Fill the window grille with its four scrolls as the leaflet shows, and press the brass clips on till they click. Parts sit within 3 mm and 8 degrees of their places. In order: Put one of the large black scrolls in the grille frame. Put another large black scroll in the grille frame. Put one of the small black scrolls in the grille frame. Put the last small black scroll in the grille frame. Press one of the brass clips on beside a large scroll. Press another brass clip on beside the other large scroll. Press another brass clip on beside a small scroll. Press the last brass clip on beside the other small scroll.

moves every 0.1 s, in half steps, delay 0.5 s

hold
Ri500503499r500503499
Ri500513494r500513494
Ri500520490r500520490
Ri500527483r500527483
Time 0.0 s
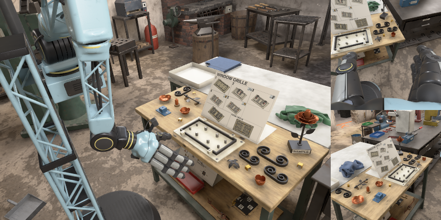C533 R493652405576559528531504405153t500408676i530590678m500590678r470590678e456497380

Ri500521485r500521485
Ri500514489r500514489
Ri500507494r500507494
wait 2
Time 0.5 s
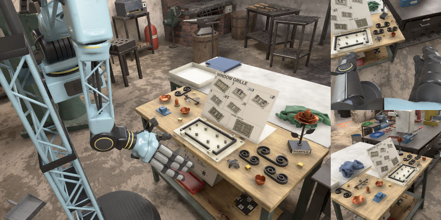C533 R493652405576559528531504405153t500407676i530614665m500590678r470614665e456497380

R509500511496498502500t500504500m500497500
R526500526490496505500t500507500m500493500
R548498549485492509500t500510500m500490500
R563498568481488513500t500510499m500490499e550460579
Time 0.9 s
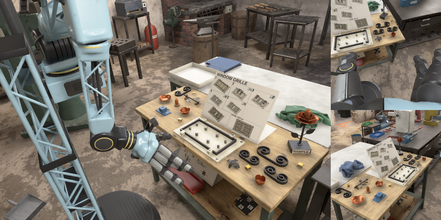C533 R493652405576559528531504405153t500407676i530624657m500590678r470624657e456497380

R570498583479482516500t500509499m500490499e551454593
R571498591479476518500t500508500m500490500e554452610
R569498601479470518500t500507500m500490500e555454622
R566498612481466519500t500506500m500489500e547458619
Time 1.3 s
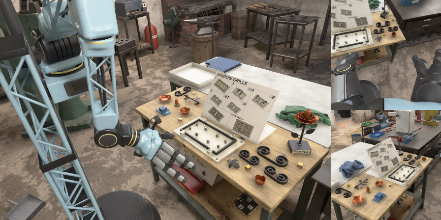C533 R500652412572564526535499406142t500416676i530625657m500581679r470625657e462494387

R558496616485464517500t500507500m500489500e536464608
R552496617487462515500t500507500m500489500e526474590
R547498619489458515500t500508499m500489500
R539500624491458513500t500508499m500489500
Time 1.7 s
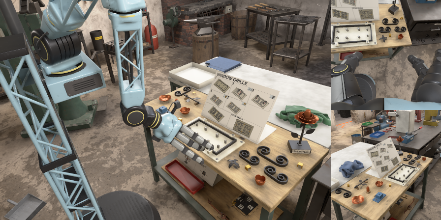C533 R512652428561574528549492413122t500425676i530625657m500570678r470625657e473485408

R533498624491458511500t500509500m500495500
R527498626493458509500t500509500m500495500e517502539
R523498625492460507500t500510500m500496500e516508527
R515500621492464505500t500509500e520512525
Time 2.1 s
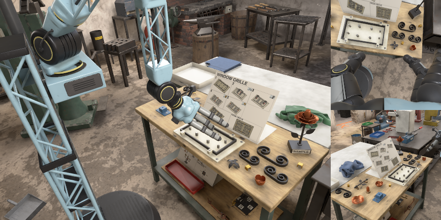C533 R524652456541584536575491434097t500434676i530625657m500554678r470625657e479480427

R510500618494468504500t500498500e520514529
R505498604494474502500t500506500i500497503m500486499r500497503e519512537
R502500588494478502500t500502500i500501500m500499500r500501500e516504555
R500498580494482502500t500505500m500503500e514496581
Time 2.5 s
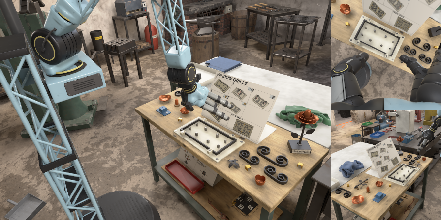C533 R529652482526588540591493458081t500444676i530625657m500548678r470625657e483480436

R500500580494484500500t500504500i500501499m500506501r500501499e511492599
R498500582494484500500t500503500m500503500e506490608
R496500581494484500500e502494608
R496498579494486500500i500502498r500502498e497496594
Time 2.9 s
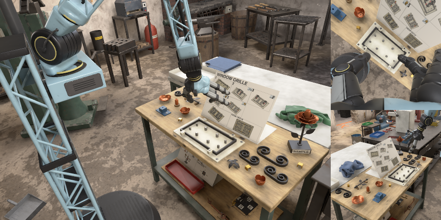C533 R530652500517590540596493474070t500447676i530624658m500540678r470624658e487482445

R494498579494488500500e496498581
R492498579494490500500e492500581
R494498579494490502500e485498595
R492500581492492503500e478500608
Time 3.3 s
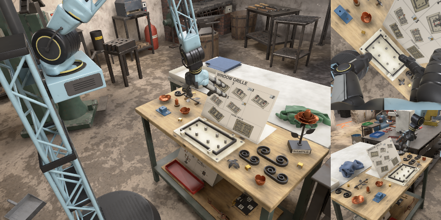C533 R530652517512592538599493486073t500450676i530623659m500546678r470623659e488480466

R490500585492492501500e472500612
R486500585494492500500e468502611
R486498587494492500500
R484500591494492500500
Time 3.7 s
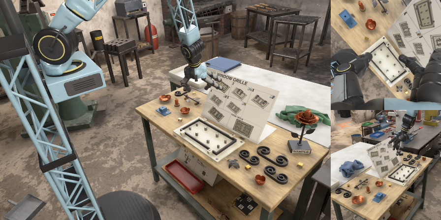C533 R528652533508593535600494494073t500450676i530623659m500547678r470623659e487480484

R483500597494492500500
R481500602494492500500
R479500606494490500500
R476500616494490500500
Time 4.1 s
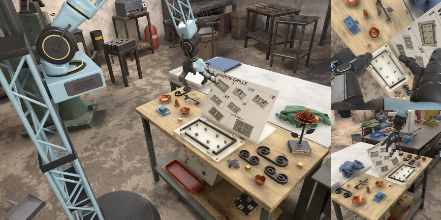C533 R526652550505595531600495500073t500451676i530623659m500547678r470623659e481481506

R471500624494488500500
R467498629496486502500e437532599
R467498631498484502500
R467500629498484502500
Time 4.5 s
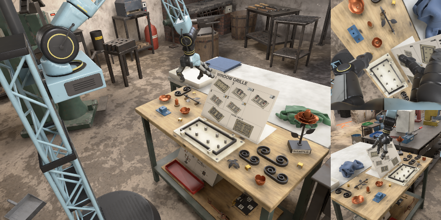C533 R522652571502596528600496506073t500451676i530623659m500547678r470623659e471484527

R465502629500482502500
R463500629502480502500
R465500627504480502500
R467498623504480502500
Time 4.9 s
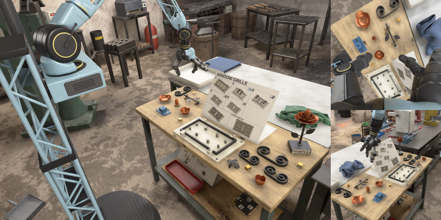C533 R516652597498597525599498516073t500451676i530623659m500547678r470623659e459490547

R468500615506480502500
R473500594506484502500
R481500568506488502500
R491500539
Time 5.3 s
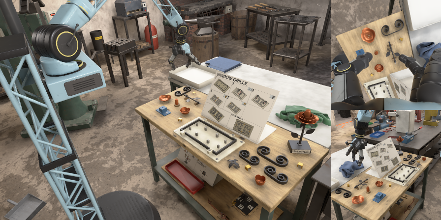C533 R508652624493597524596500530073t500451676i530623659m500547678r470623659e452499559

R497500514
hold
R500498498502500500500
hold
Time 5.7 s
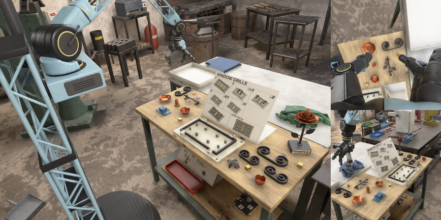C533 R502652644488596525591500541073t500451676i530623659m500547678r470623659e449508566

hold
R502504498
R500510498e502512498
R500522500e502524498
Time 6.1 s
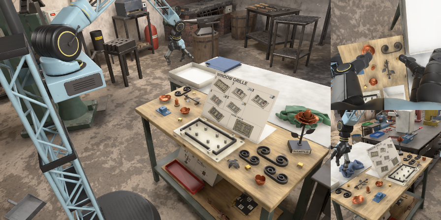C533 R502652646488596526591500542073t500451676i530623659m500547678r470623659e449509566

R500534500e500534500
R500542500e502540502
R500552498e504548502
R500550500e502548500
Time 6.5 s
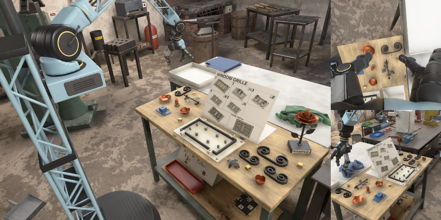C533 R502653646488596526591500542073t500451676i530623659m500547678r470623659e450510566

R500546500e500548500
R500542500e500544500
R500542500e500544500
R500544500e500544500
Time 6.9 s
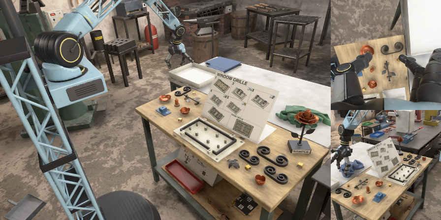C533 R502663646488596526591500542073t500451676i530623659m500547678r470623659e450518566

R500546500e500546500
R500542500e500544500
R500542498e500544500
R500544498e500544500
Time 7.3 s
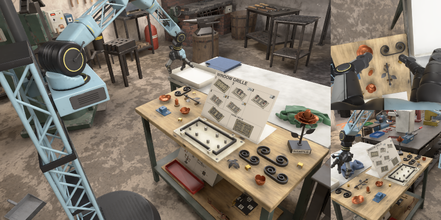C533 R502671646488596526591500542073t500451676i530623659m500547678r470623659e450527566

R500544500e500544500
R500542500e500544500
R500544500e500546500
R500546498e500546500
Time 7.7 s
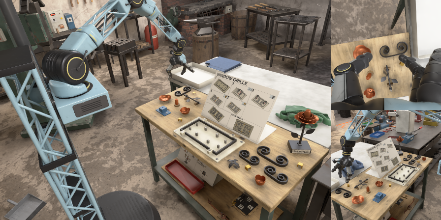C533 R502680646488596526591500542073t500451676i530623659m500547678r470623659e450537566

R500546500e500546500
R500544500e500544500
R500540500e500542500
R500540500e500542500
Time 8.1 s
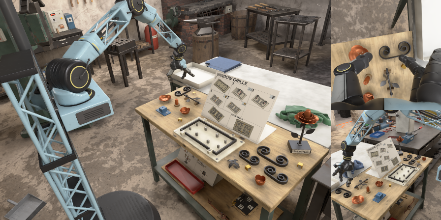C533 R502689646488596526591500542073t500451676i530623659m500547678r470623659e450546566

R500542498e500544500
R500538498e498540498
R500526500e498532498
R500514500e500518498
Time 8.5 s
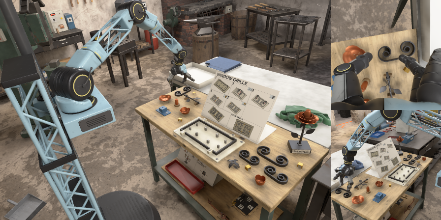C533 R502699646488596526591500542073t500451676i530623659m500547678r470623659e450555566

Re500508500
hold
hold
hold
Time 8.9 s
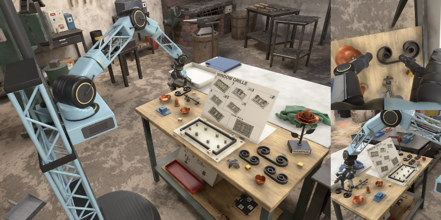C533 R502706646488596527591500542073t500451676i530623659m500547678r470623659e450563566

R500502500
R498506500
R498510500
R496512498
R496512498
R496510500
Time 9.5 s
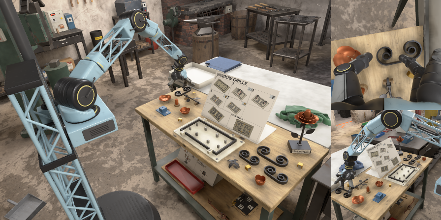C533 R502707646488596526591500542073t500451676i530623659m500547678r470623659e450564565

R498510500
R498510500
R498510498
R498510500
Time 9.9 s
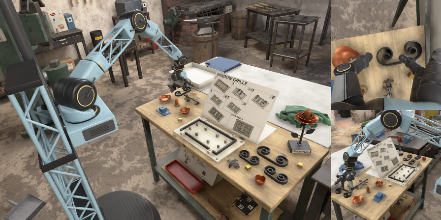C533 R501709646488596526591500542073t500451676i530623659m500547678r470623659e450565566

R498512500
R500512500
R500512500
R500512500
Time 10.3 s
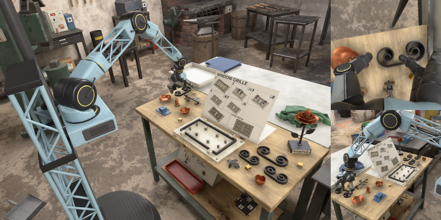C533 R501711646488596526591500542073t500451676i530623659m500547678r470623659e450566566

R500512500
R500510500
R500508500
hold
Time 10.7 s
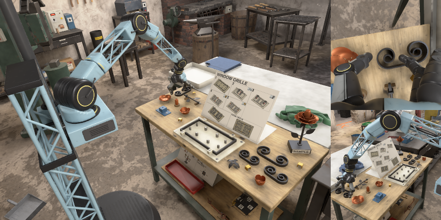C533 R501713646488596526591500542073t500451676i530623659m500547678r470623659e451568567

R500504498
hold
Rm500501501
Rt500520500i500505495m500489501r500505495
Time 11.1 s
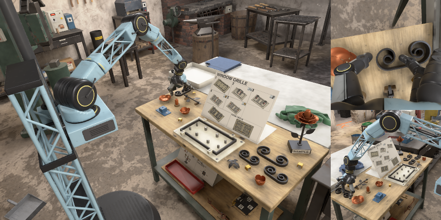C533 R501715646488596527591500542073t500451676i530623659m500546678r470623659e451569567

hold
Rt500517500
R500506500t500505500m500500501
Rt500499501m499505501
Rt500497501m499507501
Rt500495501m499509501
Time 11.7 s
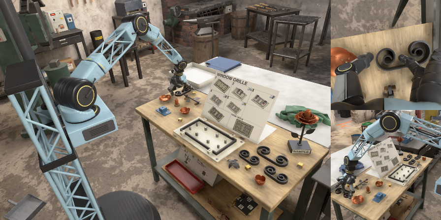C533 R501715646488596527591500542053t500463677i530624658m500539679r470624658e452569567

hold
hold
hold
hold
Rt500506499i500501499m500496499r500501499
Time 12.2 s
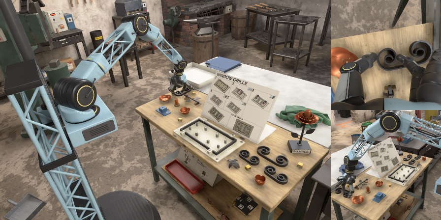C533 R501715646488596527591500542057t500463677i530624658m500543679r470624658e452569567

Rt500508499m500494499
Rt500503499
R500506500500500500500m500494499
R502506500t500504499
Rt500516496i500499501m500479495r500499501
Rt500527491i500495504m500464488r500495504
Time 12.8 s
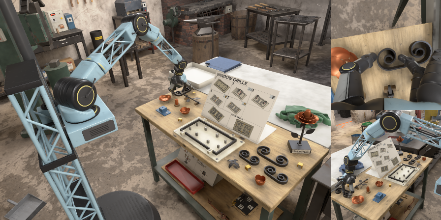C533 R501715646488596526591500542055t500464677i530623658m500542679r470623658e452569567

Rt500531488i500492507m500457484r500492507
Ri500492507r500492507
Rt500530489i500492506m500457484r500492506
Ri500493505r500493505
hold
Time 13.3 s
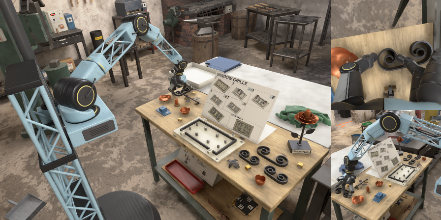C533 R501715646487596526591501542049t500466676i530621660m500538677r470621660e452569567

hold
Ri500506496r500506496
hold
hold
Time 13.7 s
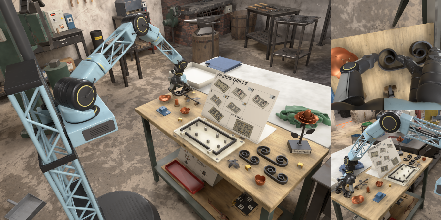C533 R501715646487596526591500542048t500467675i530611668m500538677r470611668e452569567

Ri500506495r500506495
Ri500506495r500506495
Ri500506495r500506495
hold
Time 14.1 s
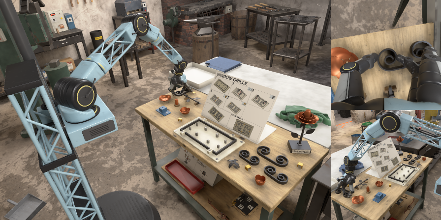C533 R501715646487596526591500542048t500467675i530609670m500538677r470609670e452569567

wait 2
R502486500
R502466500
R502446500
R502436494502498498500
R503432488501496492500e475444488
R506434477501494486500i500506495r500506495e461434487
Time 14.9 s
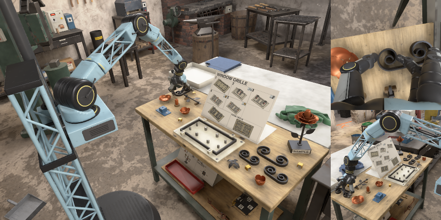C533 R501715646488596526591500542048t500467675i530614666m500538677r470614666e452569567

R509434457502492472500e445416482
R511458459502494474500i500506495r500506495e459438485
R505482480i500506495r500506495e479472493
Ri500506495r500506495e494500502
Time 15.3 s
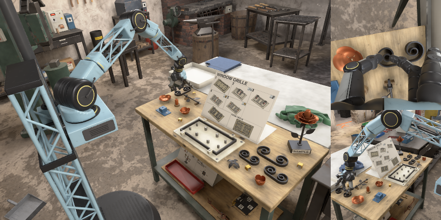C533 R501705645488596527591499542000t500488669i530614666m500506667r470614666e449559564

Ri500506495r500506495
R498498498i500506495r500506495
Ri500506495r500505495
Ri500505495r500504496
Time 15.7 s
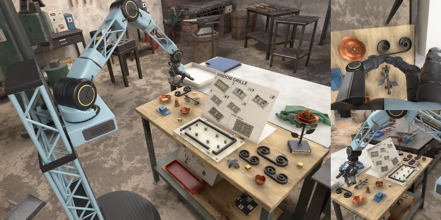C533 R503694638502596529587484546000t500488669i530617664m500505666r470617664e442548561

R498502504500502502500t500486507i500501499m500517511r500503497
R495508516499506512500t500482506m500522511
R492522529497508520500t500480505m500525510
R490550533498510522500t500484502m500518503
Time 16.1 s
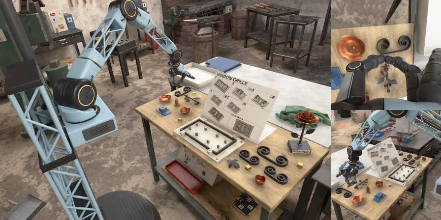C533 R503694638502596528587484546000t500487669i530623659m500505666r470623659e441548561

R490564527499508518500t500487501m500514501
R495562514499504512500t500489500m500512501
R500544504t500489499m500511500
R500522500t500490499m500510500
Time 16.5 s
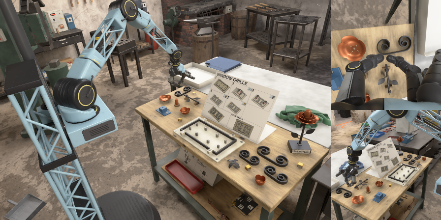C533 R502696641496596527590491543029t500473675i530625657m500524677r470623659e443552563

hold
Rt500496500
hold
R500502500
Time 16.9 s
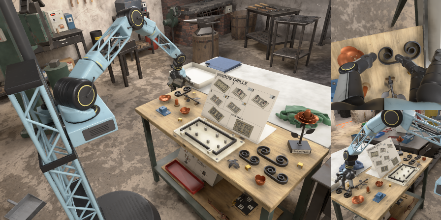C533 R501708645488596526592501540059t500458676i530625657m500540678r470623659e448564567

R498506500
R498508500502502500500
R500510500
R500510498
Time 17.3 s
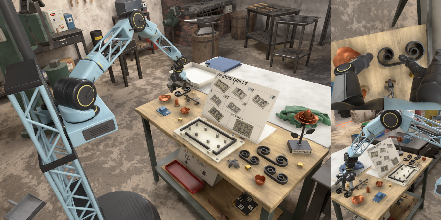C533 R501709645488596526592500540072t500452676i530625657m500547678r470623659e449564566

R500512498
R500510500
R502510500
R502510498
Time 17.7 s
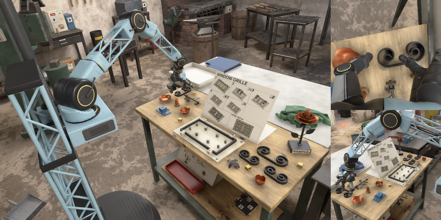C533 R501710645489596527592500539072t500451676i530625657m500547678r470623659e449565566

R500512498
R500512500
R500512500
R500510500
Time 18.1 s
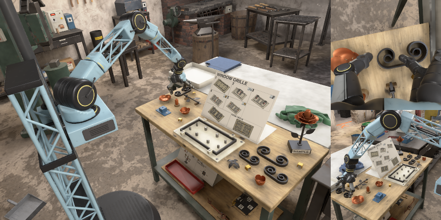C533 R501712645489596527592500539072t500451676i530625657m500547678r470623659e450566567

hold
hold
Rt500516500i500502498m500502500r500505495
Rt500520500m500488500
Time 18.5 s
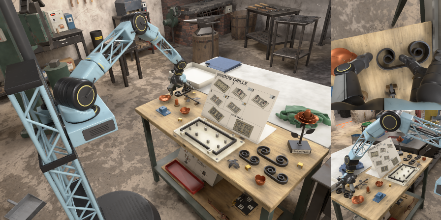C533 R501715645489596527592500539072t500451676i530625657m500547678r470623659e450568567

Rt500521499r500505495
Rt500521498
Rt500521496m500494500
Rt500522495
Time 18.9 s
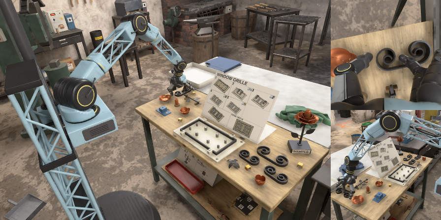C533 R500715645489596527592500539067t500457676i530625656m500547678r470623658e451568567

hold
Rt500516494
Rt500510495
Rt500506495
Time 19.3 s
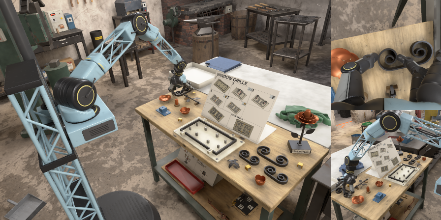C533 R500715645488596527592500539050t500470676i530626655m500542679r470624658e451568567

Rt500501495
Rt500498496
Rt500502500i500498502m500493498r500500499
Rt500514498i500493506m500477494r500497502
Rt500525493i500493506m500462488r500494505
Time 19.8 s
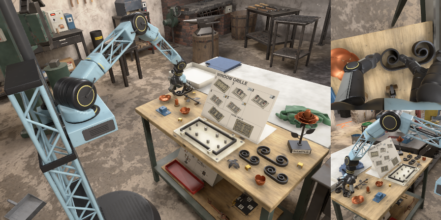C533 R500715645489595528592499539049t500474675i530626655m500546679r470624657e450568567

Rt500527490i500493506m500456485r500494505
Rt500526490i500492506r500494504
Ri500492506r500495503
Ri500492506r500496502
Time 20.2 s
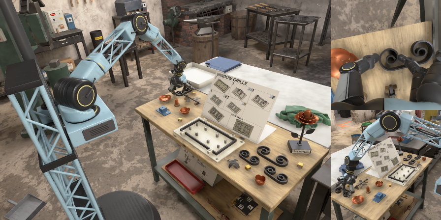C533 R501715645489595528592499539050t500471673i530626656m500544678r470622659e451568567

Ri500492505
Ri500492505r500503498
Ri500492505
Ri500492505
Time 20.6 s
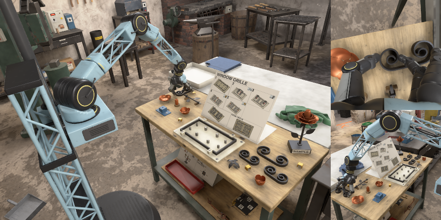C533 R501715645488596527592500539047t500473674i530616664m500544678r470611669e451568567

Ri500509494r500506496
Ri500516490r500512491
Rr500512491
Ri500514489r500512491
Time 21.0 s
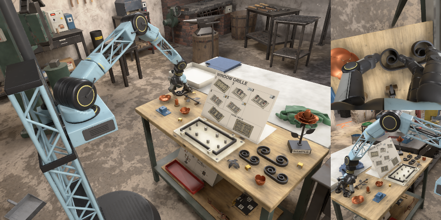C533 R501715645488596527592500539047t500473674i530606671m500544678r470604673e451568567

Ri500510491
hold
hold
hold
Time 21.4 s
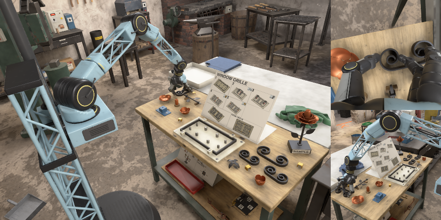C533 R501715645488596527592500539047t500473674i530614666m500544678r470608670e451568567

hold
hold
R500484498500500500500
R498464496498500502500
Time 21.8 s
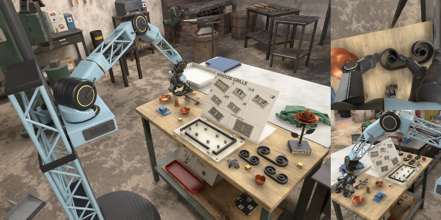C533 R501715645488596527592500539047t500473674i530625656m500544678r470615665e451568567

R495446486496504506500e487464491
R492440469495506510500e491456485
R494438438496506506500e488434473
R498438412496500494500e479412461
R512446393500484474500e475400452
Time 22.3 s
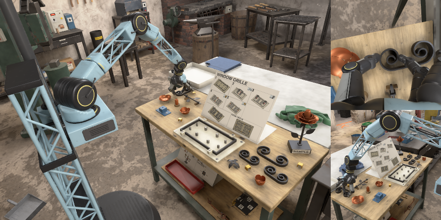C533 R500711645487596526592502539047t500473674i530626655m500544678r470616665e450566567

R528458388501468460500e482406443
R542472391498458468500e506434443
R547478400493452482500e529462450
R549484404492448495500e545480453
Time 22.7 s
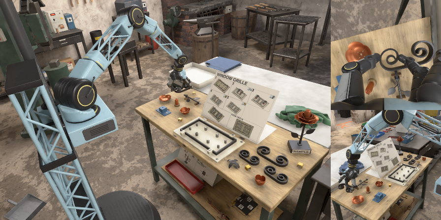C533 R499699631487596524593503537047t500473674i530626655m500544678r470616665e447554561

R549488402490444499500
R548492392492440499500
R548496388494436494500
R548500382493434492500
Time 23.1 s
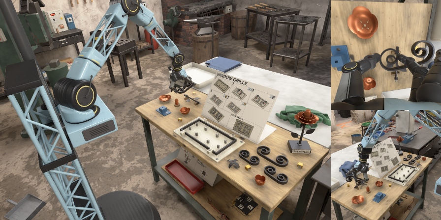C533 R507694612499598522579487560047t500473674i530626655m500544678r470616664e448539550

R544502385495432490500
R540506385497432488500
R540506383499432486500e535484431
R538508383497434484500e531484434
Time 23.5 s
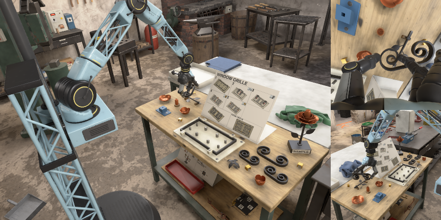C533 R517693587493599514541490591047t500473674i530626655m500544678r470616664e459536538

R536510385497438484500e531486432
R540510383497450484500
R544510379497462486500
R547512378492476501500
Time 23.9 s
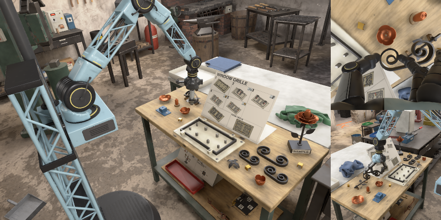C533 R525695566496600509499491600047t500473674i530626655m500544678r470616664e468533524

R550514382487490517500
R549514396484500533500e558552466
R546512411481506543500
R544510417483508541500
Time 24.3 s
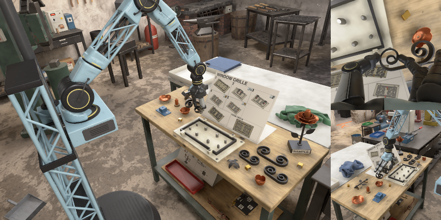C533 R533697542504600506461496592047t500473674i530626655m500544678r470616664e474531510

R546514409486510529500
R541512405491510515500
R531508424
R521504452498504498500
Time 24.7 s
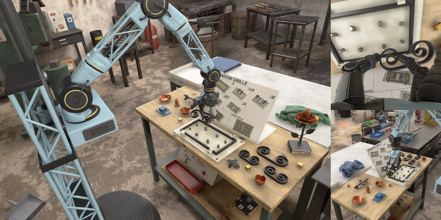C533 R542700519485599495458498591047t500473674i530626655m500544678r470616664e486540502

R509502479
hold
hold
R500498500
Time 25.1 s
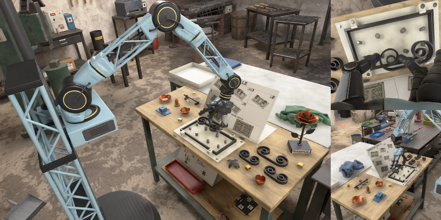C533 R550703501471595490464499593047t500473674i530626655m500544678r470616664e495550495

R500502500
R498506498502500502500
R498508498
R498508498502502502500
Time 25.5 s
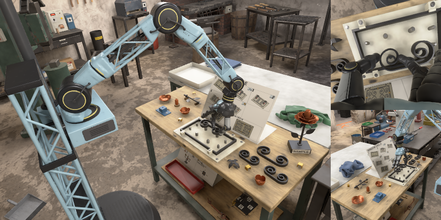C533 R552703498472595489464500593047t500473674i530626655m500544678r470616664e495550494

R498508500
R498508500
R498508500
R498510500
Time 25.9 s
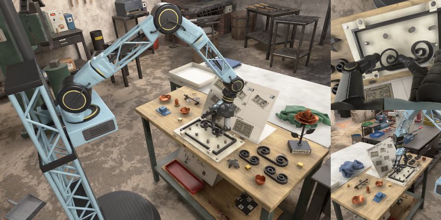C533 R551705498472595489464500593047t500473674i530626655m500544678r470616664e496551494

R500510500
R500510500
R500508500
R500508500
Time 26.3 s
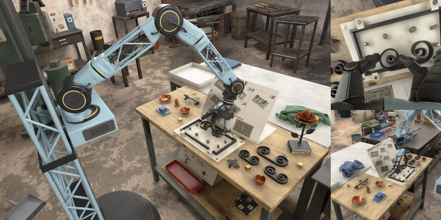C533 R551707498471595490465500594047t500473674i530626655m500544678r470616664e496553494

R500508500
R498508500
R498508500
R500510500
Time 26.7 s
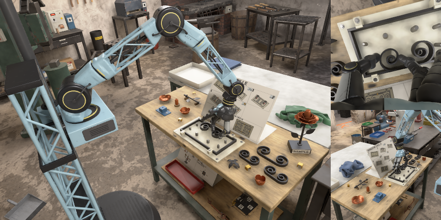C533 R551709498471595490465500594047t500473674i530626655m500544678r470616664e497555494

R500510500
R500510500
R500506500
hold
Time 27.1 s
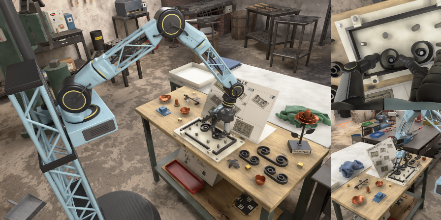C533 R551711498471595490465500594047t500473674i530626655m500544678r470616664e498556494

R500498500
hold
hold
hold
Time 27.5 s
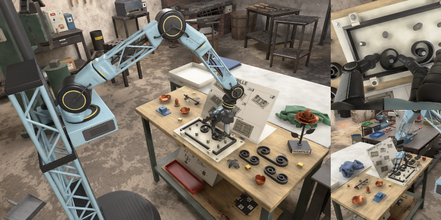C533 R551713498471595490466500594047t500473674i530626655m500544678r470617664e499557494

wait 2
Rt500496500m500510500r500508493
Rt500495500m500514500r500512489
Rt500493500m500515500
R498502500500500500500m500509500r500504497
Rt500499501m500498500r500501499
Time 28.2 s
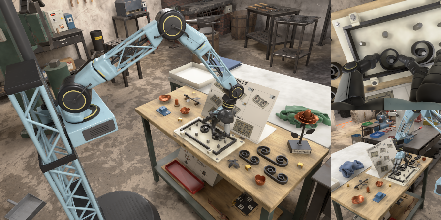C533 R551713498471595490465500594047t500473674i530626655m500544678r470617664e499557494

Rm500493500
Rt500501501
Rm500494500
Rt500500501m500498500
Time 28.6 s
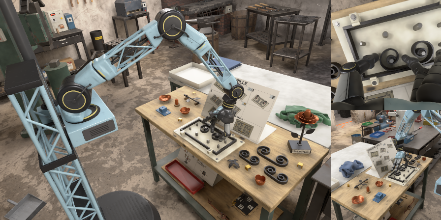C533 R551713498471595490465499594067t500468674i530626655m500558678r470626656e499557494

hold
hold
Rt500499501
R500496500t500487500i500499502m500492500r500499501
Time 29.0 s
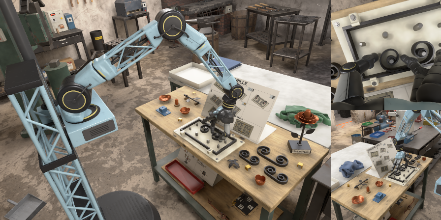C533 R551713498471595490465500594059t500468675i530626655m500550678r470626656e499557494

R500478500t500480500m500495500
R502456498500500498500m500498500
R513430489503498490500t500491500
R525418480509494479500t500498500
R536438467514490465500
R543468461515488453500
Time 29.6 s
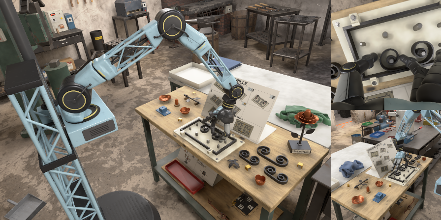C533 R551711498471595490465500594064t500459676i530625656m500546678r470625657e498556494

R549488456514488445500
R557494452510486443500
R562498447506484441500
R574500441501480452500
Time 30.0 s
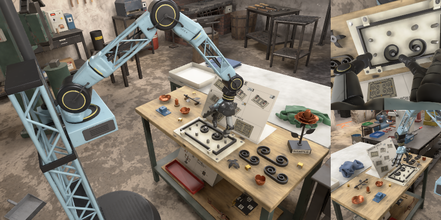C533 R557697493490599495461501592073t500451676i530625657m500546678r470625657e491542488

R588500434496478470500
R601502427491478485500
R605504424487480493500
R597502431490480503500e536554443
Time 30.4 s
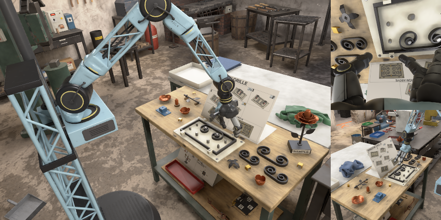C533 R568696485524597501454510588073t500451676i530625657m500547678r470625657e486534477

R590500437497480514500e539564427
R584500440504482522500e540576415
R575502449510482521500e538584415
R563502455513484519500e533588421
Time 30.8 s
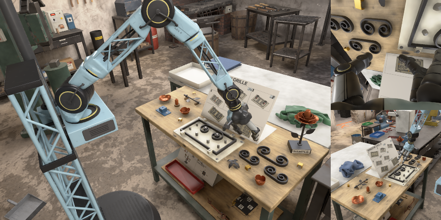C533 R588696471537593501444522580073t500451676i530625657m500547678r470625657e492540466

R557502460513486517500e531594432
R557518458513486513500e530604442
R557546458512486503500e531614452
R544564467510490497500
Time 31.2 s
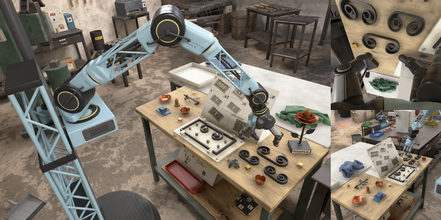C533 R606696458522597507429511570073t500451676i530625657m500547678r470625657e499555450

R525560484
R508540495502498496500
R500518502
hold
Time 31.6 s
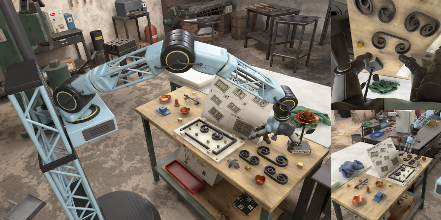C533 R618702449513598517422499563073t500451676i530625657m500547678r470625657e506576438

R500500502
hold
hold
hold
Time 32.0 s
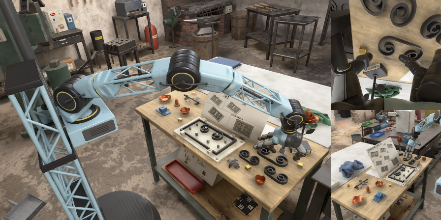C533 R619709448514597519421499562073t500451676i530625657m500547678r470625657e508586436

R498502500500502500500
R498508498
R496510498500502500500
R496512498
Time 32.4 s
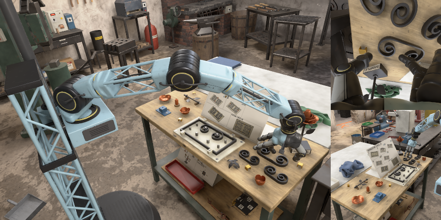C533 R619709448515597519421500562073t500451676i530625657m500547678r470625657e508586436

R498510500
R498512500
R500510500
R500510500
R500510500
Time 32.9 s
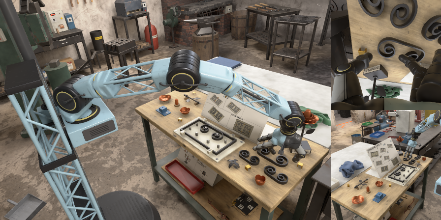C533 R619710448515597519422500563073t500451676i530625657m500547678r470625657e508586436

R500512500
R500512500
R500510500
hold
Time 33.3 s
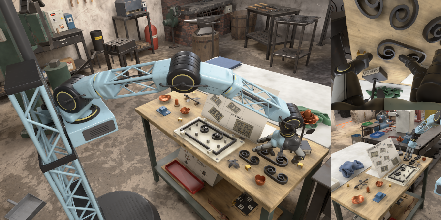C533 R619713447515597519422500563073t500451676i530625657m500547678r470625657e508588436

R498504500
hold
hold
Rt500521500i500502498m500487500r500502498
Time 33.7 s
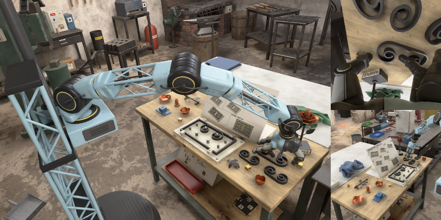C533 R619715447515597519422500563073t500451676i530625657m500547678r470625657e509590436

hold
Rt500517500m500490500
Rt500509499m500495500
Rt500505499m500493499
hold
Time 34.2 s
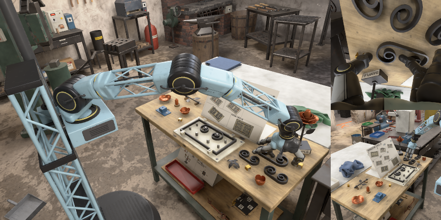C533 R619715447515597519422500563060t500458676i530625656m500541678r470625656e509590436

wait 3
Rt500512497i500495504m500483496r500495504
Rt500523492i500493506m500467489r500493506
Rt500532488i500493506m500455481r500493506
R498504502i500492506m500456482r500492506
Rt500530489i500492506r500492506
Ri500492506r500492506
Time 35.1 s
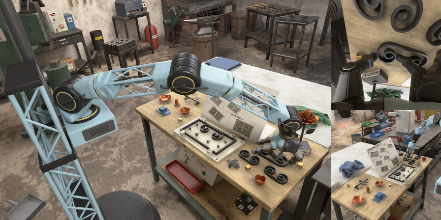C533 R619715447516597518422501563050t500464677i530625656m500537679r470625656e508589436

Ri500492505r500492505
Ri500492505r500492505
Ri500492505r500492505
Ri500492505r500492505
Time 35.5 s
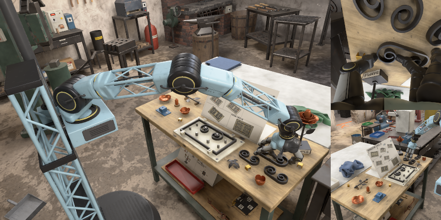C533 R619715447516597518422501563048t500466676i530614665m500537678r470614665e509590436

Ri500492504r500492504
Ri500514491r500515490
Ri500516490m500456482r500516490
Ri500516490r500515490
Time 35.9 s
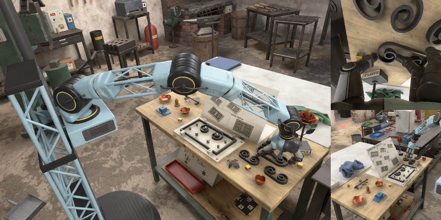C533 R619715447516597518422501563048t500466676i530605671m500537678r470605671e509590436

Ri500513490r500514488
Ri500510492
Rr500507494
hold
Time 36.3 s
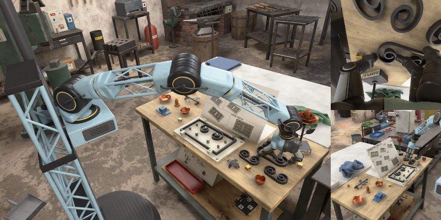C533 R619715447516597518422501563048t500466676i530612666m500537678r470613666e508590436

hold
hold
hold
R498480502
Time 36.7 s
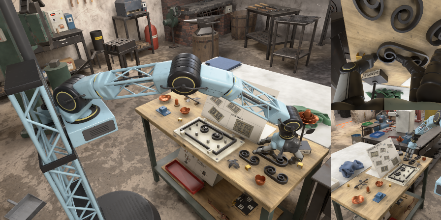C533 R619715447516597518422501563048t500466676i530625657m500537678r470627655e509590436

R496454504
R488416507496502496500e475420486
R477394512491502491500e465388482
R463406519487502485500e455374491
R452436525485502481500e457384509
R446458532482502479500e458394525
R436462537485502481500e459396547
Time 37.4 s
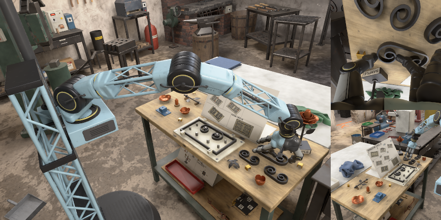C533 R619710448516597518422501563047t500466676i530625657m500537678r470627655e507582435

R415474546487502485500e461400573
R396488556489502491500e460408583
R384496562496500496500
R380496563500498502500
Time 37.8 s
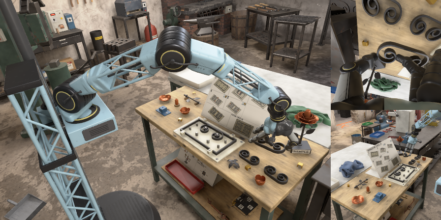C533 R611694452528596508425517563047t500466676i530625657m500537678r470627655e497557436

R380498563502498506500
R380498565505498510500
R382498565509498515500
R386498558516496521500
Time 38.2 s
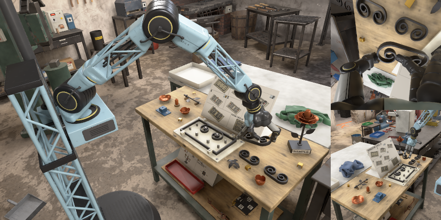C533 R593690462539592499428531562047t500466676i530625657m500537678r470627655e489538452

R396502554520494527500e482492415
R405504549522494531500e490504411
R417528548520494527500e509522433
R431556541515496517500e530538464
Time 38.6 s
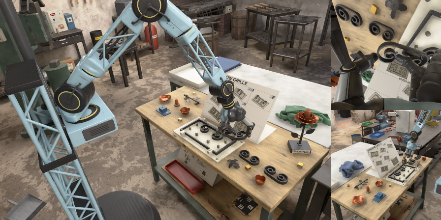C533 R569689475536593502426527562047t500466676i530625657m500537678r470627655e481527463

R454570527509498509500e539546487
R477560514e536542497
R492536503e524528496
Re510514493
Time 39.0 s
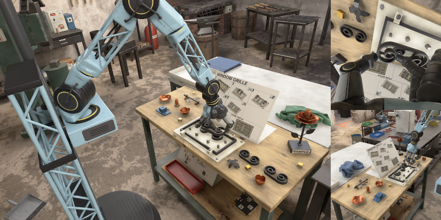C533 R547690486520597514422507562047t500466676i530625657m500537678r470627655e478526451

hold
hold
hold
R500502500
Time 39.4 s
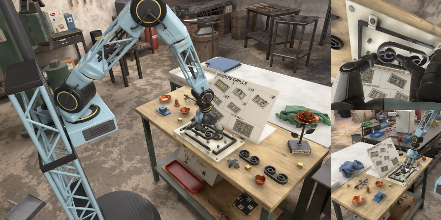C533 R539703491515597519421501561047t500466676i530625657m500537678r470627655e485533451

R502506502502498504500
R502508504
R504508502
R500508502
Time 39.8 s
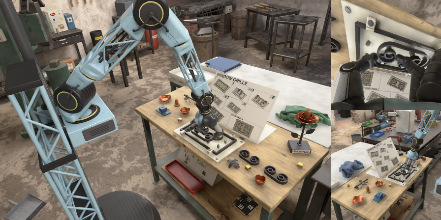C533 R539704491515597519421500561047t500466676i530625657m500537678r470627655e485533451

R500510502502500502500
R500510500
R500510500
R498508502
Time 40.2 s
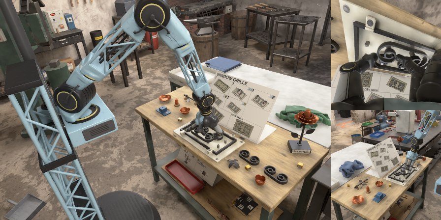C533 R540706491514597520420499560047t500466676i530625657m500537678r470627655e487535449

R498508500
R500510498
R500510500
R500510500
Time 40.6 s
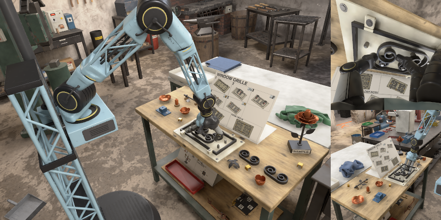C533 R540708491513597520420498560047t500466676i530625657m500537678r470627655e488538449

R500510500
R500510500
R500508500
R500504500
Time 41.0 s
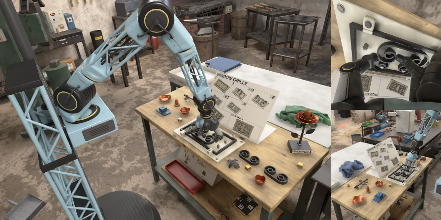C533 R540710491513597520420498560047t500466676i530625657m500537678r470627655e489539449

R500498500
hold
hold
hold
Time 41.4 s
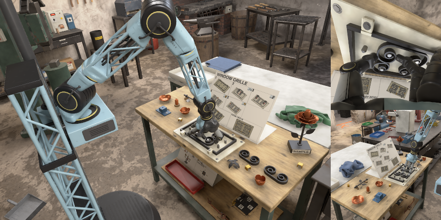C533 R539713492513597520420498560047t500466676i530625657m500537678r470627655e491541449

hold
hold
Rt500504498i500502498m500484496
Rt500491500m500508500
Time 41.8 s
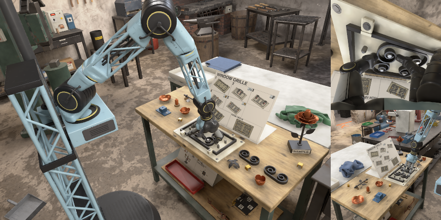C533 R540713491513597520420498560047t500467675i530625657m500537678r470627655e491541450

Rt500488500m500512500
Rt500488500m500513500
R500502500500500500500t500497500i500502498m500505500
R498502500t500503500m500497500
Rt500506500m500494500
Rt500508501
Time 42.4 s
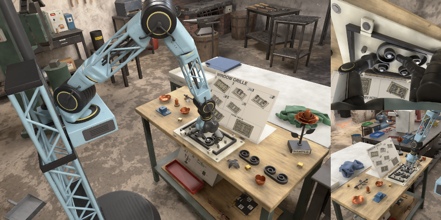C533 R540713492513597521420498560059t500460675i530625657m500542678r470627655e491541449

Rt500505501
Rt500502500
Rt500501500
hold
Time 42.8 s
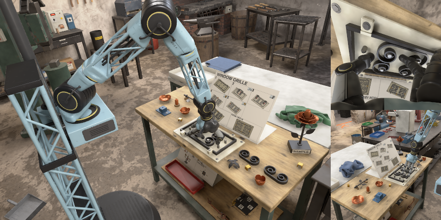C533 R539713492513597521420498560062t500459675i530625657m500544678r470627655e491541449

R500496500t500500499
R500478500t500499499
R502456498500500498500t500499500
R513430489497496492500
R525420478495492486500
R536440469491492481500
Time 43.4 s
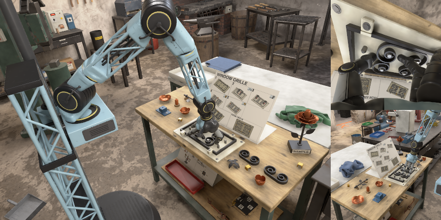C533 R539713492513597520420498560058t500462676i530625657m500543678r470627655e490541449

R542472465486492479500
R544492467484492477500
R545492463482492477500
R553494456477494486500
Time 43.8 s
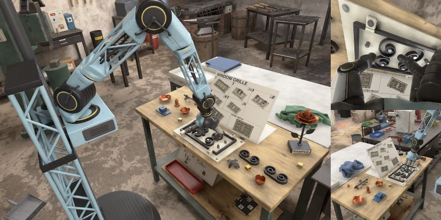C533 R541702490516597520419502559059t500461676i530625657m500543678r470627655e483531448

R565498449469500492500e511510601
R569500451472502498500e517520575
R563500449478504506500e522524521
R551500462489504511500
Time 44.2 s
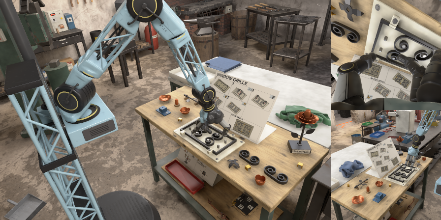C533 R550696483530595512417519553059t500461676i530625657m500543678r470627655e480527460

R538502467497506514500
R536500471499504514500e520528440
R536498475501504514500e520530442
R536500471507502514500e519534428
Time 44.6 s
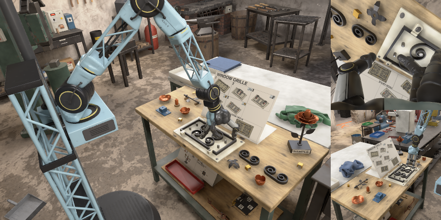C533 R563695472532595496417530547059t500461676i530625657m500543678r470627655e484530469

R538502467513500513500e517542407
R540504465517498513500
R540502467519496513500
R540502467519496511500
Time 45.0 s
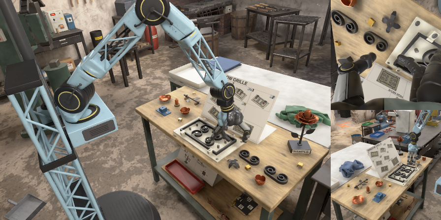C533 R570695467524597494416523549059t500461676i530625657m500543678r470627655e488535457

R543522463519496509500
R551550456516496505500
R542564465512496501500
R521558482
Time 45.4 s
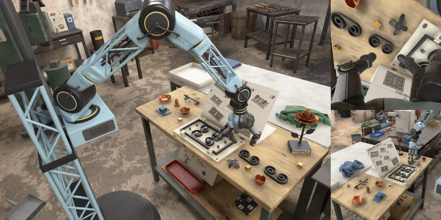C533 R578696459513599504414509550059t500461676i530625657m500543678r470627655e491545438

R504534498
hold
R500502500
hold
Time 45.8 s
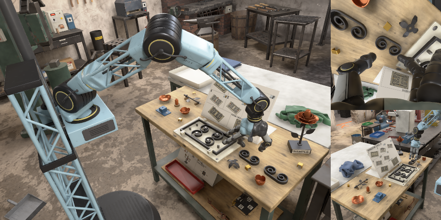C533 R587704451507599515412499548059t500461676i530625657m500543678r470627655e495561424

hold
hold
R500502500t500501500i500499500m500497500r500498502
R500506500m500495500
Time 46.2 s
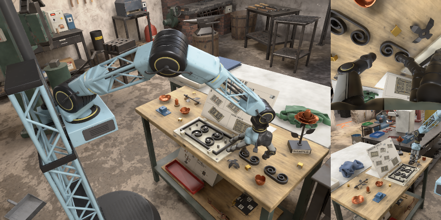C533 R588708451508598516412500548059t500461676i530625657m500543678r470627655e497565423

R500510500m500495500
R502512500500498500500t500501500m500495500
R500512502t500505499i500504496m500493498r500498501
R500512502t500501500i500506495m500499500r500499500
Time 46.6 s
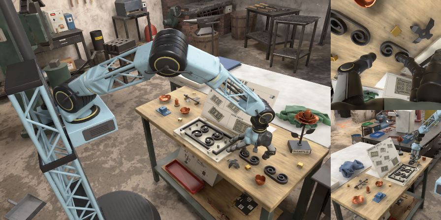C533 R588708451508598516412500548058t500461676i530624657m500542678r470626655e497565423

R500510500i500505496m500499500r500501499
R500510500i500505496
R500512500
R500512500
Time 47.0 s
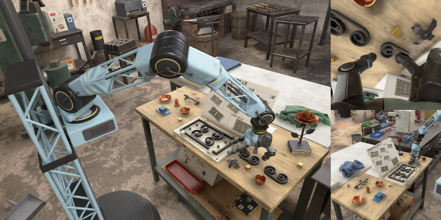C533 R588711451508598516412500547050t500463676i530619662m500536678r470624657e497567423

R500512500i500502498
R500510500
R500510500
R500506500
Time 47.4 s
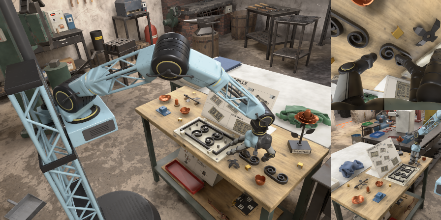C533 R588713451508598516412500547049t500463676i530623658m500535678r470625656e498568423

hold
Rt500499500
hold
Rt500512500i500505495m500490500r500501499
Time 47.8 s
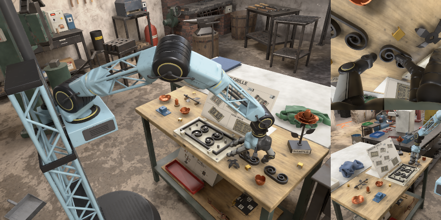C533 R589715451508598516412500547049t500464676i530623659m500535678r470625656e499570423

Rt500516500
Rt500514500
Rt500508500
R496506502500500502500t500506500m500491499
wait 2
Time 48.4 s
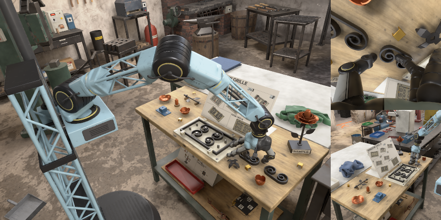C533 R588715451508598515412500547042t500467676i530623658m500533678r470626656e499570423

hold
hold
Rt500505499m500491498
hold
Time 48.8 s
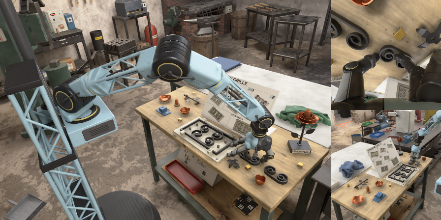C533 R589715451509598515412501547040t500470677i530624657m500533680r470626655e499570423

hold
Rt500512496i500499500m500486496r500497503
Rt500522492i500496503m500469489r500493506
Rt500532486i500494505m500455479r500493506
Rt500533486i500494505m500453478r500492506
Rt500532486i500495504r500492506
Ri500496503r500492506
Ri500496503r500492505
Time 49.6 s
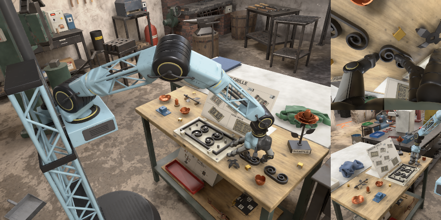C533 R589715451509598515412501547038t500471677i530620661m500532679r470623658e499570423

Rr500492505
Ri500497502r500492505
Rr500492505
Rr500492505
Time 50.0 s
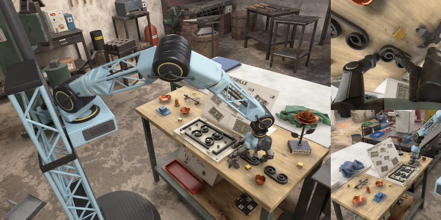C533 R589715451508598515412500547036t500472676i530611668m500532679r470612666e499570423

Ri500506495r500511493
Ri500508494r500516490
Ri500510492r500516490
Ri500513490r500514488
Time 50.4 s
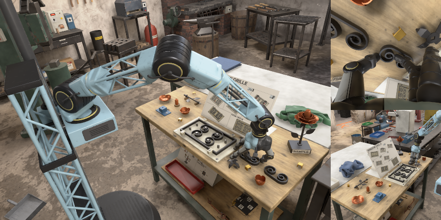C533 R589715451508598515412500547036t500472676i530608670m500532679r470604672e499570423

Ri500511490
Ri500508493r500506495
Rr500506495
hold
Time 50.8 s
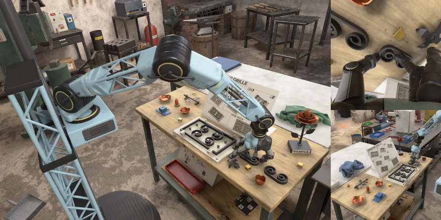C533 R589715451508598515412500547036t500472676i530615665m500532679r470617664e499570423

hold
hold
R494482502500502502500
R485460509500506502500
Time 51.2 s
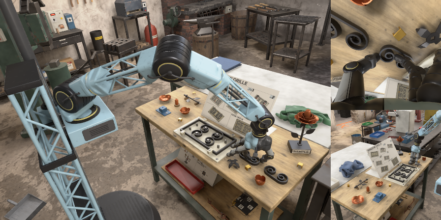C533 R589715451508598515412500547036t500472676i530626655m500532679r470623659e499570423

R460450529502522500500
R431454547502538498500
R429468549499540492500
R441478542497532486500
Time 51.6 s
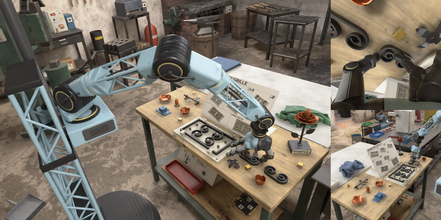C533 R588715451508599515412500547036t500473676i530627655m500532679r470626656e498569423

R450486534495528484500e480430582
R452486531493528484500e483438595
R452486533495526486500e483446595
R452488533499524490500e484458587
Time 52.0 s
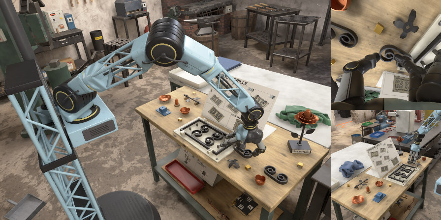C533 R578706459514598513424502565036t500473676i530627655m500532679r470626656e493552431

R456490531501522492500e484466583
R456490531502522494500e482470587
R452490535502522494500
R435488549506528498500
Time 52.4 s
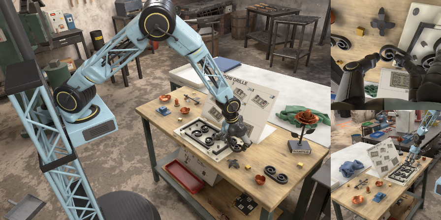C533 R568703466528596506440513579036t500473676i530627655m500532679r470626656e489539449

R414488566514536503500
R399492579519538507500
R396500584517534507500e469476568
R400504583511530511500e468482582
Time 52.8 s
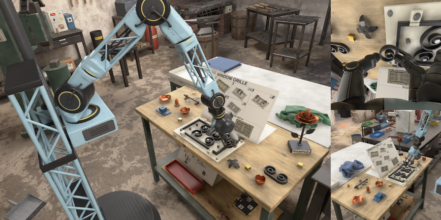C533 R559702473534594502454514588036t500473676i530627655m500532679r470626656e486532467

R404502581505530514500e464486589
R420500564499528512500e460490589
R445498544496520506500
R466498528494516500500
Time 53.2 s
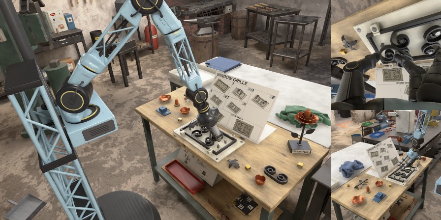C533 R540700488532595504478503597036t500473676i530627655m500532679r470626656e479526482

R471496522492514499500
R470496524492514497500
R470496526492514497500
R472498528492516497500
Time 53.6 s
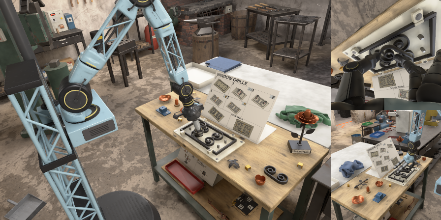C533 R523701501526596500496501600036t500473676i530627655m500532679r470626656e471524501

R475506550502534502500
R483516575513552507500
R497522572517552511500
R506522556513536515500
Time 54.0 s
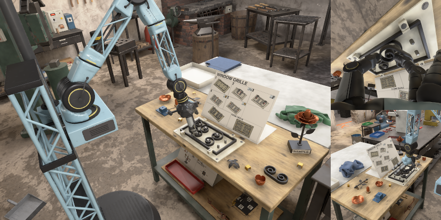C533 R517700507528596491508507599036t500473676i530627655m500532679r470626656e463524518

R508512528509520511500
hold
hold
hold
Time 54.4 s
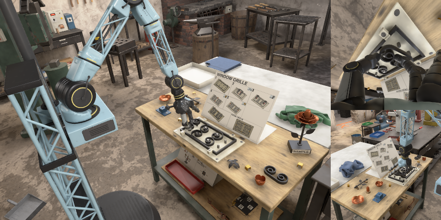C533 R514703519521597490536502593036t500473676i530627655m500532679r470626656e459528528

hold
R500498500
R500500500502500498500
R500504498502498496500
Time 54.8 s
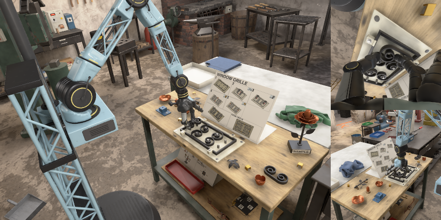C533 R515705522515598492544501590036t500473676i530627655m500532679r470626656e462529527

R500508498502498494500
R500510498
R500510498
R500510498502500498500
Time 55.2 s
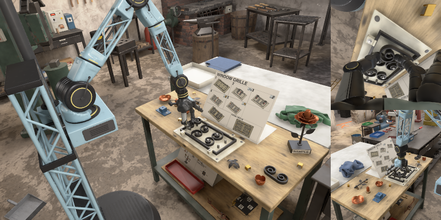C533 R515705522516598492544500590036t500473676i530627655m500532679r470626656e462529526

R500510500
R500508500
R500508500
R500510500
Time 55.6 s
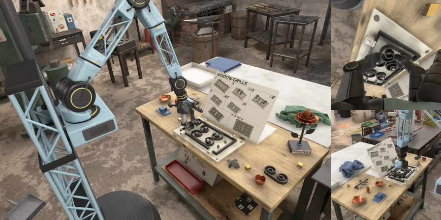C533 R515707522518598493543498590036t500473676i530627655m500532679r470626656e463531527

R500510500
R500510500
R500510500
R500510500
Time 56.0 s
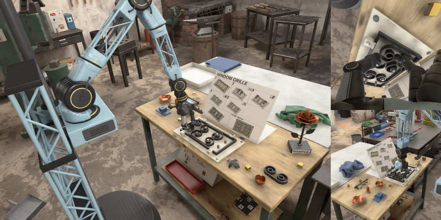C533 R515710522519598494543497590036t500473676i530627655m500532679r470626656e465532526

R500508500
hold
R500498500
hold
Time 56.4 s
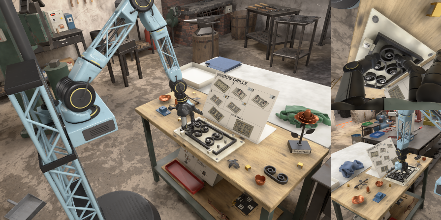C533 R515712522519598494543498590036t500473676i530627655m500532679r470626656e467534527

hold
hold
hold
hold
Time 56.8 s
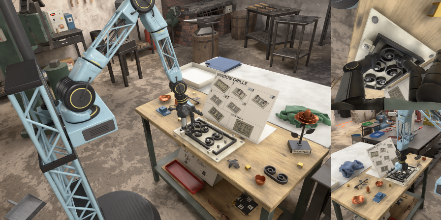C533 R515713522519598493543498590036t500473676i530627655m500532679r470626656e467535527

Rt500497499m500494499
Rt500490500m500499500
Rt500488499m500499500
Rt500489500
R496502496m500498500
Rt500493502m500497499
Rt500496503
Rt500498504
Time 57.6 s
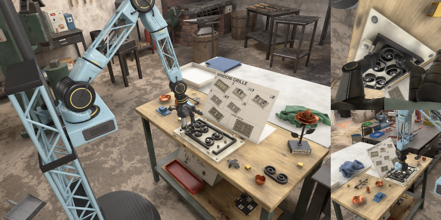C533 R515713522519598494543497590041t500469676i530627655m500533679r470626656e467535527

Rt500501504
Rt500502504m500498500
Rt500502502
Rt500501499
R498502498
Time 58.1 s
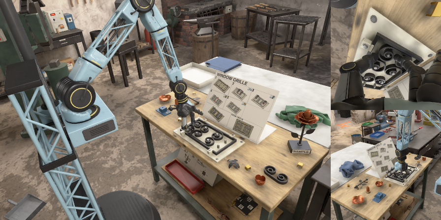C533 R515712522519598494543497590041t500468676i530627655m500532679r470626656e467534527

R498482498t500500499m500499500
R500458496500502500500t500499501m500500499
R511428487504512498500t500499501m500500499
R524418476510522493500t500496500i500499501m500503500
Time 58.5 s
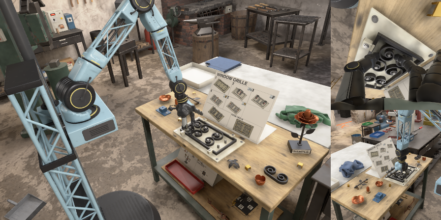C533 R515712522519598493543498590040t500471678i530627655m500533680r470626656e467534527

R535440461515530489500t500493498m500505499r500499501
R537472457519532487500t500492498m500507499
R539492457519534485500t500495498i500499501m500504499
R539494455519534485500m500501500
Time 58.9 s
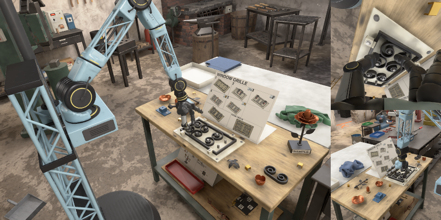C533 R516705521520598494546496589040t500470678i530627655m500533679r470626656e462528525

R541496453521536484500m500498500e540498411
R547498451523538482500m500497500e540504413
R548502448523540482500m500497500e539508421
R554500442525544486500e538512419
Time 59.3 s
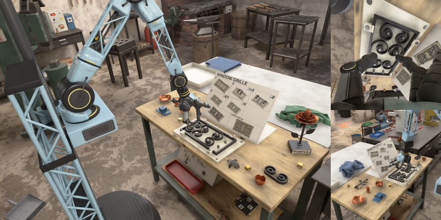C533 R523696513528596500563482575053t500463676i530626656m500539678r470625657e464521509

R563500433529550492500m500498500e538514413
R567502429532550496500e533516405
R563502433530546500500e529518398
R558500440530540504500e525518394
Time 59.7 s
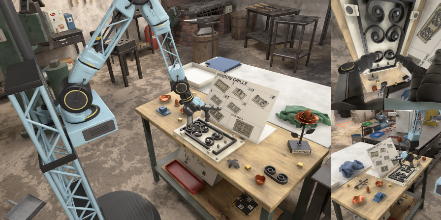C533 R533696503540592505578464552052t500462676i530625657m500537678r470625657e472522493

R560498440530540506500e520518390
R560500438531542510500e516522389
R562500435531546512500
R569500429529552514500
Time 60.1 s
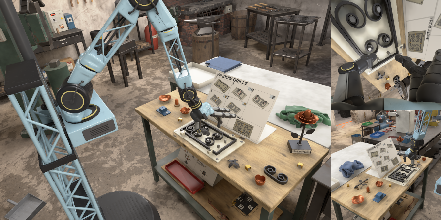C533 R546696489545589508588454514050t500462676i530625657m500535678r470625657e479525475

R579498420529560516500
R584500418525566516500
R584500418519570515500
R583500420515570515500
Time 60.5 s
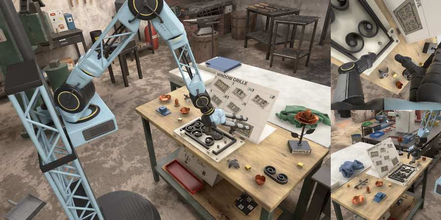C533 R560696475542590514588463472050t500462676i530625657m500535678r470625657e482529454

R583498420511570515500
R584500418511568515500
R585504422513566515500e542556533
R573528431513558509500
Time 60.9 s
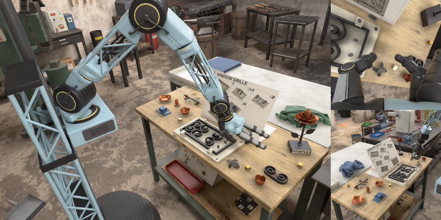C533 R575696460538592511571479433050t500462676i530625657m500535678r470625657e486536443

R556552442510544505500
R534562468504526502500
R515554485500512498500
R502532498
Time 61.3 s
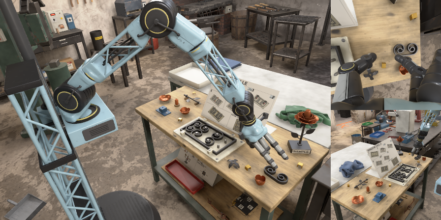C533 R591696443530595505532494406050t500462676i530625657m500535678r470625657e493545450

R498512500
hold
hold
R500500500500500500500
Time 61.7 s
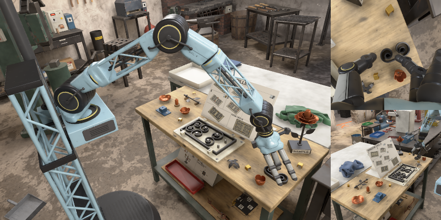C533 R600708435528596503510500401050t500462676i530625657m500535678r470625657e501558450

R498504500
R498508502
R498510502
R498510502
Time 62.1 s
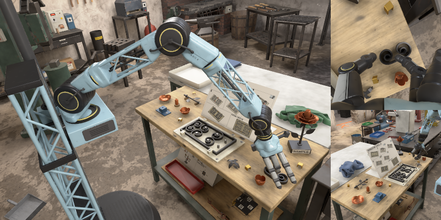C533 R600709435529596502510499401050t500462676i530625657m500535678r470625657e501559450

R498512500
R498512500
R500512500
R500510500
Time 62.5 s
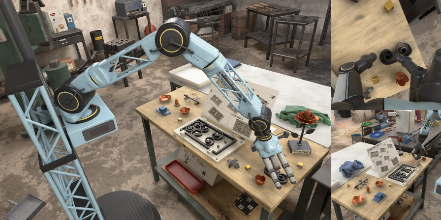C533 R599710435529596503510499401050t500462676i530625657m500535678r470625657e502560450

R500510500
R500510500
R500512500
R500512500
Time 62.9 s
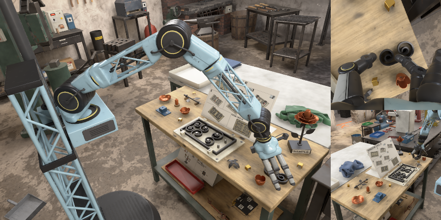C533 R599712435529596503510499401050t500462676i530625657m500535678r470625657e502561450

hold
R500500500
hold
Rt500501500
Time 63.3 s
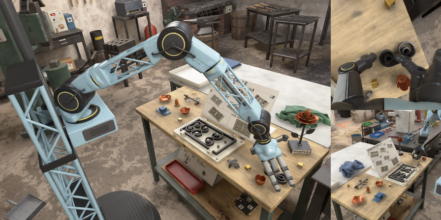C533 R599715435529596503510499401050t500462676i530625657m500535678r470625657e503563449

R498500500
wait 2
Rt500499500i500501499m500493500r500501499
R500500500500502500500t500515500m500491500
Rt500517500m500489500
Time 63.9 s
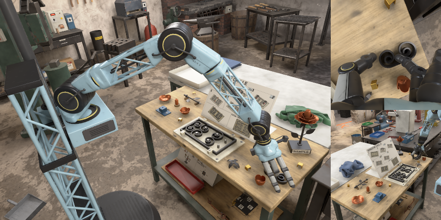C533 R599715435529596503510500401049t500463676i530625657m500535678r470625657e503563449

Rm500489499r500501499
Rm500487498
Rm500484496
hold
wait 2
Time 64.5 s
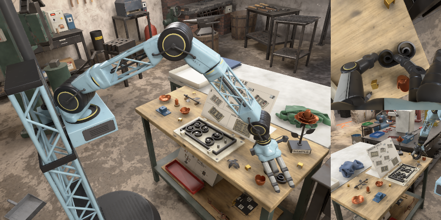C533 R599715435529596503509500400040t500470677i530626656m500533679r470626656e503563450

Rt500515495i500496504m500480494r500496503
Rt500525490i500493506m500465486r500493506
Rt500534485i500493506m500452477r500493506
Ri500493506r500492506
Rt500532486i500492506r500492506
Ri500492506m500453478r500492506
Ri500492506r500492505
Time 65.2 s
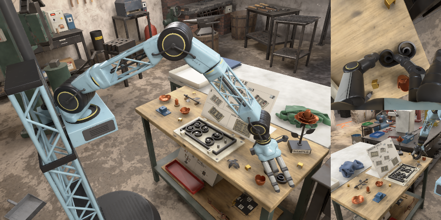C533 R599715435529596503509500400039t500470677i530624657m500532680r470624658e503563449

Ri500492505r500492505
Rr500492505
Ri500497502r500492505
Ri500495503r500492505
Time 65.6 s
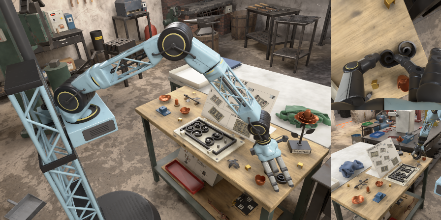C533 R599715435529596502509500400037t500472677i530615665m500532679r470614665e503563450

Ri500512491r500515490
Rr500516490
Ri500514490r500515489
Ri500513490r500513489
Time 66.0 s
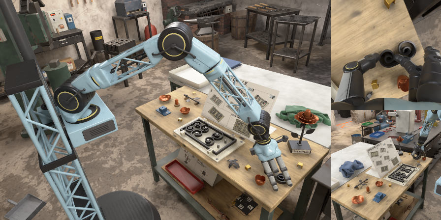C533 R599715435529596502509500400037t500472676i530605671m500532679r470605671e503563450

hold
Ri500506495
hold
hold
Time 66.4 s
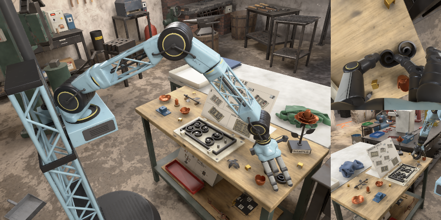C533 R599715435529596502509500400037t500472676i530615665m500532679r470615665e503563450

hold
hold
R500480500
R498454500500496500500
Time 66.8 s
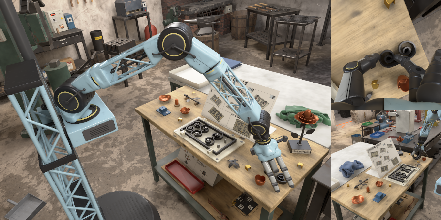C533 R599715435529596502509500400037t500472676i530625656m500532679r470625656e503563450

R491422509498490500500
R473406520494480500500
R449422544488460501500
R428450563480442501500
R415478574474434504500
R411490578474430506500
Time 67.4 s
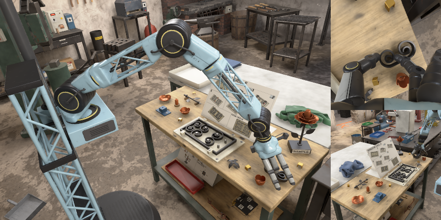C533 R598707435529596503512499401037t500473676i530625656m500532679r470625656e500557450

R409496577479426512500
R413498572485424517500
R421498568495424520500
R428500563506424522500
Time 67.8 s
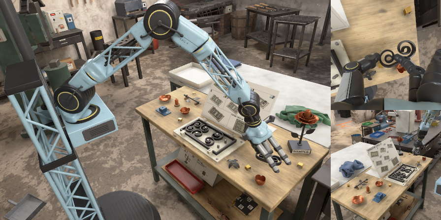C533 R585696447528596501546487412037t500473676i530625656m500532679r470626656e492541456

R436498553517432519500
R441500548525438516500
R443502546527442514500
R441516548525444508500
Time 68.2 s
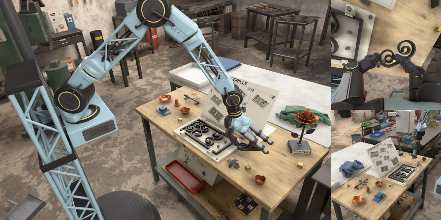C533 R567696462518598503585486450037t500473676i530625656m500532679r470626656e487534459

R445534546520452503500
R462546533514470499500
R483544515508486499500
R496526504
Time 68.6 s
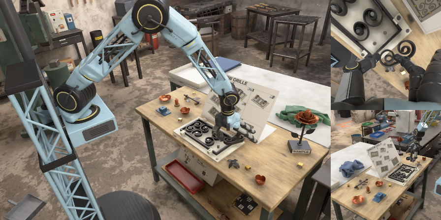C533 R553696474500598522600500499037t500473676i530625656m500532679r470626656e485536440

R500508500
hold
hold
hold
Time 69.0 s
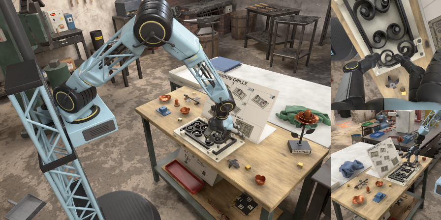C533 R546704480495596528598500518037t500473676i530625656m500532679r470626656e488544432

R498502500502506498500
R496506498502510496500
R496510498502510496500
R498510500
R498510500
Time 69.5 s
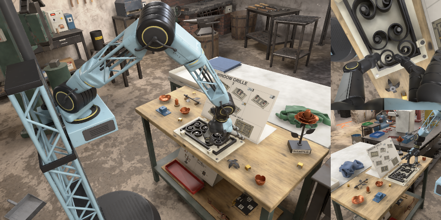C533 R546705480495596529598500518037t500473676i530625656m500532679r470626656e489545431

R500510500
R500508500
R500508500
R500510500
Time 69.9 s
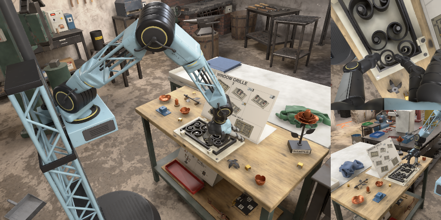C533 R546707480498595530599498512037t500473676i530625656m500532679r470626656e489546430

R500510500
R500510500
R498510500
R498510500
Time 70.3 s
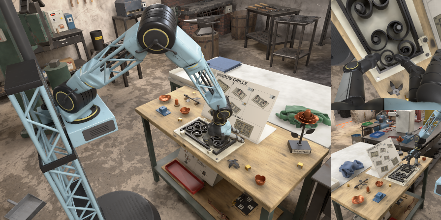C533 R546709480498595530599498512037t500473676i530625656m500532679r470626656e490547430

R500508500
R500504500
R500498500
hold
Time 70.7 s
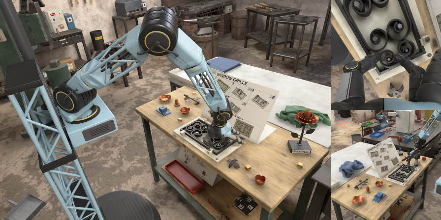C533 R546712480498595530599498512037t500473676i530625656m500532679r470626656e491549430

hold
hold
hold
hold
Rt500512496i500502498m500475492
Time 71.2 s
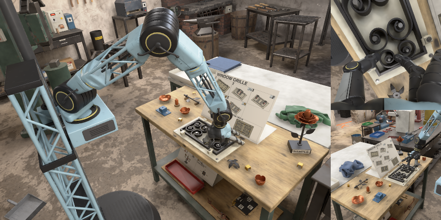C533 R546713480499595530599498512037t500473676i530625656m500532679r470626656e491550430

Rt500491500m500499500
Rt500488499m500499500
Rt500487499
R496502498t500488500m500498500
Rt500491502m500497500
Rt500494503m500497500
Rt500497504
Rt500500505m500497499
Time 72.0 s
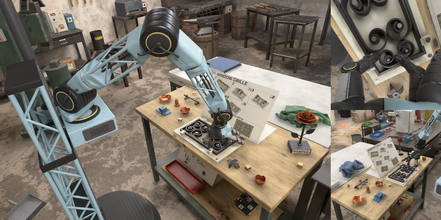C533 R546712480499595530599497512042t500467675i530626656m500533680r470626656e491550430

R494504498500500500500t500502505m500498499
Rt500502503
Rt500502500m500497498
R498502498t500501496
R498484498t500494496m500494498
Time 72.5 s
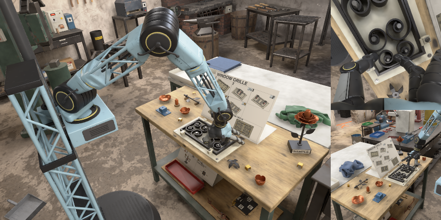C533 R546712480498595530599498512041t500468678i530626656m500532680r470626656e491550430

R500458496498500498500t500491495m500493498
R507428487491498493500t500493495m500492499
R520418476483496485500t500500499m500501500
R528440466476494478500t500504502m500505501e464430557
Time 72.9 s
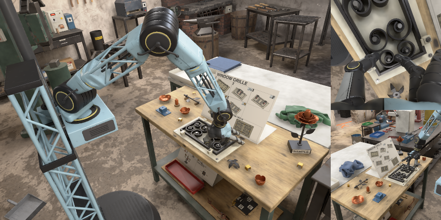C533 R546712480498595530599498512040t500470678i530626656m500534679r470626656e491549430

R529472462474494474500t500505503m500507501e478452560
R531492458472494472500e489466571
R537494453472494472500m500503500e496472583
R552494436472488478500
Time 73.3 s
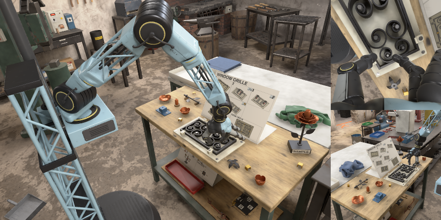C533 R548700477503597524599494513040t500464673i530626656m500527678r470626656e485538435

R568498415471484488500t500501500
R579504404464482503500
R576510410457484511500
R565532427459488509500
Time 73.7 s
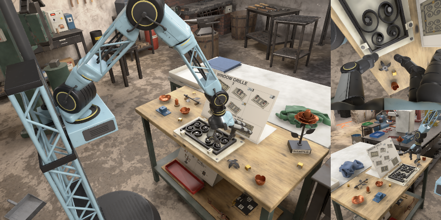C533 R555696468521598507595478520042t500468676i530626656m500533679r470626656e482530447

R548554444464490503500
R526562466478494498500
R511550487
R502528496
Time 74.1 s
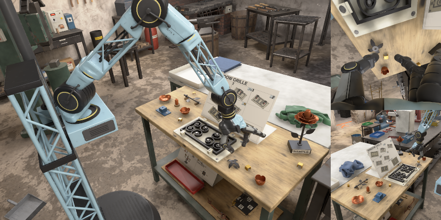C533 R569696449522597488592484536042t500469676i530626656m500534678r470626656e487535456

hold
R498502502
R498500502498500500500
hold
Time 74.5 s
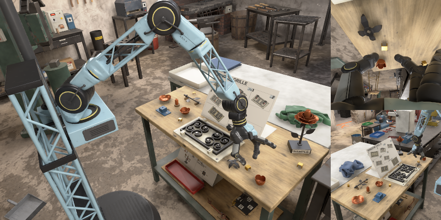C533 R576707442522594474590491542042t500469676i530626656m500534678r470626656e496546467

hold
Rt500502500i500499501m500497500r500499501
R500504500500498500500t500503500m500494500
R500510498500496500500t500503500
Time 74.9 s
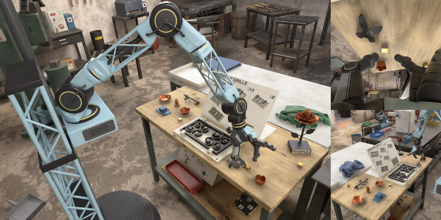C533 R576708441522594473590491542042t500469676i530626656m500534678r470626656e496547469

R498512498500496500500m500494500
R498512498500496500500t500504499m500495499r500499501
R498510500t500511497i500497503m500485495r500496504
R500512498t500502499i500499500m500497499r500500501
R500512500t500497501i500501499m500502501r500501499
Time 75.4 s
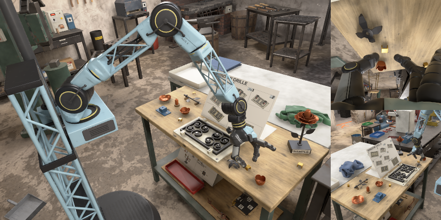C533 R576709441522594473590491543037t500471676i530625657m500531678r470625656e497548469

R500512500i500502498
R500510500r500502498
R500510500r500504496
R500510500
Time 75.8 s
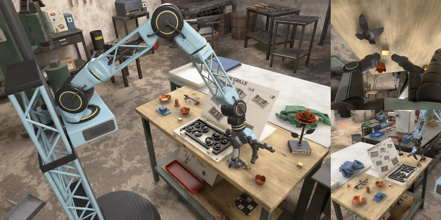C533 R576711441523594473589491545020t500477675i530623658m500520676r470623658e498550469

R500512500
R498512500e504508500
R500500500
hold
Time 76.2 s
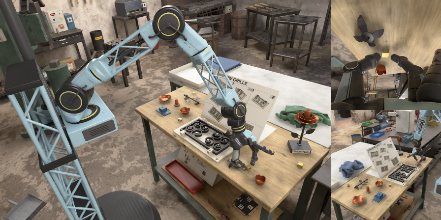C533 R576714441523594473589492545028t500473676i530624657m500524678r470622659e499551470

hold
R498500500
hold
hold
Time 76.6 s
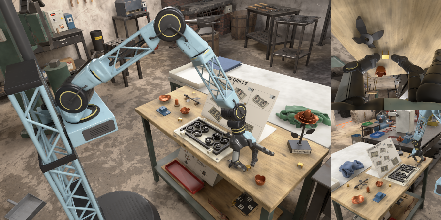C533 R575715441522594473589492545028t500473676i530624657m500525678r470622660e499552470

R498500502t500501500r500503497
R496500504t500504500m500496500
Rt500505500r500503497
Rt500505500m500496500
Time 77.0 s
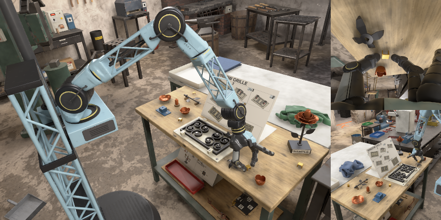C533 R576715441523594473589492545029t500473676i530624657m500525678r470622660e499552470

Rt500505500m500496500
Rt500505500m500496500
Rt500501500m500500501
Rt500509496i500497503m500485494r500502498
Rt500519491i500493506m500469485r500499501
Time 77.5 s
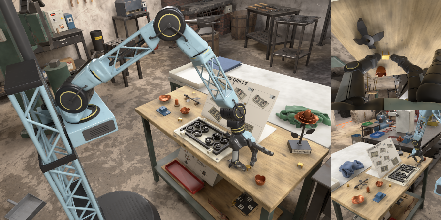C533 R575715442523594473589492545022t500476676i530624657m500521678r470621660e499552470

Rt500527487i500493506m500460477r500495504
Ri500492506r500493505
Ri500492506m500461478r500492506
Ri500492506r500492505
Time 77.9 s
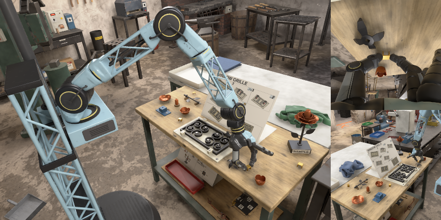C533 R575715442523594473589491545017t500480676i530624657m500519678r470620661e499552470

Ri500492505r500492505
Ri500509493r500509493
Ri500513490r500515489
Ri500514489r500515489
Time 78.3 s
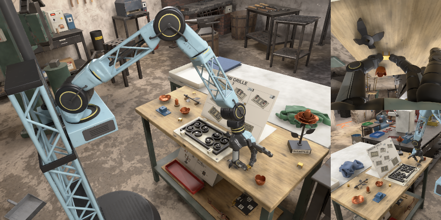C533 R575715442523594473589491545014t500481675i530615665m500518677r470613666e499552470

Ri500509492r500510492
hold
hold
hold
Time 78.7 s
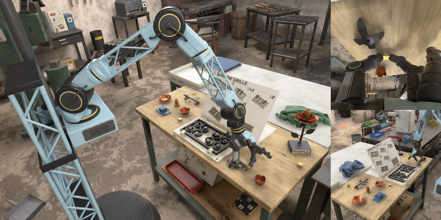C533 R575715442523594473589491545014t500481675i530620661m500518677r470619662e499552470

hold
hold
hold
R498476500
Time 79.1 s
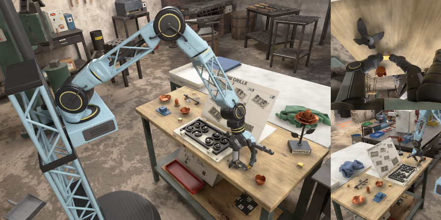C533 R575715442523594473589491545014t500481675i530626655m500518677r470626656e499552470

R490454505498500502500
R461442521492504507500
R429450539489508509500
R408464561504502500500
R399476571521494486500
R397488577527488482500
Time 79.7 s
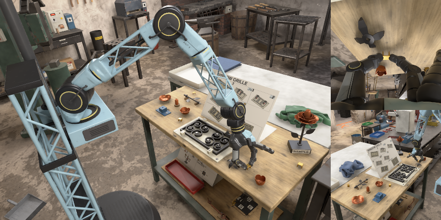C533 R575710442522594473589492545014t500481675i530627655m500518677r470626655e497548470

R404496587523486484500
R427500577511488491500
R450500552502492494500e472498586
R463500539496494496500e474506584
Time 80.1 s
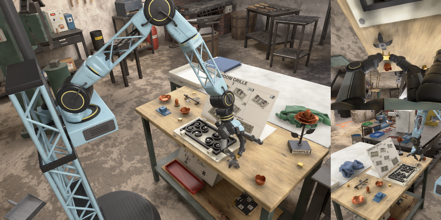C533 R555702454526594478588486545014t500481675i530627655m500518677r470626655e487536481

R465502537494496494500e472508584
R463500539494496494500e468510584
R461500541493496490500e464514593
R461500545493494488500e459518597
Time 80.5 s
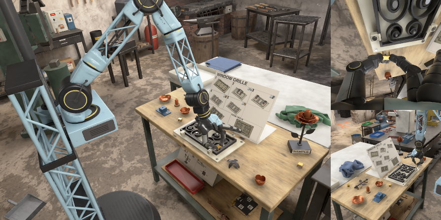C533 R543702468534593487583477550014t500481675i530627655m500518677r470626655e479531499

R459502547493492486500e455522597
R459500547493492484500e454522589
R462504555492490495500e455514571
R469512566489488515500e461502547
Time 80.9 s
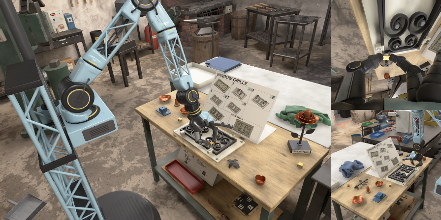C533 R535702476538591485581475553014t500481675i530627655m500518677r470626655e473533516

R474524564490494529500e481498517
R477528542490502533500
R483522519494506525500
R492510507
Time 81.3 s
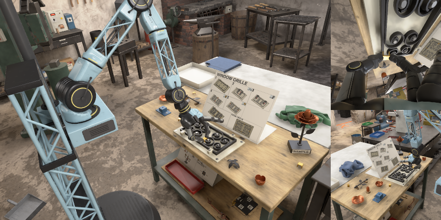C533 R527702486546587483575471559014t500481675i530627655m500518677r470626655e464536532

R498502502500502504500
hold
hold
R500502500502500502500
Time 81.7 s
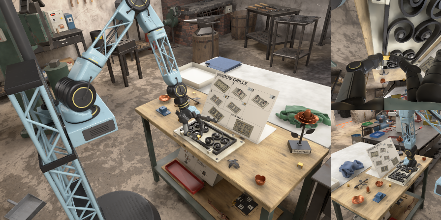C533 R522707495530593478578490562014t500481675i530627655m500518677r470626655e463536534

R500504502
R502510500
R502514500
R500516500
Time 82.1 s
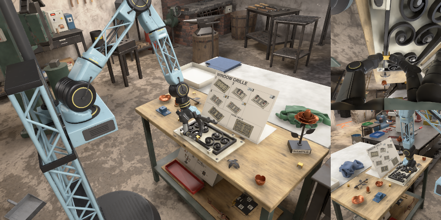C533 R522707495528593478579491561014t500481675i530627655m500518677r470626655e463536533

R500516500
R500516500
R500516500
R500514500
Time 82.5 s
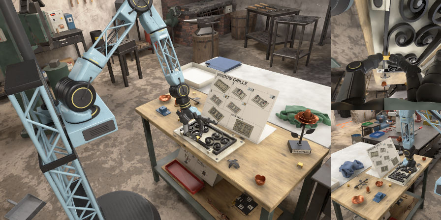C533 R522709496527594478579491561014t500481675i530627655m500518677r470626655e465537533

R500512500
R500516500
R500518500
R502520500
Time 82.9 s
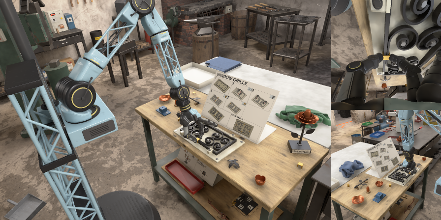C533 R522713496527594478579491561014t500481675i530627655m500518677r470626655e467540534

R502522502
R502522502
hold
R502516502
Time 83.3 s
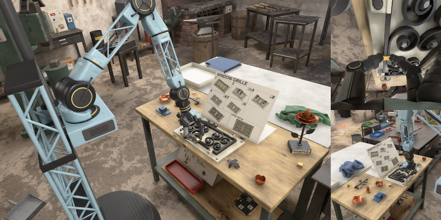C533 R522713496527594478579491561013t500482674i530627655m500519677r470626655e467541534

R502508502
R502502502
R502496500
R502494500
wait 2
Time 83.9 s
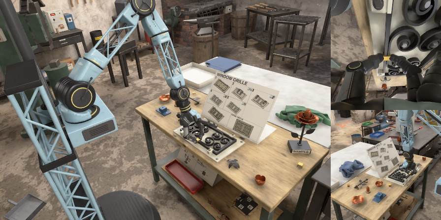C533 R522713496527594478579492561013t500482674i530627655m500519677r470626655e467541534

hold
R500504502
R500510502
R500512502498498500500
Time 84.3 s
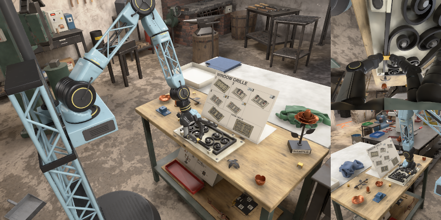C533 R522712496527594478579491561014t500482675i530627655m500519677r470626655e467540534

R500512502
R500512502500500500500
hold
hold
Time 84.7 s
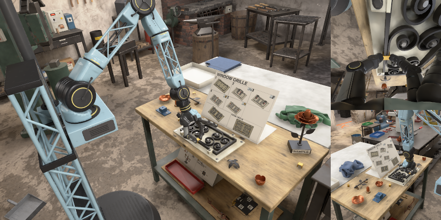C533 R522713496527594478579491561014t500482675i530627655m500518677r470626655e467540534

R500500500
R500490500
R498490502
hold
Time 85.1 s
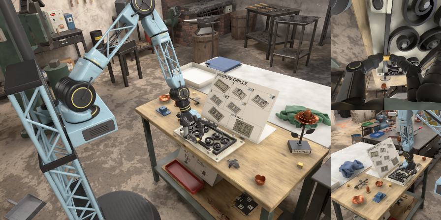C533 R522713496527594478579491561013t500482674i530627655m500518677r470626655e467541535

hold
R500502500
R500508500
R500512500
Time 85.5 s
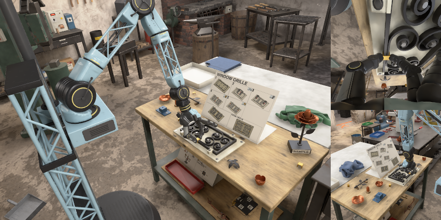C533 R522712496527594478579491561014t500482675i530627655m500518677r470626655e466540534

R500514500
R500512500
R500516500
R500518500
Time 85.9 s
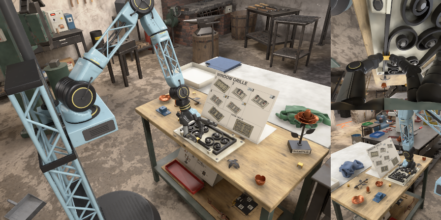C533 R521712496527594478579491561014t500482675i530627655m500518677r470626655e466540535

R502520500
R502522500
hold
R502520502
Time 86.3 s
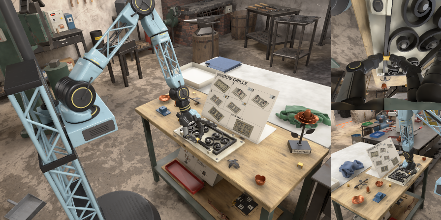C533 R521713496527594478579491561013t500482674i530627655m500519677r470626655e467541535

R502512502
R502504502
R502498500
R502494500
R502494500
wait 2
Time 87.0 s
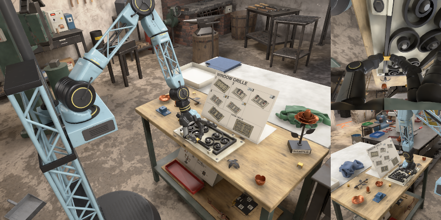C533 R521713496527594478579492561013t500482674i530627655m500519677r470626655e466541535

R500496500t500487500m500509500
Rt500486499m500508499
Rt500487498m500507498
Rt500492500m500507500
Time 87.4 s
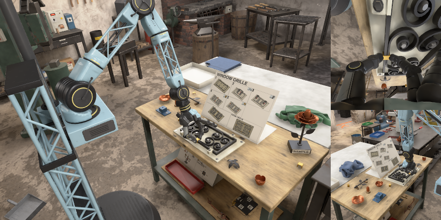C533 R521713496527594478579492561014t500481675i530627655m500518677r470626655e466540535

Rt500499501m500502501
Rt500502502m500499502
Rt500503502
Rm500498501
Rm500499501
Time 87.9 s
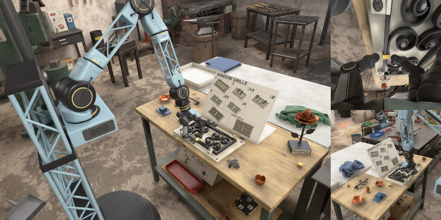C533 R522712496527594478579491561035t500468674i530627655m500527676r470626655e466540535

Rt500501500
hold
hold
R502478498
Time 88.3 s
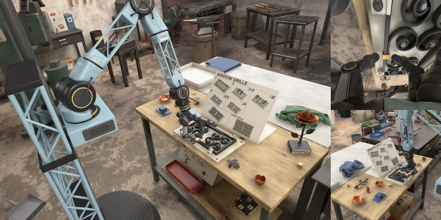C533 R521712496527594478579491561031t500471676i530627655m500525678r470626655e466540535

R506460494504504500500
R517460485512510497500
R530474474518516497500
R538484471520520497500
R536484469522520496500
R542486469525520490500e536478391
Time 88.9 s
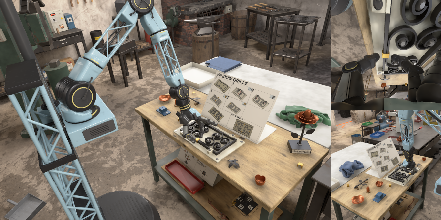C533 R522708496527594479579491560031t500471676i530627655m500525678r470626655e465536532

R552490466529522484500e537488395
R556494468531522480500e539496395
R562496466531524478500
R571500461534526472500
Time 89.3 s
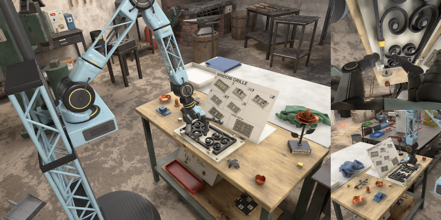C533 R529704491528595487586481548031t500471676i530627655m500525678r470626655e471529513

R579502460536528467500
R572502463534524476500
R556502470531518488500
R546500473528514494500
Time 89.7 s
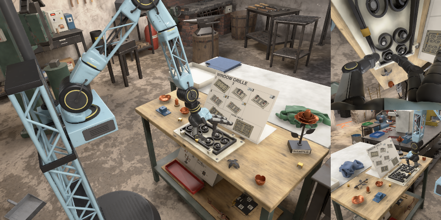C533 R540702484539592500588463528031t500471676i530627655m500525678r470626655e478528493

R542502475528514498500
R542502477528512498500
R540502475526514502500
R538500475527514506500
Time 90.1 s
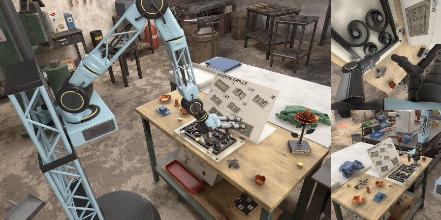C533 R556702476554583513584445500031t500471676i530627655m500525678r470626655e486533472

R536500477525514508500
R536500473525514510500
R536502475525516512500
R542500471525520514500
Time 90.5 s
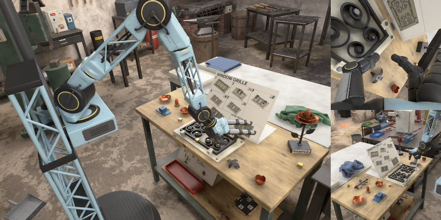C533 R563702472556580521583446484031t500471676i530627655m500525678r470626655e488537450

R559500460528534526500
R578498446529548538500
R588498438523562542500
R586498440513570541500e535524536
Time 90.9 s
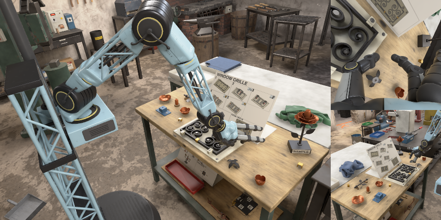C533 R571702467553580528584457467031t500471676i530627655m500525678r470626655e486544426

R579498452506572534500e548502589
R575500455502572524500e552494615
R575502461499574514500e553498627
R580506466496576506500e553510631
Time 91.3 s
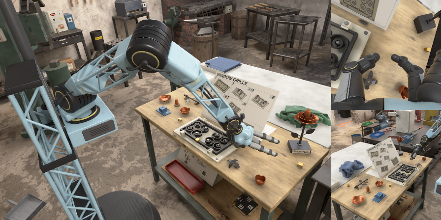C533 R587702454541587527571488430031t500471676i530627655m500525678r470626655e485556408

R580510472496576500500
R583512478496572494500
R583514484495568492500
R589514488493566490500
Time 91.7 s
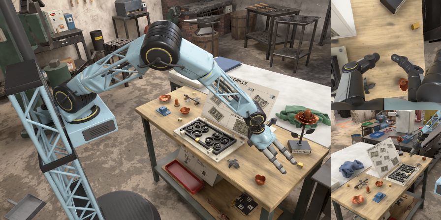C533 R601702445535593513533500406031t500471676i530627655m500525678r470626655e494558426

R596518491491564491500
R582514498491552491500
R560510500493536490500
R532502500495520492500
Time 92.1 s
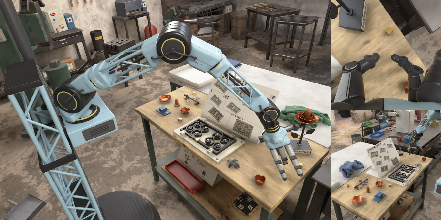C533 R617705440537593495482501402031t500471676i530627655m500525678r470626655e504566449

hold
hold
hold
hold
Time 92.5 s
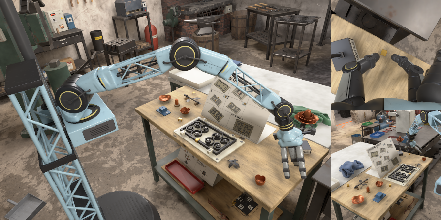C533 R633708438536591478448500415031t500471676i530627655m500525678r470626655e511584468

hold
R500502500t500501500i500498502m500501500r500498502
R498506500498504500500
R498510500498506500500r500499501
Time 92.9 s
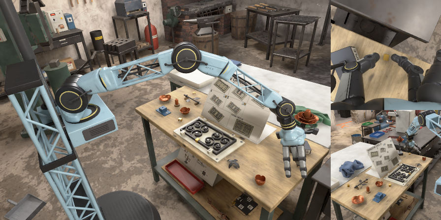C533 R635708438537590476445500416031t500471676i530627655m500525678r470626655e512586470

R498510502
R498508500500504500500
R498508500
R500510500
R500512500
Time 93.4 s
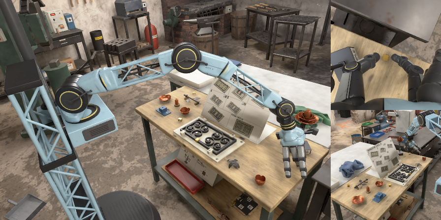C533 R634710438536590475443500418031t500472676i530625657m500525678r470625657e512587472

R500512498
R500512500
R500510500
R498510500
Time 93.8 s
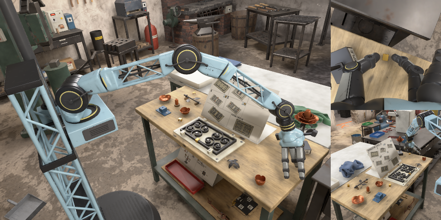C533 R634712438536590474442500419031t500472676i530625657m500526678r470625657e512589472

R500508500
hold
hold
Rt500499500i500502499m500491500r500501499
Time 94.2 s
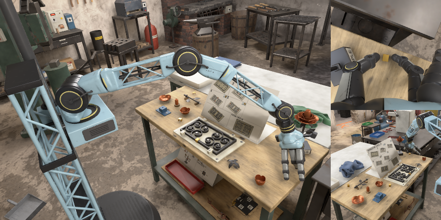C533 R634714438535590474442499419031t500472676i530625657m500526678r470625657e513591472

Rt500513500
Rt500515500m500491500r500501499
hold
Ri500501499m500495499
Rm500491498
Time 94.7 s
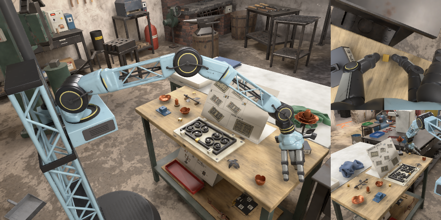C533 R634715438536590474442500419030t500472676i530625657m500525678r470625657e513592472

Rm500486496
Rm500485495
Rm500484494
Rm500484494
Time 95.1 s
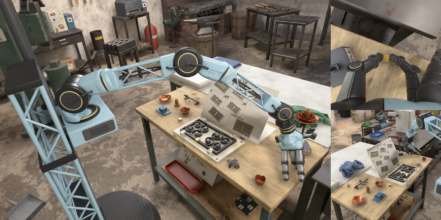C533 R634715438536590474442500419014t500482677i530625656m500519679r470626656e513591472

hold
hold
R496486502e498484496
R488470507
R469466518500504500500
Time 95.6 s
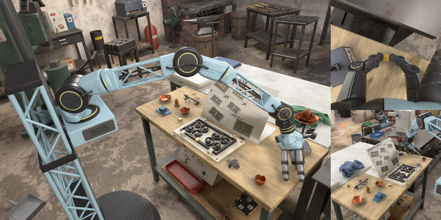C533 R634715438536590474442500419013t500481677i530625656m500518679r470626656e513591472

R450478532502508502500
R441490538502510502500
R437494539500510504500
R435498539500510504500
R435500541500510504500
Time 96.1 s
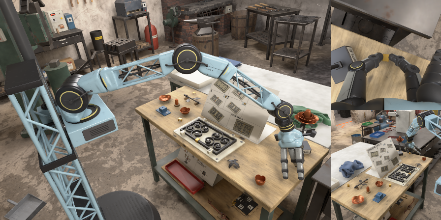C533 R631710440536590474441500419013t500481678i530625656m500517679r470626656e511585473

R437502539502508502500
R441506538500508502500
R456516527500506502500
R475526518500504504500
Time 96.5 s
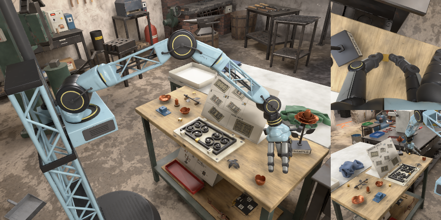C533 R619709448533591473436500423013t500481678i530625656m500517679r470626656e508574483

R490520505
R498508500
hold
hold
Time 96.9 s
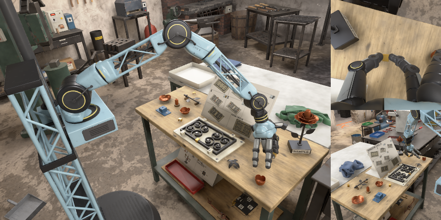C533 R607711455531591472432500427013t500481678i530625656m500517679r470626656e504568493

R500502498
R500504500
R500508500
R500510500
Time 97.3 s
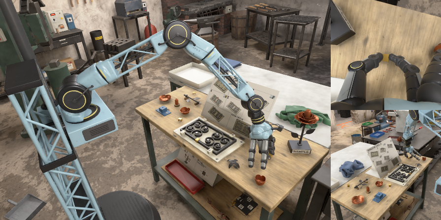C533 R606713456529591472431500427013t500481678i530625656m500517679r470626656e504570494

R498510500
R500500500
hold
R500500500
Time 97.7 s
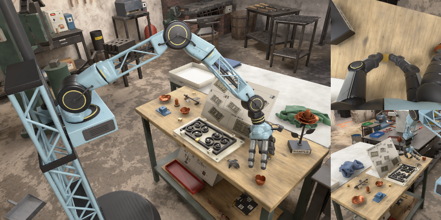C533 R606714456529591472431499427013t500481678i530625656m500517679r470626656e505571494

hold
hold
hold
Rt500495500m500508500
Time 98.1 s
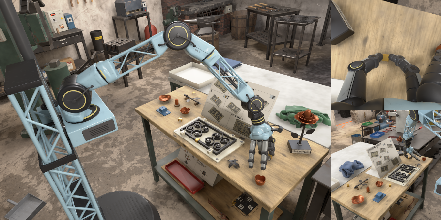C533 R606715456529591472431500427013t500481678i530625656m500517679r470626656e505571494

Rt500486498m500508499
Rt500489497
Rt500486498m500508500
Rt500496500m500504500
Rt500501501m500501500
hold
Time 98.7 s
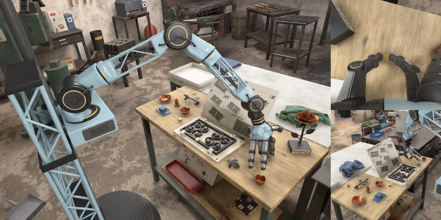C533 R606715456529591472431500427022t500477677i530625656m500521679r470626656e505571494

Rt500504500
hold
hold
R500478500
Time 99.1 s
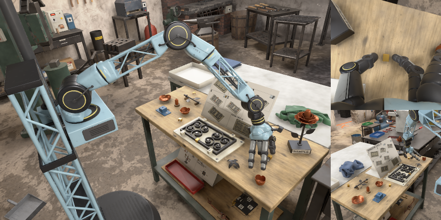C533 R606715456529591472431499427036t500468676i530625656m500527679r470626656e505571494

R500460500500494500500
R500460498500472506500
R498478496501446514500
R500492494501430516500
R500496496503426514500
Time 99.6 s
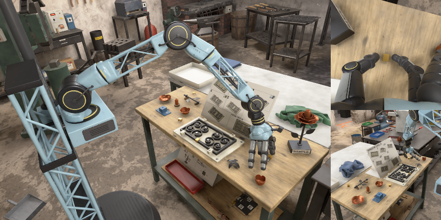C533 R606714456529591472431499427033t500471676i530625656m500526679r470626656e504570494

R498498500503424510500
R502498498502424506500e496494360
R502500496502424504500
R500500496502424502500
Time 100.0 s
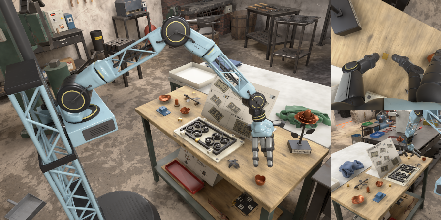C533 R606708455530593481458495410033t500471676i530625656m500526679r470626656e503562480

R500500498504424498500
R500500498504426494500
R500500496504436494500
R500500498504450494500
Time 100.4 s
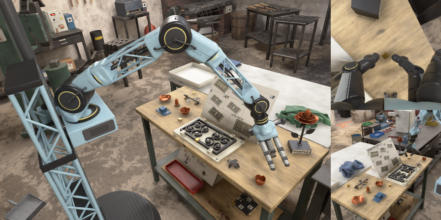C533 R606708455531595496510493401033t500471676i530625656m500526679r470626656e503560455

R502498500504468496500
R498502500502486498500
hold
R500500502
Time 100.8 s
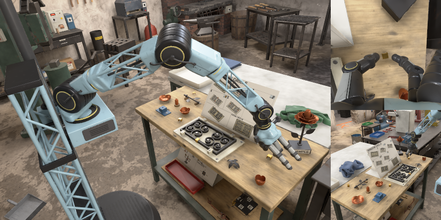C533 R606708455531594512557492418033t500471676i530625656m500526679r470626656e500565431

hold
R500502498t500502500i500499500m500499500r500499501
R498506500502498500500
R498510498i500501499
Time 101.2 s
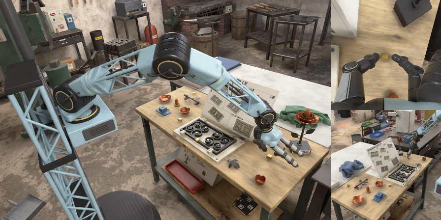C533 R606708455531594517568491427033t500471676i530625656m500526679r470626656e499568424

R500512496500498500500i500503497
R500512498500498500500i500503497e501514490
R498512500i500504496
R498510498
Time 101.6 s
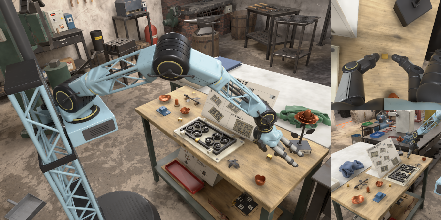C533 R606709455531593518569492428030t500472676i530621660m500526678r470625656e498569423

R500510500i500505496
R500510502
R500512500
R500510500i500501499
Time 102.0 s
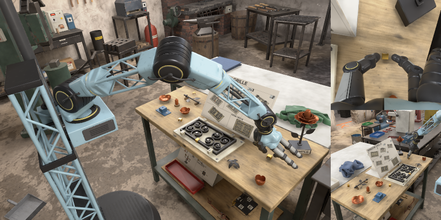C533 R605711454530594518569492428030t500473676i530620661m500525678r470625657e499571422

R500512500
R500512500
R500512500
R500500500
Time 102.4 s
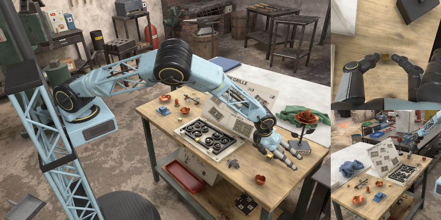C533 R606713454530593519569492428030t500473676i530624657m500525678r470625657e499573422

hold
Rt500499500
hold
hold
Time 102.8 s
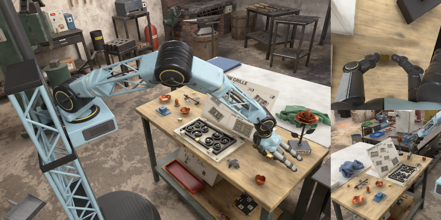C533 R606715454530593519569492428029t500473676i530625657m500525678r470625657e500574422

hold
Rt500502500m500497499
Rt500504500m500494499
Rt500504500m500494500
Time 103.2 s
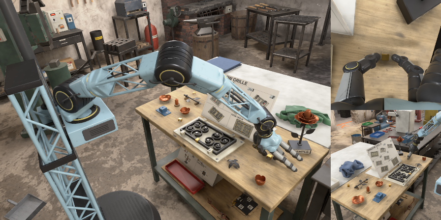C533 R606715454530593519569492428029t500473676i530625657m500525678r470625657e500574422

Rt500504500
Rt500504500m500496500
Rt500504500m500495500
Rt500501500m500497499
Rt500511496i500497503m500482492r500495504
Rt500521491i500493506m500467483r500493506
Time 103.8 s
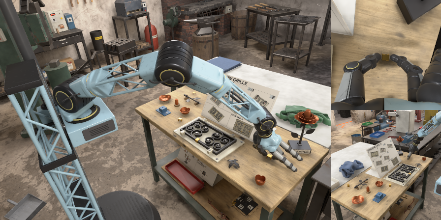C533 R606715454530593519569492428021t500476676i530625657m500520678r470625657e500574422

Rt500527486i500493506m500461477r500493506
Rt500527487i500492506m500462478r500492506
Ri500492506m500461478r500492506
Ri500492506r500492506
Ri500492505r500492505
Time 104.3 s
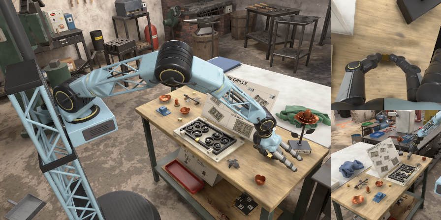C533 R606715454530593519569492428015t500479676i530622660m500516677r470621660e500574422

Ri500492505r500492505
Ri500511492r500512491
Ri500515489r500515489
Rr500515489
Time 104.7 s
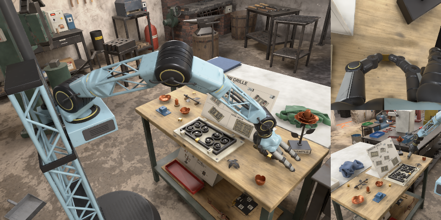C533 R606715454530593519569492428014t500480675i530613666m500517677r470613666e500574422

Ri500509492r500509492
hold
Ri500504496
hold
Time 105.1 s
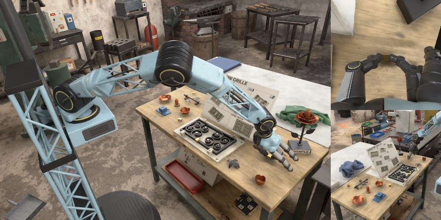C533 R606715454530593519569492428014t500480675i530613666m500517677r470614666e500574422

hold
hold
hold
R498478500
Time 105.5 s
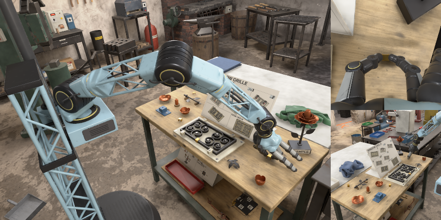C533 R606715454530593518569492428014t500480675i530625657m500517677r470625656e500574422

R498454502
R491424511498508502500
R480414524496518504500
R469432540494530506500
R460460551492538507500e491422605
R458480553492542507500e494434615
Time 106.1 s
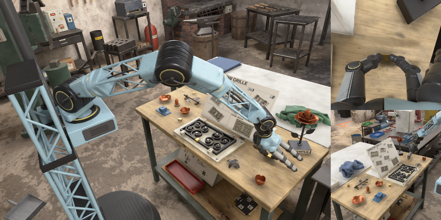C533 R606712454530593519569492428014t500480675i530626656m500517677r470626655e499571422

R450486560496546506500e493442621
R441492568500552506500e489448627
R433498577504556506500
R430500585509558509500
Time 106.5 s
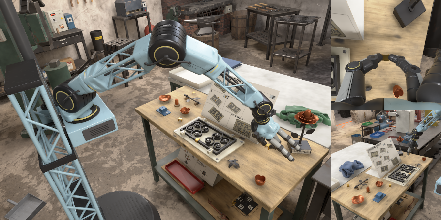C533 R601698460530595512558492419014t500480675i530626655m500517677r470626655e496553437

R424498590513560509500
R422500592517564509500
R426500585514560505500
R441500568504550504500
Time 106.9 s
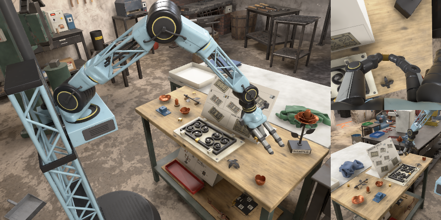C533 R590696472529596501527493404014t500480675i530626655m500516677r470626655e493542460

R454500553496542504500e473492600
R461500549494538504500e473500596
R465500543492536505500
R467500540488532503500
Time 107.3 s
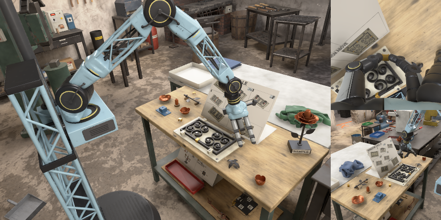C533 R575696490524597500484504401014t500480675i530626655m500516677r470626655e488536481

R473500538486528501500
R472500536484526499500
R472500534484528499500
R469510540484530499500
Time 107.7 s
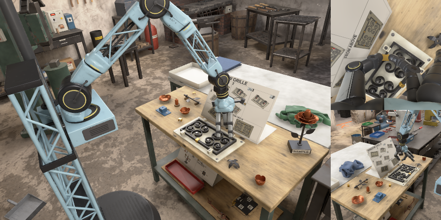C533 R564696502520598492452503412014t500480675i530626655m500516677r470626655e482535500

R465530547486534495500
R463550547487534493500
R474554530492522495500
R489544511496510498500e494548551
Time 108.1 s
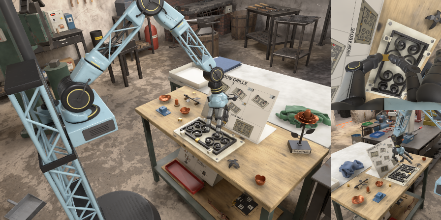C533 R558696509517596479435495424014t500480675i530626655m500516677r470626655e475538521

R500524498e498528526
Re499510510
hold
hold
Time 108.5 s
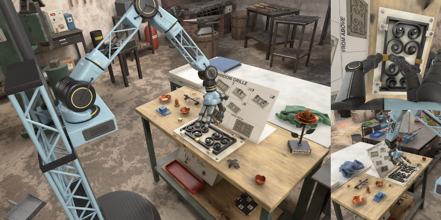C533 R552702517514594469421492440014t500480675i530626655m500516677r470626655e469549540

R500500500
hold
R498502500
R498506500
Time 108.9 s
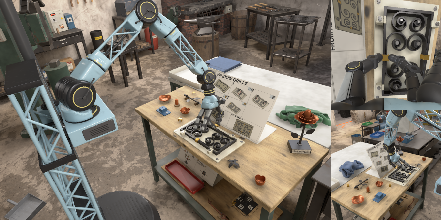C533 R551707518514594468419492441014t500480675i530626655m500516677r470626655e469552544

R498512500e495514514
R498514500
R500516500498498498500
R500516500e497520516
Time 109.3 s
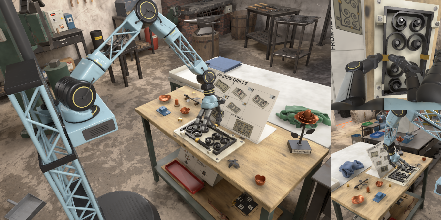C533 R551707518514594468419492441014t500480675i530626655m500516677r470626655e469552544

R500518500500500500500e497520516
R500516500e499518514
R500512498e499518514
R498512498e497514512
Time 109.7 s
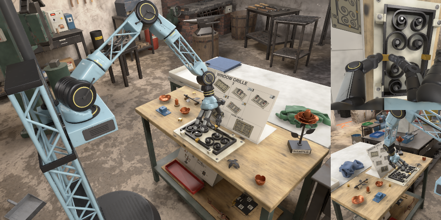C533 R551710518514593467420492441014t500480675i530626655m500516677r470626655e468555546

R498516500e499518512
R498518500e499518512
R498520498e499520512
R498520498e499520512
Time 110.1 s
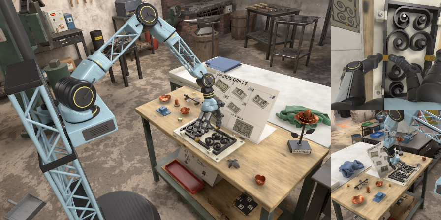C533 R551712518514593467420492441014t500480675i530626655m500517677r470626655e468559549

R498522498
hold
R498514498
R498506498e495508508
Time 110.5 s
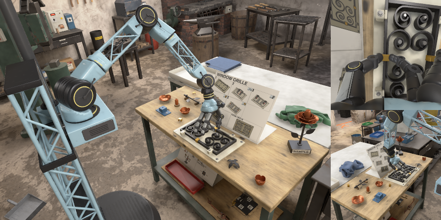C533 R551713518515593468420492441013t500481674i530626655m500517677r470626655e466561552

R498498498
R498494498
R498494498
hold
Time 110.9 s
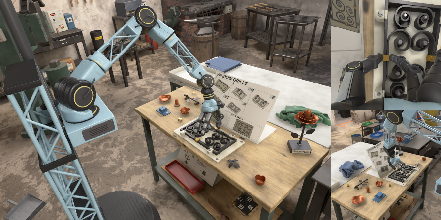C533 R551713518515593468419493441013t500481674i530626655m500518677r470626655e466561553

hold
Rt500495499m500495496
Rt500485500m500507499
R500494500t500486499
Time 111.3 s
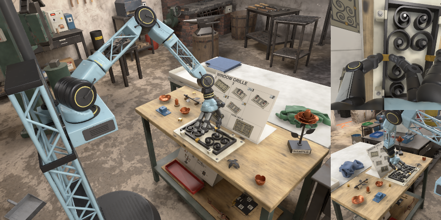C533 R551713518514593468420492441014t500480674i530626655m500517677r470626655e465562553

Rt500486499m500508499
R500500500t500497500m500507501
Rt500503502m500503502
Rm500500502
hold
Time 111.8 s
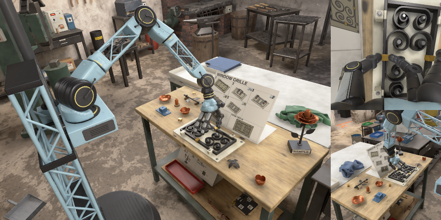C533 R551712518514593467420492441024t500472674i530626655m500519676r470626655e465561553

hold
hold
hold
R500478500
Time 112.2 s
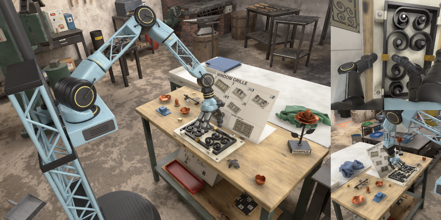C533 R551712518514593467420492441037t500467675i530626655m500527677r470626655e465561553

R498452502
R489424513508498497500
R478414526516494497500
R468434534526492494500
R461466541531490492500
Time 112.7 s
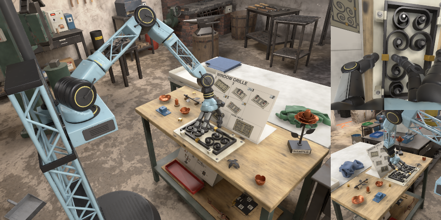C533 R551712518514593467420492441033t500469676i530626655m500525678r470626655e464560553

R457486545537490489500e511412399
R461488543533490490500e517426401
R468492534526492492500e518450418
R476498530518492495500
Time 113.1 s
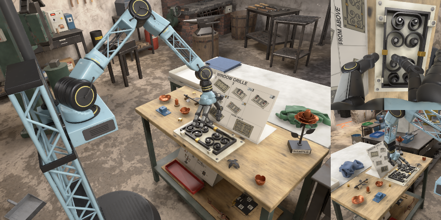C533 R547695523518596478422500438033t500469676i530626655m500525678r470626655e458543546

R478502528516494497500
R476500526514494497500
R476502526514494495500
R476502530516494495500
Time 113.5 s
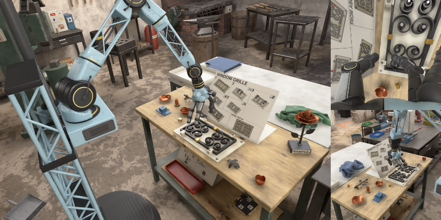C533 R540693531526597498426518435033t500469676i530626655m500525678r470626655e460528529

R461500547512492497500
R441498574508488501500
R427500605502478502500
R432500613498470500500
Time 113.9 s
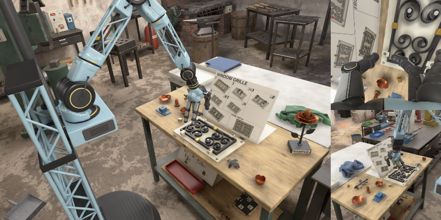C533 R535693537529595509430527434033t500469676i530626655m500525678r470626655e464524516

R448500612496460496500
R458500615493450492500
R472502616491440489500
R486500617487432487500
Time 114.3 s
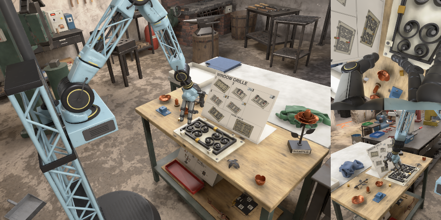C533 R526693549529594517435533431033t500469676i530626655m500525678r470626655e464523514

R500500614485424483500
R510500612485420481500
R519502601484420479500
R525500592484422479500
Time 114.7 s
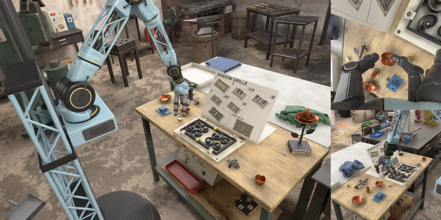C533 R515693576527594522467531411033t500469676i530626655m500525678r470626655e456525528

R528500588484422479500
R532500588483420481500
R534498588481418485500
R534500590479418491500
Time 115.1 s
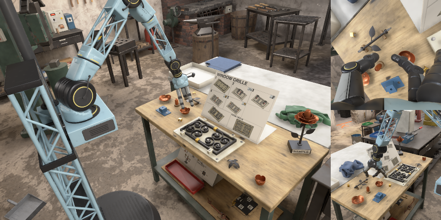C533 R517693599525593526523520405033t500469676i530626655m500525678r470626655e452531539

R536504590484418495500
R536510588488416499500
R533532576494424496500
R526558562500438494500
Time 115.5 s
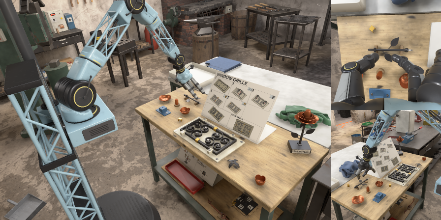C533 R522693615523593527568504427033t500469676i530626655m500525678r470626655e456540544

R513570541504462496500
R507560520504482498500
R502536504
R498516500
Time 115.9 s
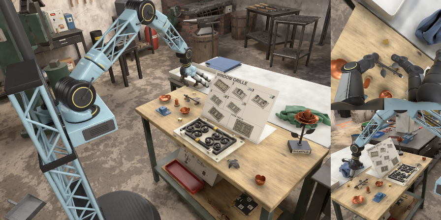C533 R529695633511596525597495478033t500469676i530626655m500525678r470626655e470556545

hold
hold
Rt500501500i500499501r500499501
R500502498500502500500
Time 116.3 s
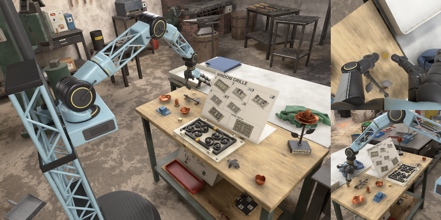C533 R532707640507596527600492503033t500469676i530626655m500525678r470626655e477569546

R502506496500504500500t500506499i500497503m500493498r500497503
R502510494500506500500t500502500i500499501m500500501r500499501
R502510494t500504499i500499501m500495499r500499501
R500510496500504500500t500500501i500501499m500504501r500501500
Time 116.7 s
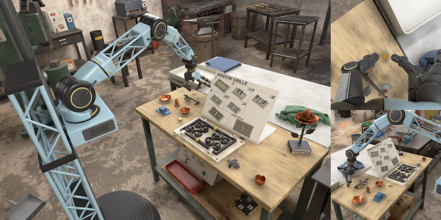C533 R532708640507596528600492503033t500469676i530626655m500525678r470626655e477569546

R502510496
R500512498
R500512498
R500512498t500500499
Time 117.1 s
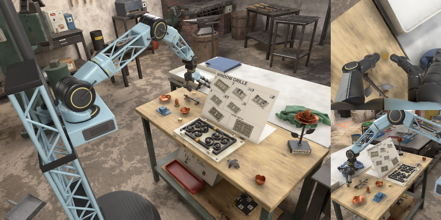C533 R532710639508596528600492500027t500472676i530624657m500522678r470624657e477570547

R500512500r500502498
R500512500
R500510500
R500510500
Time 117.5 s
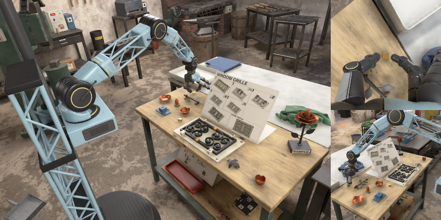C533 R532712639508596528600492498030t500472676i530625657m500525678r470623658e477571547

R500500500
Rt500500501
hold
hold
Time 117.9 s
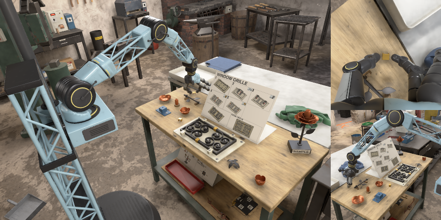C533 R532714639508596528600492498030t500473675i530625656m500525678r470623659e477573548

hold
hold
Rt500501500r500502498
Rt500504500m500496500
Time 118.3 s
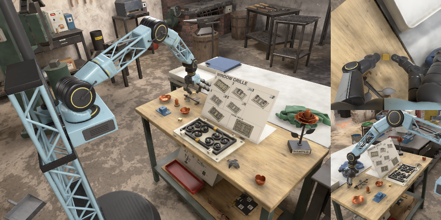C533 R532715639508596528600492498029t500473675i530625656m500525678r470623659e477573547

Rt500505500m500495500
Rt500505500
Rt500505500m500495500
Rt500505500m500495500
Rt500502500m500499500
Rt500507497i500498502m500489495r500501499
Rt500517492i500494505m500473487r500498501
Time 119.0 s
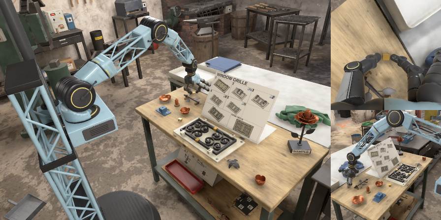C533 R532715639508596528600492498021t500477676i530625656m500521678r470622659e477573548

Rt500526487i500493506m500461478r500495504
Ri500492506r500493506
Rt500520491i500492506m500469485r500493505
Rt500514494i500492506m500476490r500493505
Rt500510496i500492505m500482493
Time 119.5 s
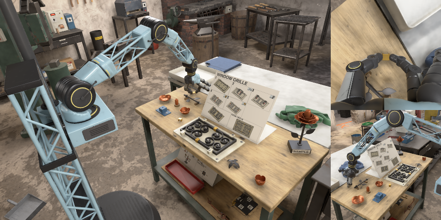C533 R532715639508596528600492498015t500481675i530621660m500518677r470618663e477573548

Ri500492505r500496503
Rt500511496i500492505r500499501
Ri500492505
Ri500492504
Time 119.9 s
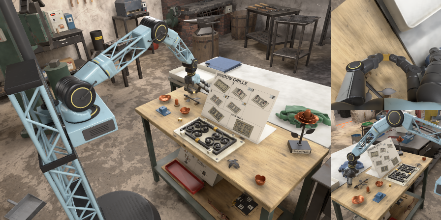C533 R532715639508596528600492498014t500481675i530612667m500518677r470609669e477573548

Ri500492504
hold
hold
Rt500508498m500488496
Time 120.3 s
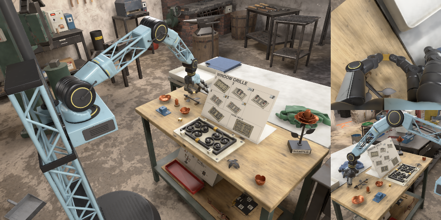C533 R532715639508596528600492498015t500480675i530603672m500518677r470607671e477573548

Rt500502499i500501499m500497499r500501500
Rt500499500i500502499m500501500
hold
Rt500499500r500500501
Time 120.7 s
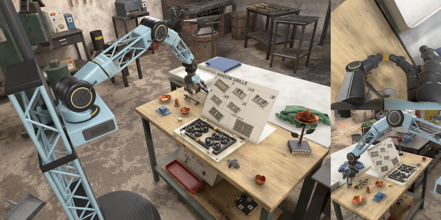C533 R532715639508596528600492498015t500480675i530596676m500518677r470606672e477573548

Rr500498502
Rr500499501
Rt500502499i500526483m500496499r500519485
Rt500507498i500521487m500489497r500517487
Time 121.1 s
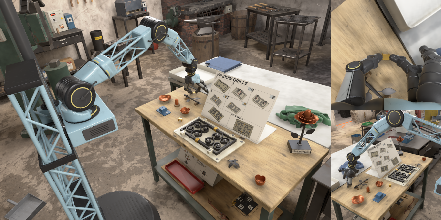C533 R532715639508596528600492498019t500479675i530597675m500521678r470606671e477573548

Rt500512496i500508495m500482493r500509493
Rt500512496i500492505m500483493r500499501
Rt500512496i500492505m500482493r500496503
Ri500492505r500496503
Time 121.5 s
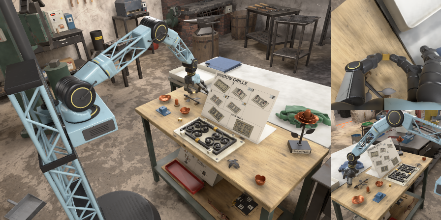C533 R532715639508596528600492498019t500478675i530604672m500520678r470608670e477573548

Ri500492505r500496503
Ri500492505
Ri500492504
Ri500493504r500498501
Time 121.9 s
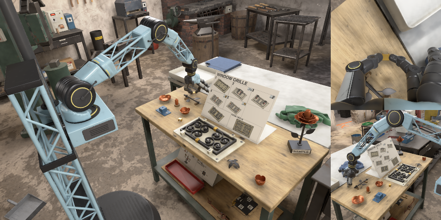C533 R532715639508596528600492498015t500480675i530610668m500518677r470613667e477573548

Ri500494503
hold
Rr500497502
hold
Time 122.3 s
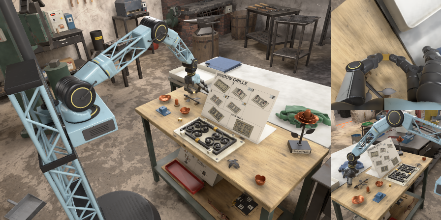C533 R532715639508596528600492498015t500480675i530599674m500518677r470609670e477573548

hold
Ri500512494r500507495
Ri500516491r500510493
Ri500516490r500511492
Ri500515489r500511491
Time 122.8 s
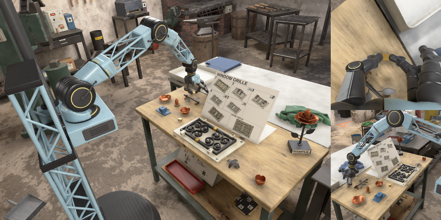C533 R532715639508596528600492498015t500480675i530595676m500518677r470606672e477573548

Ri500515489r500511491
Rr500510491
Ri500507494
Ri500503497
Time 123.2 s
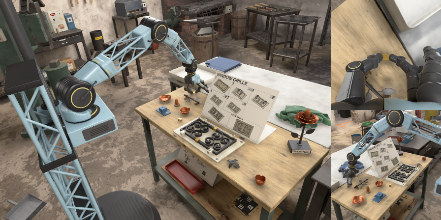C533 R532715639508596528600492498015t500480675i530609669m500518677r470613666e477573548

hold
hold
Rt500486500i500504496m500509500
Rt500486499m500507498
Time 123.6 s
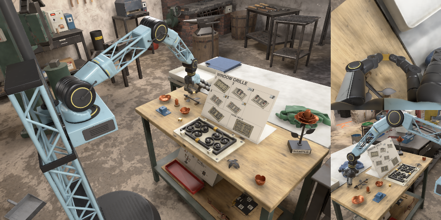C533 R532715639508596528600492498015t500480675i530625657m500518677r470625656e477573548

Rt500487498
Rt500488498i500504496m500507500
Rt500499501m500503502
Rt500504502
Rt500507502
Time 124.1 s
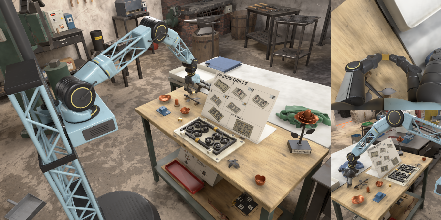C533 R532715639508596528600492498026t500473675i530624658m500522676r470626655e477573548

Rt500507502m500499501
Rt500509501
Rt500509500
Rt500508500
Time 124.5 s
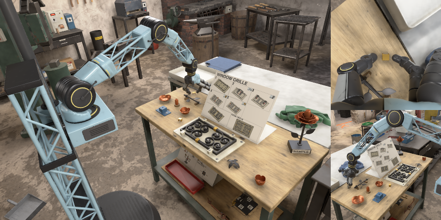C533 R532715639508596528600492498038t500466675i530625657m500527677r470626655e477573548

Rt500503500
R502498500t500496499
R502486500t500490499
R500472500t500489499
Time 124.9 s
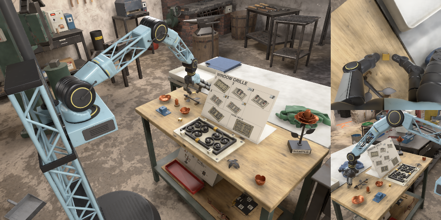C533 R532715639508596528600492498028t500476676i530625657m500527678r470626655e477573547

R498462500t500495500
R500466500t500500501
R500480500
Rt500502500
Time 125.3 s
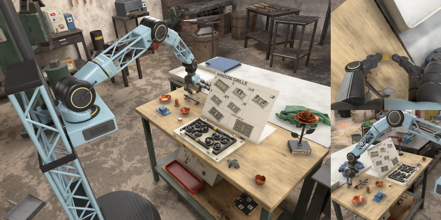C533 R532714639508596528600492498029t500474676i530625657m500527678r470626655e477572547

hold
hold
R500502498t500501500i500499500m500498500r500498502
R500506498t500506499i500498502m500491498r500497503
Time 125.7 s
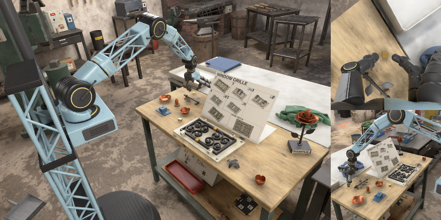C533 R532707639508596528600492498034t500470676i530625657m500527678r470626655e476568546

R500510500t500501500i500501499m500498500r500499502
R500512502500498498500t500501500i500504496m500501500
R500512500i500503497
R500510500i500504497
R500510498t500499500
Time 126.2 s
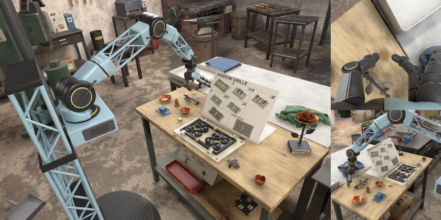C533 R532708639508596528600492498029t500472676i530621660m500524678r470625656e476568546

R500510500i500502498r500502498
R500512500i500501499
R500512500
R500512498
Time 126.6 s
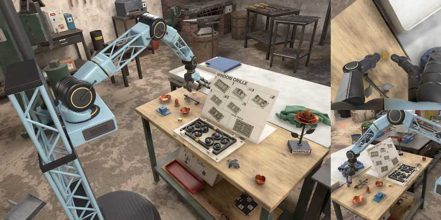C533 R532710639509596528600491499028t500473676i530622659m500525678r470623658e476569547

R500510500r500503497
R500510500
R500510500
R500508500
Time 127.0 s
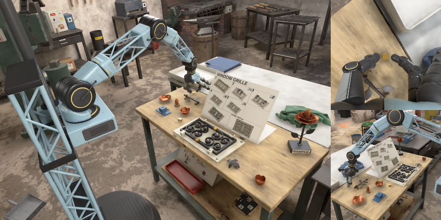C533 R532713639509596528600491499029t500472676i530625657m500525678r470623659e476571548

R500500500
hold
Rt500500501
hold
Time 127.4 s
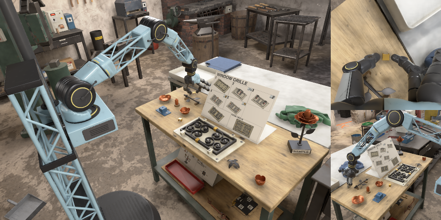C533 R532715639509596528600491499029t500473675i530625657m500525678r470622659e477573548

hold
Rt500499501
R502500500t500503500m500497500r500502498
Rt500505500m500495500
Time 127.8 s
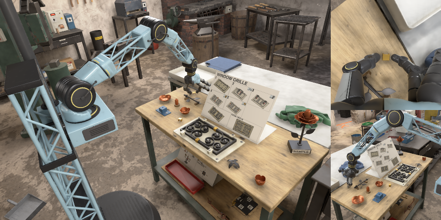C533 R532715639509596528600491499029t500473676i530625657m500525678r470622659e477573548

Rt500506500
Rt500505500m500495500r500503497
Rt500505500m500495500
Rt500501500m500499500
Rt500509496i500497503m500486494r500502498
Rt500519491i500493506m500471486r500499501
Rt500528486m500460477r500495504
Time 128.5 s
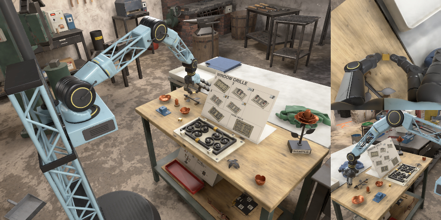C533 R532714639509596528600491499019t500478676i530625657m500520678r470621660e477573548

Rt500522490i500492506m500467483r500492506
Rt500516494i500492506m500474489r500491507
Rt500510496i500492506m500482493r500492506
Ri500492505r500492505
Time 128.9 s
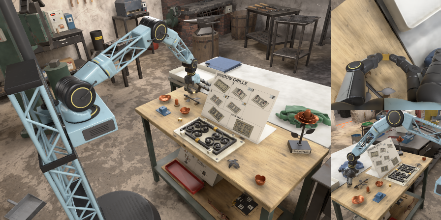C533 R532715639509596528600491499015t500480675i530622659m500518677r470620661e477573548

Ri500492505r500497502
Rt500511496i500492505r500499500
Ri500492505r500498501
hold
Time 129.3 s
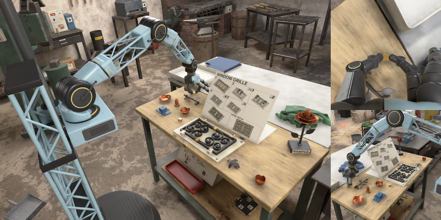C533 R532715639509596528600491499015t500480675i530612667m500518677r470611668e477573548

Rr500495503
hold
hold
Rt500506498m500490496r500500499
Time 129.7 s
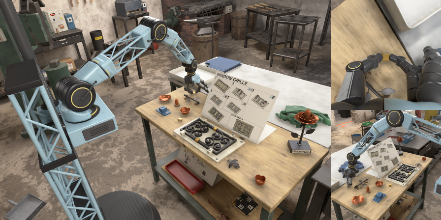C533 R532715639509596528600491499015t500480675i530603673m500518677r470606671e477572548

Rt500501500m500499500r500502499
Rt500499500m500501500
hold
Rt500499500m500500499
Rt500499500m500500499
Rt500498500m500501500
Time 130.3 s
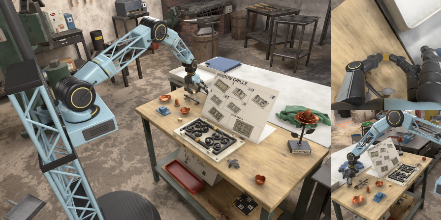C533 R532715639509596528600491499016t500479675i530599675m500519678r470602673e477572548

Rt500498499
hold
hold
hold
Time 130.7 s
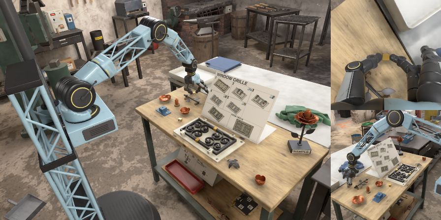C533 R532715639509596528600491499020t500478676i530599675m500521677r470604673e477572548

hold
Rt500501501i500525482m500498500r500521484
Rt500502501m500496500
Rt500503501
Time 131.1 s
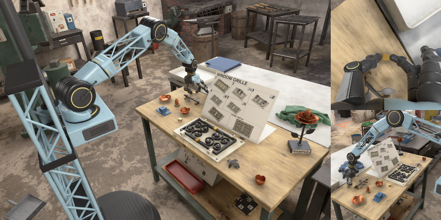C533 R532715639509596528600491499022t500476675i530599675m500521678r470604673e477572548

Rt500504500m500496500
Rt500503499m500495498
Rt500513495i500496504m500479491r500495504
Rt500523489i500493506m500465481r500493506
Rt500526487m500461478r500492506
Rt500527487i500492506r500492506
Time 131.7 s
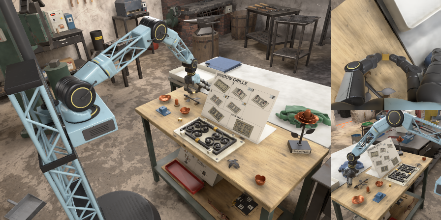C533 R532714639509596528600491499018t500478676i530624658m500519678r470624658e477572548

Rt500526488i500492506r500492506
Ri500492505r500492505
Ri500492505m500461478r500492505
Ri500492505r500492505
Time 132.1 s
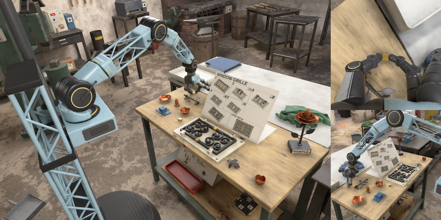C533 R532715639509596528600491499014t500480675i530618663m500517677r470618662e477573548

Ri500514490r500513491
Ri500515489
Ri500515489r500515489
Ri500509492r500510492
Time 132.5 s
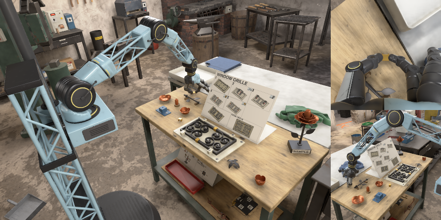C533 R532715639509596528600491499014t500480675i530608669m500517677r470608669e477573548

hold
hold
hold
hold
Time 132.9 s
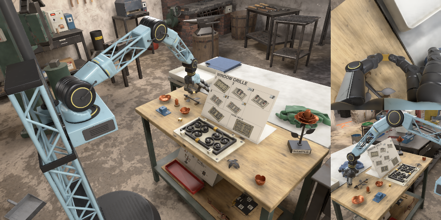C533 R532715639509596528600491499014t500480675i530619662m500517677r470618662e477572548

hold
hold
R500478498
R498452496
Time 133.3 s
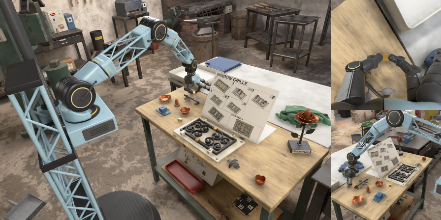C533 R532715639509596528600491499014t500480675i530626655m500517677r470626656e477572548

R493420488500504498500
R484410473500508496500
R472420450503514492500
R461444425505520488500
R449470405505526488500
R444486394503530492500
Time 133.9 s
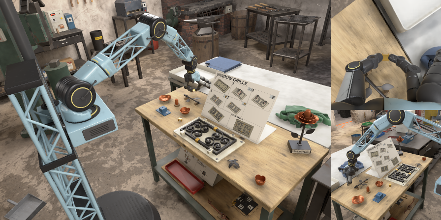C533 R532706638510596528600490498014t500480675i530626655m500517677r470626656e475565546

R444496386504530500500
R450500383502530506500
R460500383501528508500
R464502388501526508500
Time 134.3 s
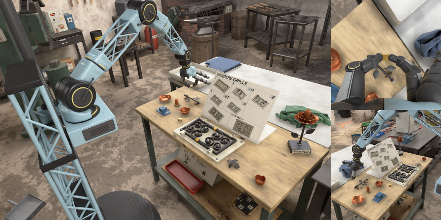C533 R524693624521593529597483485014t500480675i530626655m500517677r470626656e462544542

R474500392501526508500
R482502393501526508500
R492500388501528508500
R500500382501528508500
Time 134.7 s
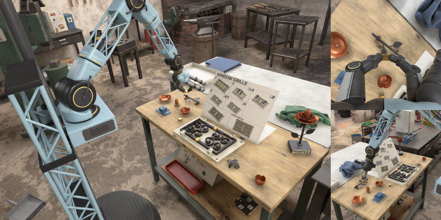C533 R513693598525593527591486462014t500480675i530626655m500517677r470626656e454531537

R509500375498530506500
R515500375494530506500
R517502378492530507500
R519506378492530505500
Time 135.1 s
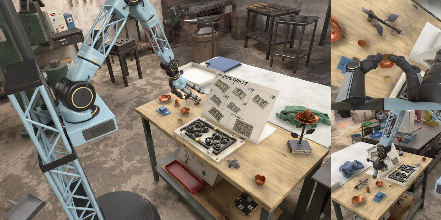C533 R510693578526594524584491447014t500480675i530626655m500517677r470626656e455524527

R518526392494528502500
R514552415496522500500
R508566447
R504560476498506498500
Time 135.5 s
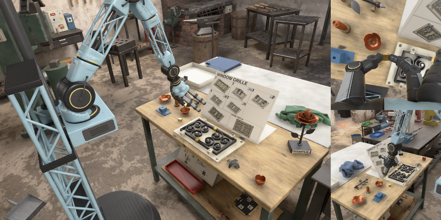C533 R512693553526595517571493430014t500480675i530626655m500517677r470626656e458520517

R500536494
R498514500
hold
hold
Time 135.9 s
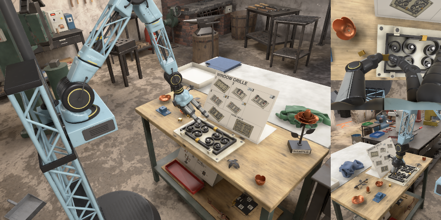C533 R515702535527596510560492420014t500480675i530626655m500517677r470626656e466525514

R500504502
R500508504
R500512502e505510512
R500514502e507512510
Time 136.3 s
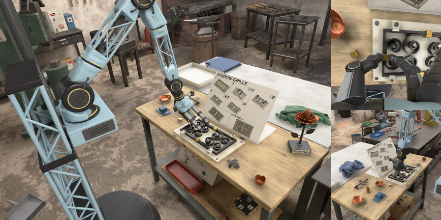C533 R515707534528596509559491420014t500480675i530626655m500517677r470626656e469529516

R500516500e509514507
R500518500
R500516500
R500514500
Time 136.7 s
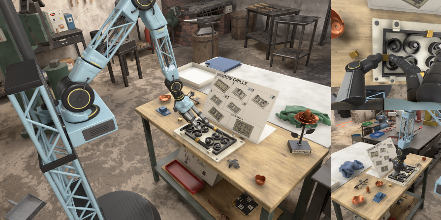C533 R515709534528596509559491420014t500480675i530626655m500517677r470626656e470530517

R500512500
R500512498
R500516498
R500518498
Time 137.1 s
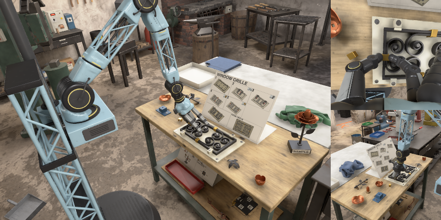C533 R515712534528596509559491420014t500480675i530626655m500517677r470626656e472533518

R500520498
R500522498
hold
R500520496
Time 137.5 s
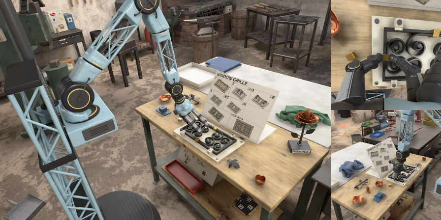C533 R515713534528595510559491420013t500481674i530626655m500517677r470626656e473534518

R500512496
R500504496
R500498496
R500494498
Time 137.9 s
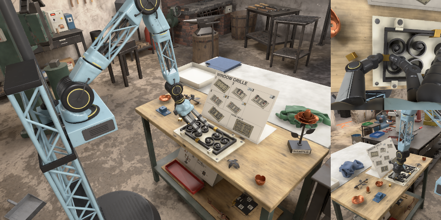C533 R515713535528595510559491420013t500481674i530626655m500518677r470626656e473534518

R500494498
hold
hold
Rt500487500m500507500
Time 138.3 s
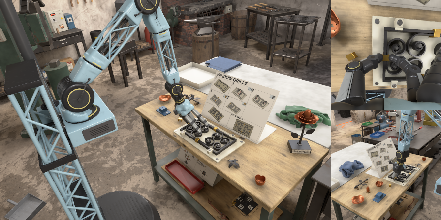C533 R515713534528596510559491420014t500480674i530626655m500517677r470626656e473534518

Rt500485499m500508499
hold
Rt500491500m500506500
Rt500499501m500500501
Rt500503502m500497502
hold
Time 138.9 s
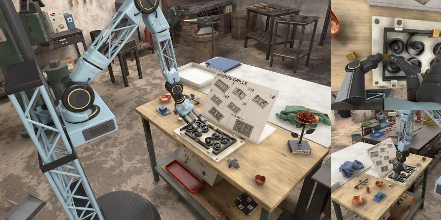C533 R516712534528596509559491420023t500473674i530626655m500520676r470626656e472533518

Rm500497501
hold
hold
hold
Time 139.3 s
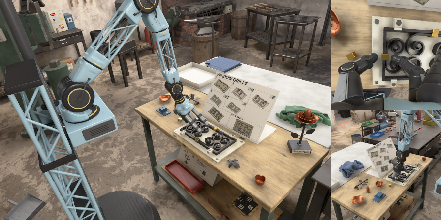C533 R515712534528596509559491420035t500466675i530626655m500524677r470626656e472533518

R500478500
R498454500498494500500
R494438504492472499500
R493440511484448497500
R491456515475432494500
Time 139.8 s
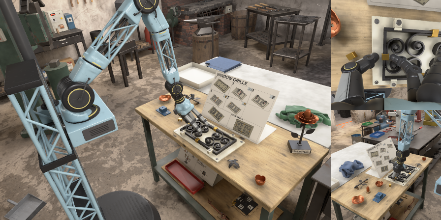C533 R515712534528596509559491420028t500469676i530626655m500521678r470626656e472533518

R489472517469426492500
R487484515465428492500
R491488515466436494500
R491492513464440497500
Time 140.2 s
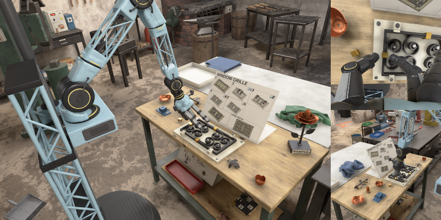C533 R515703535527596510569487428028t500469676i530626655m500521678r470626656e464524517

R491494517456434503500
R489496521451428510500
R489496519451424518500
R491498517458424525500
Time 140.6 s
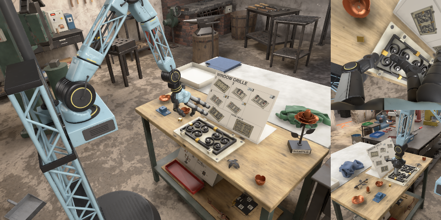C533 R512697538529596502594472481028t500469676i530626655m500521678r470626656e452523529

R493498515468430530500
R495500512476436532500
R495500512486438531500
R493500511496440530500
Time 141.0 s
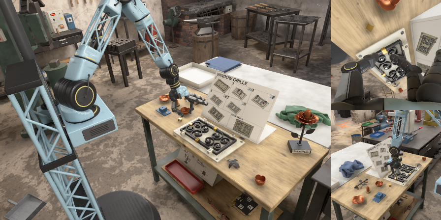C533 R510696541527595488593478530028t500469676i530626655m500521678r470626656e443525539

R495500510504440530500
R493500509510442527500
R495500508516444523500
R492500507519446519500
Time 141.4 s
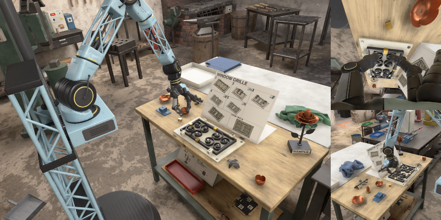C533 R508696544517596477567506574028t500469676i530626655m500521678r470626656e454526531

R492502507523444512500
R492502507525444508500
R491504509528440504500
R489506511532432498500
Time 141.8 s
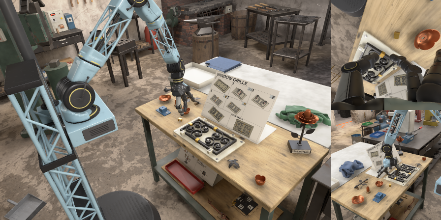C533 R507696546506599484528514595028t500469676i530626655m500521678r470626656e466525515

R487510511533424490500
R485514513531418482500
R483522515525418480500
R485532517517422481500
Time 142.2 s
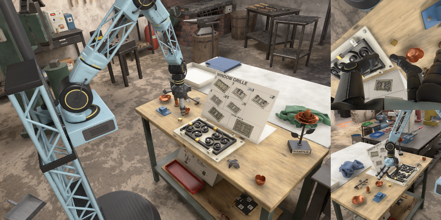C533 R505696548502600500486500599028t500469676i530626655m500521678r470626656e474526499

R489540513509436483500
R493544509503458490500
R494538504502478494500
R498522500
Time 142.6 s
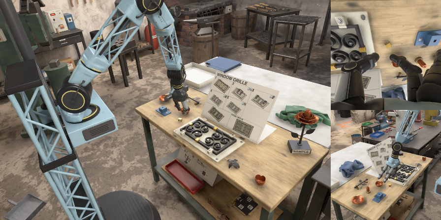C533 R503698551505598521435487575028t500469676i530626655m500521678r470626656e480528487

hold
hold
hold
R502502500t500503500i500498502m500505500r500499501
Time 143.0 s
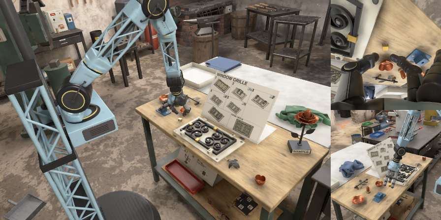C533 R501706553504596528410491542028t500469676i530626655m500521678r470626656e484534492

R502506502500498500500
R502510502500496500500i500499501
R500510502500494502500
R500510500
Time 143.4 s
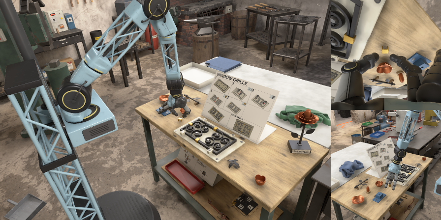C533 R501708553504596529409492541028t500469676i530626655m500521678r470626656e483534494

R502512498500498500500
R500512502
R498510502
R500510498
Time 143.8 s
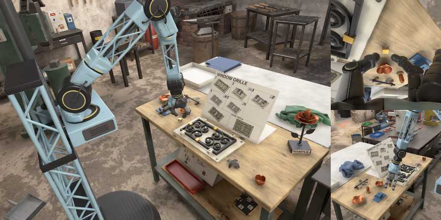C533 R501710553504596529408492539030t500472676i530625657m500525678r470625657e485536493

R500510500
R500512502
R500512500
R500512498
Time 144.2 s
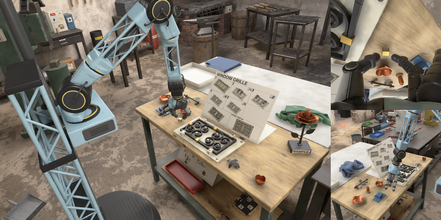C533 R501712554503596529408492537030t500472676i530625657m500525678r470625657e486538495

R500510500
R498500500
hold
R500500500
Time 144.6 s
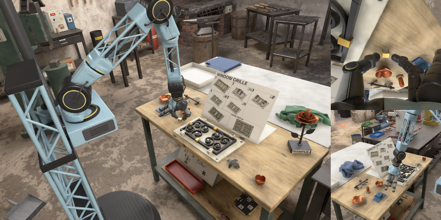C533 R501714554503596529408491537030t500472676i530625657m500525678r470625657e486539498

hold
hold
hold
Rt500501500m500498500
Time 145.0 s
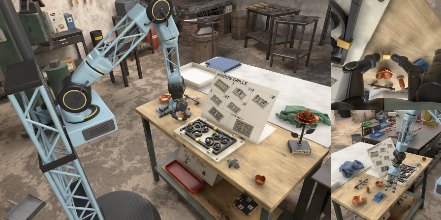C533 R501715554503596529408492538030t500473676i530625657m500525678r470625657e486539499

Rt500505500m500495500
hold
Rt500505500m500495500
Rt500505500m500495500
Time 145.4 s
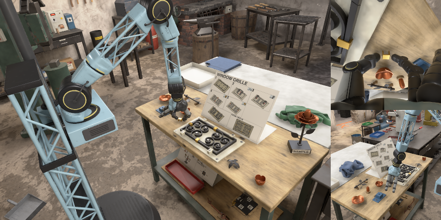C533 R501715553503596529408492538030t500473676i530625657m500525678r470625657e486539499

Rt500505500m500495500
Rt500501500m500498499
Rt500510496i500496503m500483493r500498502
Rt500520491i500493506m500469484r500494505
Rt500527486i500493506m500460477r500491507
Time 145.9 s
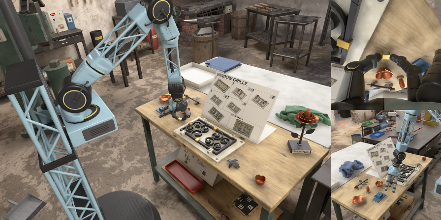C533 R501715554503596529408492538019t500478676i530625657m500520678r470625657e486539499

Rt500526487i500492506m500461478r500492506
Rt500526487i500492506m500460478r500492506
Ri500492506r500492505
Ri500492505r500492505
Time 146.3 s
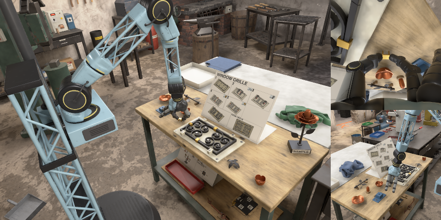C533 R501715554503596529408492538015t500480676i530621660m500518677r470623659e486539499

Ri500492505r500492505
Ri500509493r500509494
Ri500515489r500515489
Ri500515489r500515489
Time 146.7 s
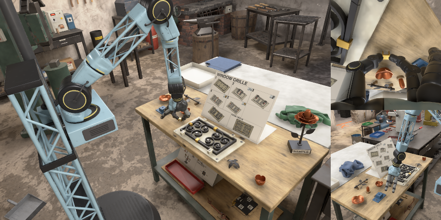C533 R501715554503596529408492538014t500481675i530612667m500517677r470612667e486539499

Ri500510492r500511491
Ri500506495
hold
hold
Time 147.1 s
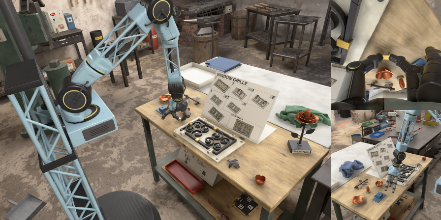C533 R501715554503596529408492538014t500481675i530618662m500517677r470618662e486539499

hold
hold
hold
R500476500
R502450498
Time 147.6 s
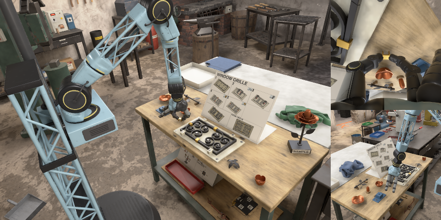C533 R501715554503596529408492538014t500481675i530626656m500517677r470626656e486539499

R511422483500502496500
R520412471497506492500
R522436468497506490500
R520472473495506490500
R520496473495506490500
R520494475493506490500
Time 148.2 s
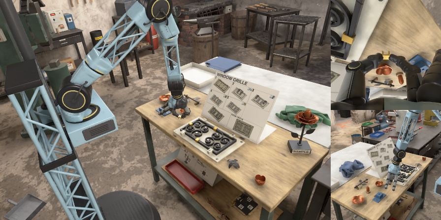C533 R503704551505596528408494539014t500481675i530626656m500517677r470626656e484534489

R518490473493506490500
R520492473493508488500
R520494475493508488500
R529494462487510487500e450494580
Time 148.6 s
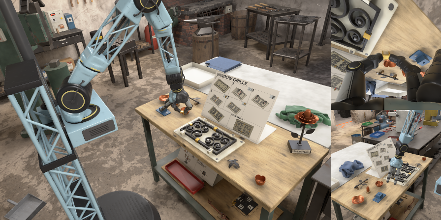C533 R507698546513596525410501543014t500481675i530626656m500517677r470626656e475524492

R546494441479514485500e455500575
R557498428473520486500e463510577
R566498419467522492500e487516549
R574500409466526500500e519520511
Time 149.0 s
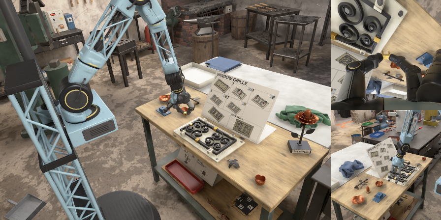C533 R510696541519596521412508546014t500481675i530626656m500517677r470626656e466521506

R577500404476524506500e542520471
R572500411486522507500e549518450
R557500424499518508500e548512438
R544500441507512508500e543506425
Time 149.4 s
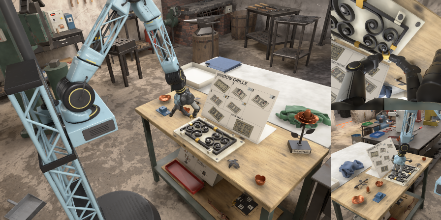C533 R521696527528596503419522554014t500481675i530626656m500517677r470626656e460522517

R537500453512508505500e540502413
R531500458514508505500e535502405
R531498458516508505500e533504401
R531500458518506505500e531506398
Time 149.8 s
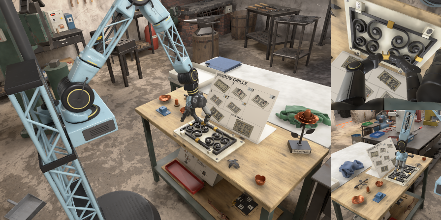C533 R535696508522597488427525563014t500481675i530626656m500517677r470626656e470525507

R529500460520506505500e527508394
R527500462520506505500e524512392
R525500462520506505500e520514390
R527500462520506503500e516518393
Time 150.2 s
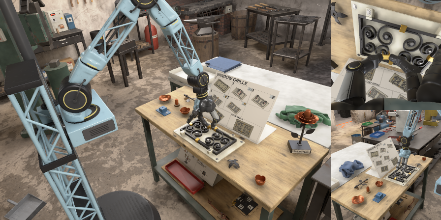C533 R543696498518598497430514570014t500481675i530626656m500517677r470626656e477525489

R527500462520506503500e513522395
R535514453520508501500e518534390
R544536441520510499500e526554384
R538554445516510497500e531562400
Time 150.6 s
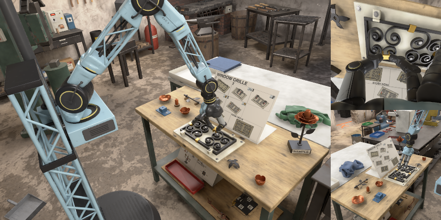C533 R548696491515599508433504574014t500481675i530626656m500517677r470626656e482527469

R522554468e528554436
R505538492e518534473
R500520502
hold
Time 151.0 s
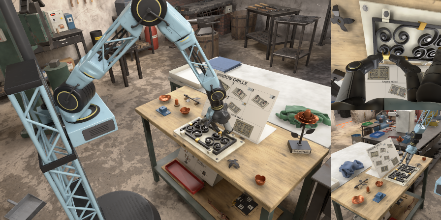C533 R555699482515597520437494577014t500481675i530626656m500517677r470626656e486534448

hold
R498500500
R500504498
R500508496500502500500
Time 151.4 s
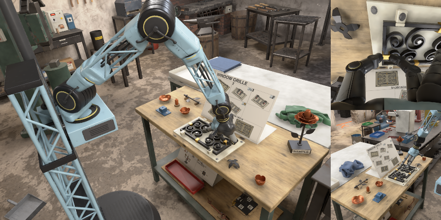C533 R558707478517596523439491579014t500481675i530626656m500517677r470626656e490542440

R500512496
R500514498
R500516500
R500516500
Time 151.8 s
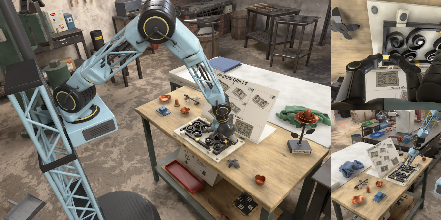C533 R558707478517596523439492579014t500481675i530626656m500517677r470626656e490542440

R500516500
R500514500
R500514500
R500514500
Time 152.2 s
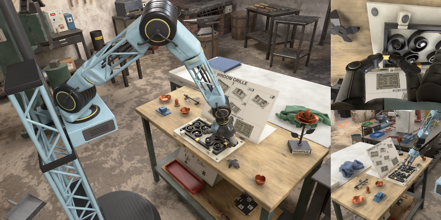C533 R558710477517596523440491579014t500481675i530626656m500517677r470626656e491545440

R500518500
R500520500
R498520500
R498522500
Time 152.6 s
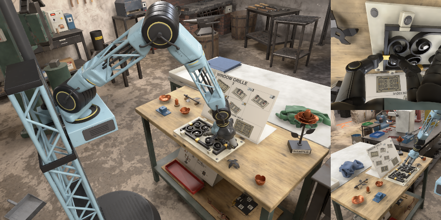C533 R558712477517596523440492579013t500481674i530626656m500518677r470626656e492546439

hold
R498520500
R498512500
R498504500
R498498500
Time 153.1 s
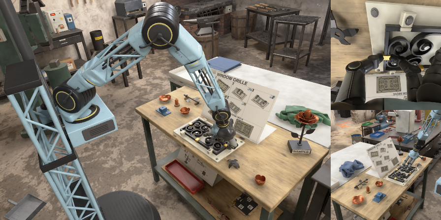C533 R558713477518596523439492579013t500483673i530626656m500519677r470626656e493547439

R498494500
R500494500
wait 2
Rt500486500m500507500
Rt500486499m500508500
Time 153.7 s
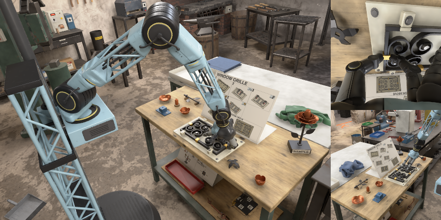C533 R558712477517596523439491579013t500482674i530626656m500518677r470626656e492546439

Rt500487498m500508499
Rt500492500m500508500
Rt500501501m500505500
Rt500504501m500501501
Rt500505501m500495502
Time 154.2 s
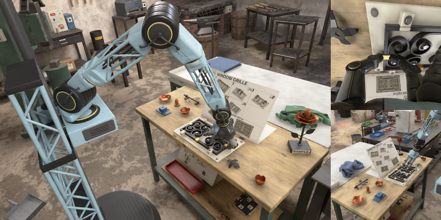C533 R558712477517596523440491579024t500475674i530626656m500521677r470626656e492546439

Rm500493502
Rt500502500m500493501
Rt500501500m500494500
Rm500499499
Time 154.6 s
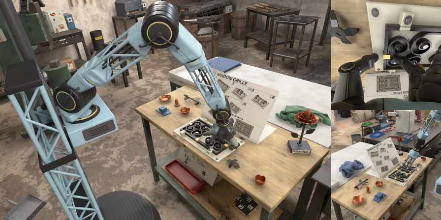C533 R558712477517596523440492579035t500469674i530626656m500527677r470626656e492546439

Rt500500501m500501498
R500496500i500499501m500505499r500499501
R498472500t500496502m500509500
R496442500t500493501m500511500
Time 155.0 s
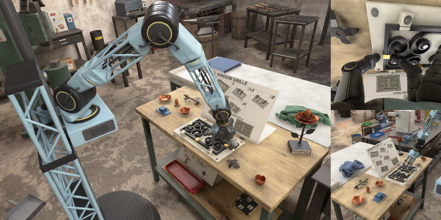C533 R558712477517596523440491579025t500473674i530626656m500521679r470626656e492546439

R488408499498500496500t500490500m500511500
R476390498494500494500t500489500m500510500
R460390499487502491500t500488500m500511500
R448400500483504489500t500488500m500511500e416398560
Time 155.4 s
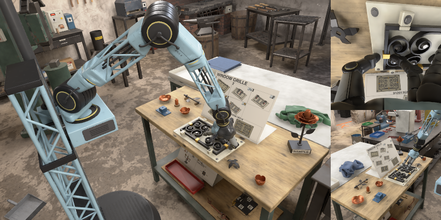C533 R558710477517596523440491579030t500472675i530625657m500525678r470625656e491545439

R440410500481504487500t500488500m500512500e410406565
R438414498481502485500t500490500m500509500e405412573
R444424500483502487500e411426578
R456440501487502491500
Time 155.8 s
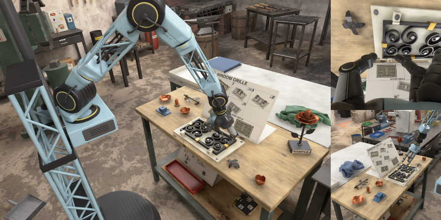C533 R552687477523596517440500580058t500459676i530625657m500540678r470625657e478527445

R472462498492502495500
R486484499
hold
R500500500498502500500
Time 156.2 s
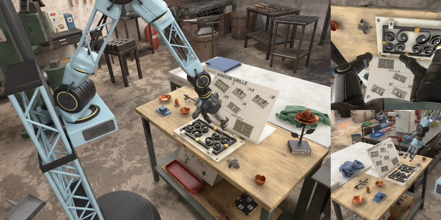C533 R540670477532594506442515580078t500449676i530625657m500550678r470625657e459509458

hold
hold
hold
hold
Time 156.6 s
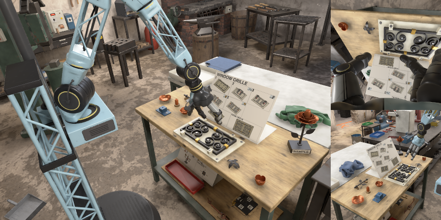C533 R538667476534594503443518580079t500448676i530625657m500550678r470625657e453504464

hold
hold
hold
hold
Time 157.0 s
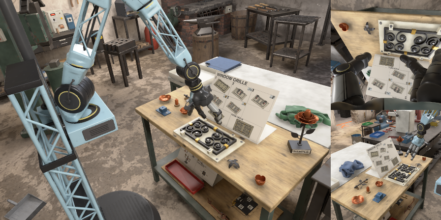C533 R538667476534594502444519581079t500448676i530625657m500550678r470625657e453504466

hold
hold
hold
hold
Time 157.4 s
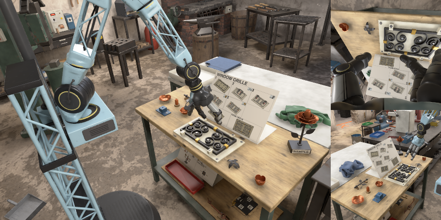C533 R538667476534594502444519581079t500448676i530625657m500550678r470625657e453504466

hold
hold
hold
hold
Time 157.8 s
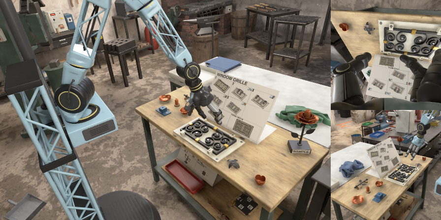C533 R538667476534594502444519581079t500448676i530625657m500550678r470625657e453504466

hold
hold
hold
hold
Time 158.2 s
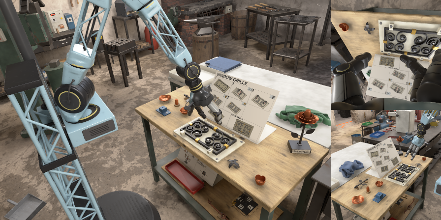C533 R538667476534594502444519581079t500448676i530625657m500550678r470625657e453504466

done
